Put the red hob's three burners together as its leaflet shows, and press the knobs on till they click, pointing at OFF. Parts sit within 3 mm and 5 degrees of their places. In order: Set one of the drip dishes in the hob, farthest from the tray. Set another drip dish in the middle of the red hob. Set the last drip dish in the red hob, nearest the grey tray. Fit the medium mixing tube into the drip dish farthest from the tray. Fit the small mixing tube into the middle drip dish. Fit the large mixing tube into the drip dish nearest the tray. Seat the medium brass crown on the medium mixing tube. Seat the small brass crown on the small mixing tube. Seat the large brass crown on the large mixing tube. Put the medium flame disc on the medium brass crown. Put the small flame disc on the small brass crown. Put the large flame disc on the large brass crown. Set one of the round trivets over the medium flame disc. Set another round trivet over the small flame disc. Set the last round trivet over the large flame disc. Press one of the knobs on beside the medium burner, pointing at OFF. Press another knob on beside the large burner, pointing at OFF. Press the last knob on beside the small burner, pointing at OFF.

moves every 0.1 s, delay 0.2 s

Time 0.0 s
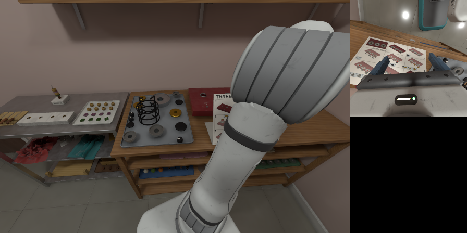C542 R591591354500600499408500461110e530516287

hold
R500497500
R500490500e500491500
R500482500e500482500
R500476500e500478500
R500475500e500479500
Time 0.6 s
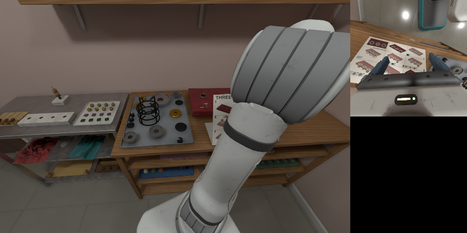C542 R591590354500600499408500461110e530516287

R500477500e500479500
R500480500e500479500
R500483500e500479500
R500489500e501482501
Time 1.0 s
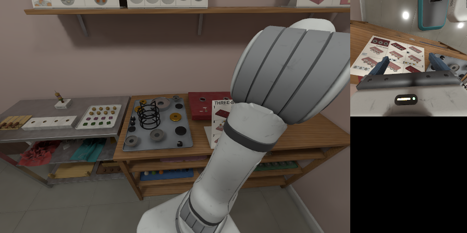C542 R591589354500600499408500461110e530517287

hold
R500499500
hold
hold
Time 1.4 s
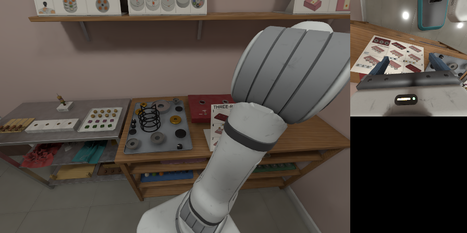C542 R591591354500600499408500461110e530516287

hold
B500500499
B500500494
B500500486
B500500475
B500500465
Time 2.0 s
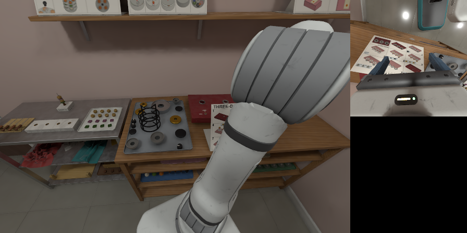C542 R591591354500600499408500461110e530516287

R501500500 B500500456
R501500499 B500500446
B500500435
B501500425
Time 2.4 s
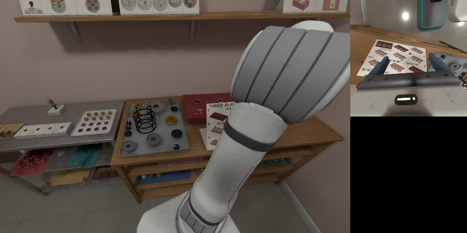C542 R592591354500600499408500461110e530516287

B501500419
B500500410
R501500499 B499500403
B501499396
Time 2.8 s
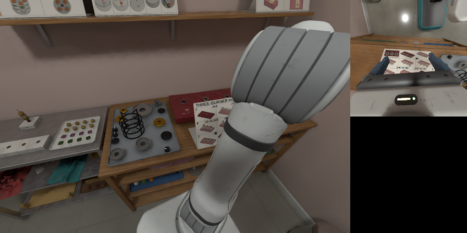C542 R592591354500600499408500461110e530516287

B502499392
B500501390
B499502386
B502498388
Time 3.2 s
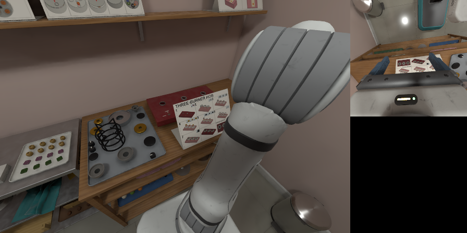C542 R592591354500600499408500461110e529516286

B501499386
B496505392
B497500394
B500495400
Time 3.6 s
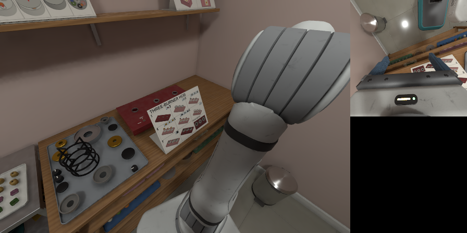C542 R592591354500600499408499461110e530516285

B499500400
B499502400
B503497404
B503497408
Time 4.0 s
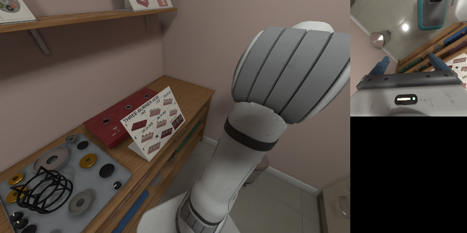C542 R592592354499600498408499461110e529516285

B501503419
B501501421
R499498499 B501498427
B499501432
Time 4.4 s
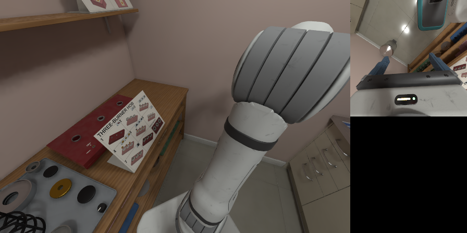C542 R592591354500600499408499461110e530516287

B498502440
R496496494 B500500447
B500500453
B499502463
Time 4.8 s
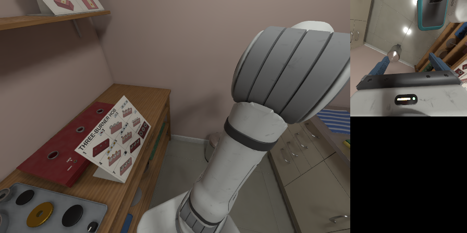C542 R592590355500600500408500461110e531516289

B499501472
B500500481
R501502504 B505501488
B515501493
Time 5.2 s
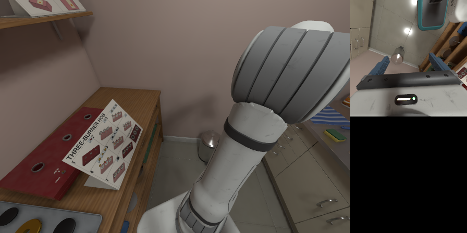C542 R592590354500600499408500461110e530516288

R497499501 B527501494
B535501494
B538501494
B535500494
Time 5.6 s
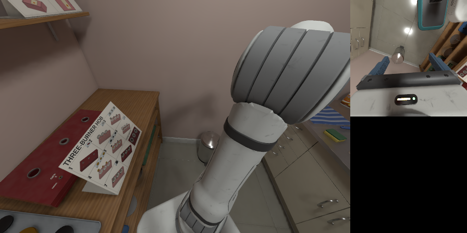C542 R591590355500600500408500461110e530516288

B528500494
B517500494
B507500496
B502500503
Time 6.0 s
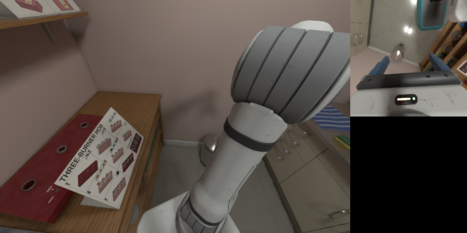C542 R591591354500600499408500461110e530516287

B500500513
B500500527
B500500542
R499500500 B499500556
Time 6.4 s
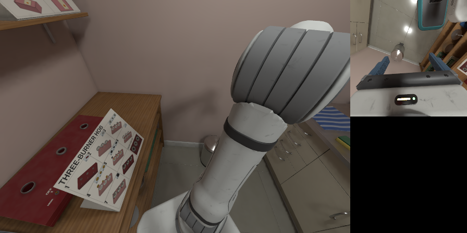C542 R591591354500600499408500461110e530516287

B499500567
B500500578
R499500501 B499500588
R499500501 B498499597
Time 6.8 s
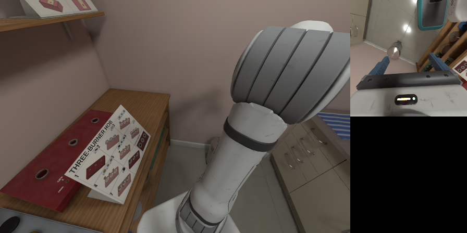C542 R591591355500600499408500461110e529516287

B499500606
B502503608
B500499609
B499498610
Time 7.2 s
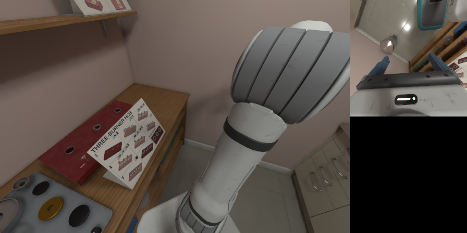C542 R591591355500600499408499461110e528516288

B501502609
B498500609
B494497606
B498502598
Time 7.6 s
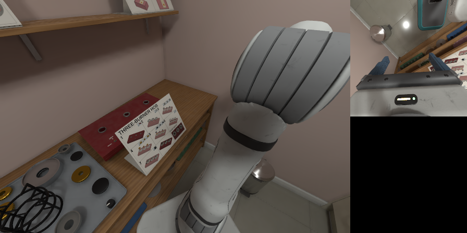C542 R591591355500600499408500461110e529516287

B501506593
B499501586
B500500584
B502505572
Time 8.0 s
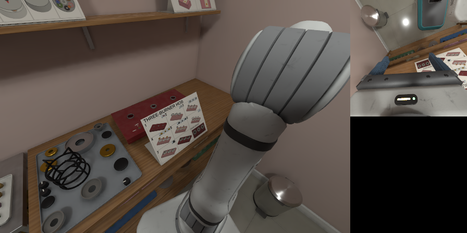C542 R591590355501600499408500461110e532516286

B500503564
B499500556
B500503548
R498500501 B500504539
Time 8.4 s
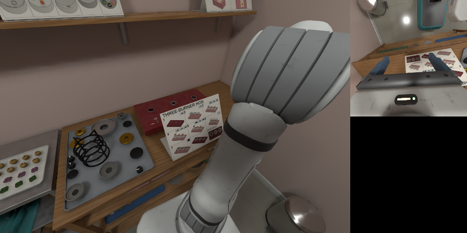C542 R592590354501600499408501461110e533516286

B499503529
B500503520
R502500499 B506504512
R496499501 B517504507
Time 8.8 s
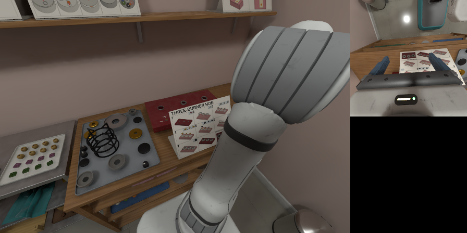C542 R591591355500600499408500461110e530516287

B527502499
B533501492
B534501491
B528501491
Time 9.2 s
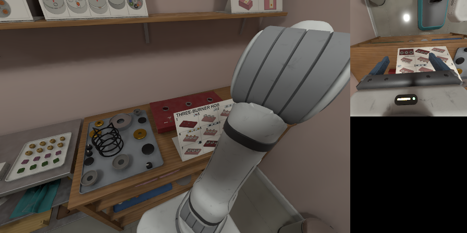C542 R591591354500600499408500461110e530516287

B517501491
hold
hold
hold
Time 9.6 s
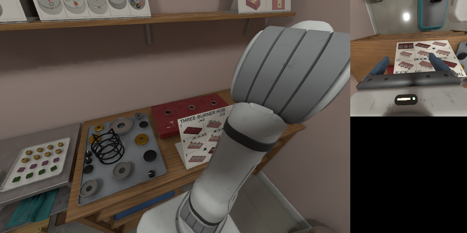C542 R591591354500600499408500461110e530516286

hold
hold
hold
hold
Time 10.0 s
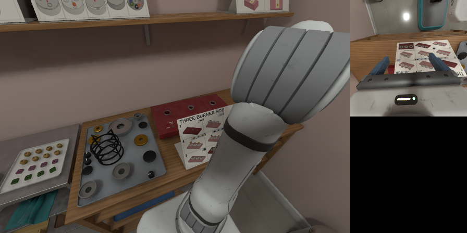C542 R591591354500600499408500461110e530516287

R499495500 B500500500
R496491502
R487493505
R476499509
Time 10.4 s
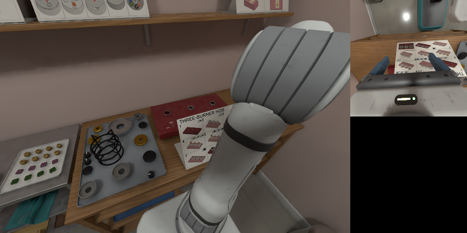C542 R591590354500600499408500461110e529516287

R463504514500499500500
R454507517500499500460
R450509518500499501460
R450511519500499501460
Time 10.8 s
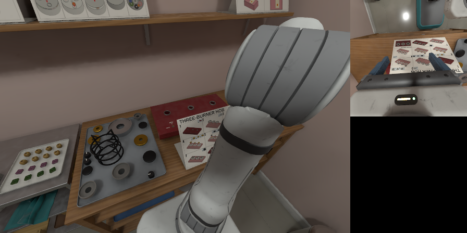C542 R581589358500600499408500461110e526515285

R450512520500499500460
R449513520500499500460
R449513519501499501460
R449514519501499501460
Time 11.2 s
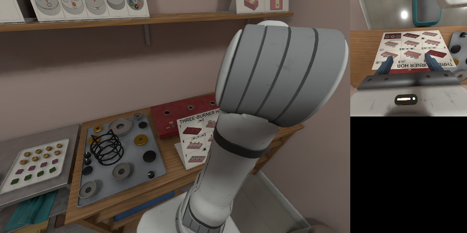C542 R560594367501600499409500459083e522515284

R449514519500499501460
R449514519500499501463
R450515520
R450515519
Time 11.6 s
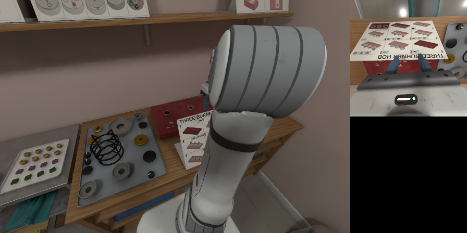C542 R538599375501600499409501458047e520515288

R450516519500499501500
R450516520
R450517520500499501500
R450517519
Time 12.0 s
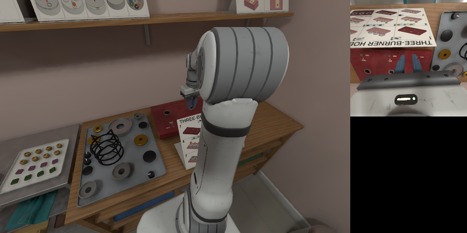C542 R516606383501600499410500457019e517517296

R450517519501499501500
R450518519
R450518519500499501500
R451518520
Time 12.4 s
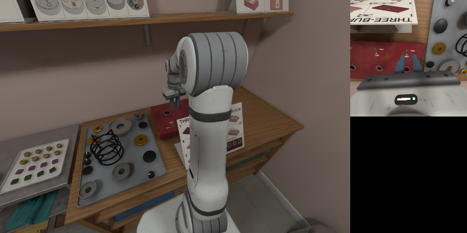C542 R494613392501600499410500456019e511520307

R451519520
R451520519501499500500
R451520518
R451521518500499501500
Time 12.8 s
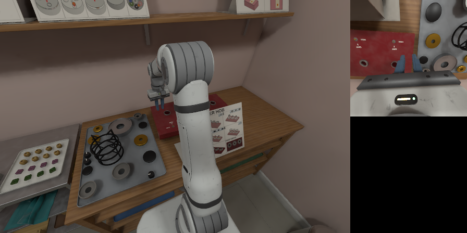C542 R473621400500600499411500455019e501527319

R452522519500499501500
R453522519
R453523518501499501500
R453524518
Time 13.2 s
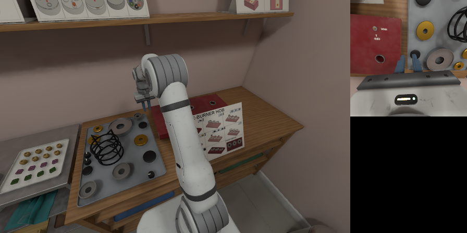C542 R451630408501600499412500453019e489537331

R454526518500499501500
R455528518
R458531517500499500500
R461532515
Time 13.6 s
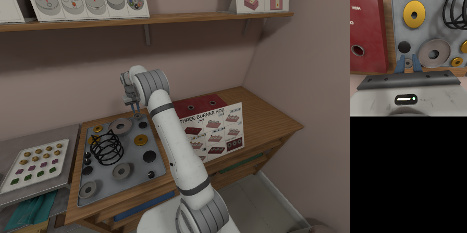C542 R431641416500600500412500452019e477552341

R469532512
R478529509
R489522506501499501500
R496515502
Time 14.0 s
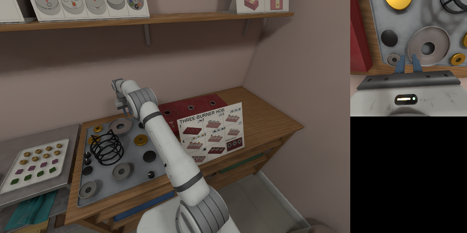C542 R416652421501600499413500452019e465573348

R499507500
hold
hold
hold
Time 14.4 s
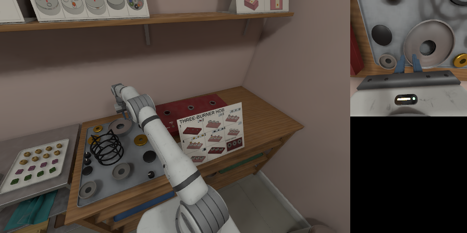C542 R411661423500600500413500451019e463579350

R503503501
R506507502
R508511502
R508512501
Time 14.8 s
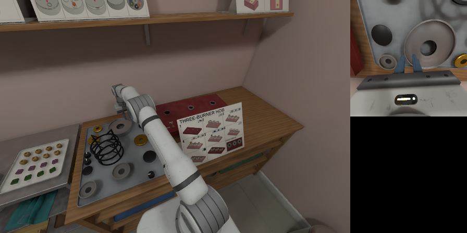C542 R412662424500600500413500451019e463579350

R506514501
R504514501
R503513500
R501509500
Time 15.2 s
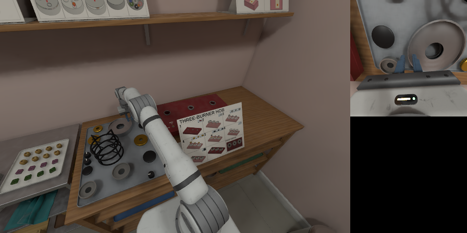C542 R415668424500600500413500451019e464580351

R500506500
R500504500
R500502500
hold
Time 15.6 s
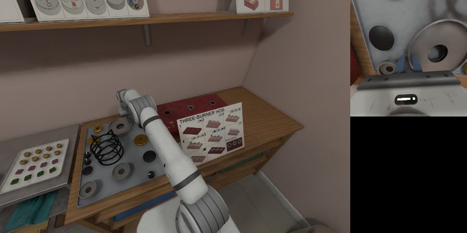C542 R415672424500600500413500451019e464582352

hold
R500500499500501500481
hold
R500500500500500500500
hold
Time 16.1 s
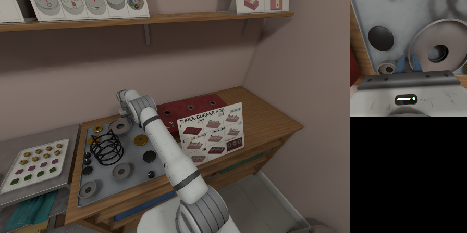C542 R415673424500600500413500451019e464582352

hold
hold
R500498500
R500493500
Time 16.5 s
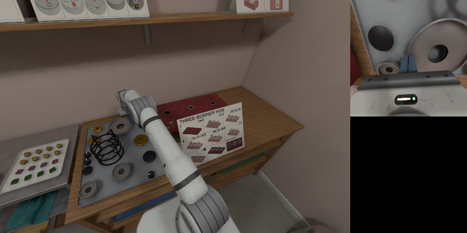C542 R415673424500600500413500451002e464582352

R502485500500501500500
R510476501500504500500
R520469502500507501500
R532469504500511501500
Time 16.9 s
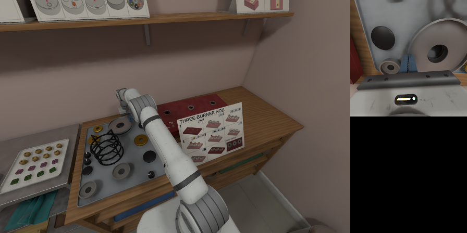C542 R416668424500600500412500452002e465581352

R542472506500515500500
R547477508499518500500
R549481508499519500500
R549485507500518500500
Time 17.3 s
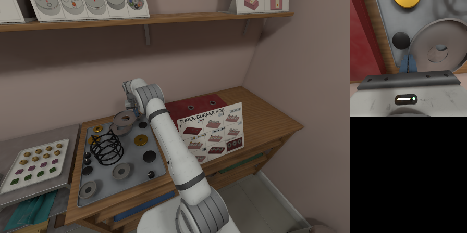C542 R431656427500600501405500470002e473568350

R549487507500518499500
R549488508500518499500
R549490508499518500500
R549491507500518500500
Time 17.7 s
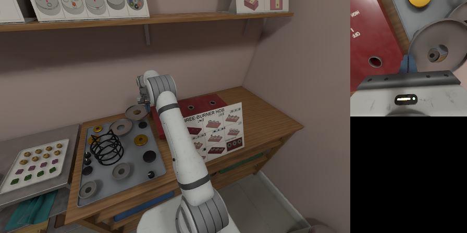C542 R452650430500600500400500498002e484558350

R548491507500518500500
R548493507500518500500
R549494508500518500500
R549495508500518500500
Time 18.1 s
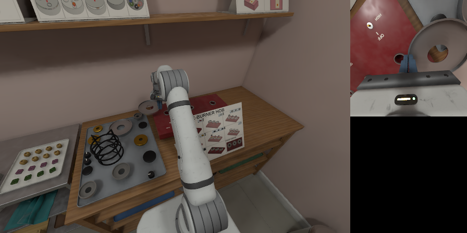C542 R474646433500600500403500525002e495553350

R549495507500518500500
R549496507500518500500
R549496508500518500500
R549497508500519500500
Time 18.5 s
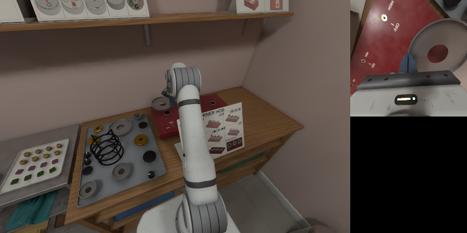C542 R495644436500600500414500551002e506551350

R549498508500519500500
R549499507500518500500
R549500507500518500500
R548500507500518500500
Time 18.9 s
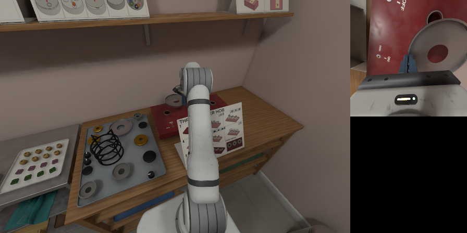C542 R516643440500600500432500573002e516552352

R548501508501518500500
R549502508500518500500
R549503507500518499500
R549505507500518499500
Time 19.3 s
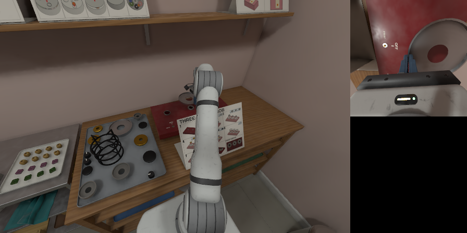C542 R538644443499600500454500589002e526556355

R548506507501518500500
R548509508501518500500
R546512507500517500500
R539515506500514500500
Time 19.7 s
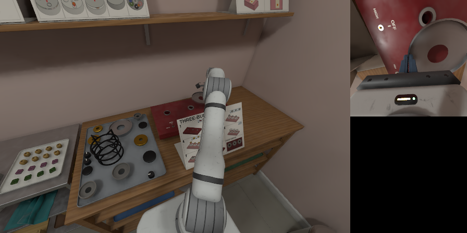C542 R556646446500600500477500597002e536564358

R530516505501511500500
R518514503501507499500
R508510501
R502505500
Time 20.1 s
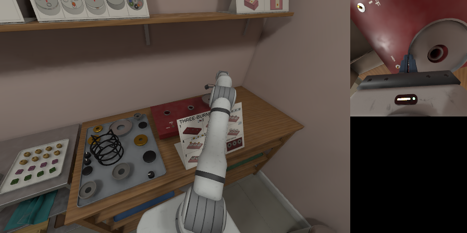C542 R574653448500600500500500600002e545575362

R500501500
hold
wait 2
R503503504
R505507508
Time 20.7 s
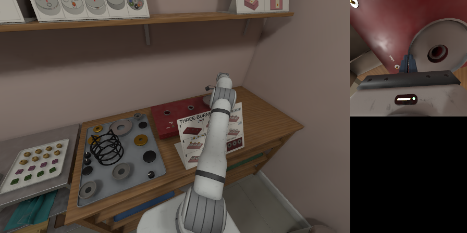C542 R575655449500600500501500600002e547577362

R505512508
R503512506
R501509502
R501506501
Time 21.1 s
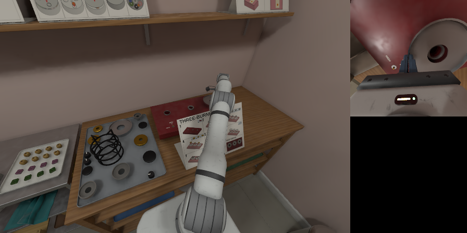C542 R577658451500600500501500600002e547584364

R500504500
R500504500
R500504500
R500503500
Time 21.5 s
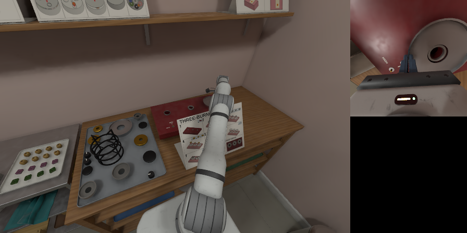C542 R577661452500600500501500600002e548587365

R500502500
R500500500
hold
hold
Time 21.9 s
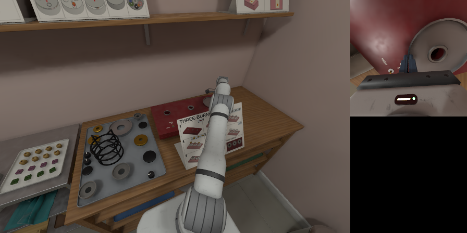C542 R577663452500600500501500600002e548587365

R500500500500500501513
hold
hold
hold
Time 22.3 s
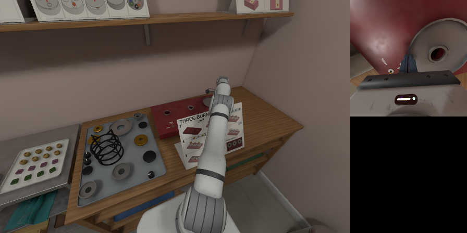C542 R577663452500600500501500600002e548588365

hold
hold
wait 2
R500493499
R497486499500499500500
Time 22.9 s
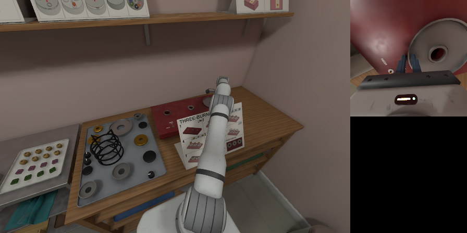C542 R577663452500600500501500600015e548588365

R488481498500496500500
R476480496500492500500
R463482493500487499500
R454484491500484499504
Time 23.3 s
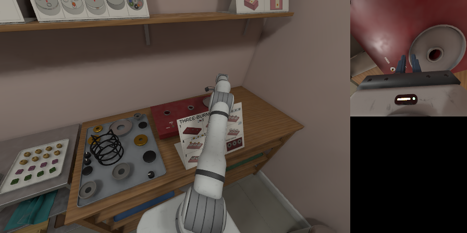C542 R574657451499600500497500600015e547584364

R448488490500482500500
R447491490500481501500
R448494490500481501500
R448495490500482500500
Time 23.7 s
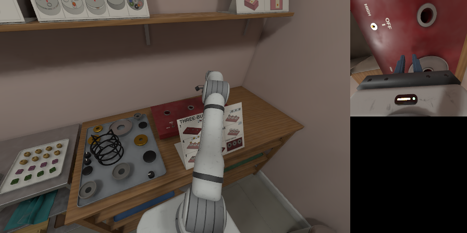C542 R553651448500600500472500596019e537568361

R447496490499482500500
R447497490499481500500
R448499490500481500500
R448499490500482500500
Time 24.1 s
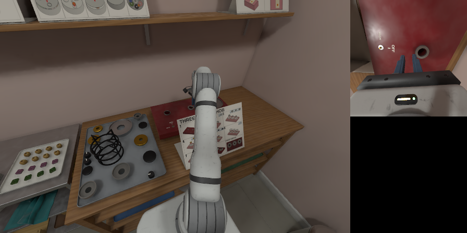C542 R530649444500600500446500584019e525559357

R447500490500482501500
R447500490500482501500
R448501490500481500500
R448502490500481500500
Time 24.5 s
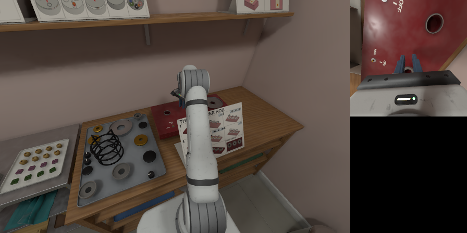C542 R507649439500600500425500566019e514555354

R447502490500482500500
R448503490500482500500
R448504490500481501500
R448504490500481501500
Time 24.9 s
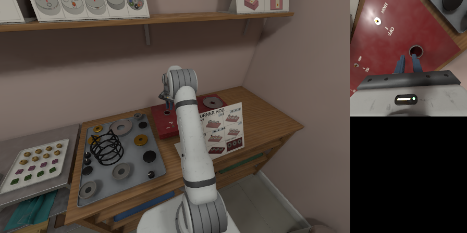C542 R484650435500600500410500543019e503554352

R447505490500482500500
R447506490500482500500
R448507490500481500500
R448508490500481500500
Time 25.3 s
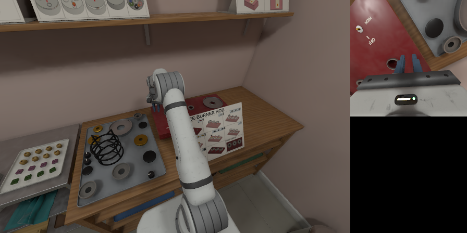C542 R461652431500600500401500516019e491556351

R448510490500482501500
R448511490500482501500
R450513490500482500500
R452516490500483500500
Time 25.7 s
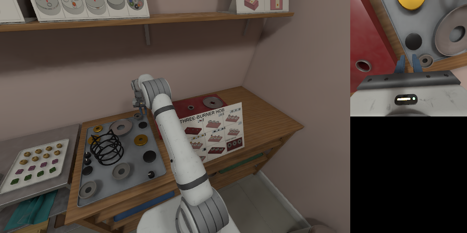C542 R439656427500600500401500487019e480562350

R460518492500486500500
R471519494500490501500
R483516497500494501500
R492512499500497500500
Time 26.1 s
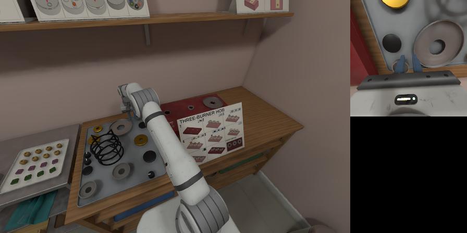C542 R421662423501600500406501466019e468572350

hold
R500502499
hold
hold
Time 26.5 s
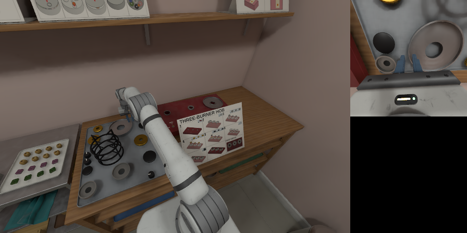C542 R416668422501600500408500461019e465577350

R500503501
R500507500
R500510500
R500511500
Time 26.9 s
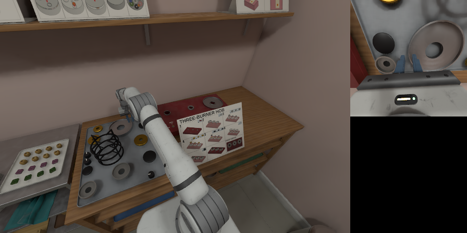C542 R416669423500600500408500461019e465577350

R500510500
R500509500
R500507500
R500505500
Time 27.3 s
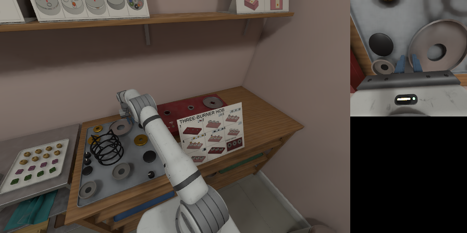C542 R416673422500600500408500461019e464580351

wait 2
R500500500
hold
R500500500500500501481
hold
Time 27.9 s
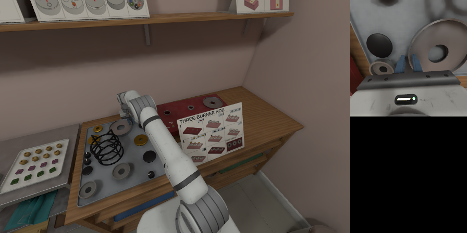C542 R416675423500600500408500461019e464581352

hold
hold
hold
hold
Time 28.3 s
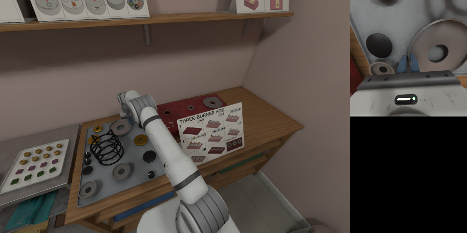C542 R416675423500600500408499461006e464581352

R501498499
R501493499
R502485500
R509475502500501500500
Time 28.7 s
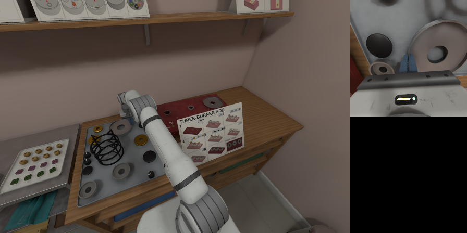C542 R416675422500600500408500461003e464580351

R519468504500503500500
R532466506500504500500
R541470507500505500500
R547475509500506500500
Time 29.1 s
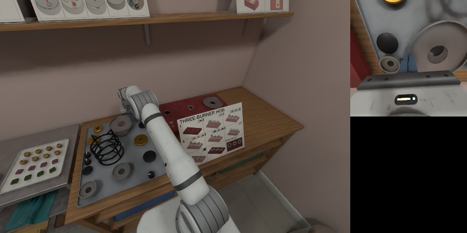C542 R419668423500600500408500462003e468574350

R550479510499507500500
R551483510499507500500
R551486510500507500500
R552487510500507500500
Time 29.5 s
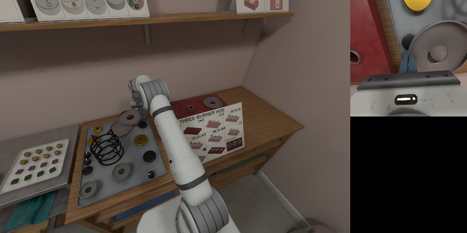C542 R440654427500600500404500471003e479562350

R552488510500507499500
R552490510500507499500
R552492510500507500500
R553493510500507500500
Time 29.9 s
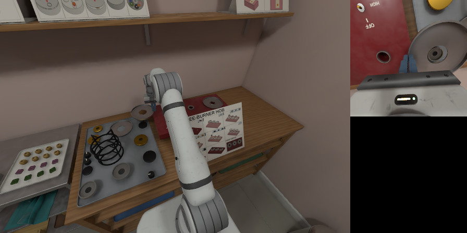C542 R462649432500600500402500481003e491555350

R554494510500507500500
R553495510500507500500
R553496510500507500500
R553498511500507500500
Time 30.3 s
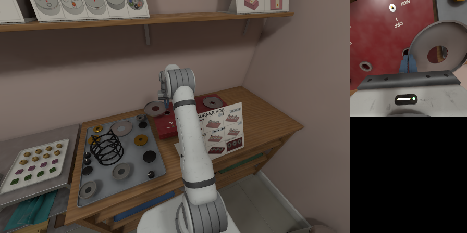C542 R486646436500600500400500492003e502553351

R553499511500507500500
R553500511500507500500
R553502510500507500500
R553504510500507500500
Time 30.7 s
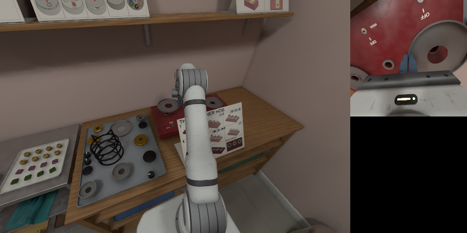C542 R509645440499600500400499502003e513554353

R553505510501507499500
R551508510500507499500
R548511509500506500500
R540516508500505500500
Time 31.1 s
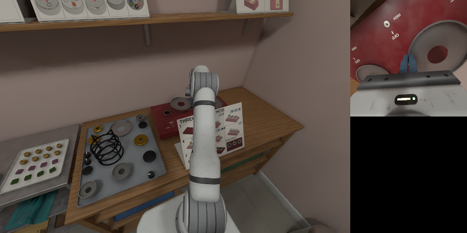C542 R532647445500600500401500513003e524559357

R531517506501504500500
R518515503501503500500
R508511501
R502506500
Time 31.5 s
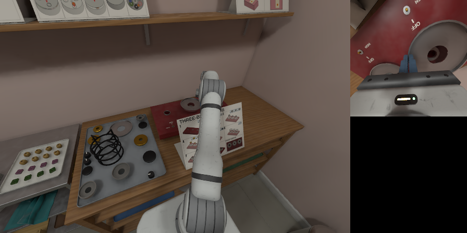C542 R550653448500600500402500521003e533568361

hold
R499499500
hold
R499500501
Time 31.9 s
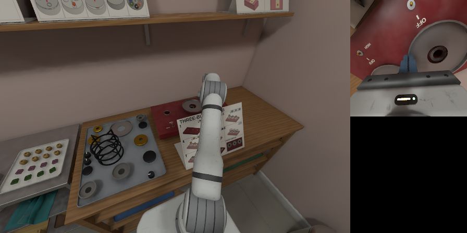C542 R552656449500600500403500522003e535569361

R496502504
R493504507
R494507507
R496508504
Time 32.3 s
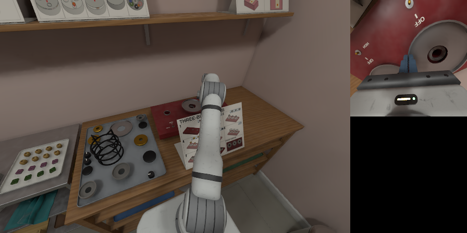C542 R551657450500600500403500522003e534570362

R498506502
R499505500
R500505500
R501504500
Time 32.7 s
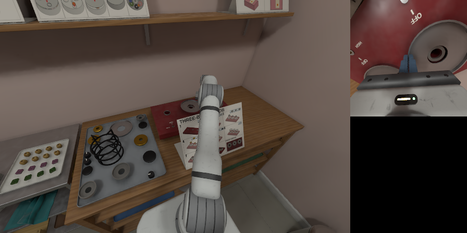C542 R549660452500600500403500522003e533574364

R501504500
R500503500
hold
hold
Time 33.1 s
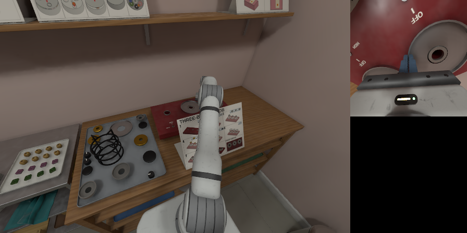C542 R549662452500600500403500522003e534575364

hold
R500500499500500500513
hold
hold
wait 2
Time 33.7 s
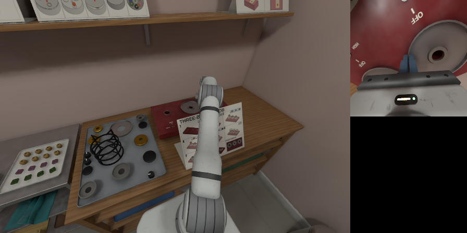C542 R549663452500600500402500522008e533575364

hold
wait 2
R500493500
R497486500
R488480498500498500500
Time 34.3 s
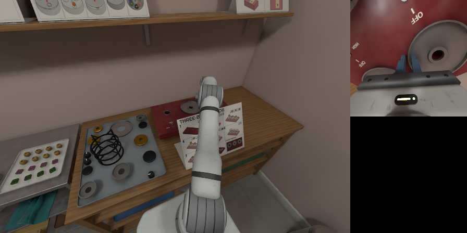C542 R549662451500600500402500522016e534575364

R477478495500496500500
R463479493500493500500
R454482491500492500504
R449486490500491500500
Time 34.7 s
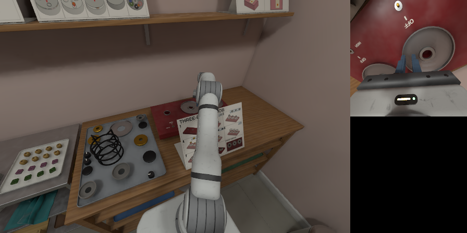C542 R544655451500600500402500519016e531570362

R447489490499491500500
R447492489499490500500
R447495489500490500500
R447496490500491501500
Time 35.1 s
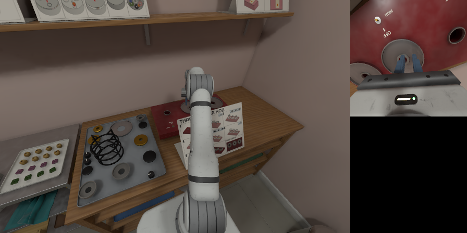C542 R520648446500600500400500504020e520561358

R447496490500491501500
R447498490500491500500
R446500489500490500500
R446501489500490500500
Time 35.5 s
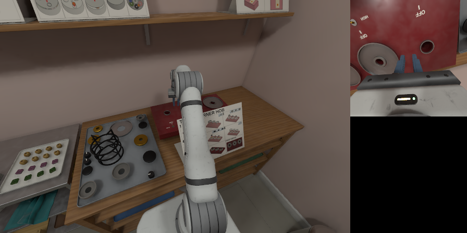C542 R497647442500600500401500490020e509557355

R447502490500491501500
R447503490500491501500
R447504489500490500500
R447506489500490500500
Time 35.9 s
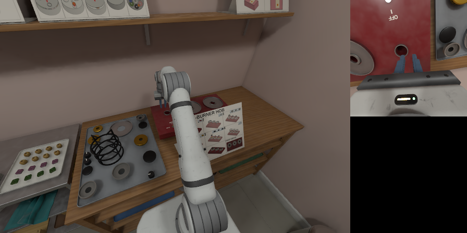C542 R473647437500600500403500476020e497557353

R447507490500491500500
R448508490500491500500
R448511490500491501500
R449514490500491501500
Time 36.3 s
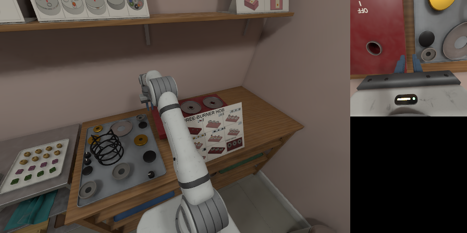C542 R450650433501600500408501462020e485561352

R450516490500491500500
R452520490500491500500
R456524491500492501500
R467527493500494501500
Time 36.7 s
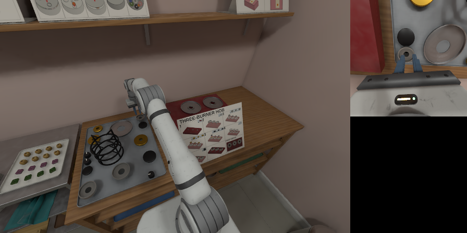C542 R428657429501600500414501450020e473570352

R478527496500496500500
R488521498500498500500
R495514499
R499506499
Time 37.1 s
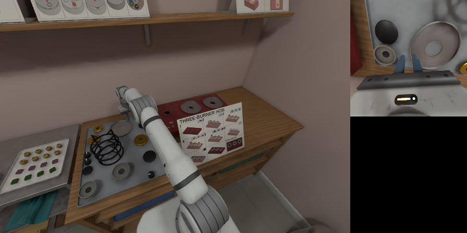C542 R415668426501600500418500443020e465582352

hold
hold
hold
R500503500
R500507500
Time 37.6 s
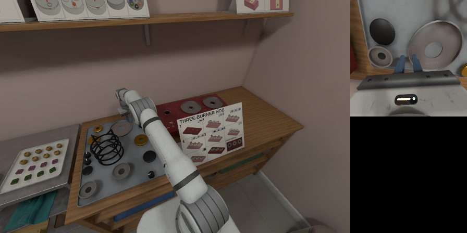C542 R414671426500600500418500443020e464584353

R500511500
R500512500
R500511500
R500508500
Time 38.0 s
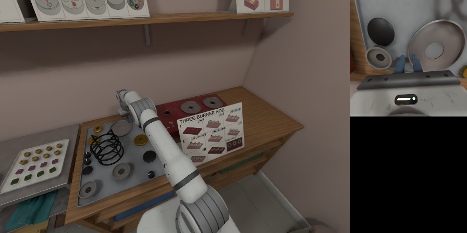C542 R414673426500600500418500443020e463586353

R500506500
R500505500
R500503500
hold
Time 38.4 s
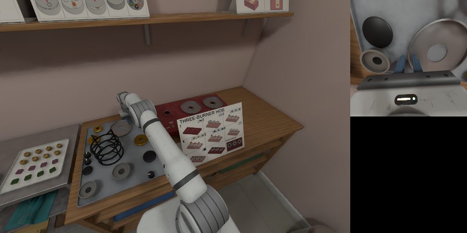C542 R414677426500600500418500443020e463588353

hold
R501500500500500500480
hold
hold
hold
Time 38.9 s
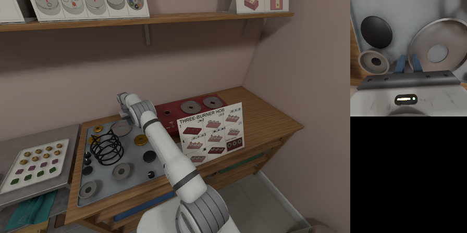C542 R414678426500600500418500443020e463589354

hold
hold
R500498500
R500492500
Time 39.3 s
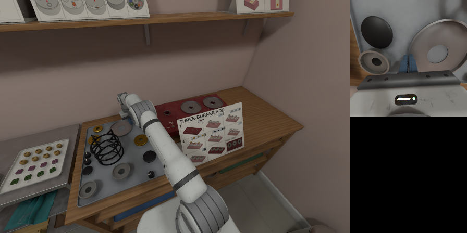C542 R414678426500600500418500442003e463589354

R501484500
R505471500
R512460501500502501500
R524456503500504501500
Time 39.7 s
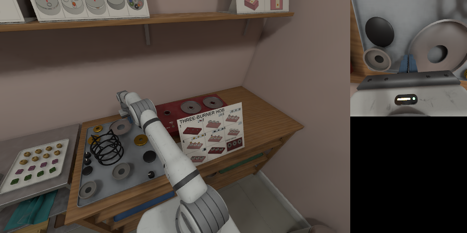C542 R414674426500600500418500443003e463587353

R535460505500506500500
R544468507499507500500
R548476508499508500500
R552483508500509500500
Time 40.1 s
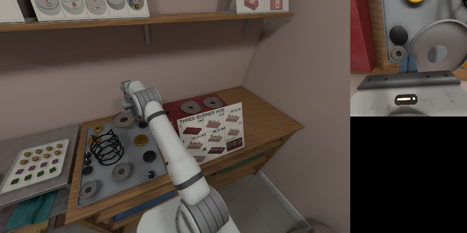C542 R426656428500600500414500448003e470572351

R554488508500509500500
R555492508500509500500
R555496509500509499500
R555499508500509499500
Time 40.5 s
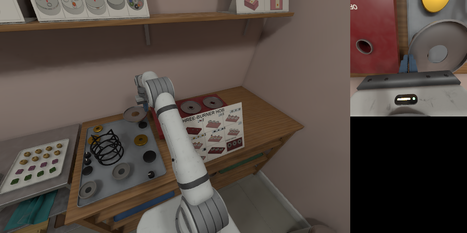C542 R446650431499600500409499458003e483561351

R554501508500509500500
R555503508499509500500
R555504509500509500500
R554507509500508500500
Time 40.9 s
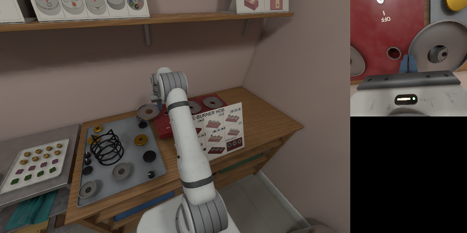C542 R473650435500600500404500473003e494556352

R552508508500508500500
R545509507500507500500
R536509505500506500500
R524508503500504500500
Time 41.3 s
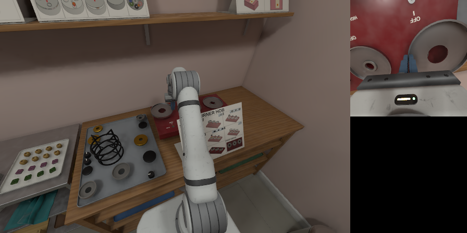C542 R496653439499600500401499485003e506556354

R514506502500503500500
R506503501
hold
hold
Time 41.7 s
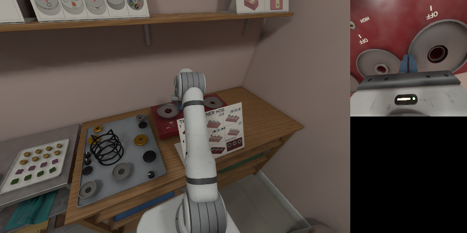C542 R505656440499600500400499491003e511558356

hold
hold
R496502503
R492505505
R492508505
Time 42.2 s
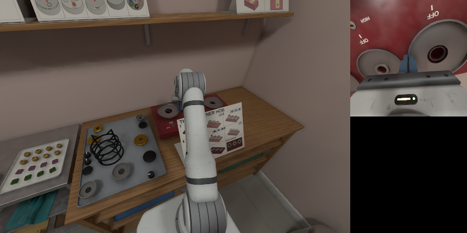C542 R505656440500600500400500491003e511558356

R495508503
R497507501
R499505501
R500504500
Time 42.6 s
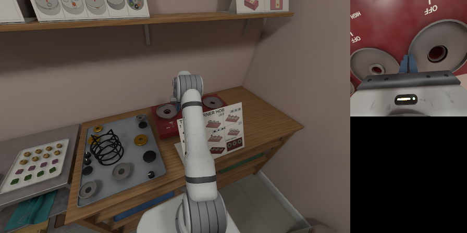C542 R503660442500600500400500491003e510561358

R500504500
R500504500
R500504500
hold
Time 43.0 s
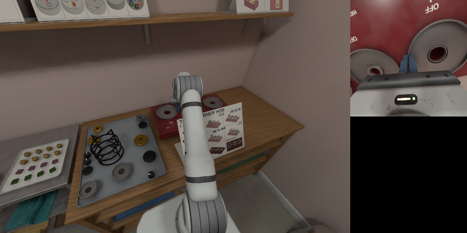C542 R502662442500600500400500491003e510562359

hold
R500500500500500500512
hold
hold
hold
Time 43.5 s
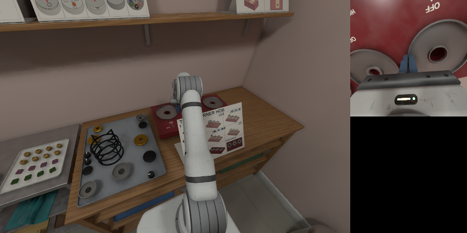C542 R502663442500600500400500491003e510563359

hold
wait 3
R500494499
R498488497
R492483489501499500500
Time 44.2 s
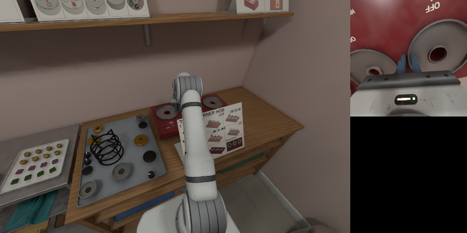C542 R502663442500600500400500491015e510563359

R484481480502499500500
R477478471502498500500
R472479464502497500540
R469481461503498500540
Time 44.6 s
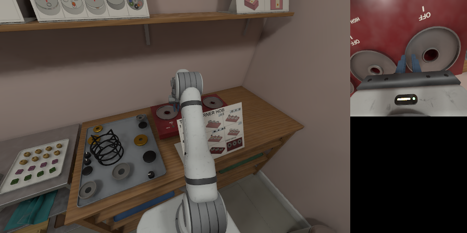C542 R499657438500600502400500490015e508556354

R467482460503498500540
R467483460502497501540
R468485460502497501540
R468487460502497501540
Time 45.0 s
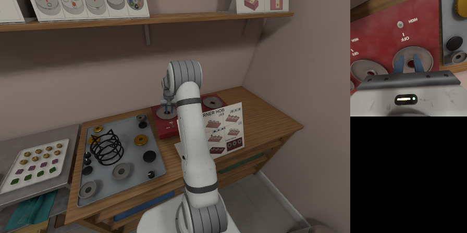C542 R486648422500600506401500486029e503541340

R467487459502497500540
R467488459502498500535
R467489459503498501500
R467490460503497501500
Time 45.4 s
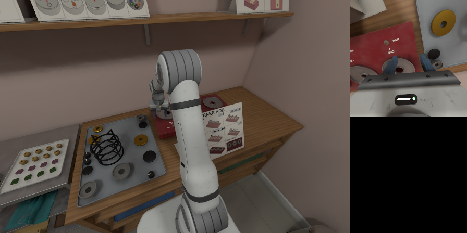C542 R471642404499599510402500482065e498531326

R467490459502497501500
R466491459502497501500
R466492459502497501500
R467493458502497501500
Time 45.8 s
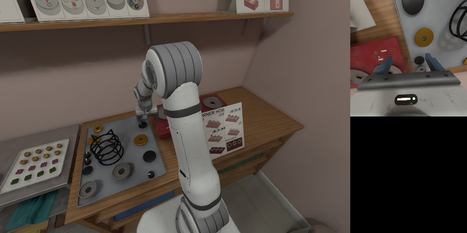C542 R457638386497599515402501478091e495525312

R467494458503497501500
R466495459503497501500
R466496458502497501500
R466498458502497501500
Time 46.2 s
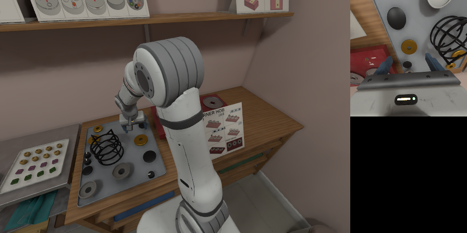C542 R444635371496598518403501474091e494521301

R466499458502497502500
R466501458502497502500
R466503459503497501500
R466505459503497501500
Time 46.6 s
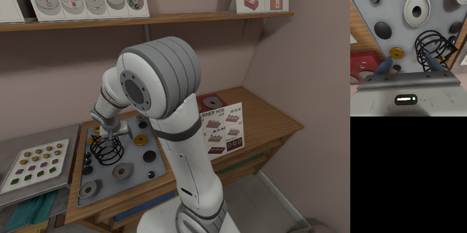C542 R427633350493597523405500470091e491520293

R466507458502497502500
R467511459502498502500
R468515460502498501500
R469520462502497501500
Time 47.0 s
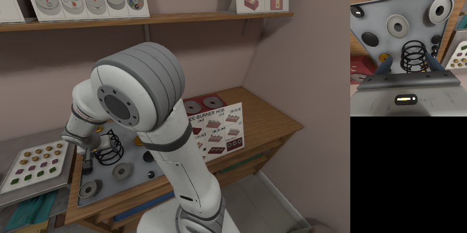C542 R412635332490596527406500466091e485521288

R471526464502497501500
R475533469502498501500
R479538475501498501500
R486537484
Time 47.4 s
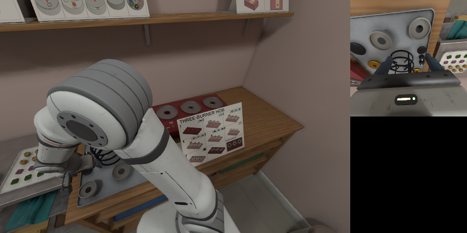C542 R400642317489595530407501463091e472526283

R493533491500499501500
R497524496
R499515498
R500507500
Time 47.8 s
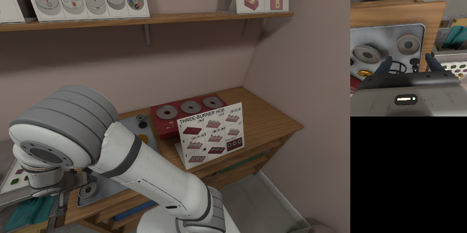C542 R392658308487594531408501461091e459533281

hold
hold
hold
R500501500
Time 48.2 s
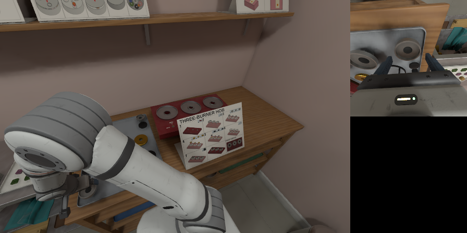C542 R392664307487594531408500460091e457535281

R501504500
R501506500
R501507500
R501510500
R500513500
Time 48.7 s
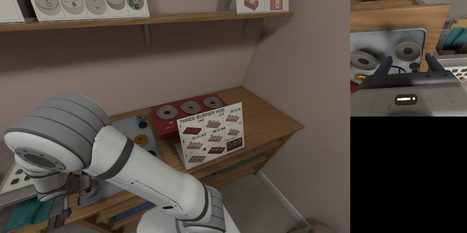C542 R392665307487594531408500460091e456536282

R500511500
R500507500
hold
hold
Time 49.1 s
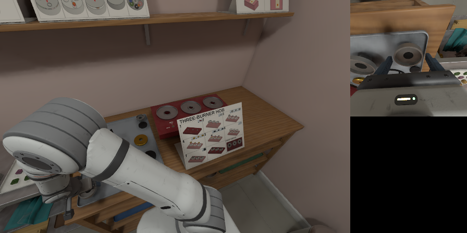C542 R392670307487594531408500460091e453539282

hold
R500500500501500500460
R500500500501500500460
R500500500500500500460
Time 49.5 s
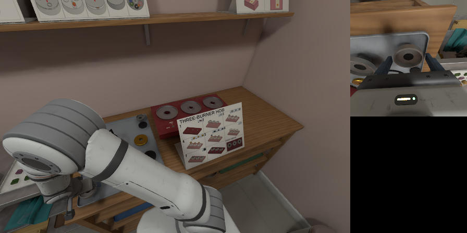C542 R392671307487594531408500460091e452539282

R500499500500500500460
R500499500500500500460
R500500500500500500490
R500496500500500500490
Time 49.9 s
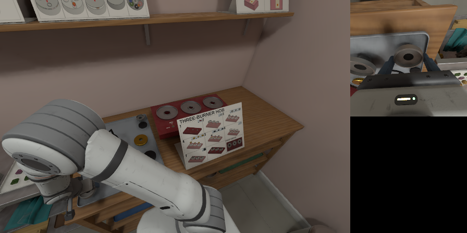C542 R392671307487594532408500460077e452539282

R500489500500500500490
R503479502
R507467506
R514459512500502500500
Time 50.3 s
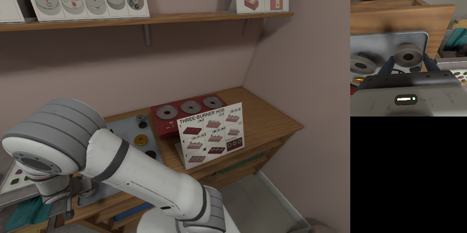C542 R392669307487594532408500460077e454538282

R521458519500503500500
R527462525500503500500
R532468529500504500500
R535472531500504500500
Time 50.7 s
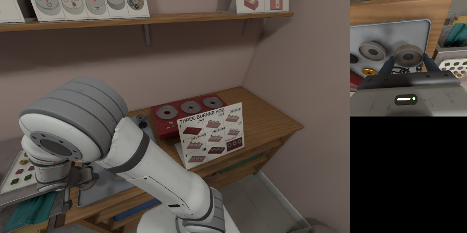C542 R398653312487594532407500462077e467529283

R536476533500504500500
R537479534500505499500
R538482535500505499500
R539485535501505500500
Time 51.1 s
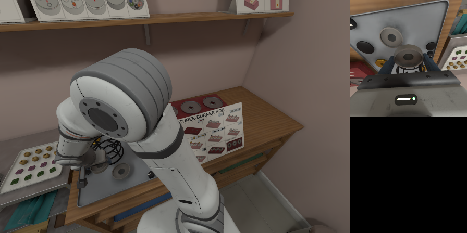C542 R413641326488594532405499468077e483521285

R540486536501504500500
R540487536501504499500
R539489536500505499500
R540491536500505500500
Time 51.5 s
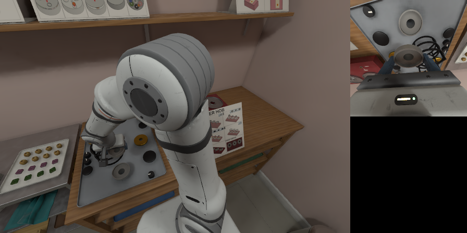C542 R430634341490594533403499474077e496518286

R540492537501505500500
R540493537501505499500
R540493537501505499500
R540494538501505499500
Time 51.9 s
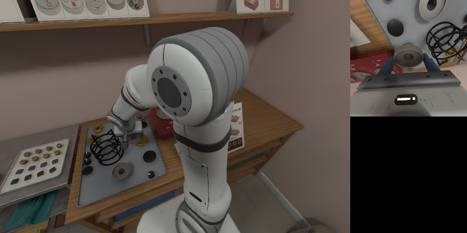C542 R445630354492594533402499480077e504516287

R541495537500505500500
R541496537500505500500
R541496538501505499500
R541498538501505499500
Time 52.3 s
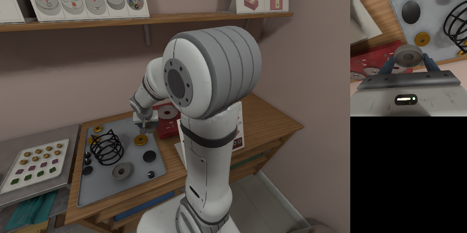C542 R465627372495594533401499488077e507516290

R540499538500505499500
R540499538500504500500
R541499537501504500500
R541500537501505499500
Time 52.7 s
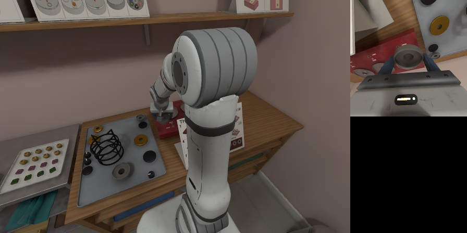C542 R482626388498594534400500495077e509517297

R541501537501505499500
R540502538500505500500
R541502538500505500500
R541502537501505499500
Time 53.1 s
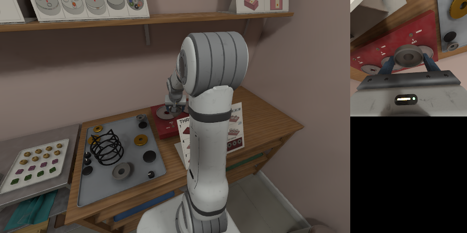C542 R500626404500594534400500502077e512520307

R540503536501505499500
R540504536500505500500
R540505537500505500500
R540506537501504500500
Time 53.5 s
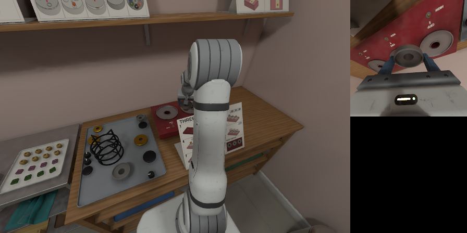C542 R518627420503594534400500509077e517525319

R540506536501504499500
R540506536500505499500
R540508536500505500500
R540509536501505500500
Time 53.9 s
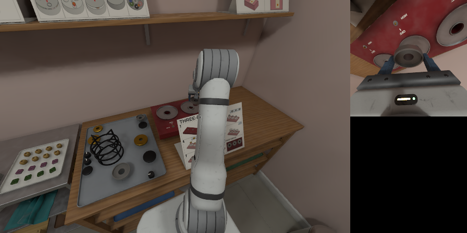C542 R536630436505594534401500516077e524534333

R540510535501504500500
R539511535501504500500
R539513535501505499500
R538516534501505499500
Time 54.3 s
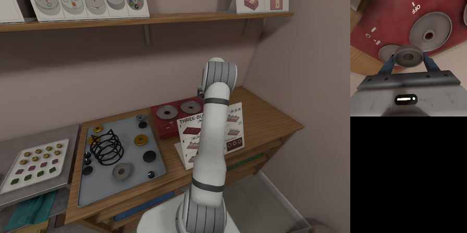C542 R553634451507594533403500523077e532547346

R536519533501504500500
R532522529500503500500
R524523522500503500500
R515520514
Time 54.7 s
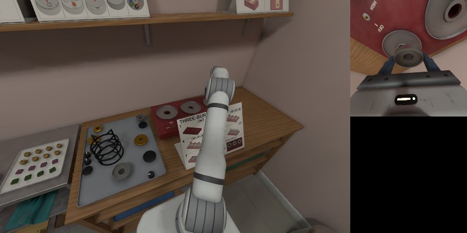C542 R568640464510594533404500529077e540567359

R507515507
R503509502
R500503500
hold
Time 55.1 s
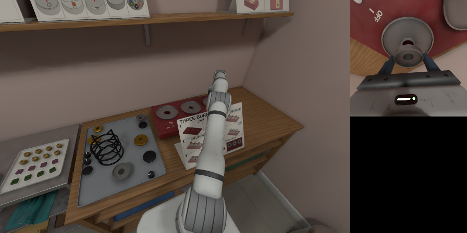C542 R577650473510594532405500532077e545585365

hold
hold
R500501500
R500503500
R500504500
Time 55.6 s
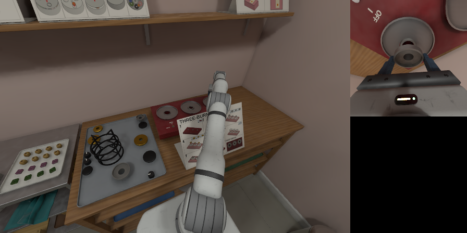C542 R577651473511594532405500532077e545585365

R500505500
R500508500
R500511500
R500512500
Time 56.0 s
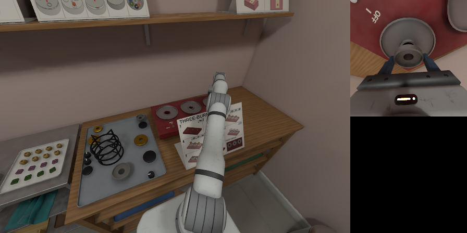C542 R577653473511594532405500532077e545586366

R500511500
R500511500
R500511500
R500509500
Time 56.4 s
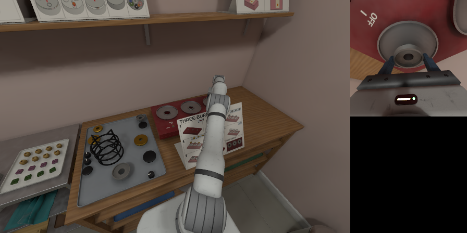C542 R577659473511594532405500532077e545588366

R500505500
R500502500
hold
hold
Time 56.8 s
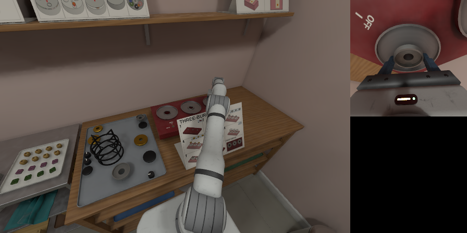C542 R577662473510594532405500532077e545589367

R500500500500500500513
hold
hold
hold
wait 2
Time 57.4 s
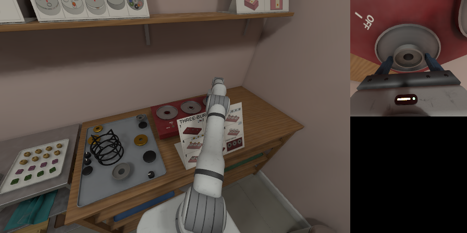C542 R577662473511594532405500532090e545589367

R500496499
R500490499
R495481498500499500500
R486474496499498500500
R473471494499496500500
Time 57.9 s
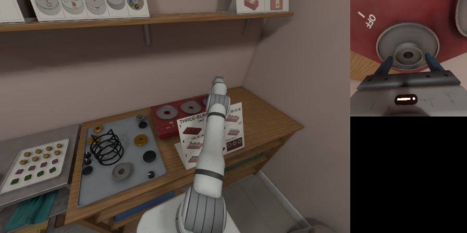C542 R577660473511594532405500532090e545588366

R461475490498494501500
R453480487497492501487
R449485486496492501500
R447489486496492501500
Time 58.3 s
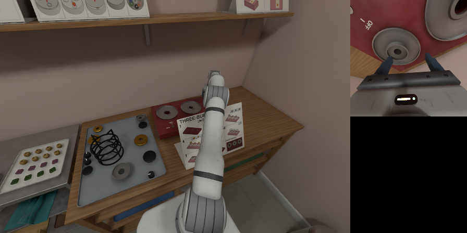C542 R564648470508595531403500525090e539576364

R447492486496491501500
R447494486496491500500
R447496486496492500500
R447498486496492501500
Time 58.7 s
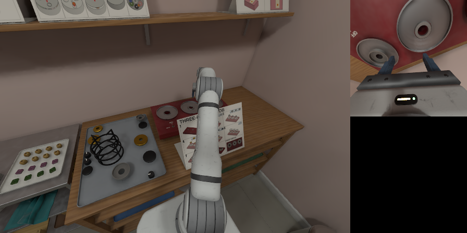C542 R544644465504596527401500513077e529564359

R447499486496491501500
R447501486496491500500
R447501486496491500500
R448502486496491500500
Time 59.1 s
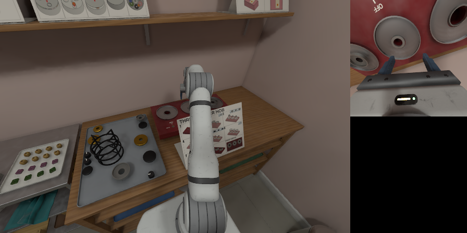C542 R517643458500598521400500499077e519558357

R448503485496491500500
R447505485496492500500
R447505486496492500500
R448506486496491500500
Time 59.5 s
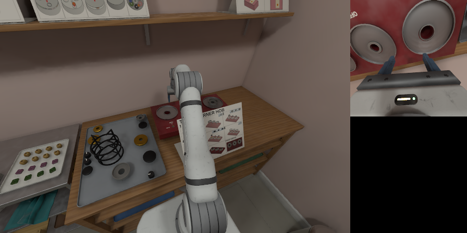C542 R494644452498599515401500485077e508557355

R448507486497491500500
R448508485497492499500
R449509486497492499500
R449511486496491499500
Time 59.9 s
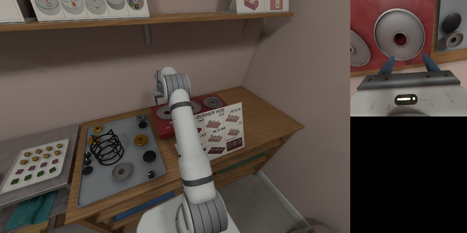C542 R471647446497599510404500473077e497559354

R449513486496491499500
R450515486497492499500
R452517486497492499500
R458519488497493499500
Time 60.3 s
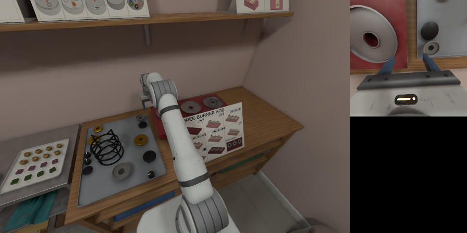C542 R449652440499600504408500461077e485565355

R467521491498495500500
R478519494499496500500
R489514497
R496509499
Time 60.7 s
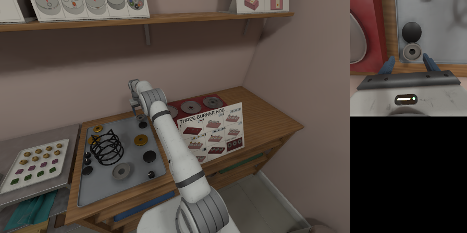C542 R433661435500600500412500452077e475575355

hold
R500500499
hold
hold
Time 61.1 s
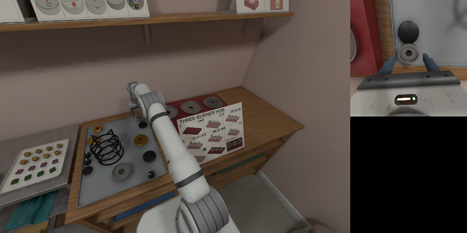C542 R431664435500600500413500451077e473579356

R500502500
R500504500
R500506500
R500508499
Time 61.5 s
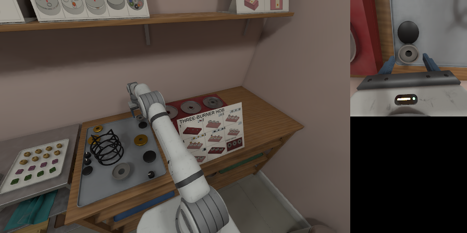C542 R430665435500600500413500451077e473579356

R500511499
R500513500
R500511500
R500506500
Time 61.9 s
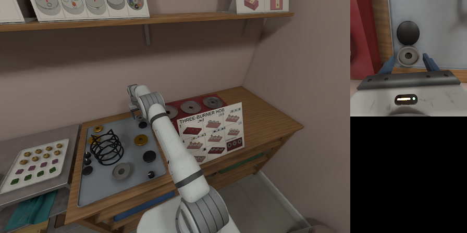C542 R430669434500600500413500451077e472580356

hold
R500501500
hold
hold
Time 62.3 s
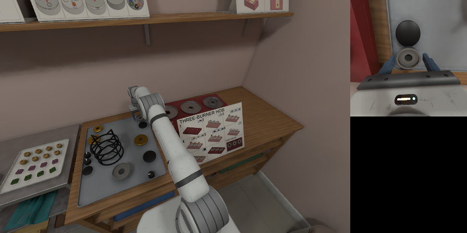C542 R430671434500600500413500451077e472582357

R500499500500500500460
R500499500500500500460
R501500499500500500460
R501500499500500500460
R500500500500500500490
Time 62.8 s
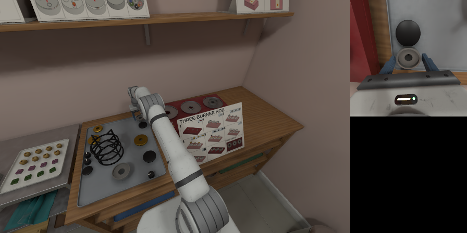C542 R430671435500600500413500451068e472582357

R500500500500500500490
R500499500500500500490
R500493500
R501484500
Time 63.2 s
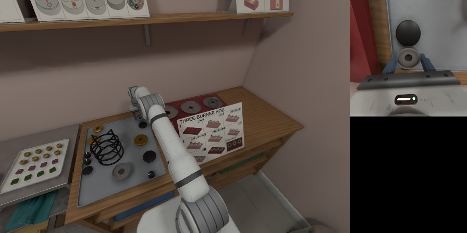C542 R430671434500600500413500451063e472582357

R506471501500501500500
R512461502500502500500
R523458505500504500500
R534461507500506500500
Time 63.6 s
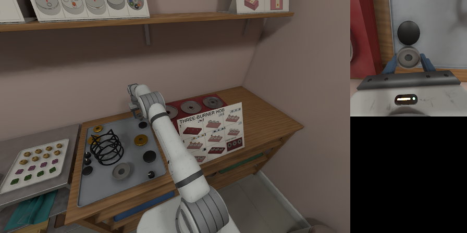C542 R432665435500600500412500452063e473578356

R543468509499508500500
R547475510499508500500
R550482512500509500500
R552486512500509499500
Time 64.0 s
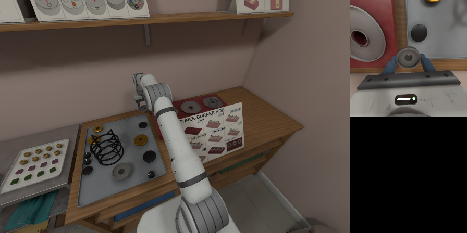C542 R445649438499600500409500459063e482568355

R553490511500509499500
R552494512500510500500
R553497512500510500500
R554499512500510500500
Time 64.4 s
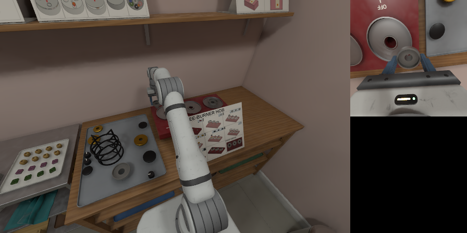C542 R467642443500600500404500472063e493562356

R553501512500510500500
R553503512500509499500
R553505512500509499500
R553506512500510500500
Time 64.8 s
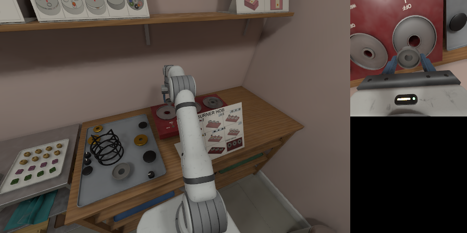C542 R488642447499600500401499485063e504562358

R552508511500510500500
R550511511500509500500
R543511510501507499500
R534511507501506499500
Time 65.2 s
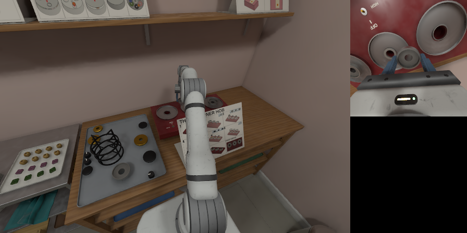C542 R513645453499600500400499502063e515567362

R522510504500504500500
R511508502500502500500
R505505501
R501501500
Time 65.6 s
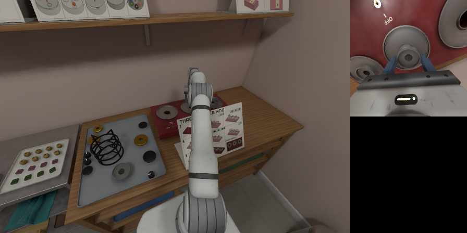C542 R528650456500600500401500511063e523573365

hold
hold
R499501500
R499502500
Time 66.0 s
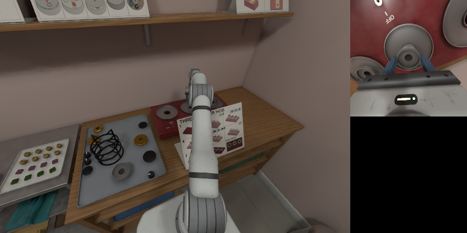C542 R530651457500600500401500511063e524574365

R500503500
R500505500
R500508499
R500510500
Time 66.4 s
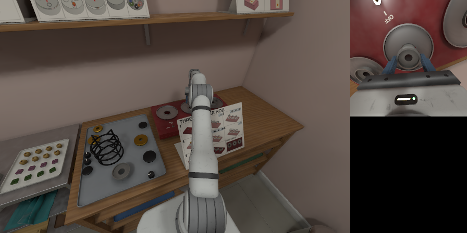C542 R530653457500600500401500511063e523575365

R500511500
R500512500
R500513499
R500512499
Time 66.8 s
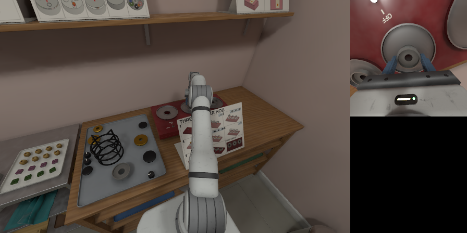C542 R530656457500600500401500511063e523576366

R500508500
R500504500
R500501500
hold
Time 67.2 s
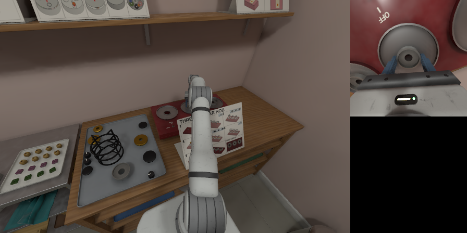C542 R530662457500600500401500511063e523578367

hold
R500500500500500500513
hold
hold
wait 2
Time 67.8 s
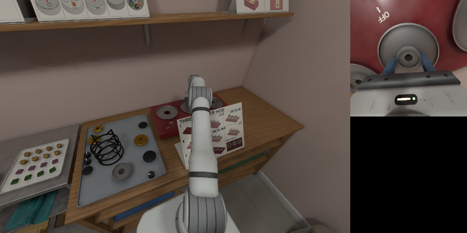C542 R530662457500600500401500511064e523578367

hold
R500497499
R500490499
R496484494500499500500
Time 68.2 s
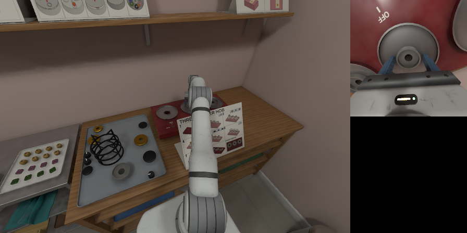C542 R530662457500600500401500511076e523578367

R489480486500497500500
R480480476500494500500
R473482467500491500500
R469485461500490500529
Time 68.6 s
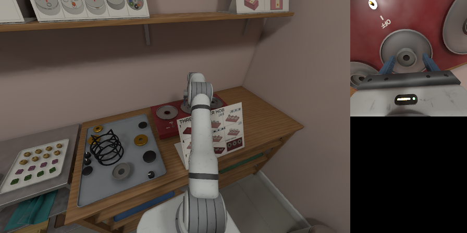C542 R526655452500600500400500508076e522572364

R467488458499489500500
R466491458499489500500
R466494459500490500500
R467495459500490500500
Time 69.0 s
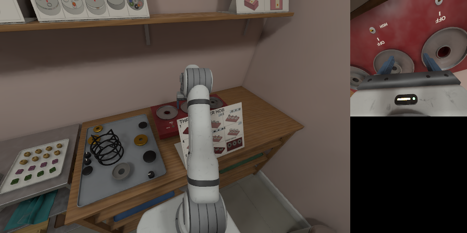C542 R512649436500600500400500492084e516553353

R467496458499489500500
R466497458499489500500
R465497458499489500500
R466498458499489500500
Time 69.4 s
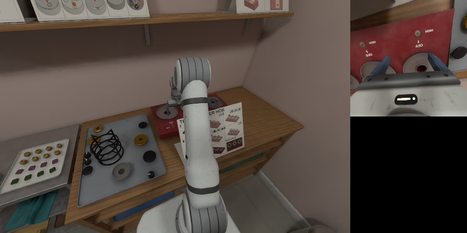C542 R498647417500600501403500476105e509540340

R466499458500489501500
R466500458500490501500
R466500458499490500500
R466501458499489500500
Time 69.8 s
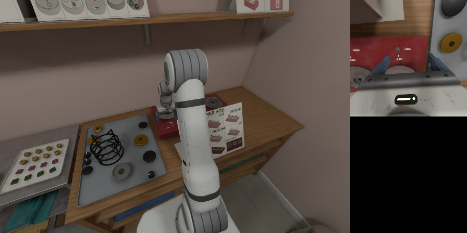C542 R483647399500600501408500460105e503532329

R466502458500489500500
R466502458500489500500
R466503458499489501500
R466504458499489501500
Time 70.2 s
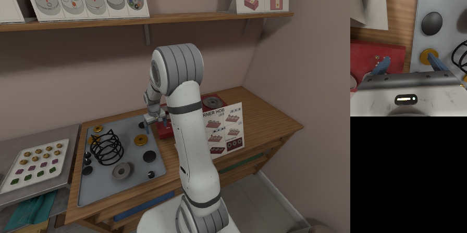C542 R468648381501600501416501446105e498527319

R467505458499490500500
R466505458500490500500
R466506458500489501500
R466508459499489501500
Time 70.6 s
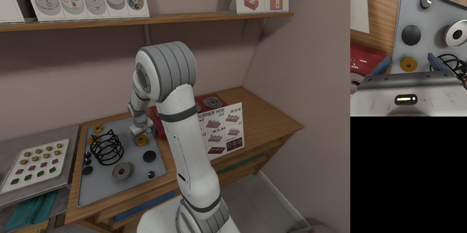C542 R453649362501600500425501433105e492525310

R467510459499490500500
R467512460499490500500
R467514460500490501500
R471516465500491501500
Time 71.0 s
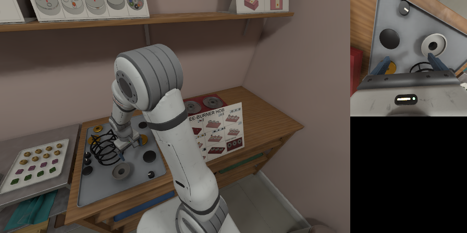C542 R438653344501600500437501422105e485525304

R477518472499492500500
R484517482499495500500
R492514491
R497509496500499501500
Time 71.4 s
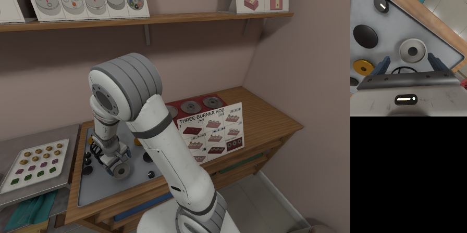C542 R427660330501600500448501415105e476527300

hold
hold
hold
R501502500
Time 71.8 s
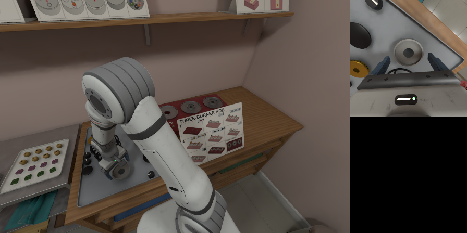C542 R426664329500600500449500414105e472529301

R501505499
R500507499
R500508500
R500511500
R500513500
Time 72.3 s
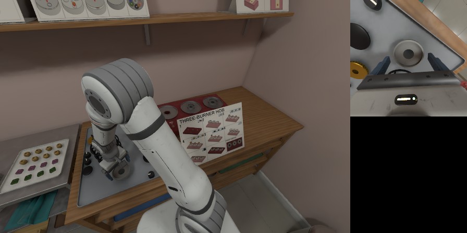C542 R426665329500600500449500414105e471530301

R500511500
R500506500
R500503500
hold
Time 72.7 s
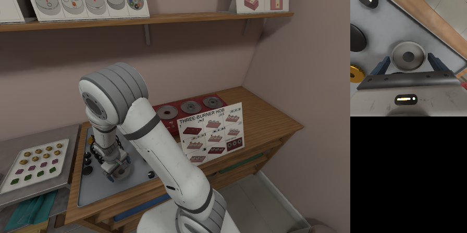C542 R426670329500600500449500414105e468533303

hold
hold
R500499500500500500460
R500499500500500500460
R500500500500500500460
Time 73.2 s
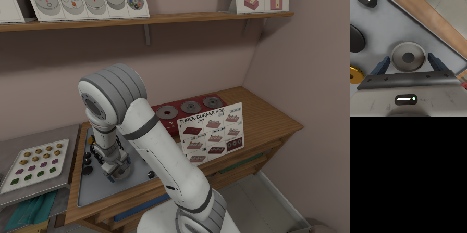C542 R426671329500600500449500414105e467533303

R500500500500500500460
R500500500500500500490
R500500500500500500490
R501497500500500500490
R501491500
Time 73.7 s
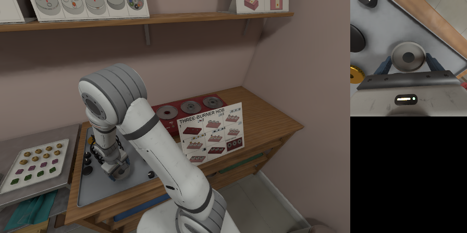C542 R426671329500600500449500414091e468533303

R503483505500501500500
R507477514500503500500
R512474525500506500500
R518475535500508500500
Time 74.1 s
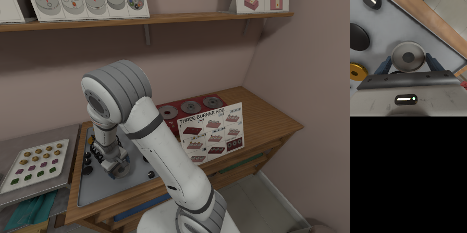C542 R427666330500600500448500415091e470531303

R521479541500509500500
R522483544500509499500
R523486546500509499500
R523487546500510500500
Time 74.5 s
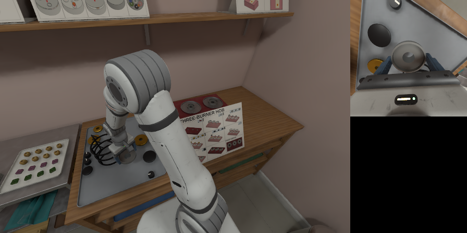C542 R434656346499600500438499422091e480527305

R524488546501510500500
R523490546501510499500
R523492546500510499500
R523492547500510500500
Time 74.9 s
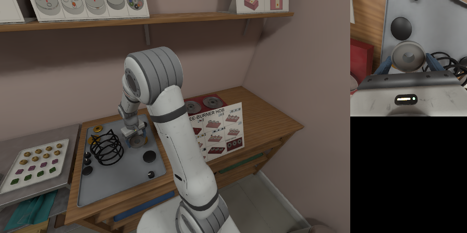C542 R445651366499600500427499431091e486528312

R524493547501510500500
R524494546501510500500
R523494546500510500500
R523495546500510500500
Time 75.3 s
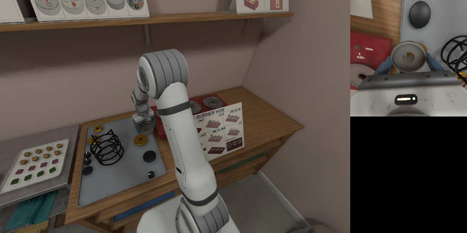C542 R455648386500600500418500443091e490531321

R523496546501510499500
R523497546501510499500
R523498547500510500500
R524500547500510500500
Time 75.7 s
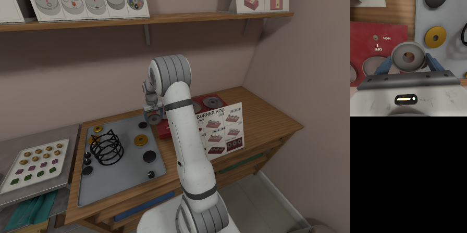C542 R464646404500600500411500455091e493537332

R524501546501509500500
R523502545501509500500
R520505540501509500500
R516508533501507500500
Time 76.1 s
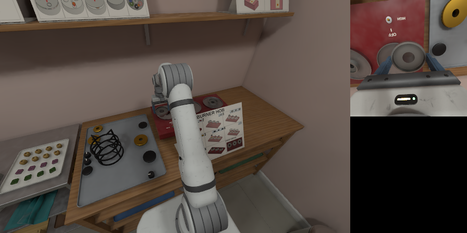C542 R476646427500600500405500470091e497546344

R511509523501505500500
R507509513500503500500
R503506506
R501502502
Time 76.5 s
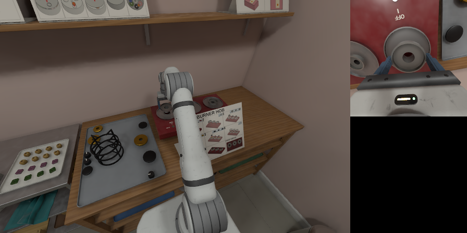C542 R482650440500600500402500480091e500557354

R500500499
hold
hold
R500500500
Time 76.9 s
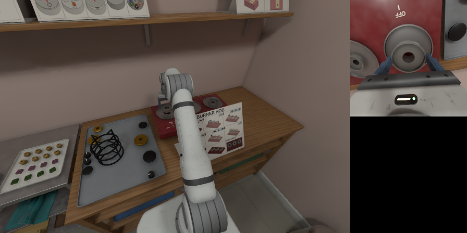C542 R482651440500600500402500480091e500559355

R500502500
R500503500
R500504500
R500507499
R500511499
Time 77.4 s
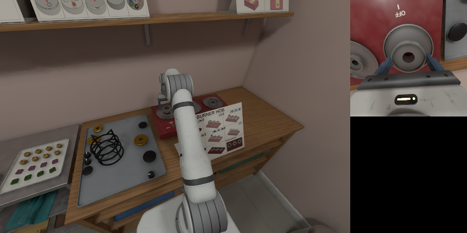C542 R482652441500600500402500480091e500560356

R500512500
R500511500
R500511500
R500511500
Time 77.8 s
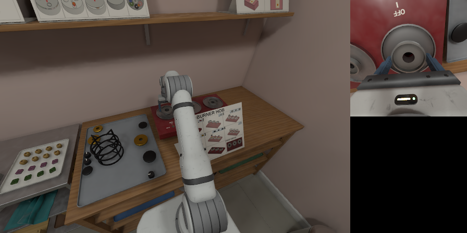C542 R482657440500600500402500480091e500561357

R500508500
R500504500
R500501499
hold
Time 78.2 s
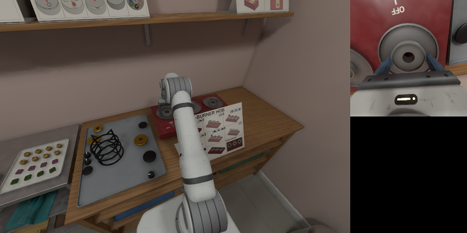C542 R482662441500600500402500480091e500564358

hold
R500500500500500500513
hold
hold
hold
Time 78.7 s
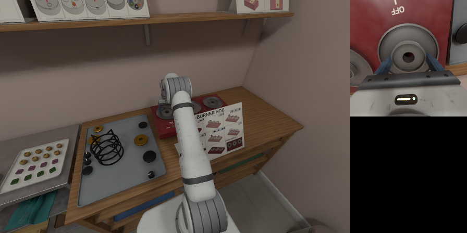C542 R482662441500600500402500480091e499564358

R500499500
R500493499
R498484499
R490474497501496500500
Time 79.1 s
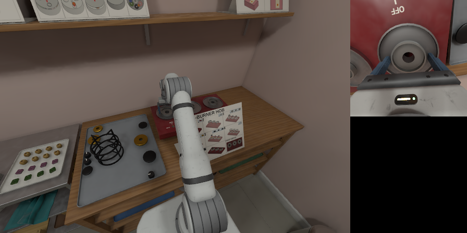C542 R482662441500600500402500480104e499564358

R480468495502491500487
R470469493502486501500
R463474491503482501500
R459480489503481501500
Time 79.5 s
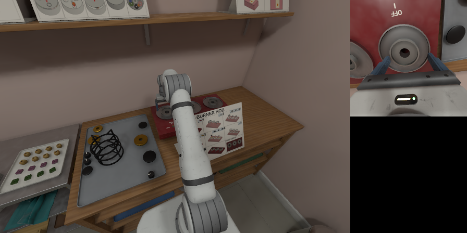C542 R478652439500600501403500474104e498559354

R457484488503481502500
R458488488503481502500
R459491487503481502500
R458492486502481502500
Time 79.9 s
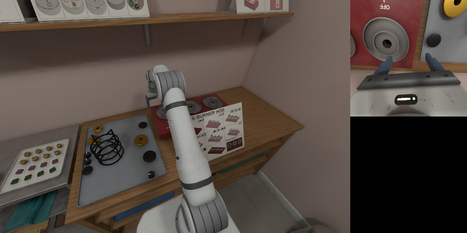C542 R460642435497600505414500448091e491554349

R457493486502481503500
R458496485502481503500
R458497484502482503500
R458498484502482503500
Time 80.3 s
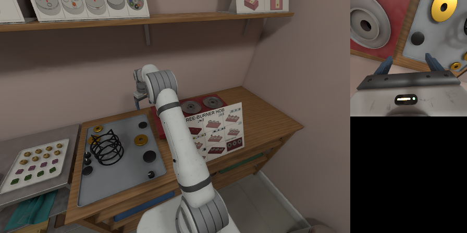C542 R442639430492599507433500426091e484552345

R458499483502481503500
R458500482501481503500
R459501481501481504500
R459503481501481504500
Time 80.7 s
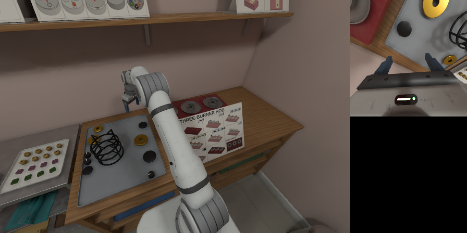C542 R423638422486599507456500410091e477553342

R459504481501481504500
R459505479500481504500
R460506478500481503500
R460509478500481503500
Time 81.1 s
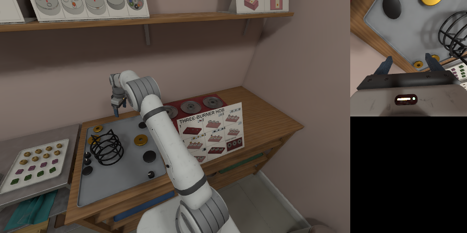C542 R407639415480598504481500402091e470556340

R460510477500481504500
R460512476500481504500
R461514476499482504500
R462519475499482504500
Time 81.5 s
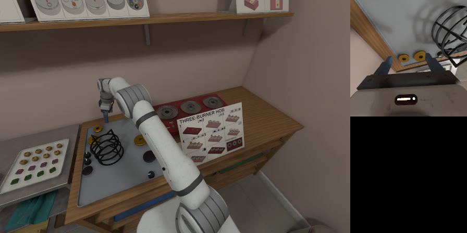C542 R388643405475597496513500401091e461563339

R462524475499481504500
R464529475499482503500
R468535477499484503500
R477536483499488502500
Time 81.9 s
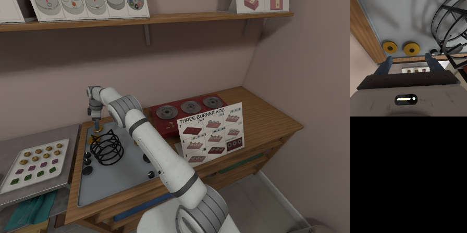C542 R373650395472595489537500407091e452575338

R487533490499493501500
R494525495499497501500
R498516498
R500507500
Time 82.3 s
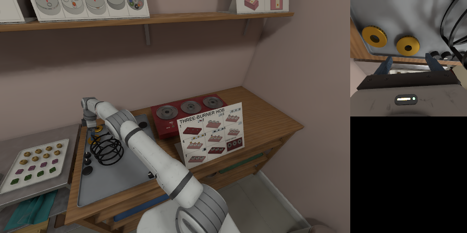C542 R360666386473594481557500418091e444591338

hold
hold
R500499500
hold
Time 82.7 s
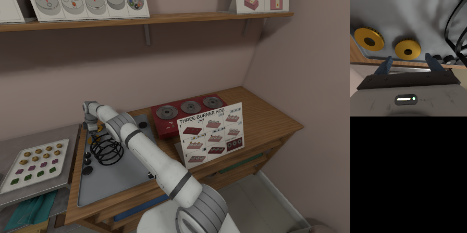C542 R360671386472594480557500418091e444594338

hold
R500502500
R499504500
R499506500
R500507500
R500509500
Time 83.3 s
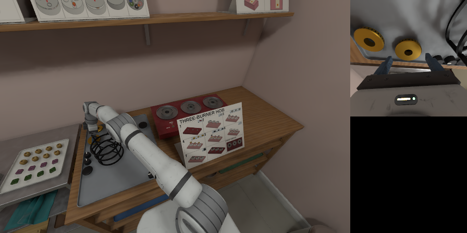C542 R359672386472594480557500418091e444594338

R500510500
R500509500
R500506500
hold
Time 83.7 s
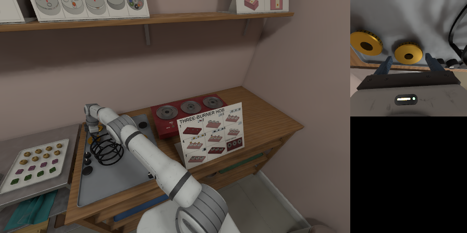C542 R359676386472594480557500418091e443597338

hold
hold
hold
R500500499501500500460
R500500499501500500460
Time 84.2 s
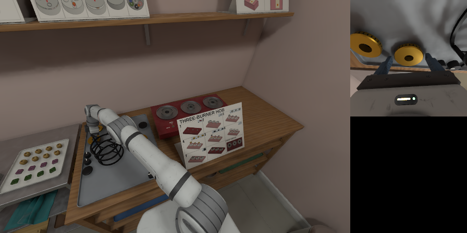C542 R359677386472594480557500418091e443598339

R501500500500500500460
R501500501500500500460
R500500501500500500490
R500500500500500500490
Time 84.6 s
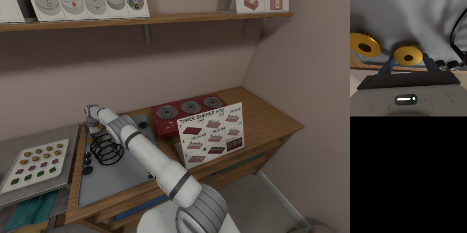C542 R359677386472594480558500418078e443597338

R500499500500500500490
R501493500
R503486502500501500500
R511479509500505500500
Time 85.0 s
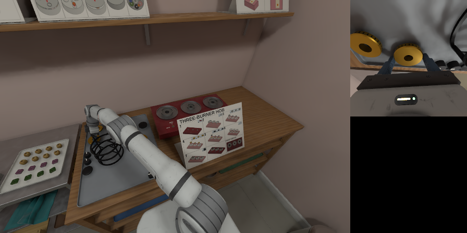C542 R359677386472594480558500418077e443597338

R521476518500509500500
R532477526500512500500
R539479531500515500500
R542482533500517500500
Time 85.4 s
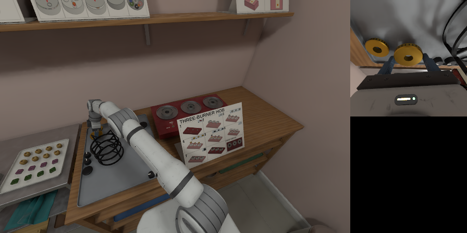C542 R366669392470594483549500413077e447589339

R543484533500517500500
R545486532500517500500
R546487532500517500500
R546488531500517499500
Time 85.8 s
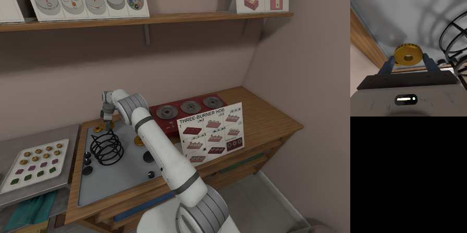C542 R384661406467594491526500403077e458575343

R546489531500517499500
R547490530500517500500
R548490529500517500500
R549491528500517500500
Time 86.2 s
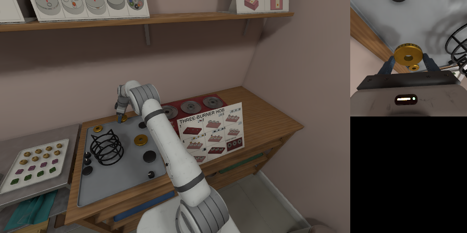C542 R404657420466594500500500400077e469566347

R549491528500517500500
R550492527500517500500
R551491526500517499500
R551492525500517499500
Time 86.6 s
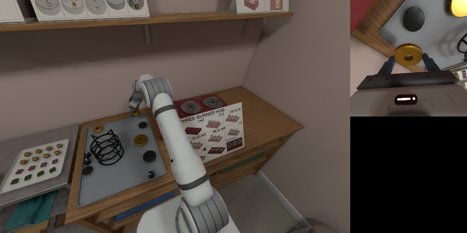C542 R423654430466594508478500403077e480561349

R551493524500517500500
R552493523500517500500
R552493523500517500500
R553494522500516500500
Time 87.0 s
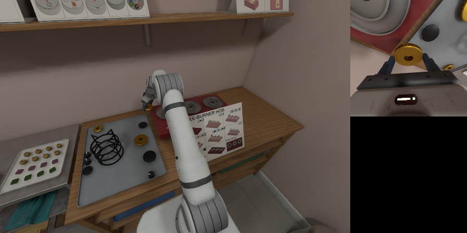C542 R448650443470594517450500413077e491558351

R553494521500516500500
R554494520500517499500
R554495518500517499500
R554496517500517500500
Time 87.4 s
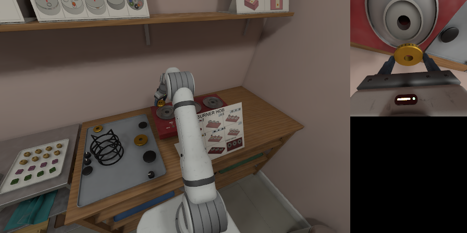C542 R468648451474594523433499426077e501557354

R555496517500517500500
R555496516500517500500
R555496515500517500500
R556496514501517500500
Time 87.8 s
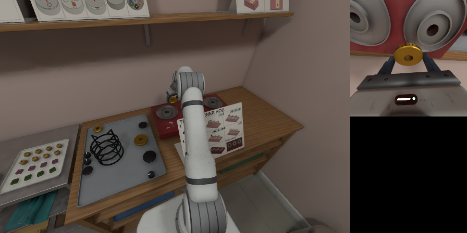C542 R495646460482594529414500449077e510558356

R557497513501517499500
R556498512500517499500
R556498511500517500500
R557498510500517500500
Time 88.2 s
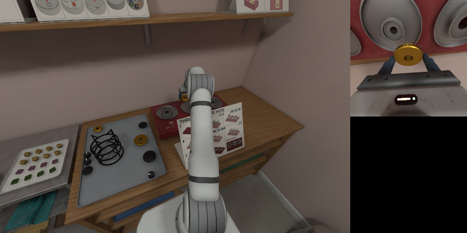C542 R520645466491594533404500472077e520560358

R557499509500517500500
R556501509500517500500
R556503507500517500500
R557504505500517499500
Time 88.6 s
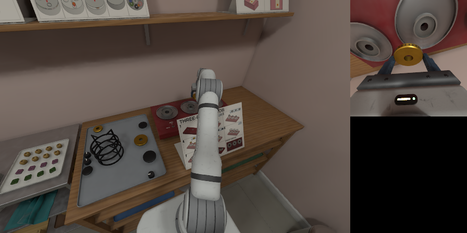C542 R541645470498594534400500495077e530566361

R555506504501517499500
R547509504501514500500
R536511503500511500500
R523512501500507499500
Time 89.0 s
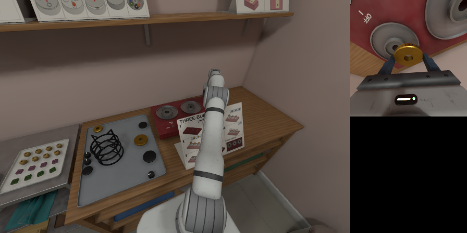C542 R568648473508594533403500523077e540577364

R511510500500504499500
R504505500
hold
hold
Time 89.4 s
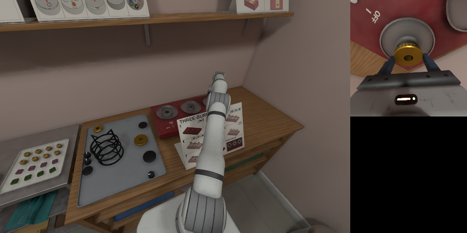C542 R577652473511594532405500532077e544585366

R499498499
hold
hold
R500501500
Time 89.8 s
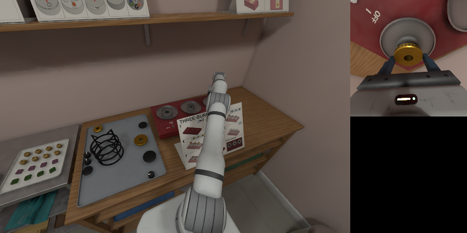C542 R577653473512594532405501532077e544586366

R500503500
R500505501
R500506501
R500506500501500501500
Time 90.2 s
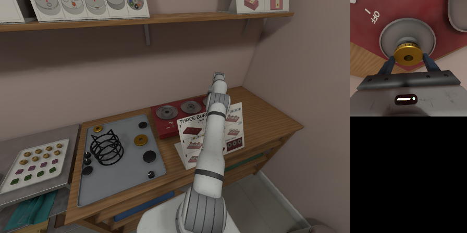C542 R577654473511594532405501532077e544586366

R500506499
R501505499500500500500
R500504500
hold
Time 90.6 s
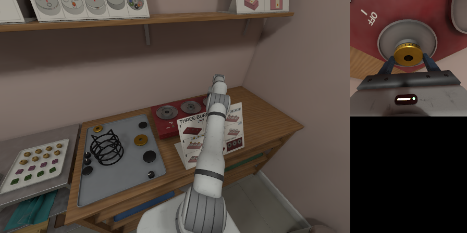C542 R577657474511594533405499532077e545587366

hold
hold
R500500500500500500513
hold
hold
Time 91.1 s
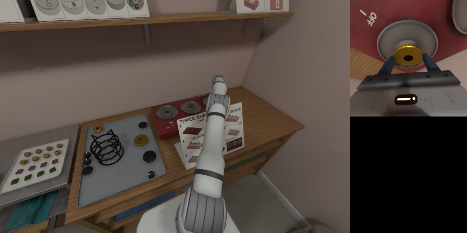C542 R577658474511594532405500532077e545588366

hold
R500499499
R500493499
R498486499
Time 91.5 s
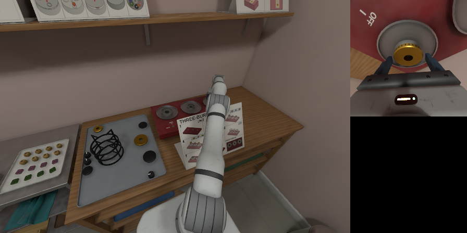C542 R577658474511594532405500532090e545588367

R489479497500499500500
R477476494500497500500
R463477490501495500500
R454482487501494500487
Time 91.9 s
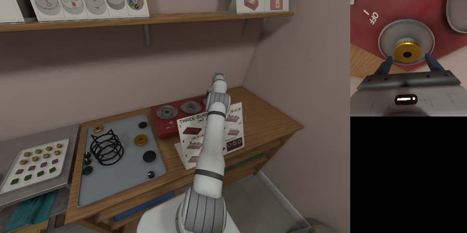C542 R576654473511594532405500532090e543583365

R448486485500494500500
R447490485500494500500
R447493485500494500500
R447495485500493500500
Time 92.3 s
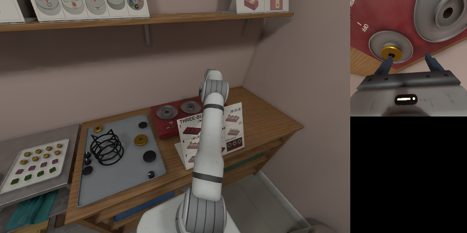C542 R557644468508594534403500524085e534566360

R446497486500493500500
R446498485500493500500
R446499485500494501500
R447499485500494501500
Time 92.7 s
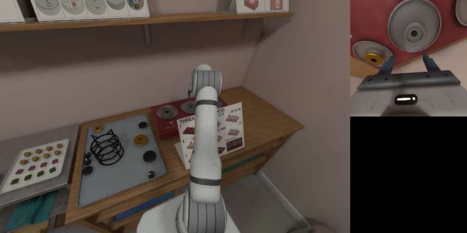C542 R536642462506593535401500515077e523555354

R447500485500493500500
R447501485500493500500
R446502485500493500500
R446502486501493500500
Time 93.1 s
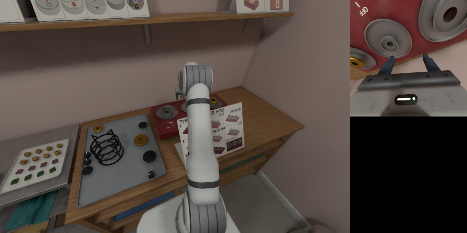C542 R510642455502593536400500504077e513549349

R446503485501494501500
R447503484500494501500
R447503485500493500500
R446504485500493500500
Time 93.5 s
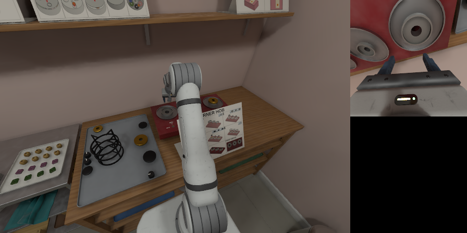C542 R486643449498593537400500494077e503546346

R446504485500493500500
R447504485501493501500
R447505485501494501500
R447506484500494500500
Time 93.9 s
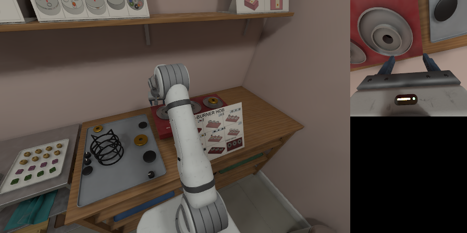C542 R466644443495593537401500485077e493547343

R446507485500493500500
R446507485500493501500
R447507485500493501500
R447507485501493500500
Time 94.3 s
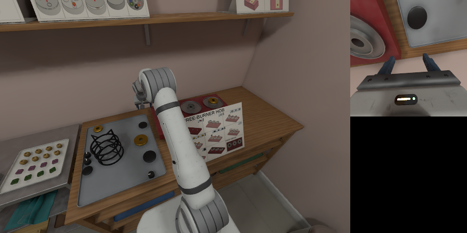C542 R439647436491592537403500474077e482549341

R447508485501494500500
R447508484500494501500
R448509485500493501500
R448510485501493501500
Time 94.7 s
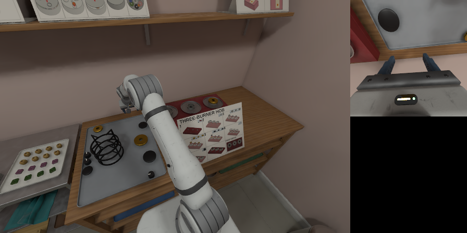C542 R416651430487592537406501465077e471555340

R447511484501493501500
R447511485500493501500
R448512485500494500500
R448514485501494500500
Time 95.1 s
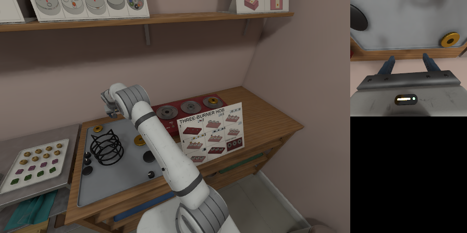C542 R393655423482592536410500456077e460564338

R449515485501494501500
R452517486500494501500
R460518488500495501500
R469519491501496501500
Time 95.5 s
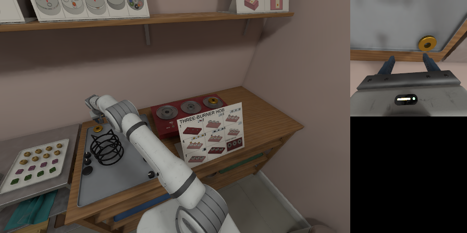C542 R370661417479592534415500448077e448580337

R481515494501497501500
R491512498
R497506500
hold
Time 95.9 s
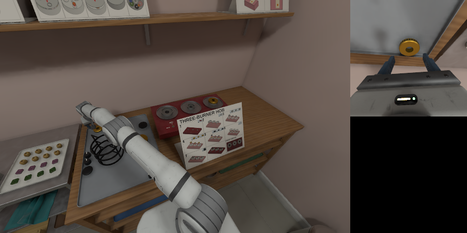C542 R356669413477591533418500443077e441597335

hold
hold
R501502500
R501504500
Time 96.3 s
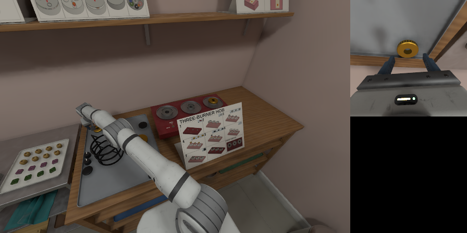C542 R355671413476591533418500442077e440599336

R501505500
R500506500
R500509500
R500511500
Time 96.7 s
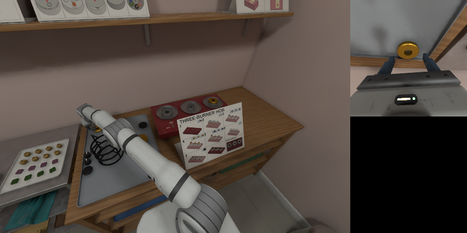C542 R355672413476591533418500442077e440599336

R500509500
R500506500
hold
hold
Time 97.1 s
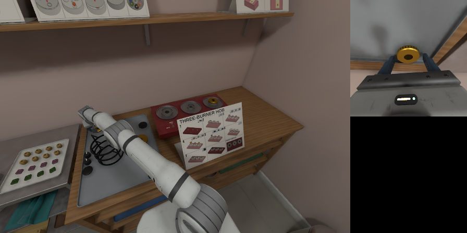C542 R355676413476591533418500442077e440602336

hold
hold
R500500500500500500460
R500500500500500500460
R501500500500500500460
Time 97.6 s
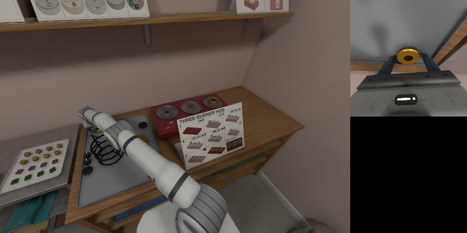C542 R355677413476591533418500442077e440603336

R501499500500500500460
R500499500500500500460
R500499500500500500490
R500498499500500500490
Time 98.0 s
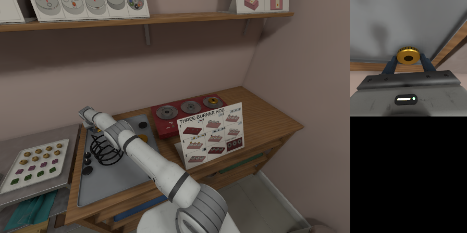C542 R356677413476591533418500442063e440602336

R500492499500500500490
R502484500
R508472502
R517463504500502500500
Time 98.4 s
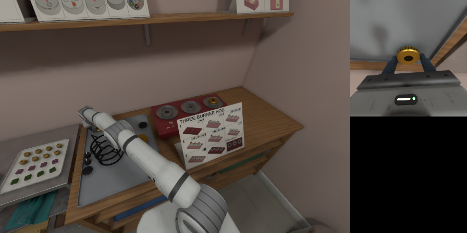C542 R356675412476591533418500442063e440602336

R529461508500504500500
R539465510500505500500
R546471512499505499500
R550476513499506499500
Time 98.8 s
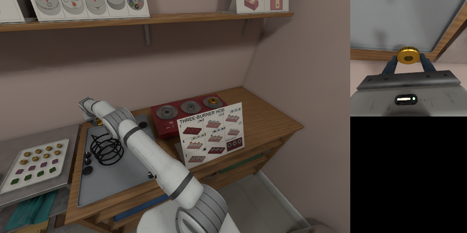C542 R365660415477591534416500445063e445585336

R551481513500507500500
R552484513500507500500
R553486513500506499500
R553488514500506499500
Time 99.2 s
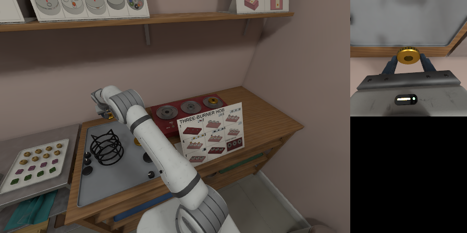C542 R386651421480591536412499453063e456566336

R553490514500507500500
R554491515500507500500
R554492515500507500500
R554494514500506500500
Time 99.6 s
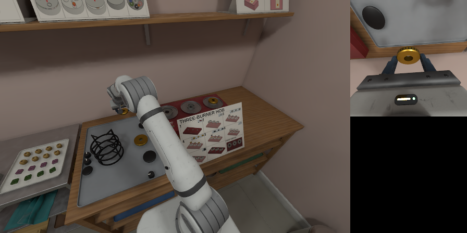C542 R410646427484591538407500462063e468554337

R554495513500506499500
R554495514500507499500
R554496514500507500500
R554498514500507500500
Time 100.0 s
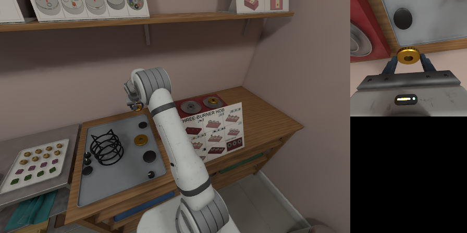C542 R433644433488591539404500471063e480548338

R555498514500507500500
R555499514500507499500
R554499514500506499500
R554500514500506500500
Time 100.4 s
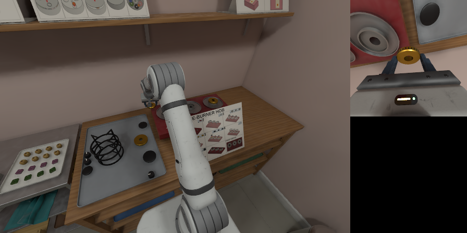C542 R457643439492591540402499481063e490544339

R554500514500507500500
R554501514500507500500
R554502514500507500500
R555503514500507499500
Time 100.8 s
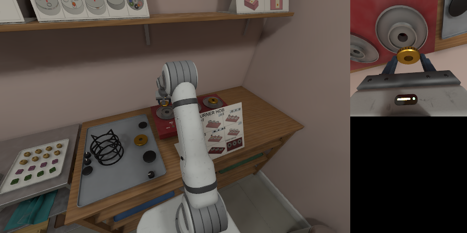C542 R481643445496592540400500491063e500543342

R554504514500506499500
R553506513501506500500
R553507513501507500500
R552508513500506500500
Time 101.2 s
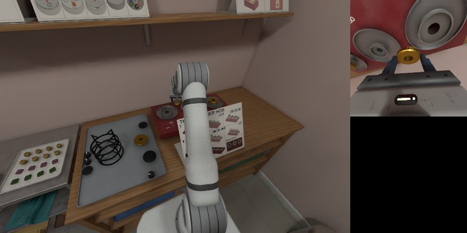C542 R504645451500592540400500501063e510546346

R544510511500505500500
R535511509500505499500
R522510505
R511508503
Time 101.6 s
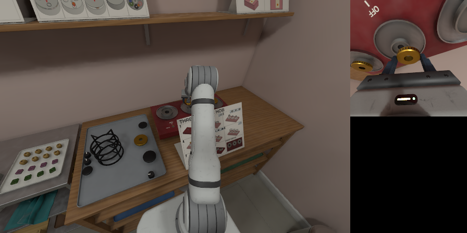C542 R525649456503592540400499509063e519550350

R505505501500501500500
hold
R500499499
hold
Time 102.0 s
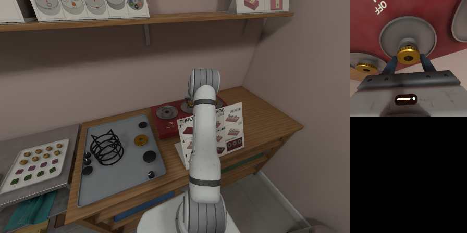C542 R530653457505592540401500512063e522553353

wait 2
R500501500
R499503499501500500500
R499505499
R499505499
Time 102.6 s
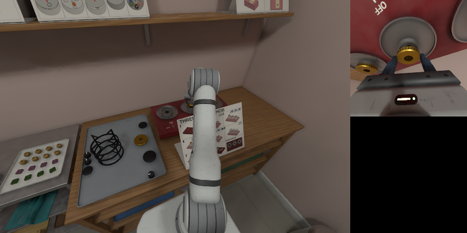C542 R530653457505591540401500512063e522553353

R500506500
R500507500
R500506500
R500504500
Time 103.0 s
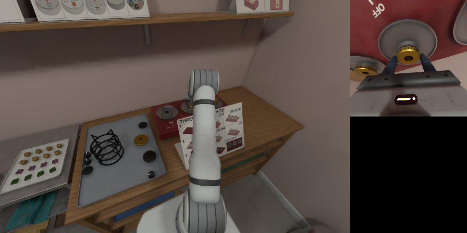C542 R529656457505591541401500512063e522554353

hold
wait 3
R500500499500500500513
hold
hold
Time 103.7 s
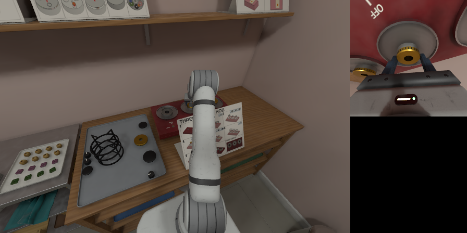C542 R529657457505591541401500512063e522555354

hold
hold
hold
R501499500
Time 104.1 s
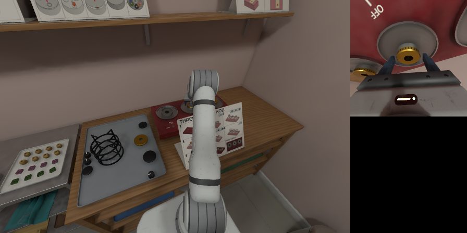C542 R529657457505591541401500512076e522555354

R500493500
R498486498
R490480492499498500500
R481478485497495500500
R470479477496493500500
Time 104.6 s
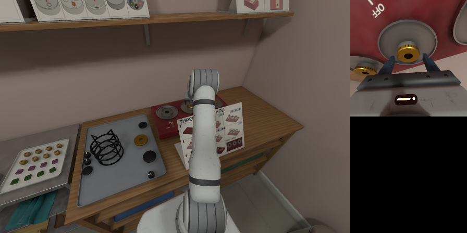C542 R529655457505591541401500512076e522554353

R461483471495491501529
R457489467494490501500
R457493466494490500500
R456496465494490499500
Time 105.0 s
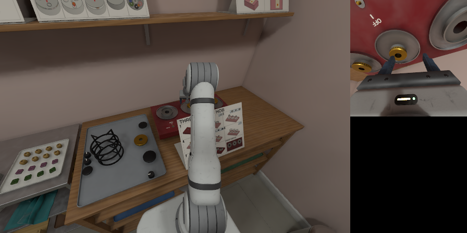C542 R517646448501593536400500502076e517545346

R455498465494490499500
R456500465493490500500
R456502465493489500500
R456504465494489499500
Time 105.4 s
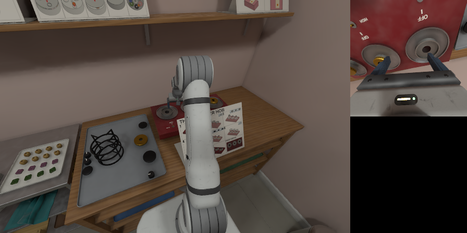C542 R498644433497596528401501487105e509538338

R457506465494490499500
R457507466494490499500
R458509466494490498500
R458511466494490498500
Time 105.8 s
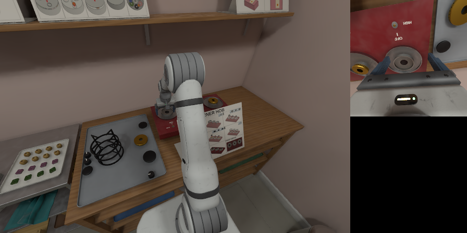C542 R479646418495598518404500471105e502535333

R458514466495490498500
R459516467495490498500
R460519468495491498500
R463525470495491498500
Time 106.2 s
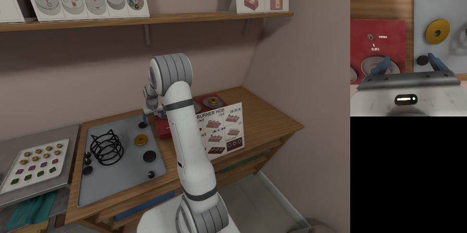C542 R460650403496599509410500457105e493535330

R467529473496492498500
R475530479497494499500
R484528486498496499500
R492522493
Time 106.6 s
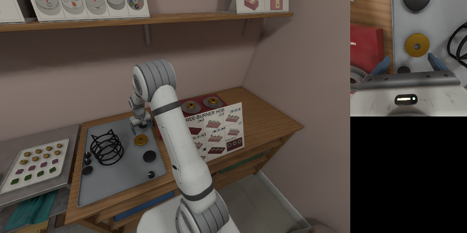C542 R444661390499600502416500445105e482540330

R497515498499499500500
hold
R500502500
hold
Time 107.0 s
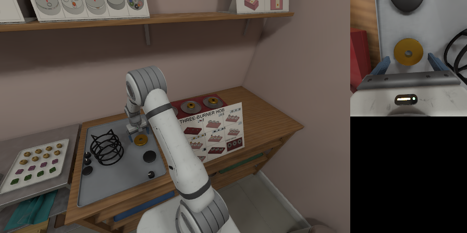C542 R440670386500600500418500442105e476545333

hold
R501501500
R501503499
R501506499
R500507499
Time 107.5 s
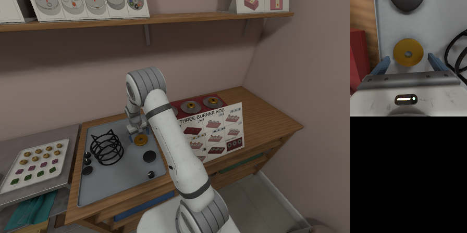C542 R440672386500600500419500442105e476545333

R500509500
R500510500
R500509500
R500506500
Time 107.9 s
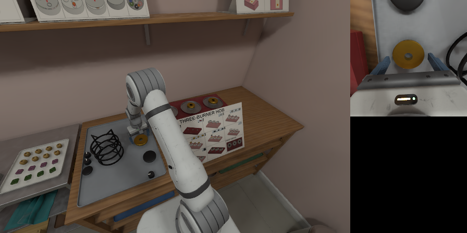C542 R440675386500600500419500442105e475547334

hold
hold
hold
R500500499500500500460
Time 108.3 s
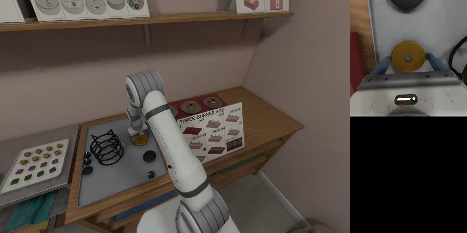C542 R440677386500600500419500442105e474549336

R500500499500500500460
R500500500500500500460
R500500500500500500460
R500500500500500500460
R500500500500500500490
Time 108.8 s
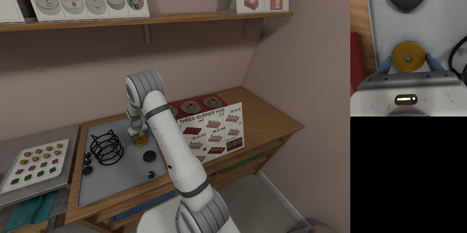C542 R440678386500600500419500442091e474549335

R500496500500500500490
R500489500500500500490
R503478503500501500500
R507467508500502500500
R513461516500504500500
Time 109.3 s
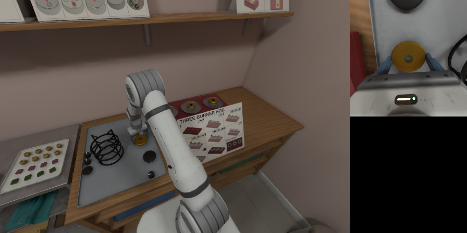C542 R440676385500600500419500442091e475547334

R520462525500506500500
R526468534500507500500
R530475539500508500500
R531482541501509500500
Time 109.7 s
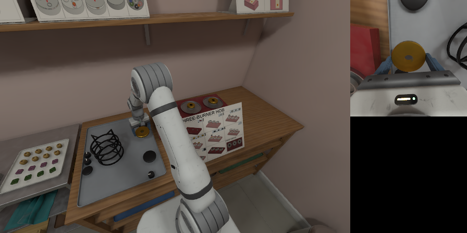C542 R445661393500600500415500447091e482541332

R532487542501509500500
R533490542500509500500
R534493543500509500500
R533496543501509500500
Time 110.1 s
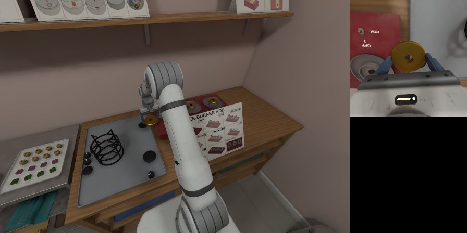C542 R457653408500600500410500457091e490543338

R533498542501510500500
R530501539500509500500
R526503533500507500500
R519504524501505499500
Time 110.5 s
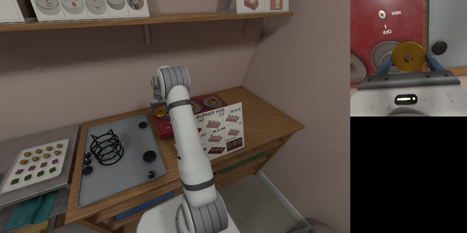C542 R473651429499600500404499472091e496551348

R512504514501503499500
R506503507500502500500
hold
hold
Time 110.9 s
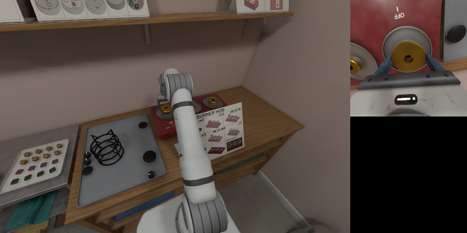C542 R482653440500600500402500480091e500559355

hold
hold
R500501500
R500503500
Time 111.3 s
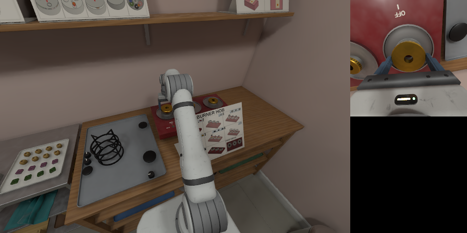C542 R482653440500600500402500480091e500560356

R500505500
R500505500
R500506500
R500506500
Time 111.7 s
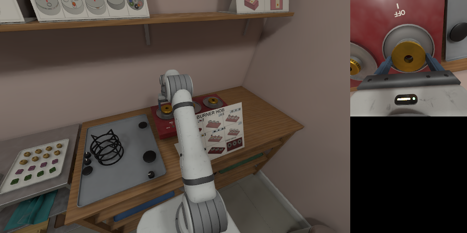C542 R482655440500600500402500480091e500561356

R500505500
R500503500
R500501499
hold
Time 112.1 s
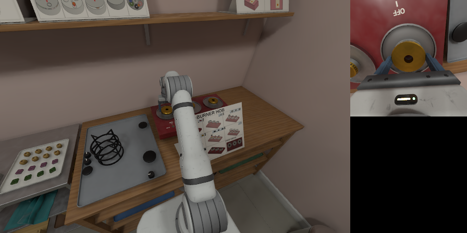C542 R482657441500600500402500480091e500562357

hold
hold
R500500500500500500513
hold
hold
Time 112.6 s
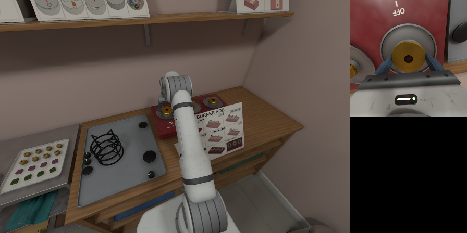C542 R482658441500600500402500480091e500562357

hold
hold
hold
R500497500
R500490500
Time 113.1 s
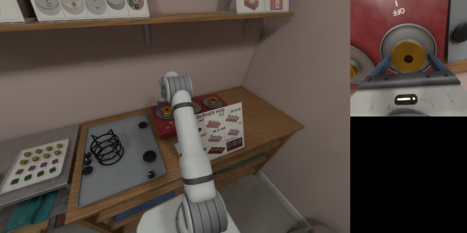C542 R482658441500600500402500480104e500562357

R498481499501498500500
R495472497502496500500
R489470495503492501500
R484475493503488501500
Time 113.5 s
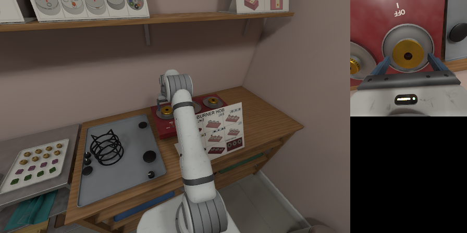C542 R482653440500600501402500478104e500560356

R480484492504486501475
R477490492505484502500
R476496490504483502500
R477500490504483503500
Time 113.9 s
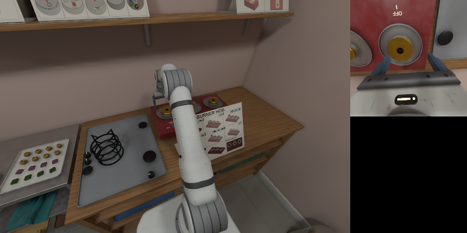C542 R475644438498600505407500464104e498553350

R475503491505483503500
R476506491505483503500
R475508490504483504500
R475510490503483504500
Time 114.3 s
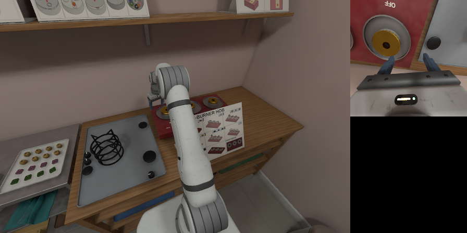C542 R463644434491599512421500438079e495549346

R476512490503482504500
R475515490504482504500
R475517490503483505500
R475519490503483505500
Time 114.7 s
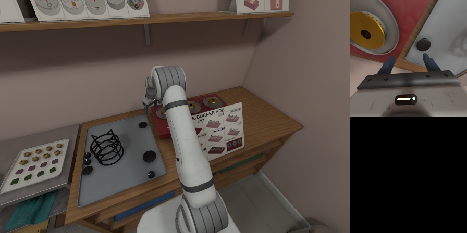C542 R453649429482598513441500419079e492548344

R475522489502483505500
R476527489502483505500
R479529491502486505500
R484530493501489503500
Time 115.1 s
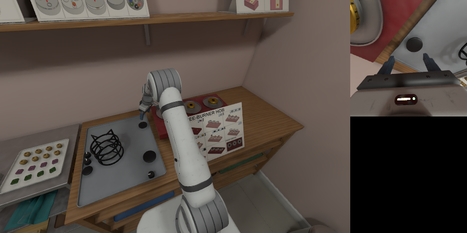C542 R442658425472595511463500407079e488551345

R490525495501493502500
R495517497500496502500
R499509499
R500503500500500500500
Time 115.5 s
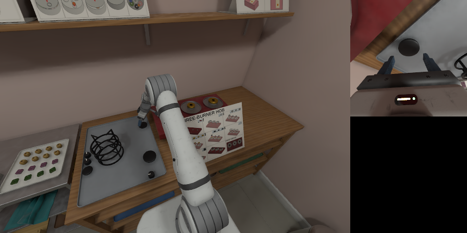C542 R436670422467594508477500403079e485558349

hold
hold
hold
R501502499
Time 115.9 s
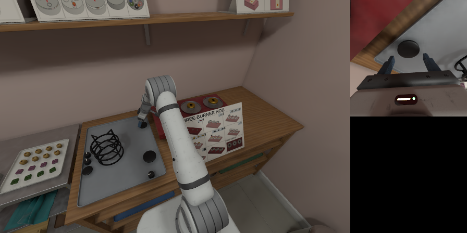C542 R435671422466594507478500402079e484559350

R501505499
R501506499
R500507499
R500508499
R500508500
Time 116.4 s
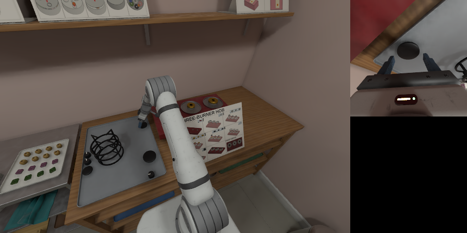C542 R435673421466594507478500402079e484560351

R500507500
R500505500
hold
hold
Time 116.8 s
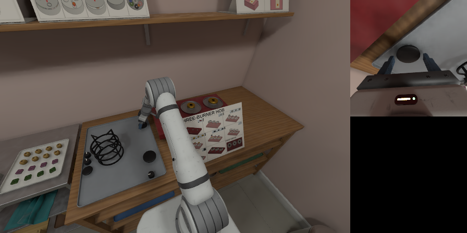C542 R435677421466594507478500402079e483562352

hold
R501500500500500500460
R500500500500500500460
R500500500500500500460
R500500500500500500460
R500500500500500500460
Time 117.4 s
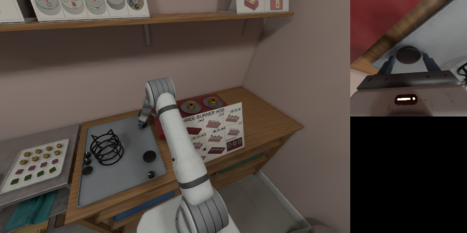C542 R435677421466594507478500402075e483562352

R500500500500500500490
R500496500500500500490
R501489500500500500490
R504478501500501500500
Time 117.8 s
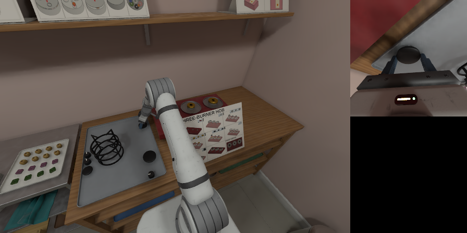C542 R435677422466594507478500402064e483562352

R510466503500504500500
R519459507500507500500
R530459511500510500500
R538464515500512500500
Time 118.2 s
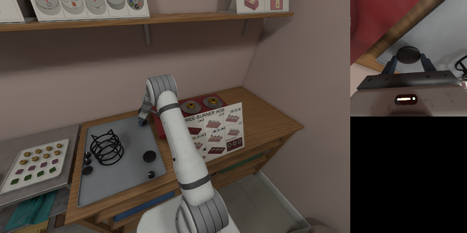C542 R438669422467594508475500403064e486557349

R543470516500514500500
R546475518500516500500
R548478519500517500500
R550481519500517499500
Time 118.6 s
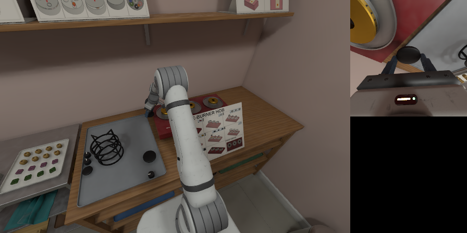C542 R453653428468594514459500409064e495548345

R551484519500517499500
R551486519500517500500
R551488519500517500500
R552489519500517500500
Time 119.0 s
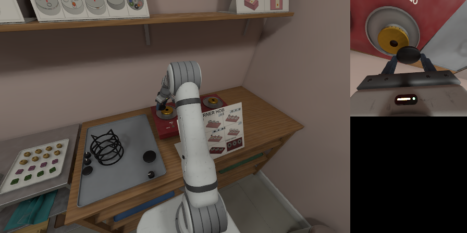C542 R474645436473594522437500423064e505544344

R552491519500518500500
R552493520500518500500
R552494520500518499500
R553495519500518499500
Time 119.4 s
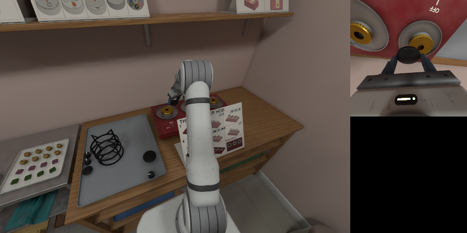C542 R497640445479594528419499442064e513544345

R553496519500518500500
R553497519501518500500
R553499519500518499500
R553499519500517500500
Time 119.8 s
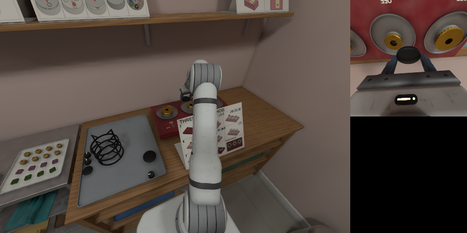C542 R520638453488594532406499466064e522548348

R553501519501517500500
R553503518501518499500
R552505518500518500500
R551508518500518500500
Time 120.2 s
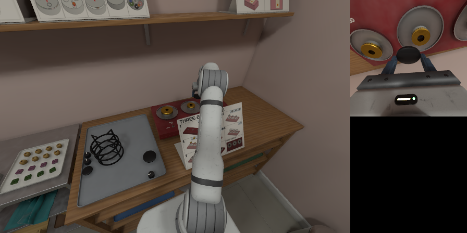C542 R543638462497594534400499492064e531556354

R551511517500517500500
R545514515501515499500
R536517512501512499500
R523516509500508500500
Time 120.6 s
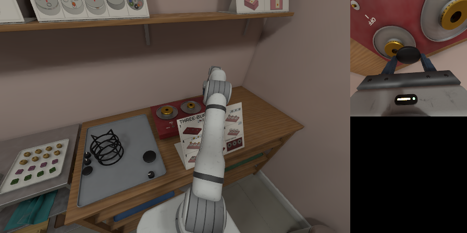C542 R563641468505594533401499516064e540570361

R512513504500504500500
R505509501
R501503500
hold
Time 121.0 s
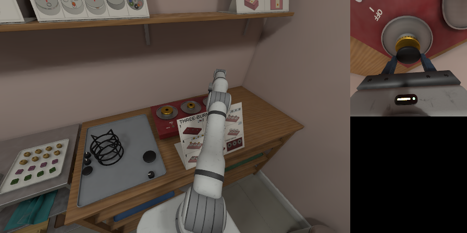C542 R577649473511594532405500532064e544584365

hold
hold
hold
R499501500
R499503499
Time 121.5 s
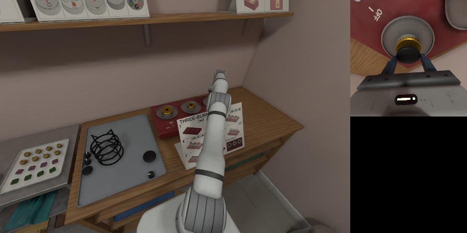C542 R578650473511594533405500532064e545585366

R499505499
R500506499
R500507500
R500507500
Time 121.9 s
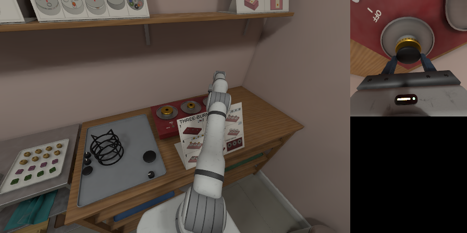C542 R577651473511594533405500532064e545585366

R500506500
R500504500
hold
hold
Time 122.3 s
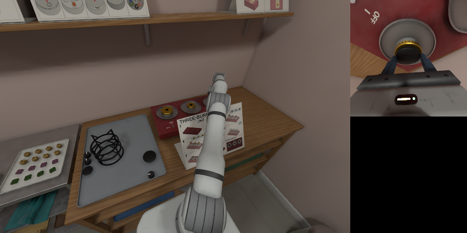C542 R577654473511594533405500532064e545586366

hold
R500499499500500500514
hold
hold
R500500500
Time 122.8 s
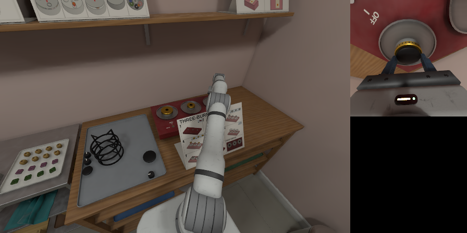C542 R577655473511594533405500532064e545586366

hold
hold
R500496499
R500490499
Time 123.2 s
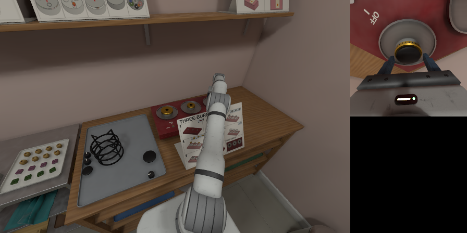C542 R577655473511594533405500532078e545586366

R494484495500501500500
R484480489500503500500
R472477481500505500500
R464478474499506500500
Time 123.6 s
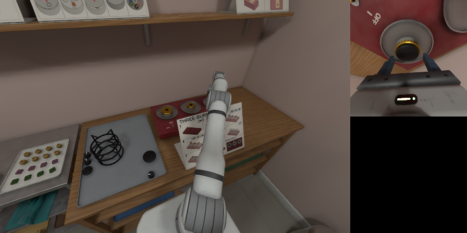C542 R575650472511594532405500533078e544582365

R458480470499507501481
R457483469499507501500
R456485469498507500500
R456487469498508500500
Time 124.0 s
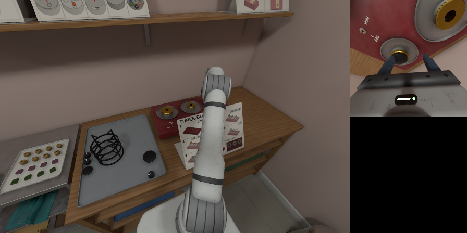C542 R559641460514594531409500541077e535561356

R455488469498508501500
R455488469499507501500
R455489469499507501500
R455490468498508501500
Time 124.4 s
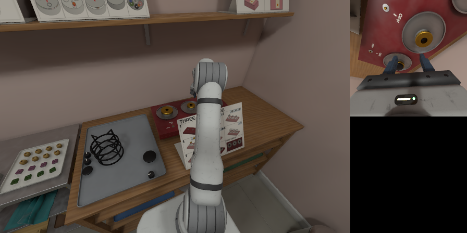C542 R540635447517595528414500552059e524546346

R455491468498508501500
R455491469499507501500
R455491468499507501500
R455492468499508501500
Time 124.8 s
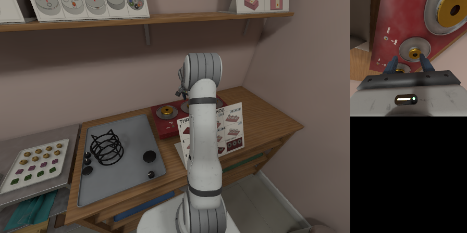C542 R520631433519595525421500561059e515536336

R455493469499508501500
R454493469498507501500
R455494468498507501500
R455494467499507501500
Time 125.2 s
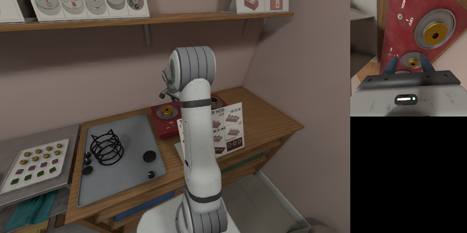C542 R500628419521595521428500570059e507530327

R454494468499508501500
R454495468499508501500
R454496468499507501500
R454496468499507501500
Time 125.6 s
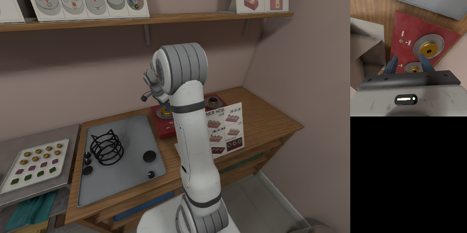C542 R480625405522596518437500578059e500527319

R455496468499508502500
R454497468499508502500
R454498468499507501500
R454499468498507501500
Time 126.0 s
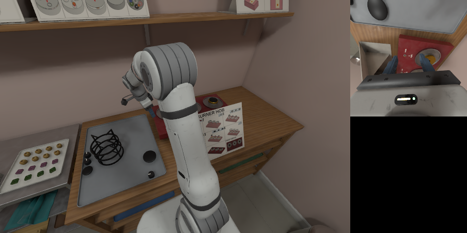C542 R460623391522596515446499584059e493526313

R454499468498507501500
R454499468499508501500
R454500467500508501500
R454501468499507502500
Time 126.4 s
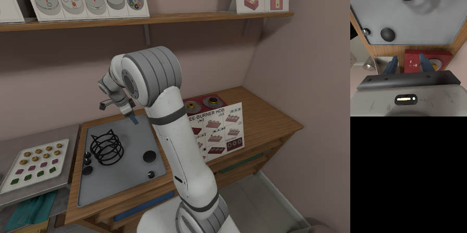C542 R440623377523597511456500590059e485527310

R454502468499507502500
R455503468499508501500
R454505468499508501500
R454506468499507501500
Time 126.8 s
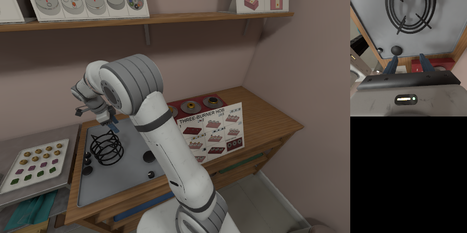C542 R420623363523597508467500594059e476530307

R455507468500507501500
R455509468500507502500
R456513469499507502500
R457517470499507501500
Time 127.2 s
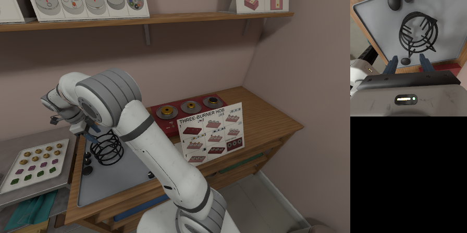C542 R400626350523597506478500597059e464536304

R460522473500507501500
R465528476500506501500
R476534483500504501500
R487539491
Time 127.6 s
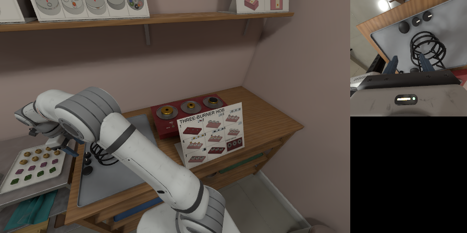C542 R382635337522598503488500599059e451545302

R495544497
R499550500
R500550500
R500543500500501501500
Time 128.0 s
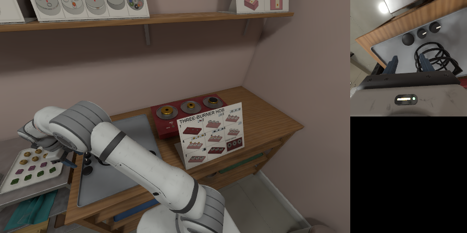C542 R376653334521598502490500600059e443554302

R500532500
R501521500
R501511500
hold
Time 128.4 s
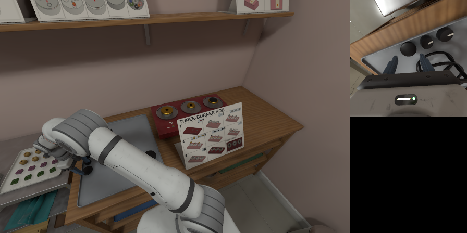C542 R376669333521598502491500600059e438562304

R500500500
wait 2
R500501500
R500504501
R500506501
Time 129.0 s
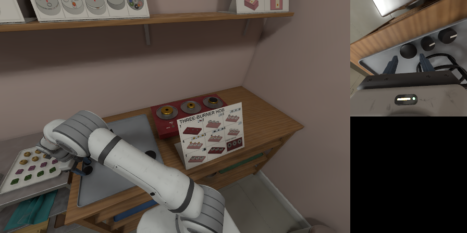C542 R377672333521598502491500600059e437563304

R500507500
R501508500
R501508500
R500507500
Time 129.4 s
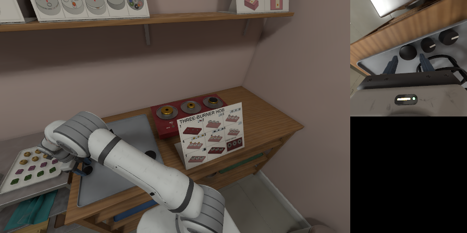C542 R376674334521598502491500600059e436565305

R500505500
hold
hold
R500500500
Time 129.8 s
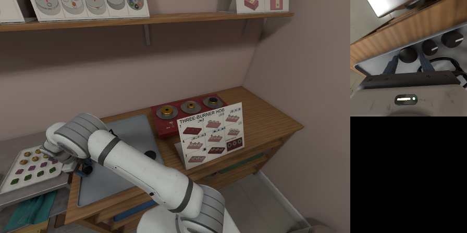C542 R377677334521598502491500600059e436566305

hold
R500500500500499500460
R500500500500499500460
R500500499500500500460
R500499500500500500460
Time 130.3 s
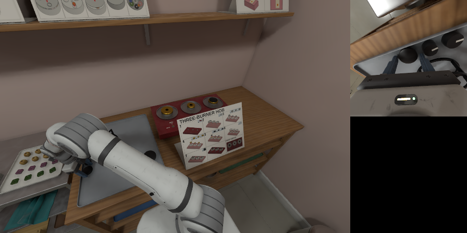C542 R377677334521598502490500600056e435566305

R500498500500500500490
R500492500500500500490
R500484500500500500490
R500471499
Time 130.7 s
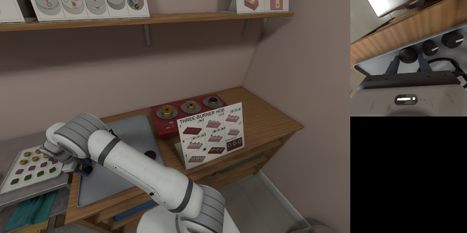C542 R377677334521598502491500600050e436566305

R501459499
R501449500
R501445501
R504445503
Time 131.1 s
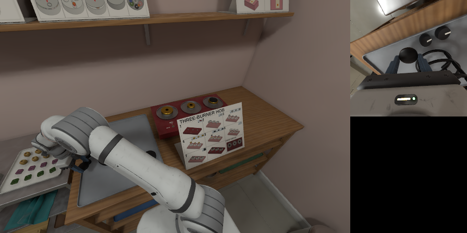C542 R377665334521598502490500600050e439560303

R509448506500498499500
R517453514500495500500
R525459521500493500500
R533468527500492500500
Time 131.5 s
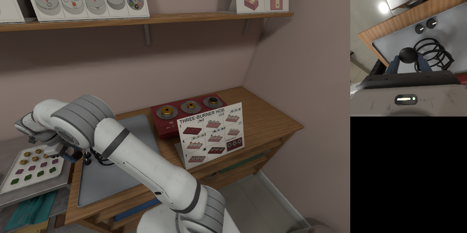C542 R379639336521598503488500599050e446550302

R538475531500491499500
R541482533500490499500
R542487534500489500500
R542491535500489500500
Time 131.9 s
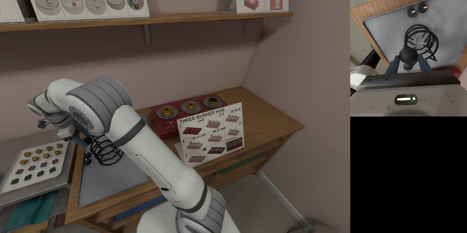C542 R392627346520598505477500597050e458539303

R542493535500489500500
R543496535501490499500
R543498535501490499500
R542500534500489500500
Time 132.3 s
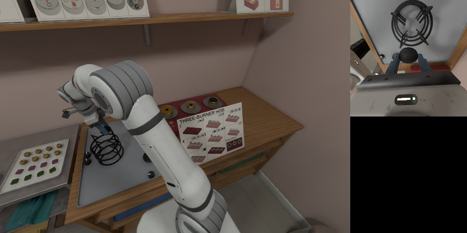C542 R413623363519598508460500592050e470533307

R543501535500489500500
R543502535501489500500
R542504535501489500500
R542505535501489499500
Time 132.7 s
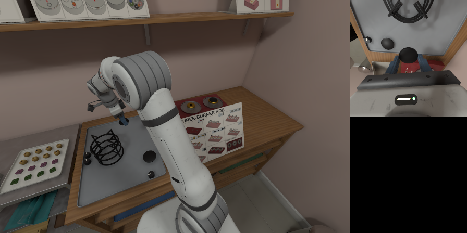C542 R432623378517598511445500584050e480529310

R543505535500489499500
R542506534500490500500
R542507534501490500500
R542508534501489500500
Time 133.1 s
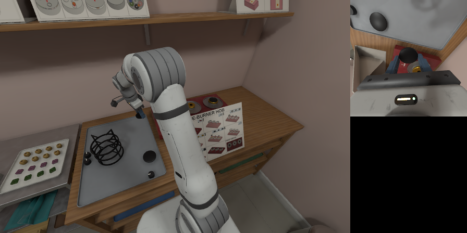C542 R450626393515598513432501573050e488528315

R542508534501489500500
R542509534500489499500
R542509534500490499500
R542510535501490500500
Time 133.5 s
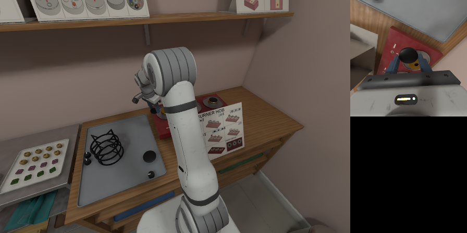C542 R469629408513598516421500561050e494530322

R542510534501489500500
R542511534501489500500
R541512534500490500500
R541512533500490499500
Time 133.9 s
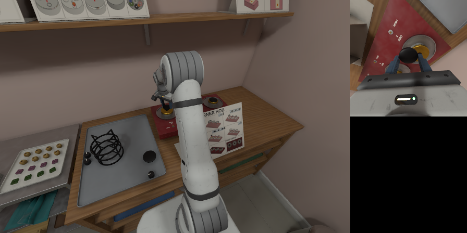C542 R487634423510598518412500548050e501534331

R541512533501489499500
R541513533501489500500
R541514533501490500500
R541514533501490500500
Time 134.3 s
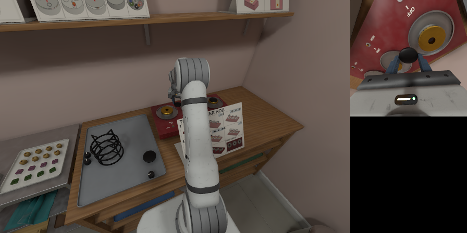C542 R505640438507598519406500533050e509541341

R539514531500490500500
R534513527500491500500
R528512522501493500500
R519509515501495499500
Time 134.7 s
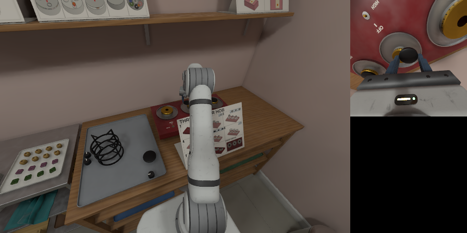C542 R522646452504598520402500518050e518552352

R511506508
R504503503500499500500
R501500501
hold
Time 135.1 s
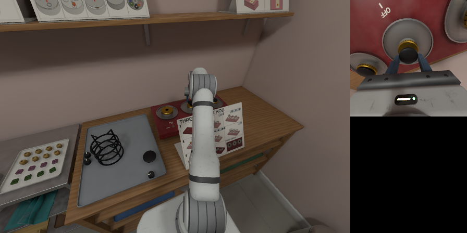C542 R529650457503598521401500512050e522560358

hold
R500502500
R500504500
R500506500
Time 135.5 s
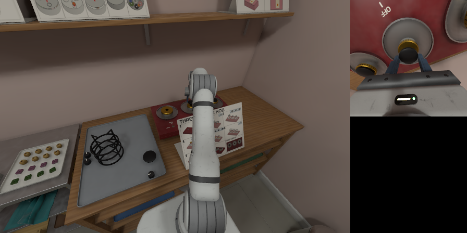C542 R530650458502598520401500512050e523561358

R500506499
R500507499
R500507500
R500506500
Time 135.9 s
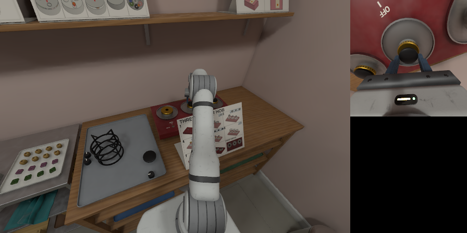C542 R530653458502598521401500512050e523562359

R500504500
hold
hold
R500501500500500500514
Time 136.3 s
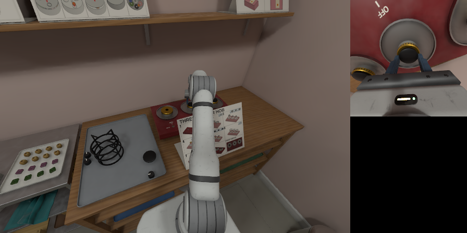C542 R530655458502598520401500512050e523563359

hold
hold
hold
R501499500
R500493499
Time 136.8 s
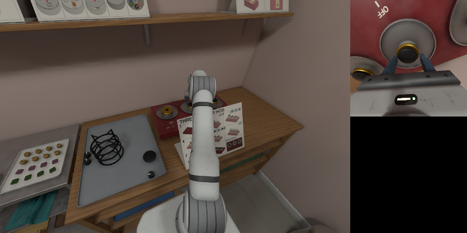C542 R530655458503598520401500512064e523563360

R498486498
R489482493500497500500
R479481487499494500500
R467483479499491500500
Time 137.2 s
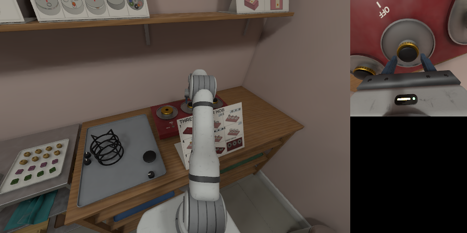C542 R529652457502598520401500512064e522562359

R458488473498488500529
R455493468497487500500
R456496466497486500500
R458498464498486500500
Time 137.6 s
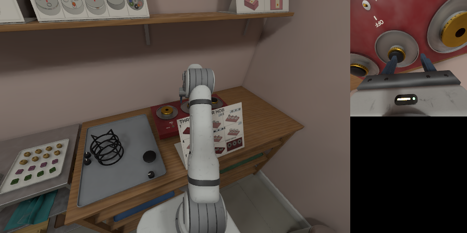C542 R516646449500598519400500498067e517552352

R459500463498486500500
R460502461497485500500
R462503460497485499500
R464504458497486499500
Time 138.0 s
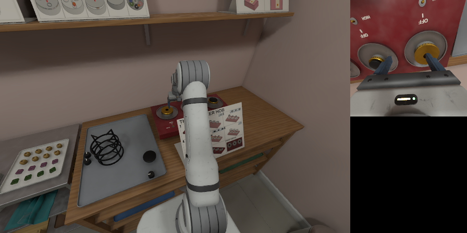C542 R500645436497599516402500480093e509543343

R466505456497485499500
R469507455497485499500
R470508454497485499500
R472509452498485499500
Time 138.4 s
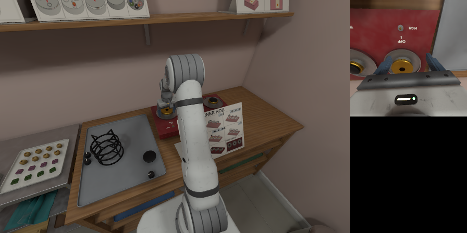C542 R481647415496599511410501456093e502536334

R475510452498484499500
R478512451497484499500
R480514451497484498500
R483516450498484498500
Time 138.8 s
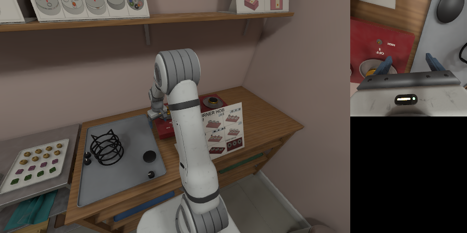C542 R469651395496600507423501436093e497531326

R485517450498484498500
R489520451498485498500
R491523454498485498500
R495525463498488499500
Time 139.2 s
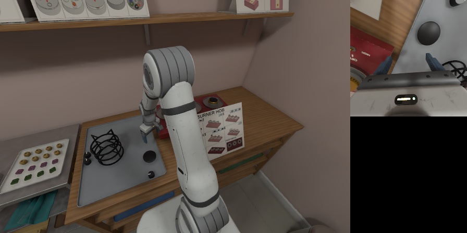C542 R461658373498600503441501420093e492529319

R497525473499491499500
R499520485
R499513494500498500500
R500507498
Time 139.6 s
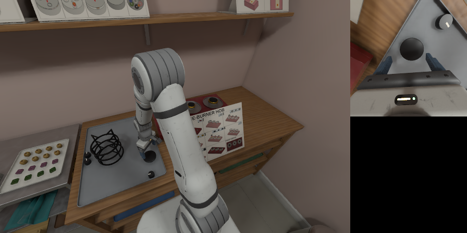C542 R459668357500600501457500410093e486530317

hold
hold
hold
hold
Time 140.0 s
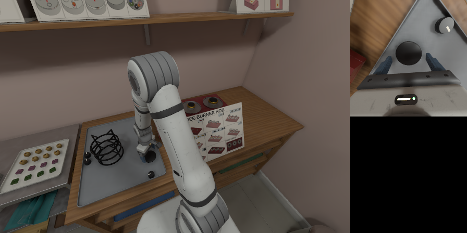C542 R459672355500600500458500409093e485531319

R500501500
R500504500
R500506500
R500506500
R500507499
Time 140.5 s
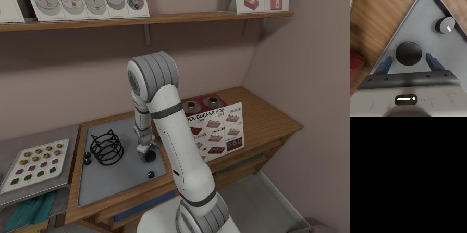C542 R459673355500600500458500409093e484532319

R501508499
R500507500
R500505500
R500503500
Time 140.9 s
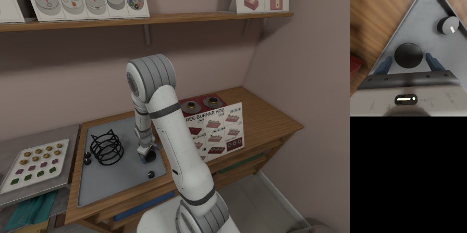C542 R459676355500600500458500409093e483534321

hold
hold
hold
R500499500499500500460
R500499500499500500460
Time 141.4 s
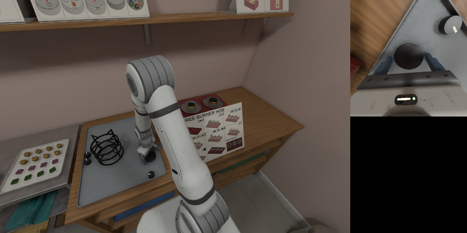C542 R459678355500600500458500409093e482535322

R500500500500500500460
R500500499500500500460
R500500499500500500460
R500500500500500500490
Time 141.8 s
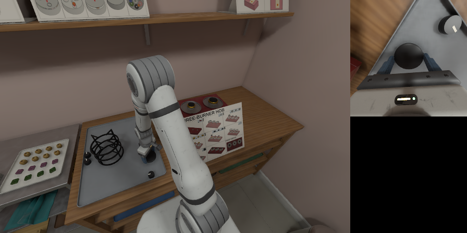C542 R459677355500600500458500409079e482535323

R500496500500500500490
R501490500500500500490
R502480504500501500500
R503469510500503500500
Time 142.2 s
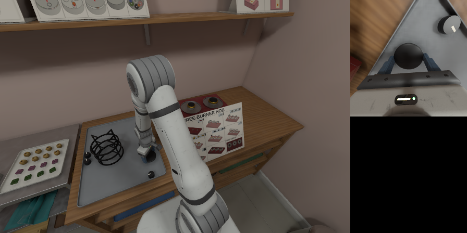C542 R459676355500600500458500409078e482534322

R505464519500506500500
R508464530500510500500
R511469540500512500500
R512474545500514500500
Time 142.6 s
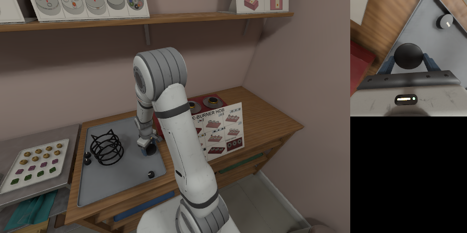C542 R460663361500600500452500412078e489529317

R513479547500515499500
R513483548500515499500
R514486550501515500500
R514489550501516500500
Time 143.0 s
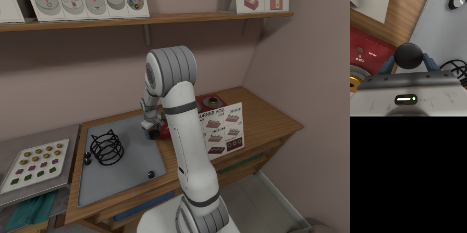C542 R466653381500600499434500425078e494529320

R514490550500516500500
R513492550500516500500
R514494551501516500500
R514496551501516500500
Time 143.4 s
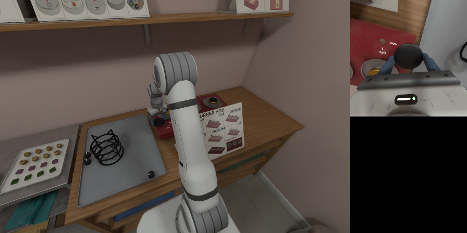C542 R472648402500600499418499443078e497534330

R514498550501516500500
R514500549500515500500
R512502545500514500500
R510505538501512500500
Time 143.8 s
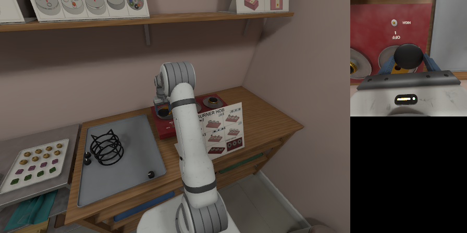C542 R477647422500600500408500462078e499544343

R507506527501508500500
R505506515501505500500
R502505507
hold
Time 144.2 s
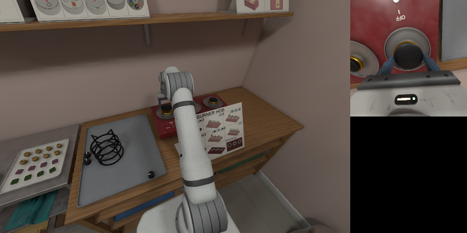C542 R482649439500600500402500479078e500557354

R500499500500500500500
hold
hold
R500502500
R500503500
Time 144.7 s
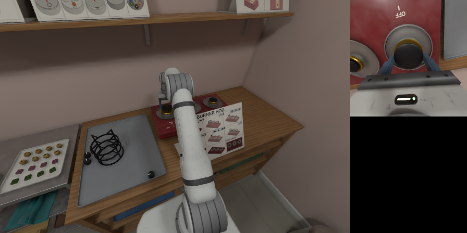C542 R482650440500600500402500480078e500559355

R500504500
R500505500
R500507500
R500507499
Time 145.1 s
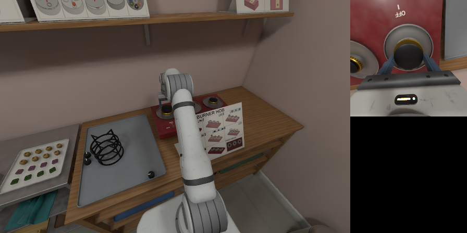C542 R482652441500600500402500480078e500559356

R500505499
R500503500
hold
R500500500
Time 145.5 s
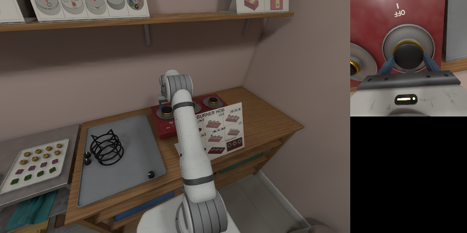C542 R482655440500600500402500480078e500561356

hold
hold
R500500500500500500514
hold
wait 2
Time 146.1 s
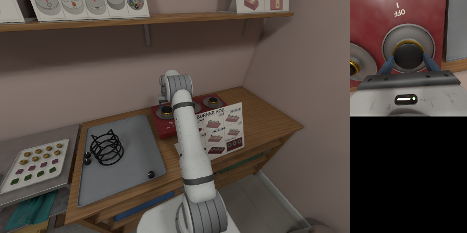C542 R482655441500600500402500480080e500561356

R500496499
R500489499
R496482494500498500500
R489477486500496500500
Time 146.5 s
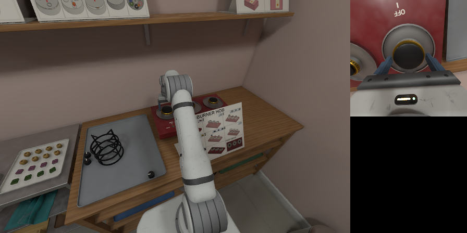C542 R482655441500600500402500480092e500561356

R481475476500492500500
R474477467501489500500
R469481461501487501460
R467484459500486501460
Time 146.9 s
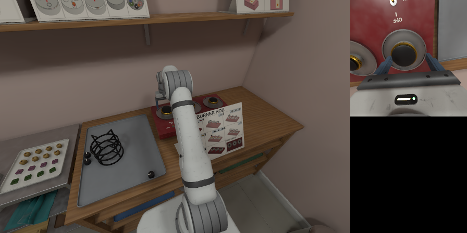C542 R478646435500600500403500474092e498553350

R467488459500486500460
R467490458501486500460
R466492457501486501460
R466492457500485501460
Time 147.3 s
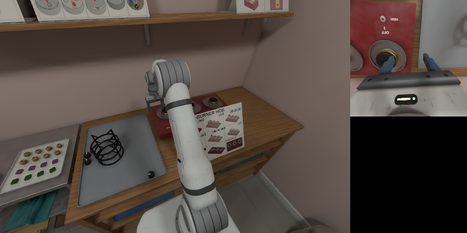C542 R464639418499600502411500455074e493541337

R466494458500485500467
R466495458500486500500
R466496457500486501500
R466496457500485501500
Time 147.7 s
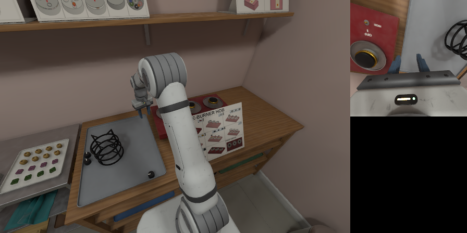C542 R449636399498600503423501436038e489534325

R466497458500485501500
R466498457500486501500
R466499457500486501500
R466500458500486501500
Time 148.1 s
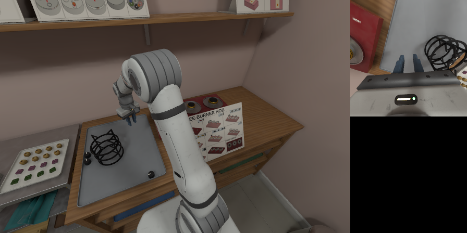C542 R435634383497600503437501422023e485529315

R469501462500487502500
R474502467500489501500
R481502476500492501500
R488503485500495501500
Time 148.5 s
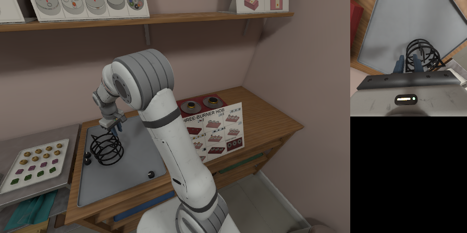C542 R419634363495600503457500410023e481528307

R494503492500497501500
hold
R499500499
hold
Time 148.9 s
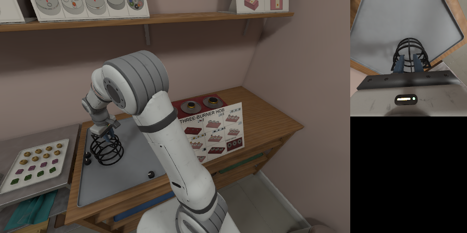C542 R413635355493600503465501406023e479527304

hold
R500503500
R500507500
R500509500
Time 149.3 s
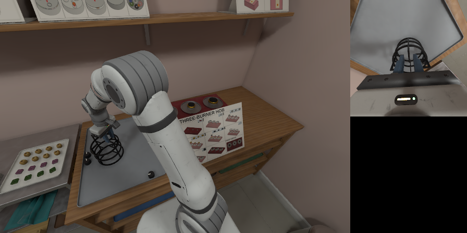C542 R413635355493600503465500406023e479527304

R500510500
R500512500
R500514500
R500515500
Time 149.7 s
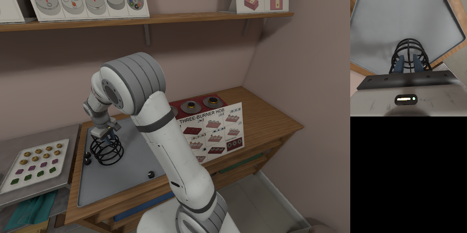C542 R413640355493600503465500406023e477529305

R500515499
R500511500
R500506500
R500502500
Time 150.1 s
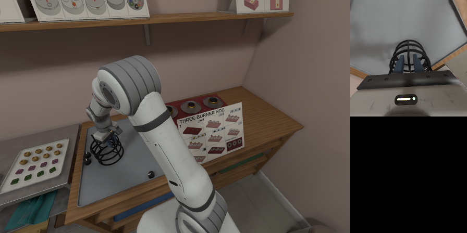C542 R413646355493600503465500406023e475531307

hold
R500500500
hold
R500500500499500500477
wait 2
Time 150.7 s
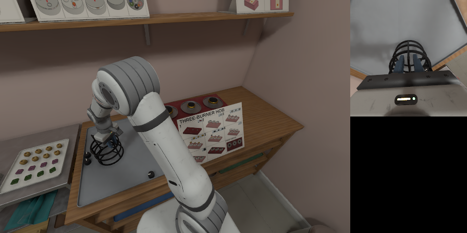C542 R413647355493600503465500406023e474531308

hold
hold
hold
R501499500
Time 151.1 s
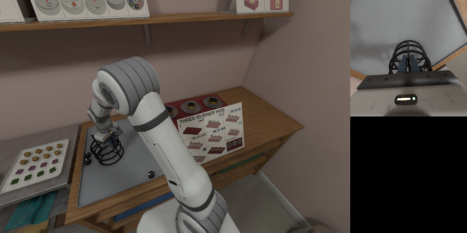C542 R413647355493600502465499406005e474531308

R501494500
R503489502500501500500
R512486508501504500500
R522486515500507501500
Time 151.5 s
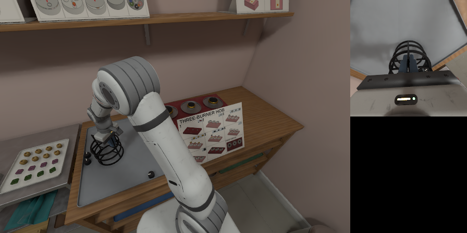C542 R413647355494600502465499406005e474531308

R533485522500510501500
R541486527500512500500
R545487529500513500500
R545488530501514500500
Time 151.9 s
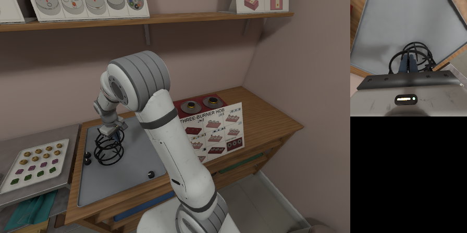C542 R420642360494600502458499409005e481528308

R545489530501514500500
R546490530500514500500
R546491530500514500500
R546491531501514500500
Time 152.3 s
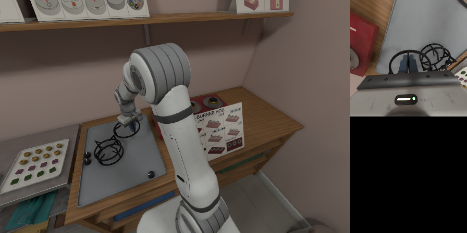C542 R441636374495600504439500421005e491525310

R545492531501514500500
R546492530501514500500
R546493530501514500500
R546494531501514500500
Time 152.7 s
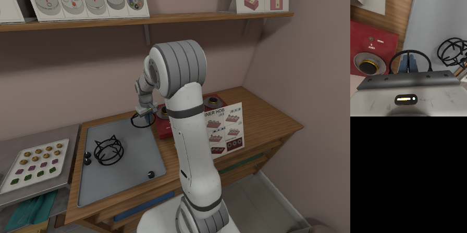C542 R461633387495600505423499436005e498525313

R546494531501514500500
R546494531500514500500
R546495530500514500500
R546496530501514500500
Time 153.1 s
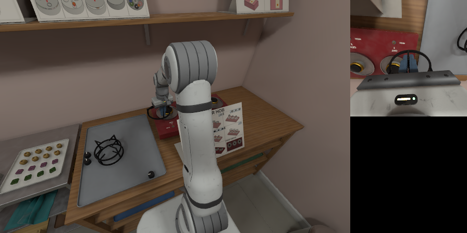C542 R482630400497600506411499454005e505526318

R546497530501514500500
R546497530501514500500
R546498531501514500500
R545498531501514500500
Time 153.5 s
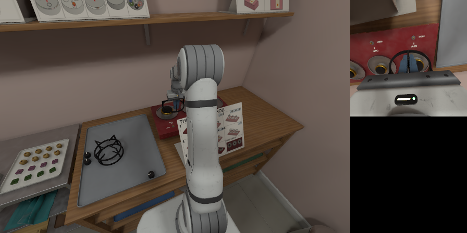C542 R502629413498600506403499474005e512529326

R546500530501514499500
R546501530501514499500
R546502530501514500500
R546503530501513500500
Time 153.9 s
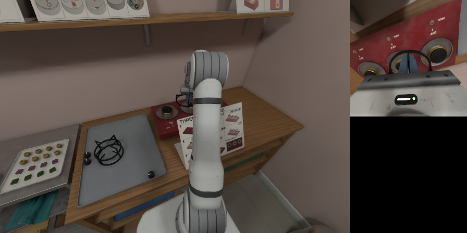C542 R522629426499600506400499495005e519536336

R546505530501513500500
R545508530501514500500
R544511529501514500500
R543514528501513499500
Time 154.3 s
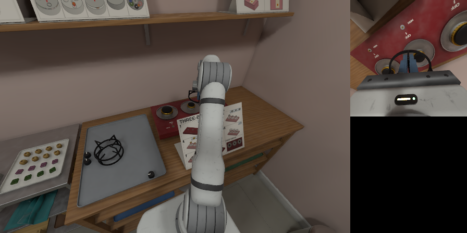C542 R542630439500600506401499516005e528547347

R541520527501512499500
R537526524501511500500
R527529518501508500500
R518528512501506499500
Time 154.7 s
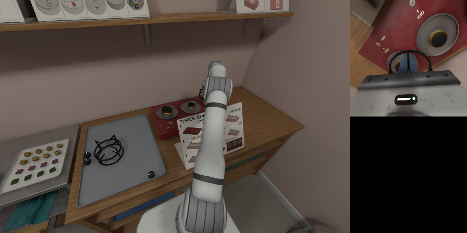C542 R561637452502600506407500536005e538566359

R508520506
R503513503
R501505500501500500500
R500501500
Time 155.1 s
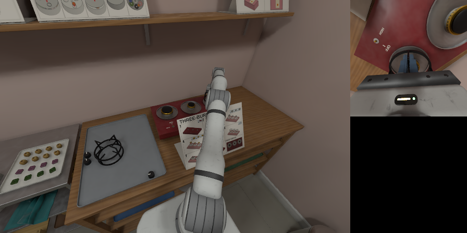C542 R569649457503600505411500545005e543581365

hold
hold
R500501500501500499500
R501504500
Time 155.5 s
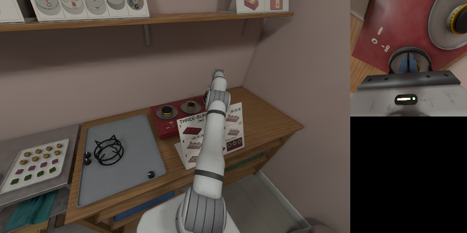C542 R570651457502600506411500545005e543582365

R501506501
R501507501
R500506501
R500505500
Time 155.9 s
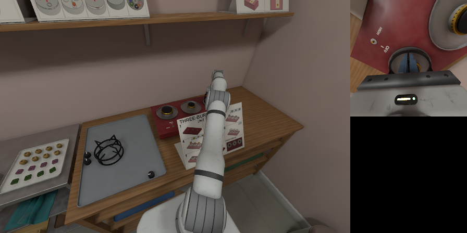C542 R570653458503600506411500545005e543582365

R500504500
R500504500
R500503500
R500502500
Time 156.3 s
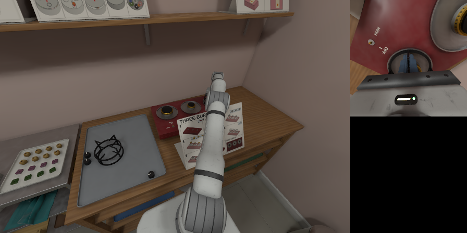C542 R570656458503600506411500545005e543584366

hold
R500500500
hold
hold
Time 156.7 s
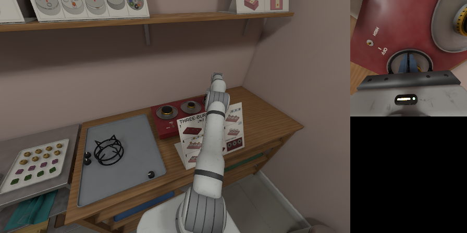C542 R570657458504600506411500545005e543584366

R500500500500500501512
hold
hold
R500500499500500500500
R500500499
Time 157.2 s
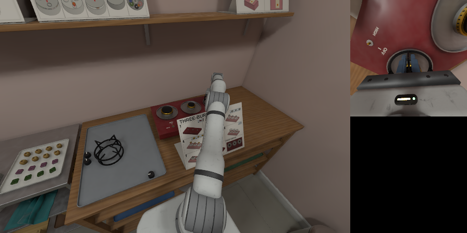C542 R570657458503600506411500545016e543584366

hold
R500496500
R500489500
R499482499
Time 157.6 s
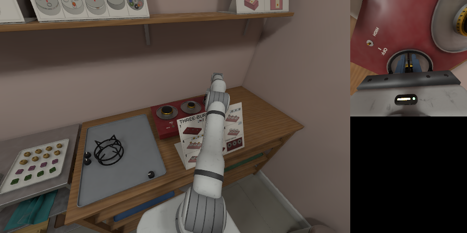C542 R570657458503600506411500545017e543584366

R498477498500499500500
R490476494500497500500
R478478486500494500500
R467482478499490500506
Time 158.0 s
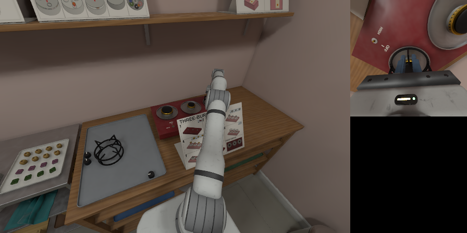C542 R569651458503600506410500544017e543581365

R459487473499487500500
R456491470499486500500
R454493469499486501500
R453494469499486501500
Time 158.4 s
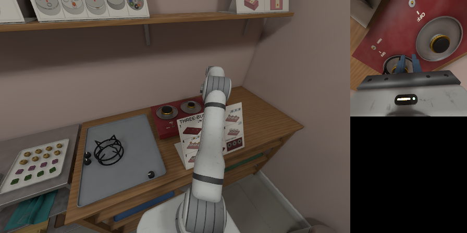C542 R556643449502600506405500531017e536562357

R454496470499486500500
R454497470499486500500
R454498470499486500500
R454499470499486500500
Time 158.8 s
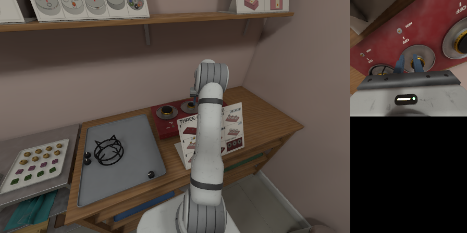C542 R536641436501600506401500510023e526547347

R454500469499486501500
R454500469499486501500
R454500469499486500500
R454501470499486500500
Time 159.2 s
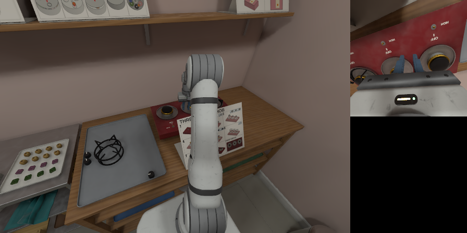C542 R513640421499600505401500486023e517537338

R454501470499486500500
R454501470499486500500
R454502469499486500500
R454502469499486500500
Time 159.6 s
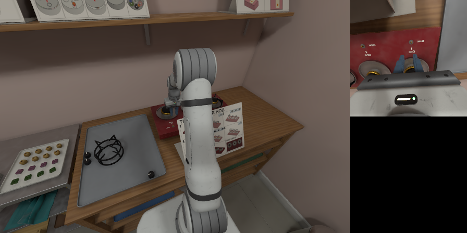C542 R493641408499600504406501465023e508532330

R454502470499486500500
R454502470499486500500
R454503469499486500500
R454503469499486501500
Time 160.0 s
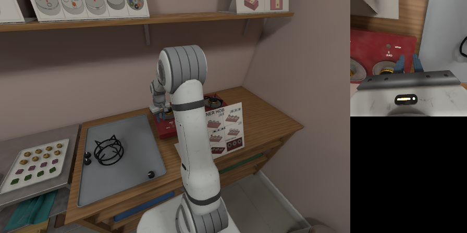C542 R473642395499600503416501446023e501529323

R454503469499486501500
R454503470499486500500
R454504470499486500500
R454505470499486500500
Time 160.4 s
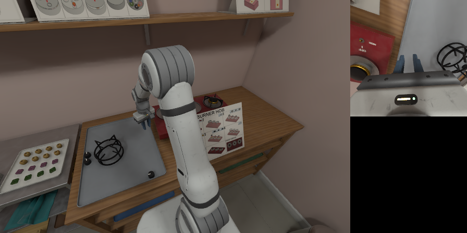C542 R453643381499600502429500429023e493528317

R455505470500486500500
R455505470500486500500
R455505470499486500500
R459506472499487500500
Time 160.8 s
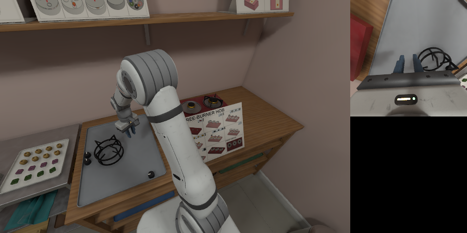C542 R433645368500600501446501416023e483529313

R465506477500489500500
R474505482500492500500
R483504489499495500500
R492503494499497501500
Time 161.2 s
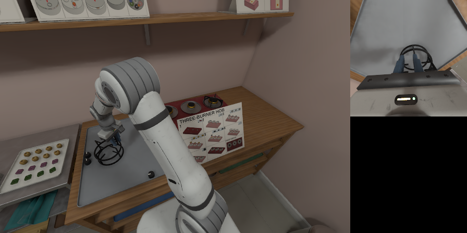C542 R416648357500600501462501407023e474532310

R497501498500499501500
hold
hold
hold
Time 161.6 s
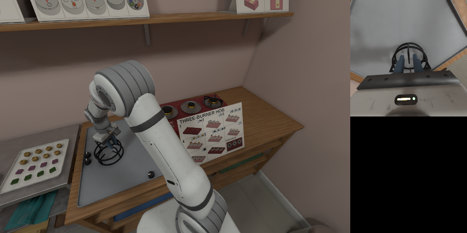C542 R413649355500600500465500406023e471533310

R501503500
R501506500
R500508500
R500510500
R500512500
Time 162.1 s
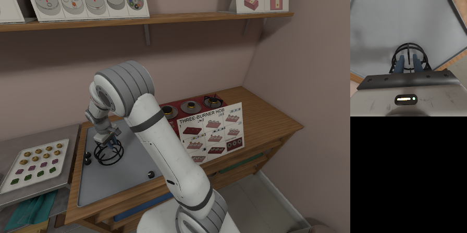C542 R413651355500600500465500406023e471534310

R500514500
R500515500
R500514500
R501511500
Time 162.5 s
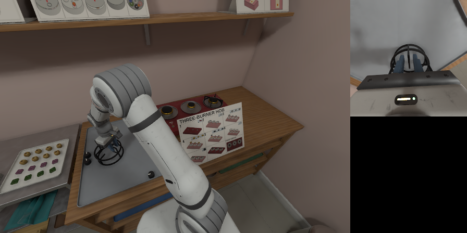C542 R413656355500600500465500406023e469536312

R500506500
R500502500
hold
hold
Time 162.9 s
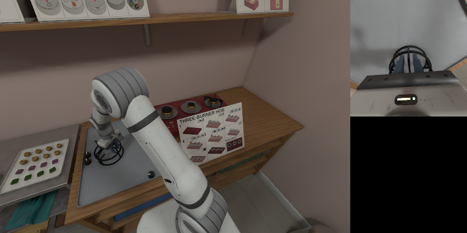C542 R413660355500600500465500406023e467538313

R500500500500500500477
hold
hold
hold
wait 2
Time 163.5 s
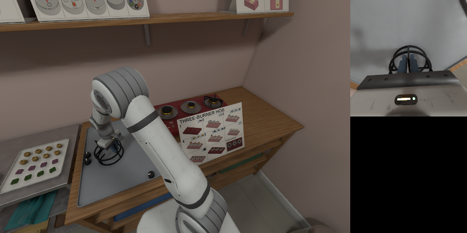C542 R413660355500600500465500406005e467538313

R501496500
R501490500
R505481505500503500500
R514474512500506501500
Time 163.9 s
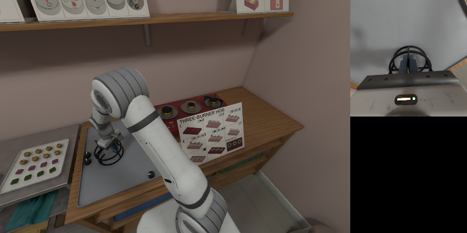C542 R413659355500600500465500406005e467538313

R525472519500510501500
R534474526500515500500
R538478531500517500500
R540482533500518500500
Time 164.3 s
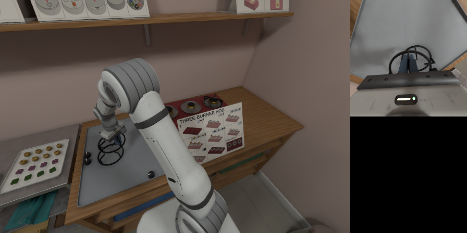C542 R421649361500600500454500411005e473533312

R541484533501518500500
R542486533501518500500
R542487534501518500500
R542489534500518500500
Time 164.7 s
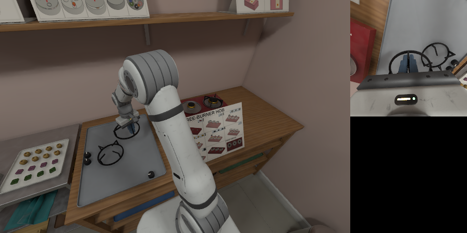C542 R439642375500600499432500427005e484530315

R542490534500519500500
R543492534501519500500
R543493534501518500500
R543494534501518500500
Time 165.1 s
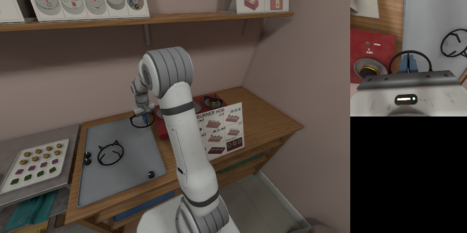C542 R457637390500600499414500449005e492529320

R542495534501519500500
R542496534501519500500
R542497534501518500500
R543498534501518500500
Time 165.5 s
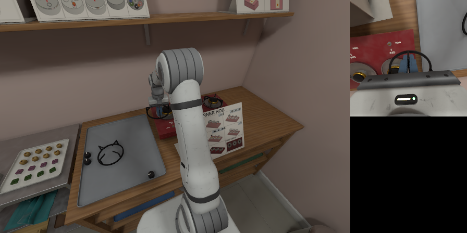C542 R476635405500600499403500476005e500531326

R543500534501518500500
R542502534501519500500
R542504533500519500500
R542507534501518500500
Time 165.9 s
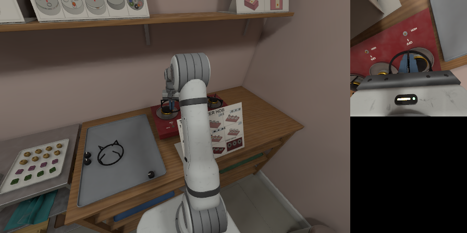C542 R494635419499600500400500503005e507536335

R541511533501517499500
R539515531501517499500
R533520527501515500500
R525524520501511500500
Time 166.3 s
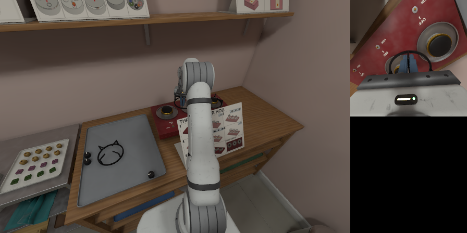C542 R510638432500600499404500528005e514545346

R515522512501506500500
R506516505501503499500
R502509501
R500503500
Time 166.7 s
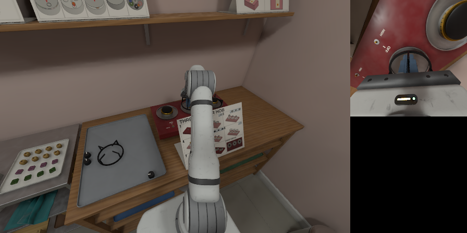C542 R522649441499600499410500544005e520556355

hold
hold
R500499500501500500500
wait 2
R500501500
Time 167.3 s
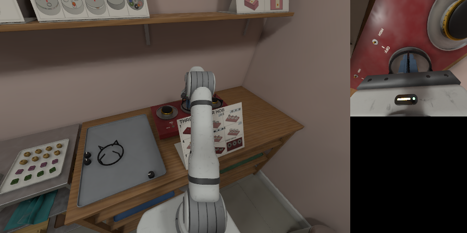C542 R522651442500600500411500545005e520557356

R501503500
R501506500
R501506500
R500506499
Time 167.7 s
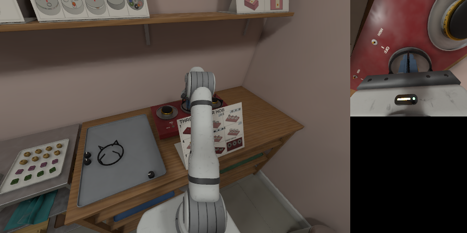C542 R522652442500600500411500545005e520557356

R500505499
R500504500
R500504500
R500503500
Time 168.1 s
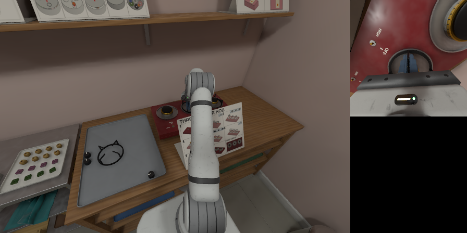C542 R522655442500600500411500545005e520558357

R500503500
hold
hold
hold
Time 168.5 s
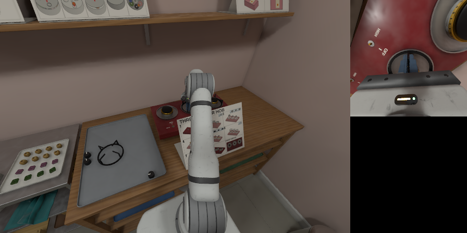C542 R523657442500600500411500545005e520559357

R500500499500500501512
hold
hold
R500500500
R500496500
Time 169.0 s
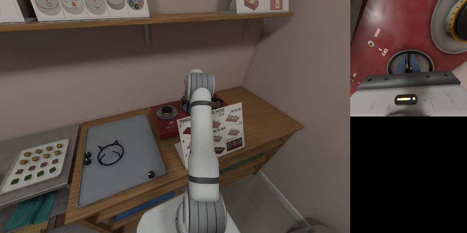C542 R522657442500600500411500545016e520559357

R500489500
R499481499500499500500
R498476498
R490476492500496500500
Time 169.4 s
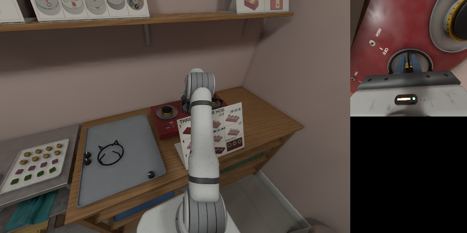C542 R522654442500600500411500545017e520558357

R479480483500491500500
R469485475500486500506
R461490469500483500500
R458496466500481500500
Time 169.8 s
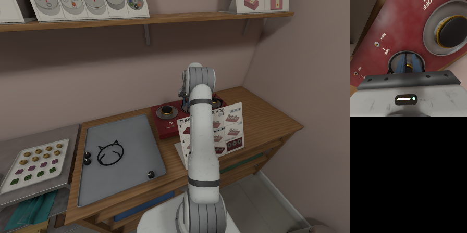C542 R516645437500600500407499536017e518552352

R457499465500481500500
R457501466499481500500
R457503466499481500500
R457504465500481500500
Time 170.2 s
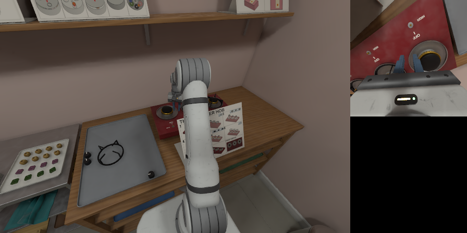C542 R498643422500600501400500508023e510541342

R457505465500481500500
R456505465500481500500
R456507466499481500500
R457507466499481500500
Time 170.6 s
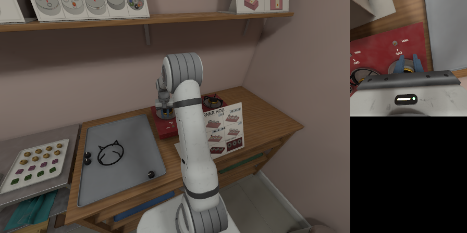C542 R479645407500600500402500479023e501536333

R457507466500481501500
R457508465500481501500
R457508465500481500500
R457509466500481500500
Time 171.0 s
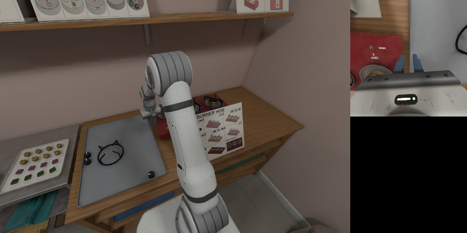C542 R460649392500600501412500452023e493533326

R457510466499481501500
R458510465499482501500
R458510466500482500500
R458511466500481500500
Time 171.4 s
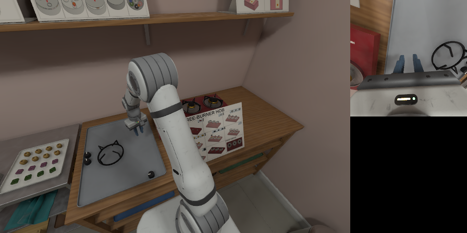C542 R441653377500600500430500429023e484533321

R458512466500481500500
R461512469500483501500
R467510474499486501500
R476508481499490500500
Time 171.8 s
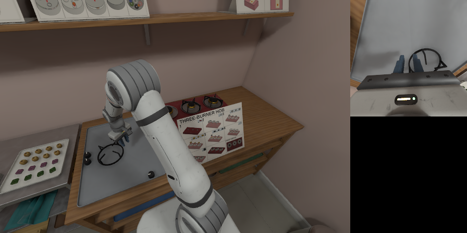C542 R423658362501600500452501412023e474535316

R485507488500493500500
R492505494
R498502497500499501500
hold
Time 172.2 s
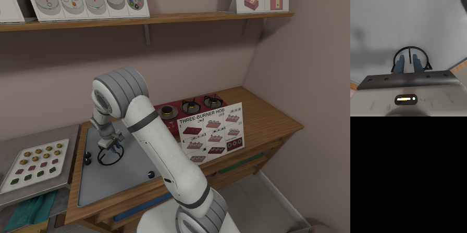C542 R414661356501600500465500406023e467538314

hold
hold
R500503500
R500506500
R500508500
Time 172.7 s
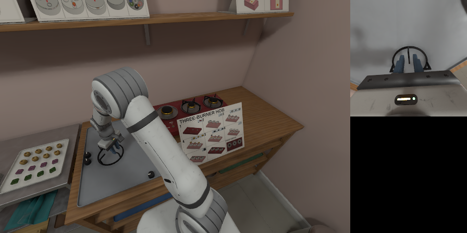C542 R413662355500600500465500406023e466538313

R500509500
R500512500
R500514500
R500515500
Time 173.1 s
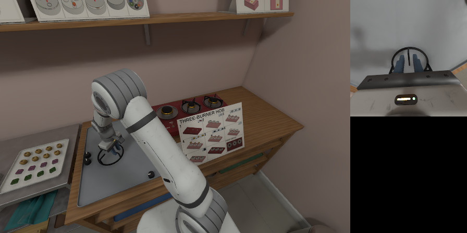C542 R413665355500600500465500406023e465540315

R500514500
R500511500
R500507500
hold
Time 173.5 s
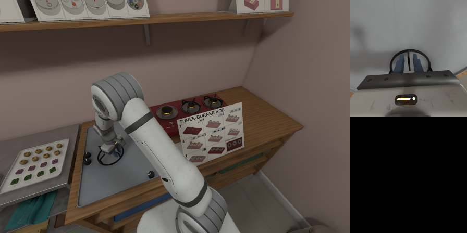C542 R413671355500600500465500406023e462543317

hold
hold
R500500500500500500477
hold
hold
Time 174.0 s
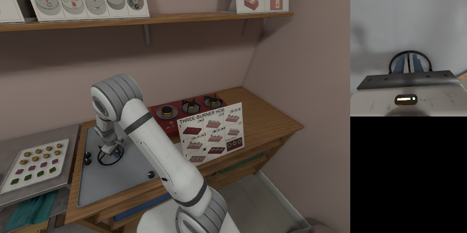C542 R413673355500600500465500406023e461544317

hold
hold
hold
R500496500
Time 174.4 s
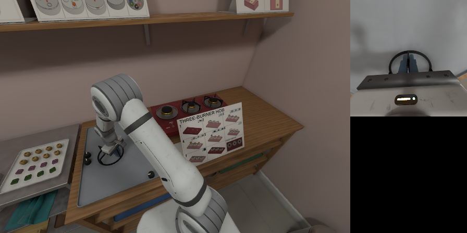C542 R413673355500600500465500406005e461544317

R501489500
R505479505
R513470513
R523467521500501500500
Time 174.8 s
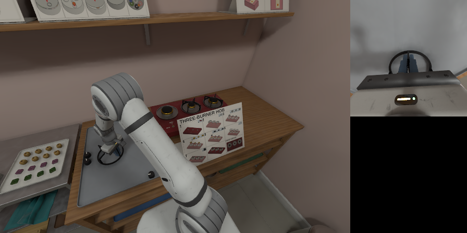C542 R414670355500600500465500406005e462543317

R530468528
R534471532500502501500
R536474534
R538478535501501500500
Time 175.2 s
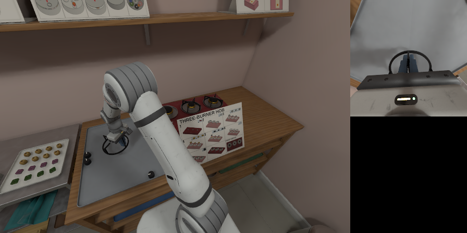C542 R424657365500600500464500407005e472537317

R538480535501501500500
R538481536501502500500
R538483536
R539485536500501500500
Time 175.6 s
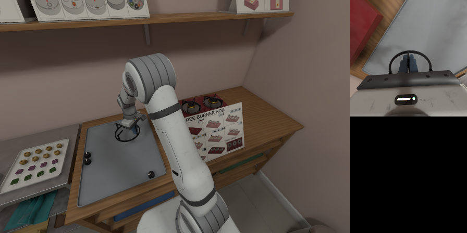C542 R440648380500600500462500407005e483533320

R539486537500502500500
R539488537
R539489537501501500500
R540491538501502500500
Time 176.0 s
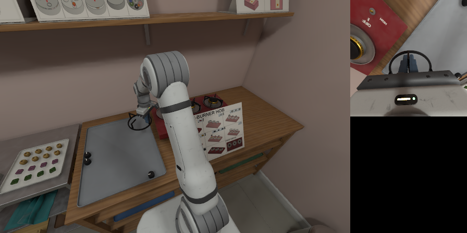C542 R457642396500600499460499408005e491533325

R541493538
R540496537
R540499537501502500500
R539504537
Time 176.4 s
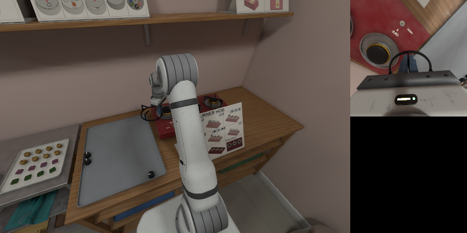C542 R475638413500600499458499409005e498536333

R538510536501502501500
R532517530
R523522521
R514521513
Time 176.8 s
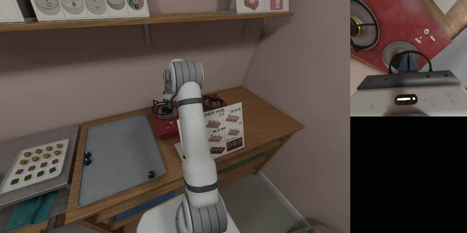C542 R492642428500600499456499410005e505544343

R506517506
R502510501
R500503499500500500500
hold
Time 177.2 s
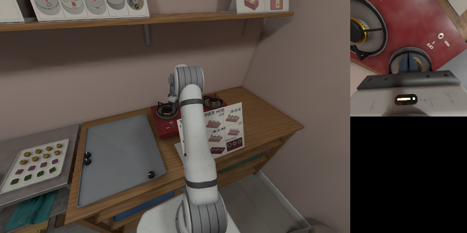C542 R497651433500600500456500410005e508551350

hold
hold
R499501500
R499503500501500501500
R499506500
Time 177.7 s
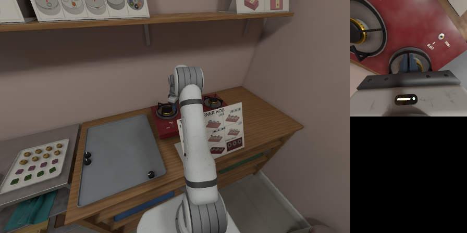C542 R497651433500600499456500410005e507551350

R500506500
R500506500
R500505500
R500504500
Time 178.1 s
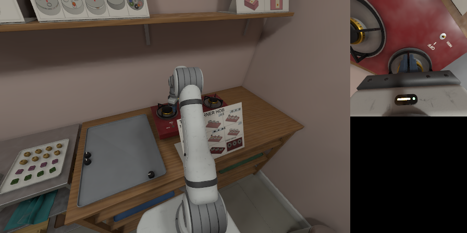C542 R497653433500600500456500410005e507552351

R500504500
R500504500
R500503499
hold
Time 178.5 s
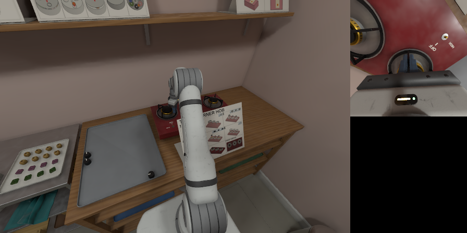C542 R497656433500600500456500410005e507553352

hold
R500499500
hold
R500500500500500500512
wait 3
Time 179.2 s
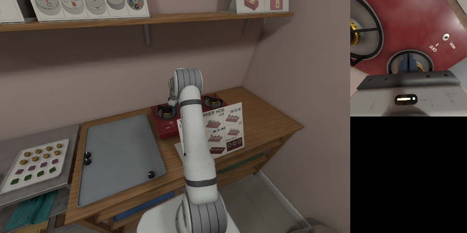C542 R497657433500600500456500410005e507554352

hold
hold
R500498500
R500493500
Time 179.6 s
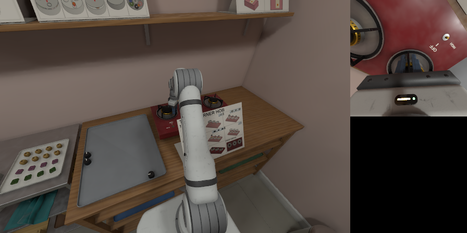C542 R497657433500600500456500410017e507554352

R500486499
R499479498
R495475497
R485477490500499500500
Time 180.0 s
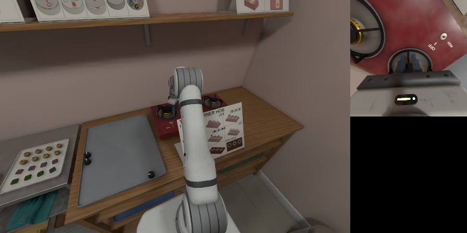C542 R497653433500600500456500410017e507552351

R475481482500497500527
R465486475500496500500
R459490471500496500500
R456495470499496500500
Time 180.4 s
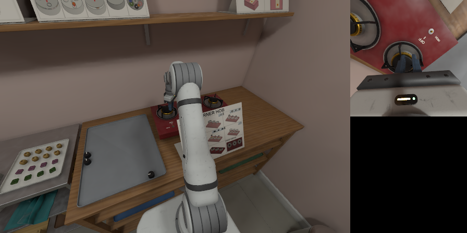C542 R489644428500600500458500409017e505546346

R455497469499496500500
R455499469500495500500
R456501469500495501500
R456502469500496501500
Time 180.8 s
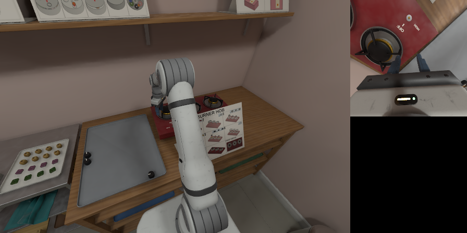C542 R469642414500600500464500407044e497540337

R456503469499496500500
R455504470499495500500
R455504470500495501500
R456505469500496501500
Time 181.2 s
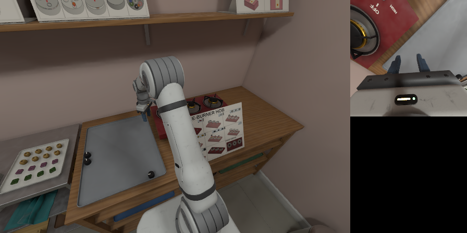C542 R450643401500600500471500404044e489537331

R457506469500496500500
R456507470500495500500
R456508470499495500500
R456508469499496501500
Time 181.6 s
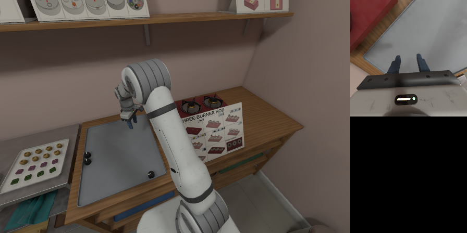C542 R431646388500600501477501403044e480538325

R456509469500496501500
R456510470500495500500
R457511470500495500500
R457512470500496501500
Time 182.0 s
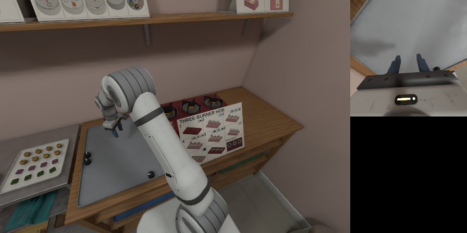C542 R414649376500600500483500401044e470540321

R457512470500496501500
R458514470499496500500
R458516470499496500500
R459518472500496501500
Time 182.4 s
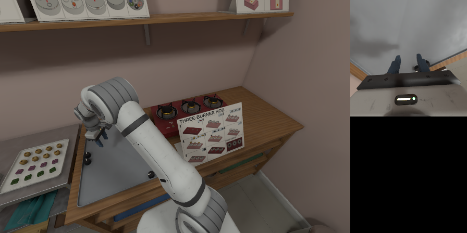C542 R392655362500600500491500400044e458546317

R462520473500496501500
R469521478500496500500
R477521484
R486517491500499501500
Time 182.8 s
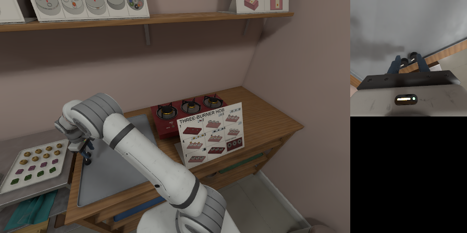C542 R375663350500600500497500400044e447555313

R494512496
R499506499
hold
hold
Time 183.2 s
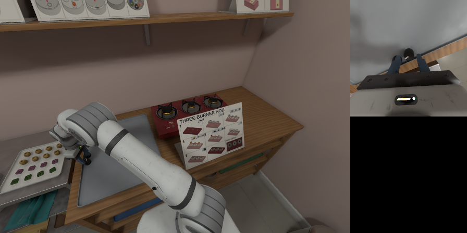C542 R370670347500600500498500400044e441562311

hold
R500502500
R500505500
R500506500
R500507500500499500500
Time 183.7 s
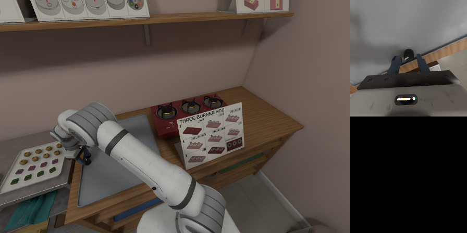C542 R370670346500600500498500400044e441562311

R500509500
R500510500500500500500
R500510500
R500510500
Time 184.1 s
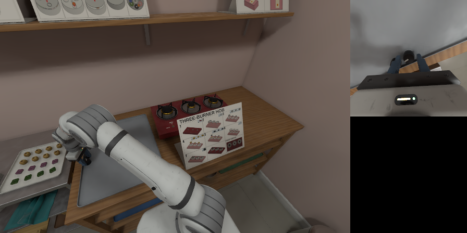C542 R370674346500600500499500400044e440564312

R500509500
R500506500
hold
hold
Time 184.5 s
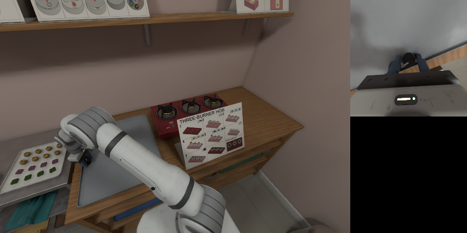C542 R370678346500600500499500400044e439567312

hold
R500500499500500500460
R500500499500500500460
R500500500500500500460
R501500500500500500460
R501500500
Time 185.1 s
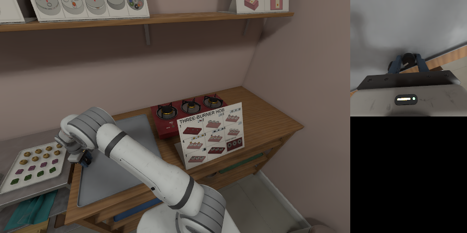C542 R370679346500600500499500400037e438567312

hold
R500496500
R501490501
R507484503
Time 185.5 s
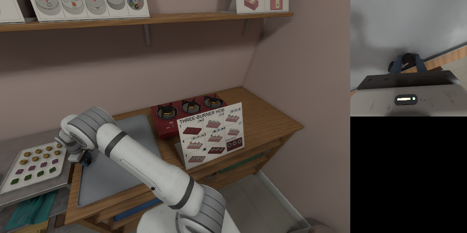C542 R370679346500600500499500400035e439567312

R518481508
R531480513500501500500
R542481518500502500500
R548484520
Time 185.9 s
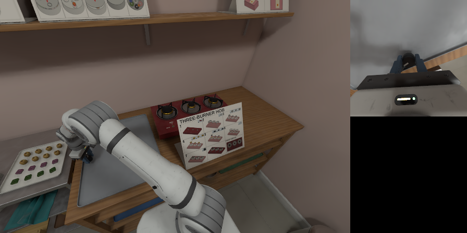C542 R376672349500600500499500400035e442561313

R550487521500502499500
R550489522
R550490522500501499500
R550490521500502499500
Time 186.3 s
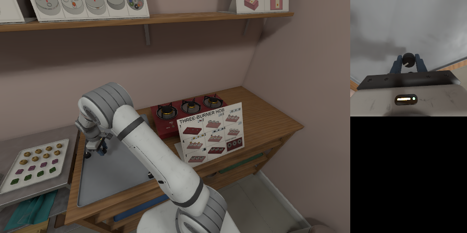C542 R396665357499600500496500400035e454549316

R550491522
R550492522500502500500
R551493522
R551493522500501499500
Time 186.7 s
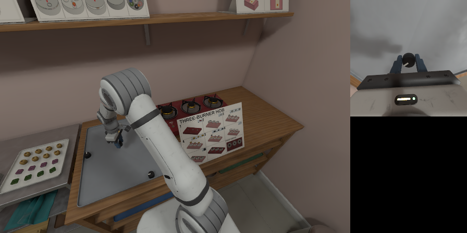C542 R418661367500600500494500400035e467541319

R551494521500502499500
R551494521
R551494522501502500500
R551494522
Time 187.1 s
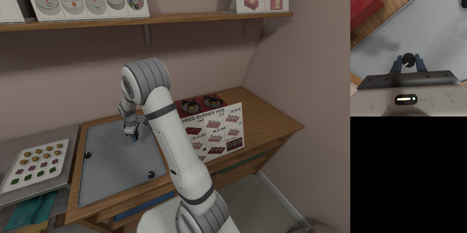C542 R438659375500600499491499400035e479536322

R551495522500501499500
R550495522500502499500
R550496522
R551496522500502499500
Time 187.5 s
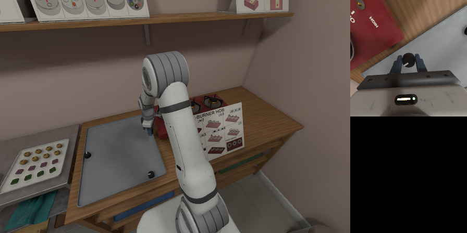C542 R460657384499600500489500401035e491533325

R551496522
R551496522500502500500
R551496522501502500500
R551497522
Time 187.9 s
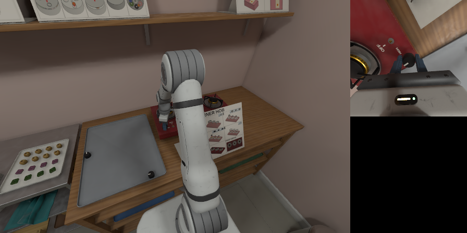C542 R482655394500600499486499401035e501533329

R551497522500501499500
R551497521500502499500
R551497522
R551497522500502499500
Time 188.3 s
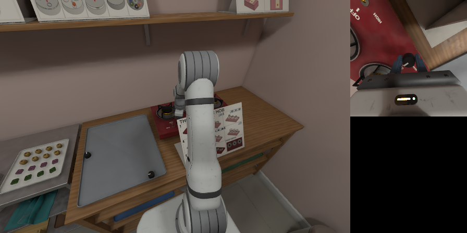C542 R507653405499600500484499401035e512534333

R551497522
R551498521501502500500
R551498521501502500500
R551499522
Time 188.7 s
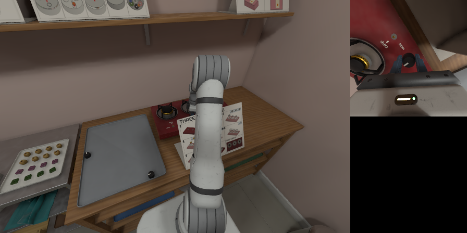C542 R530652414500600499481499402035e522538338

R551499522500501499500
R551499521500502499500
R551500521500502500500
R550501521500502500500
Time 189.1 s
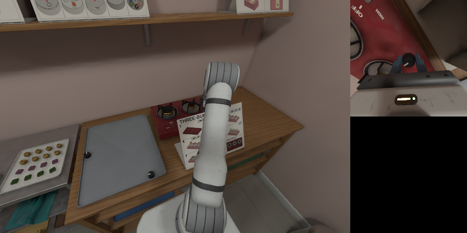C542 R549652422500600500480500402035e533545344

R550501522
R546502520501501499500
R539503516501501500500
R529504512501501500500
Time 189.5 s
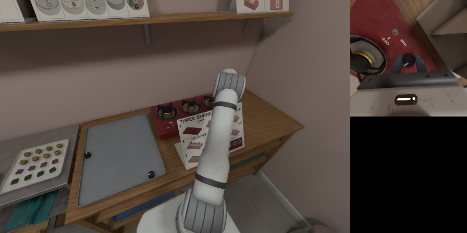C542 R574652433500600499477499403035e544557351

R518505507
R509504504
hold
hold
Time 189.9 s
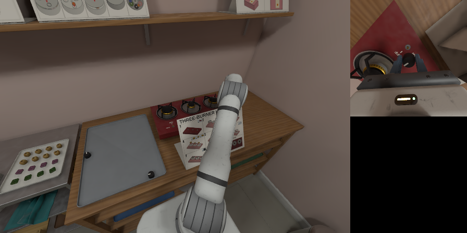C542 R585654437499600500476500403035e551567355

hold
R506503498500501500500
R512508496
R512512496
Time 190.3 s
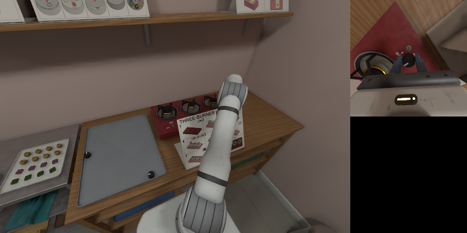C542 R586654438500600500476500403035e551568356

R507512497
R503509498
R501507499
R500506500
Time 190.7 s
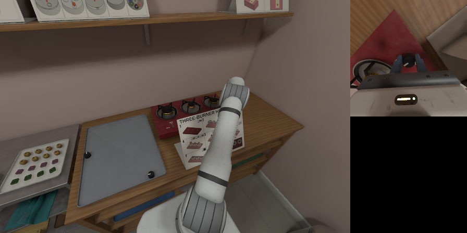C542 R590659436500600500475500403035e554570356

R500505500
R500504500
R500503500
R500502500
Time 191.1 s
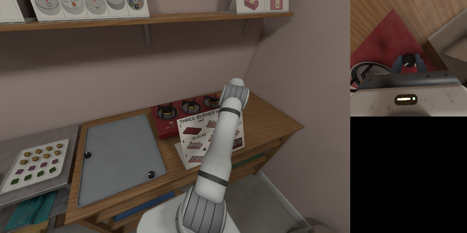C542 R590662436500600500475500403035e554571356

hold
hold
R500503500
R500507500
R500509500
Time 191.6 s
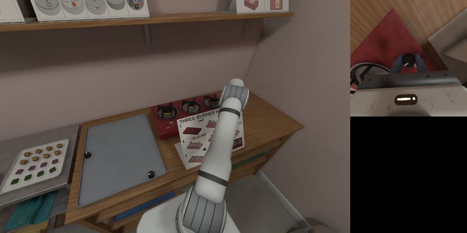C542 R590663436500600500475500403035e554571356

R500512500
R500513500
R500514500
hold
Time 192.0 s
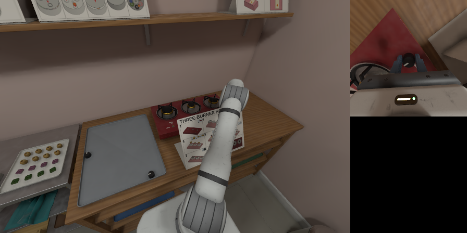C542 R590663437500600501475501403035e555572357

R500513500
R500505500
R500498500
R500496500
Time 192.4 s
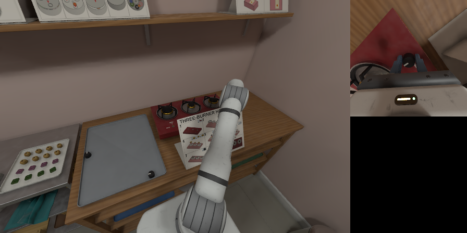C542 R590663437500600501475501403035e555572357

hold
hold
R500499499500500500500
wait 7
R500499500500500500513
hold
hold
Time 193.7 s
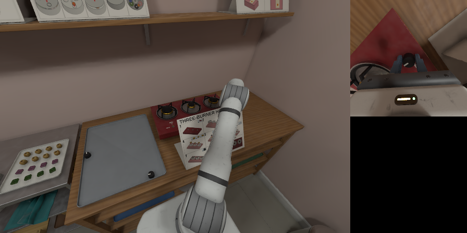C542 R590663436500600501475501403035e554571356

hold
hold
hold
R500499499
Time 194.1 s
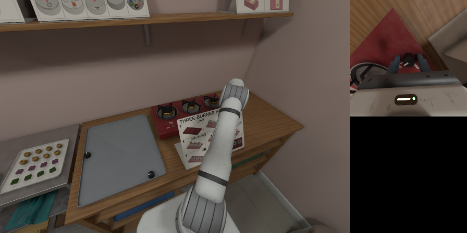C542 R590663436500600501475501403048e554571356

R499491499499500500500
R497482499
R488478496500499500500
R477477492500498500500
R464480487500497500500
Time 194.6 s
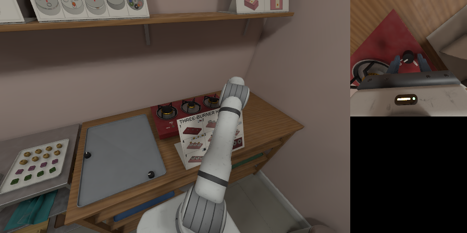C542 R589659436500600500475500403048e554569356

R455485484500496500500
R450489483500496500500
R449492482499496500500
R449495482499496500500
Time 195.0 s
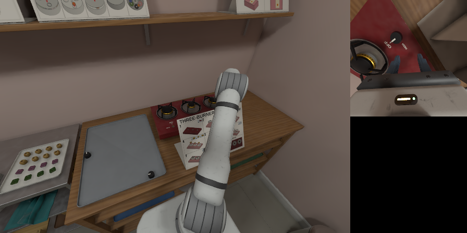C542 R572650430500600501480501402048e545556350

R449497482500495500500
R449498482500495501500
R449499482499496501500
R449500482499496500500
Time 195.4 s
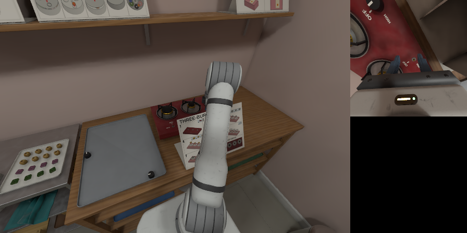C542 R550648422501600500487500401048e534545344

R448501482500496500500
R448502482500496501500
R449502482500496501500
R449503482500495500500
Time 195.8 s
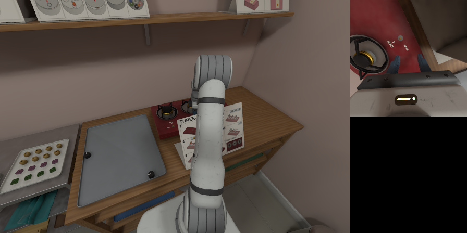C542 R527648414501600500492500400048e523538338

R449503482500495500500
R449503482499496501500
R449504482499496501500
R448504482500496500500
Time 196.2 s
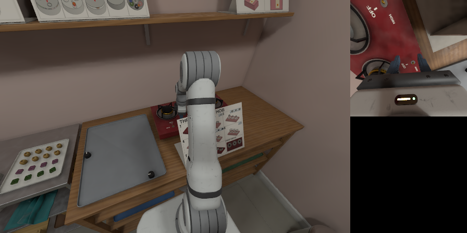C542 R505650407501600500499500400048e513534334

R448504481500496500500
R449504482500496501500
R449505482500495501500
R449506482500495501500
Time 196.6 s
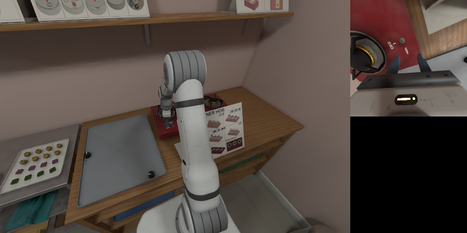C542 R482652399501600500505500400048e503533330

R449505482500496500500
R449505482499496500500
R449506482499496501500
R449507482500496501500
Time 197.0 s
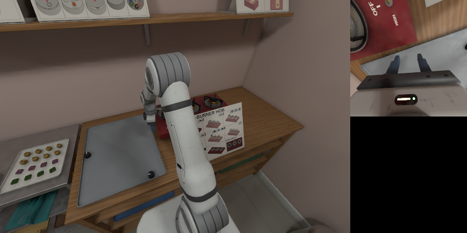C542 R460654391501600500512500401048e492534328

R449506482500496501500
R449506481500495500500
R449506482500495500500
R449507482500496501500
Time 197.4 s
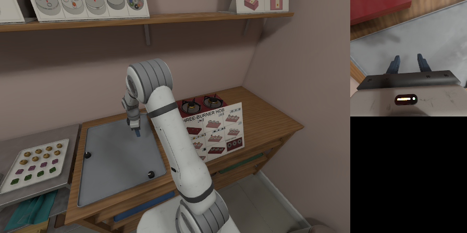C542 R437657383500600500518500402048e481538326

R449507482500496501500
R449508482500496501500
R450508482500496501500
R450508482500496500500
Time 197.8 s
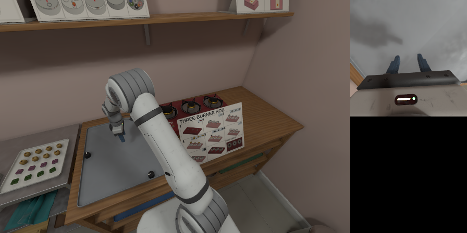C542 R415660376500600500525500403048e468543324

R449507482500495500500
R449508482499495501500
R450509482499496501500
R451509482500496501500
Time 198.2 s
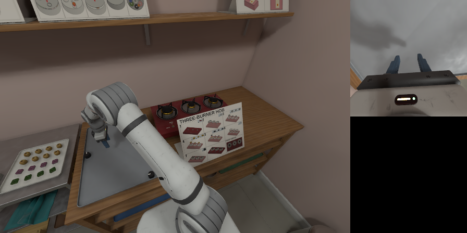C542 R393663368501600500532500405048e456552321

R452509483500496500500
R459508485500496500500
R468508488500497501500
R478506492
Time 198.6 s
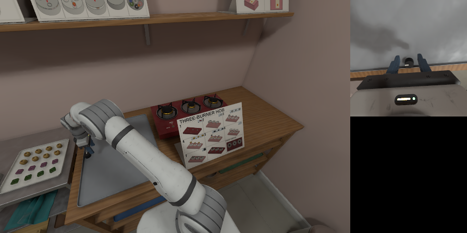C542 R372667361501600500537499407048e443564319

R487504495
hold
R499500500
hold
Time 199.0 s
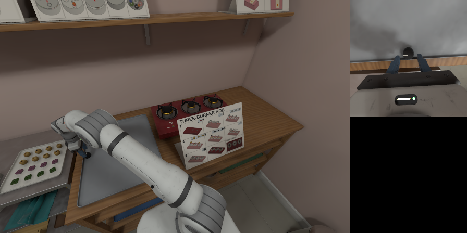C542 R363670357500600500539500408048e438573317

R500500500500499500500
R500500500
hold
hold
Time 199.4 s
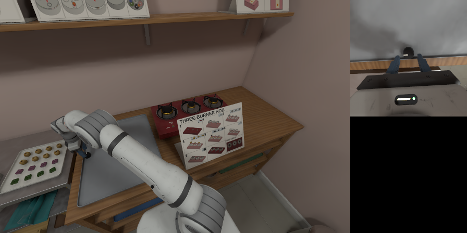C542 R363670357500600500539500408048e437573317

R500502500
R500504500
R500506500
R501507500
R501509500
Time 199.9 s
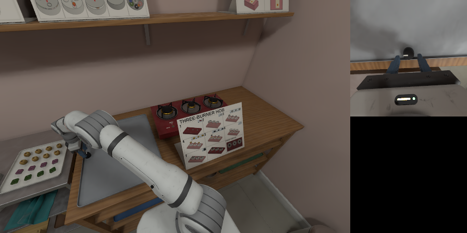C542 R363671357500600500540500408048e437573317

R500511500
R500511500
R500510499
R500508499
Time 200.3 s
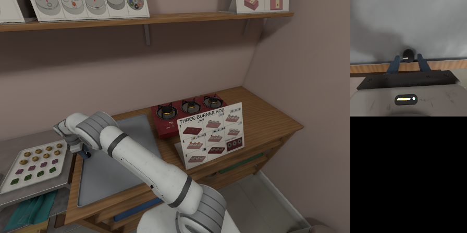C542 R363676357500600500540499408048e436575318

R500505500
R500502500
hold
hold
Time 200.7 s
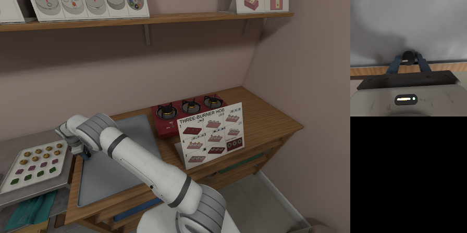C542 R363679357500600500540500408048e436577318

hold
R500500500500500500460
R500500500500500500460
R500500500500500500460
R501499500500500500460
R501499500500500500464
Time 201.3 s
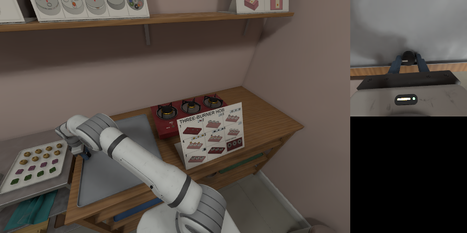C542 R363679357500600500540500408037e436578318

hold
R500498500
R500493500
R503486501
R513479505
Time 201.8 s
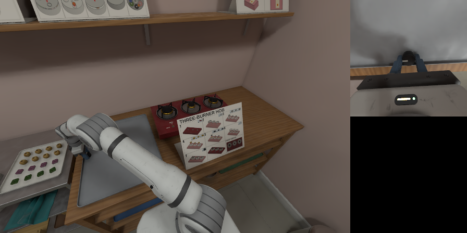C542 R363678357500600500540500408035e436577318

R524475509500501500500
R536476513
R545479516500501500500
R549483518
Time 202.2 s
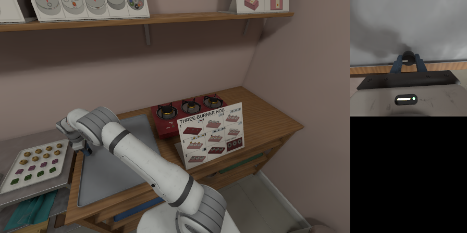C542 R369670359500600500539500408035e440569318

R550486519500501499500
R550488519
R550489518500501499500
R551490518
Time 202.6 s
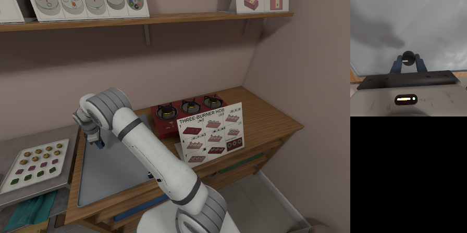C542 R389663367499600500538500407035e453554321

R551491519501501500500
R551492519
R551493519500501499500
R551494519
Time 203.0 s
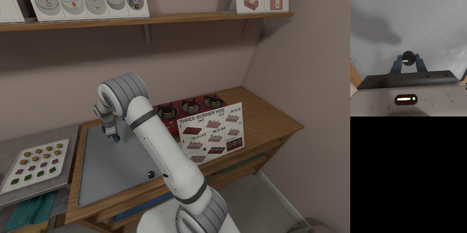C542 R411659375499600500537500407035e466545323

R551494519500501499500
R551495519500501500500
R551495519500501500500
R551496519
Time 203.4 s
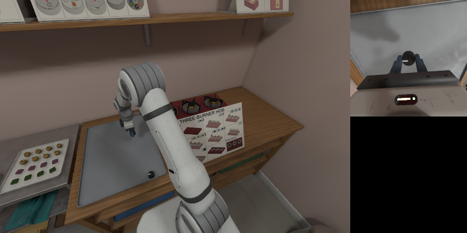C542 R434656383500600500536500407035e478539325

R551496519500501499500
R552497519
R552497518501501499500
R551498518
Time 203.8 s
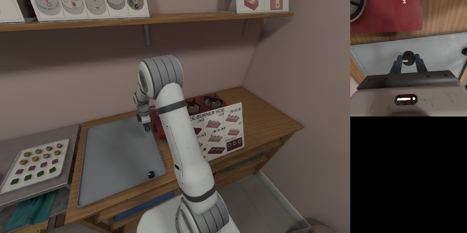C542 R456654391500600500534500406035e489536328

R548499518500501500500
R542500516500501500500
R534501513
R523502508
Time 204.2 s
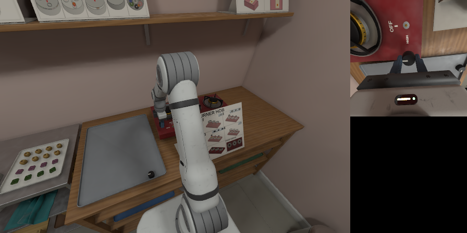C542 R478653399500600500533500406035e499535331

R513502505500501499500
R506501502
hold
hold
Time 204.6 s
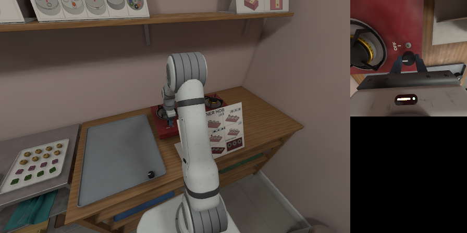C542 R489654403500600500532500405035e504535334

hold
R506504502
R511508503
R511511503
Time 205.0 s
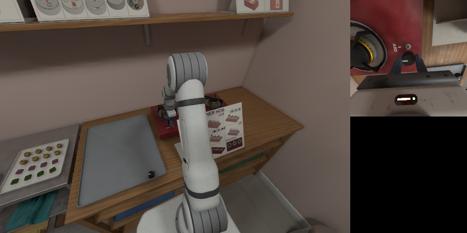C542 R489654403500600500532500405035e504535334

R508512502
R504510501
R501506501
R500505500
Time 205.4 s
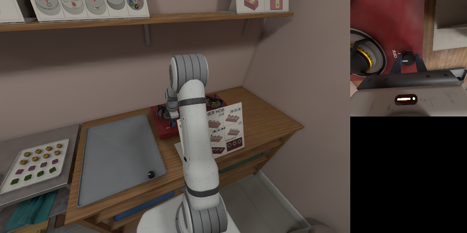C542 R494659404500600500532500405035e506537337

R500505500
R500505500
R500503500
hold
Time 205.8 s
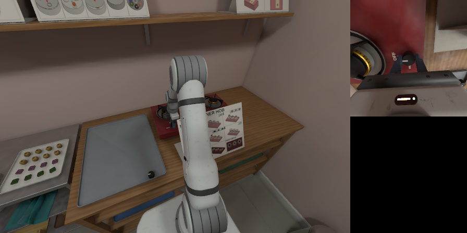C542 R494661405500600500532500405035e506539338

R500500499
hold
R500500500
hold
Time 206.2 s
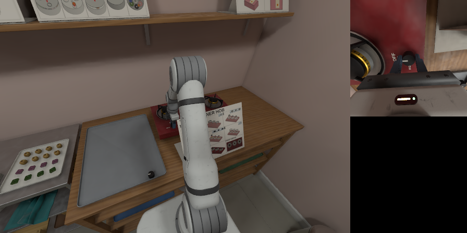C542 R494662404500600500532500405035e506539338

R500503500
R500505500
R500507500
R500509500
R500510500
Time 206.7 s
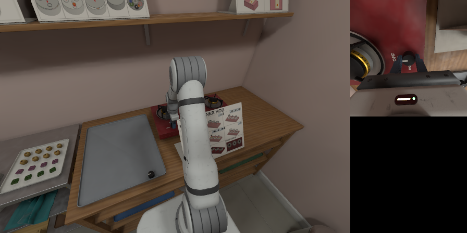C542 R494663405500600500532500405035e505539339

R500510500
hold
R500509500
R500504500
R500498500
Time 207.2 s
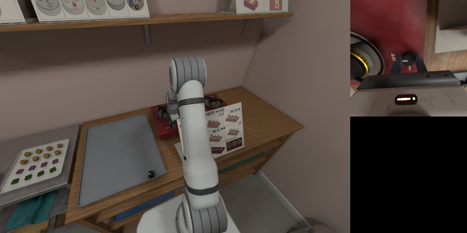C542 R494663405500600500532500405035e505540340

R500497500
hold
hold
R500499499
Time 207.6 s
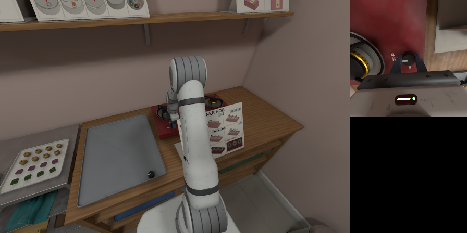C542 R494663404500600500532500405035e506539338

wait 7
R500500500500500500513
hold
hold
hold
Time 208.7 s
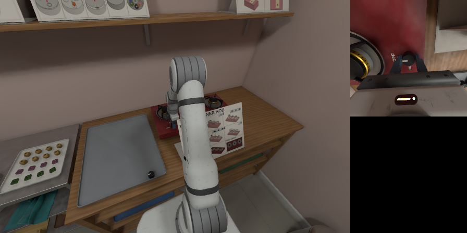C542 R494663404500600500532500405035e506539339

R500497499
R500490499
R500481499
R499469497500502500500
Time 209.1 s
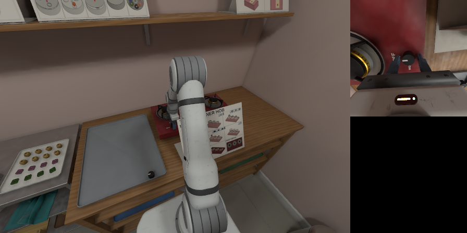C542 R494662404500600500532500405048e506539338

R497461493500504500500
R494460484500508500500
R492466477500512499500
R490475471500516498500
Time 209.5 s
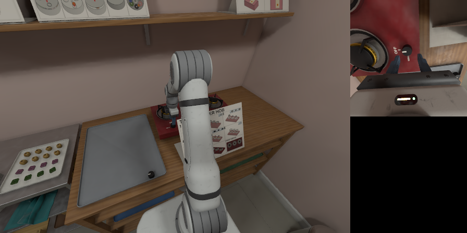C542 R493648402500600500528500404048e506533331

R488483467500518498500
R488490466499519499500
R488496466499519499500
R488500467499519498500
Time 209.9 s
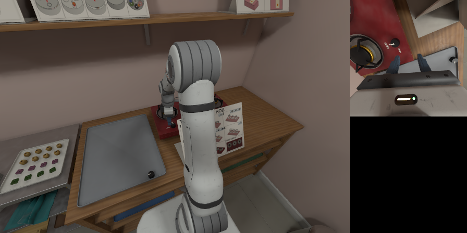C542 R488638389503600501503501400048e506525318

R488502466499518498500
R488505466499518499500
R488507466499519499500
R488509466499519498500
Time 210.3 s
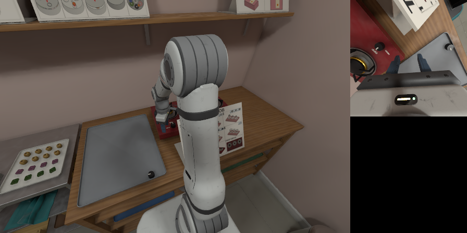C542 R483638374505600499475500403048e505521308

R487510466499518498500
R487512466499518499500
R488514466498519499500
R488516466498519499500
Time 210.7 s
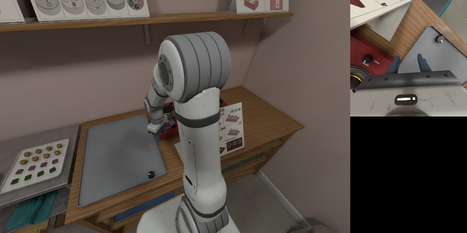C542 R477642360507600497449501414048e504520302

R487518466498519499500
R487520465498519499500
R488522465498518500500
R488526466498518500500
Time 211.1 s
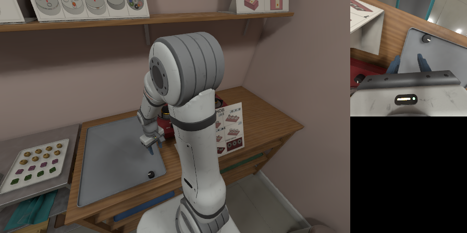C542 R472650345508599492427501432048e501519300

R488529468498517499500
R490530475499514499500
R493528482499510500500
R497521489499506501500
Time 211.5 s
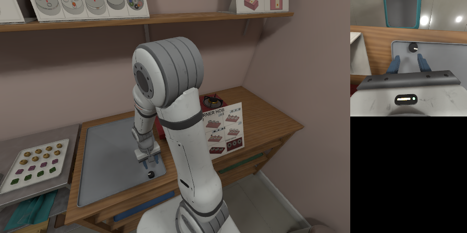C542 R467661330507599488412501453048e494522302

R498513496
R499506499
R500501500500500500500
hold
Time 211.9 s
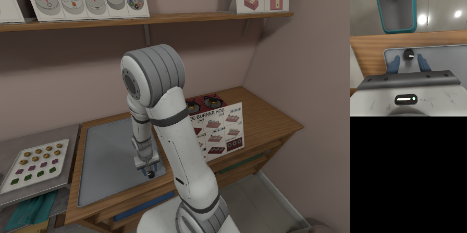C542 R465670326506599487408500460048e487525307

hold
R500502499
R500504499
R500506500
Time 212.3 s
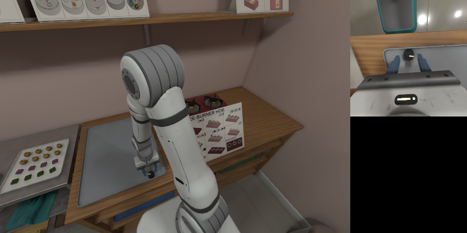C542 R465670327506599487408500460048e486526308

R500507500
R500508500
R500510500
R500511500
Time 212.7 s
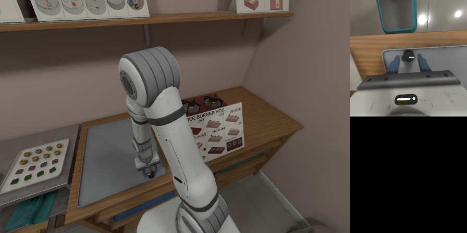C542 R465672326506599487408500460048e484527309

R500510500
R500508500
R500506500
hold
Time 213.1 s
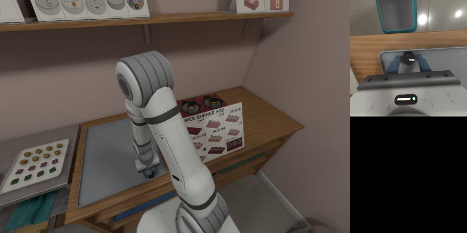C542 R465677326506599487408500460048e481530313

hold
hold
R500500500500500500460
R500500500500500500460
R500500500500500500460
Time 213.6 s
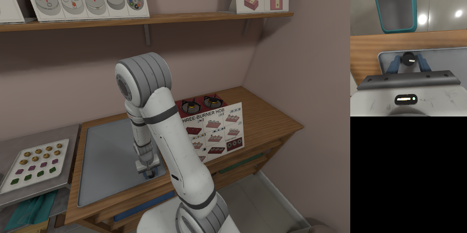C542 R465678326506599487408500460048e480531314

hold
R500500500500500500462
hold
R500496500
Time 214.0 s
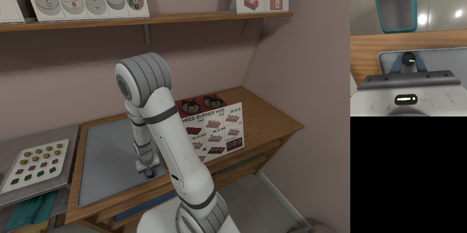C542 R465678326506599487408500460034e480531314

R500490500
R501479501500501500500
R501466503
R500456508500503500500
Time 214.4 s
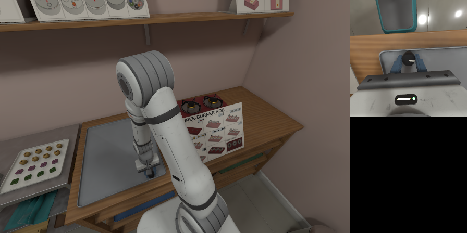C542 R465675326506599487408500460034e482530312

R500452515500506500500
R501452523500509500500
R502455529499511500500
R504460534499513500500
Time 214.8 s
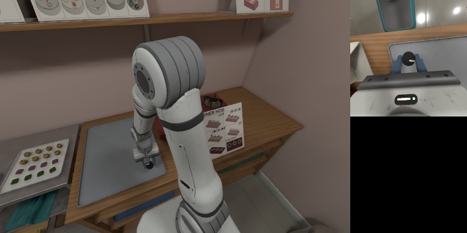C542 R465656331504599487406500467034e494521301

R506464539500515499500
R509469543500516499500
R513474545500517500500
R516478547500517500500
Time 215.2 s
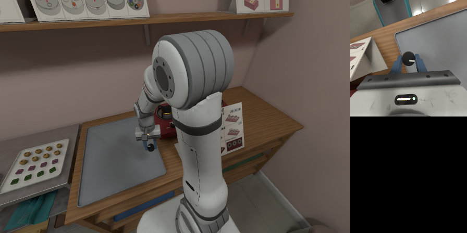C542 R467639347502599486401500487034e503518297

R519481547501517500500
R522485546501517500500
R526488545500517500500
R529492544500517499500
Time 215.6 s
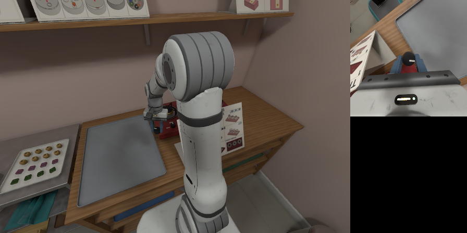C542 R475630367498599486401500513034e505519302

R531494543500517499500
R534496541501516500500
R536498540501516500500
R538501537500516499500
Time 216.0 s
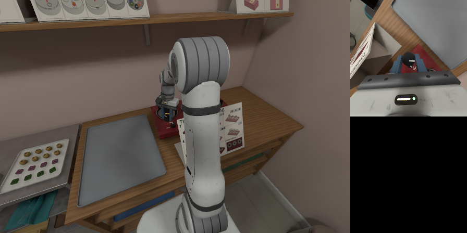C542 R488626386495599487407500538034e508523313

R540503536500516499500
R542505533501515500500
R543507531501515500500
R544510529500514500500
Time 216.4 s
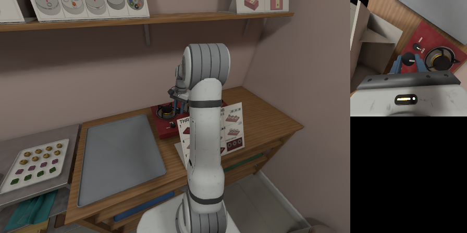C542 R505627402492599488419500559034e514528324

R545513527500514499500
R545516524501514499500
R544519521501513500500
R543524518500512500500
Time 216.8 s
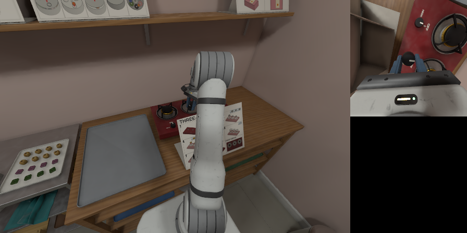C542 R524632414490599490434500575034e522535334

R540530516500511500500
R531533512501509499500
R521532507501506499500
R511526503
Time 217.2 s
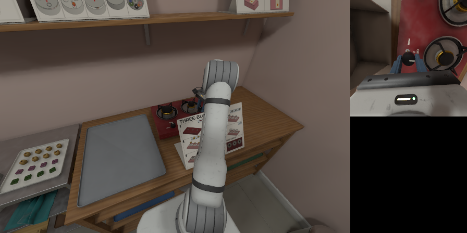C542 R542643422488599492448500586034e531544343

R505519501500501500500
R501510500
R500504500
hold
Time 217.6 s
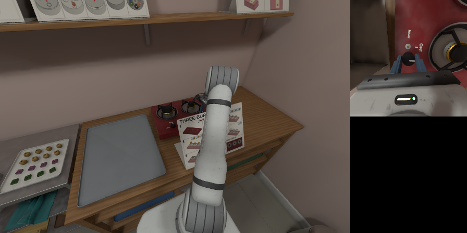C542 R547654423488599493452500588034e535550348

hold
hold
R496501497
R492504495
R490506495
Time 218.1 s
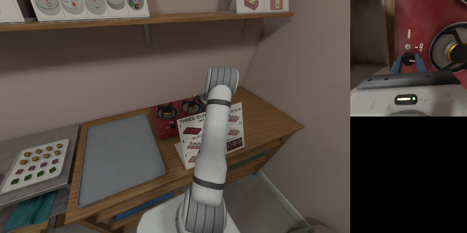C542 R547654423488599493452500588034e535550349

R489508495
R492508495
R494508496
R497507498
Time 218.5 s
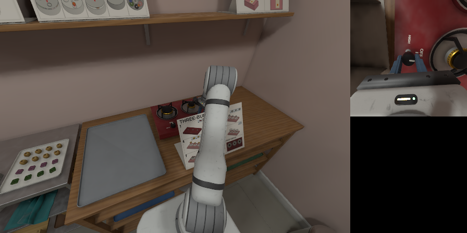C542 R543657421488599493452500588034e533549348

R499507499
R500506500
R500505500
R500504500
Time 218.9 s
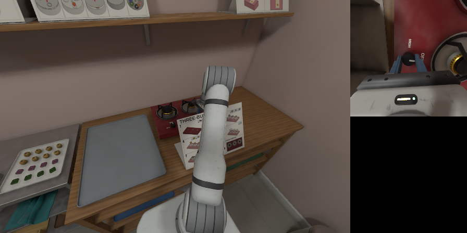C542 R541660420488599493452500588034e533550349

R500503500
hold
hold
R500500500
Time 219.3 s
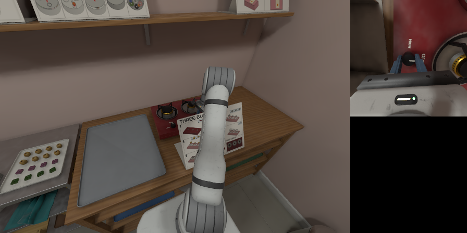C542 R541662420488599493452500588034e533551350

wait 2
R500503500
R500506500
R500508500
R500510500
R500512500
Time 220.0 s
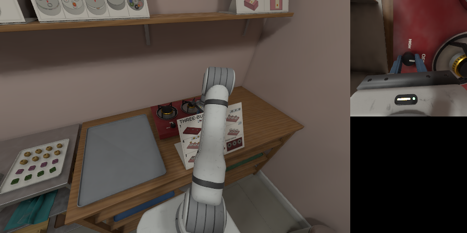C542 R541662421488599494452500588034e533551350

hold
R500512500
R500511500
R500505500
R500498500
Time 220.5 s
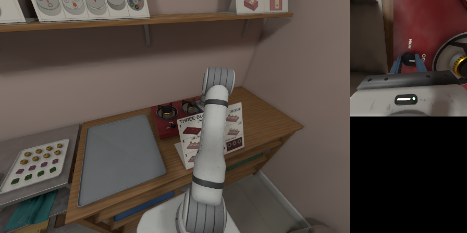C542 R541663421488599494452500587034e533551351

R500497500
hold
hold
R500499499500500500500
hold
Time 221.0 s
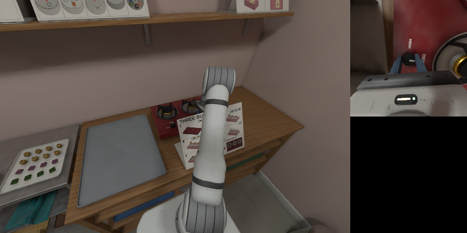C542 R541662420488599494452500587034e533551349

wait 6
R500499500500500500514
hold
hold
hold
hold
hold
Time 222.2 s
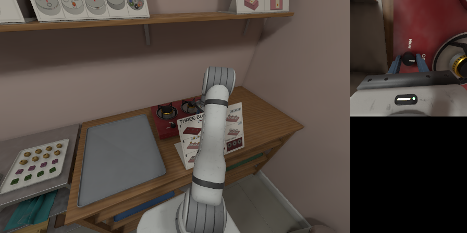C542 R541662420488599494451500587046e533551349

R500499499
R500493500
R500485500
R499475500
R498467498
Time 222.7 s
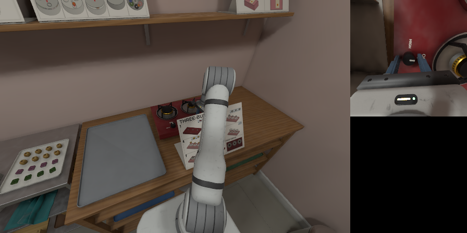C542 R541661420488599494451500587048e533550349

R495459496
R493455494499500500540
R491456493499500500540
R490461492500500500540
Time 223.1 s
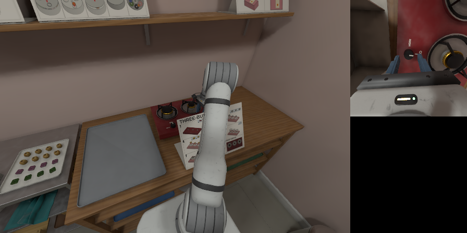C542 R540647420488599494452499587048e531544343

R490468492500500500540
R491476493500500500540
R493487495
R495495496
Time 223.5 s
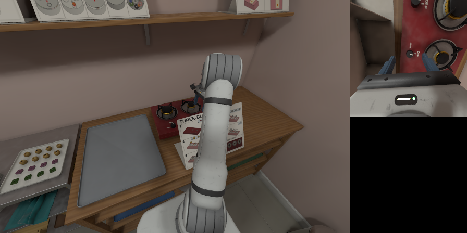C542 R536630417488599494452500588079e528536336

R497499498
hold
hold
hold
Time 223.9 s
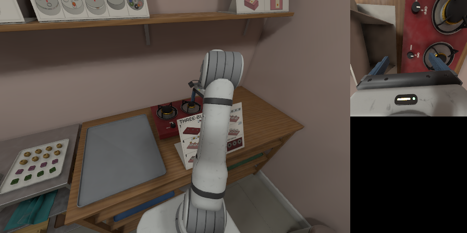C542 R534627415488599494452500588110e527534333

hold
hold
hold
hold
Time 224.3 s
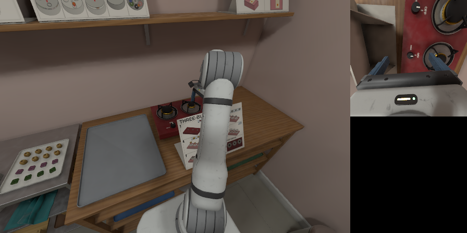C542 R534627415488599494452500588110e527534333

hold
hold
hold
hold
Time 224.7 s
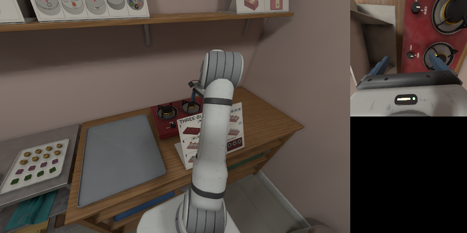C542 R534627415488599494452500588110e527534333

done
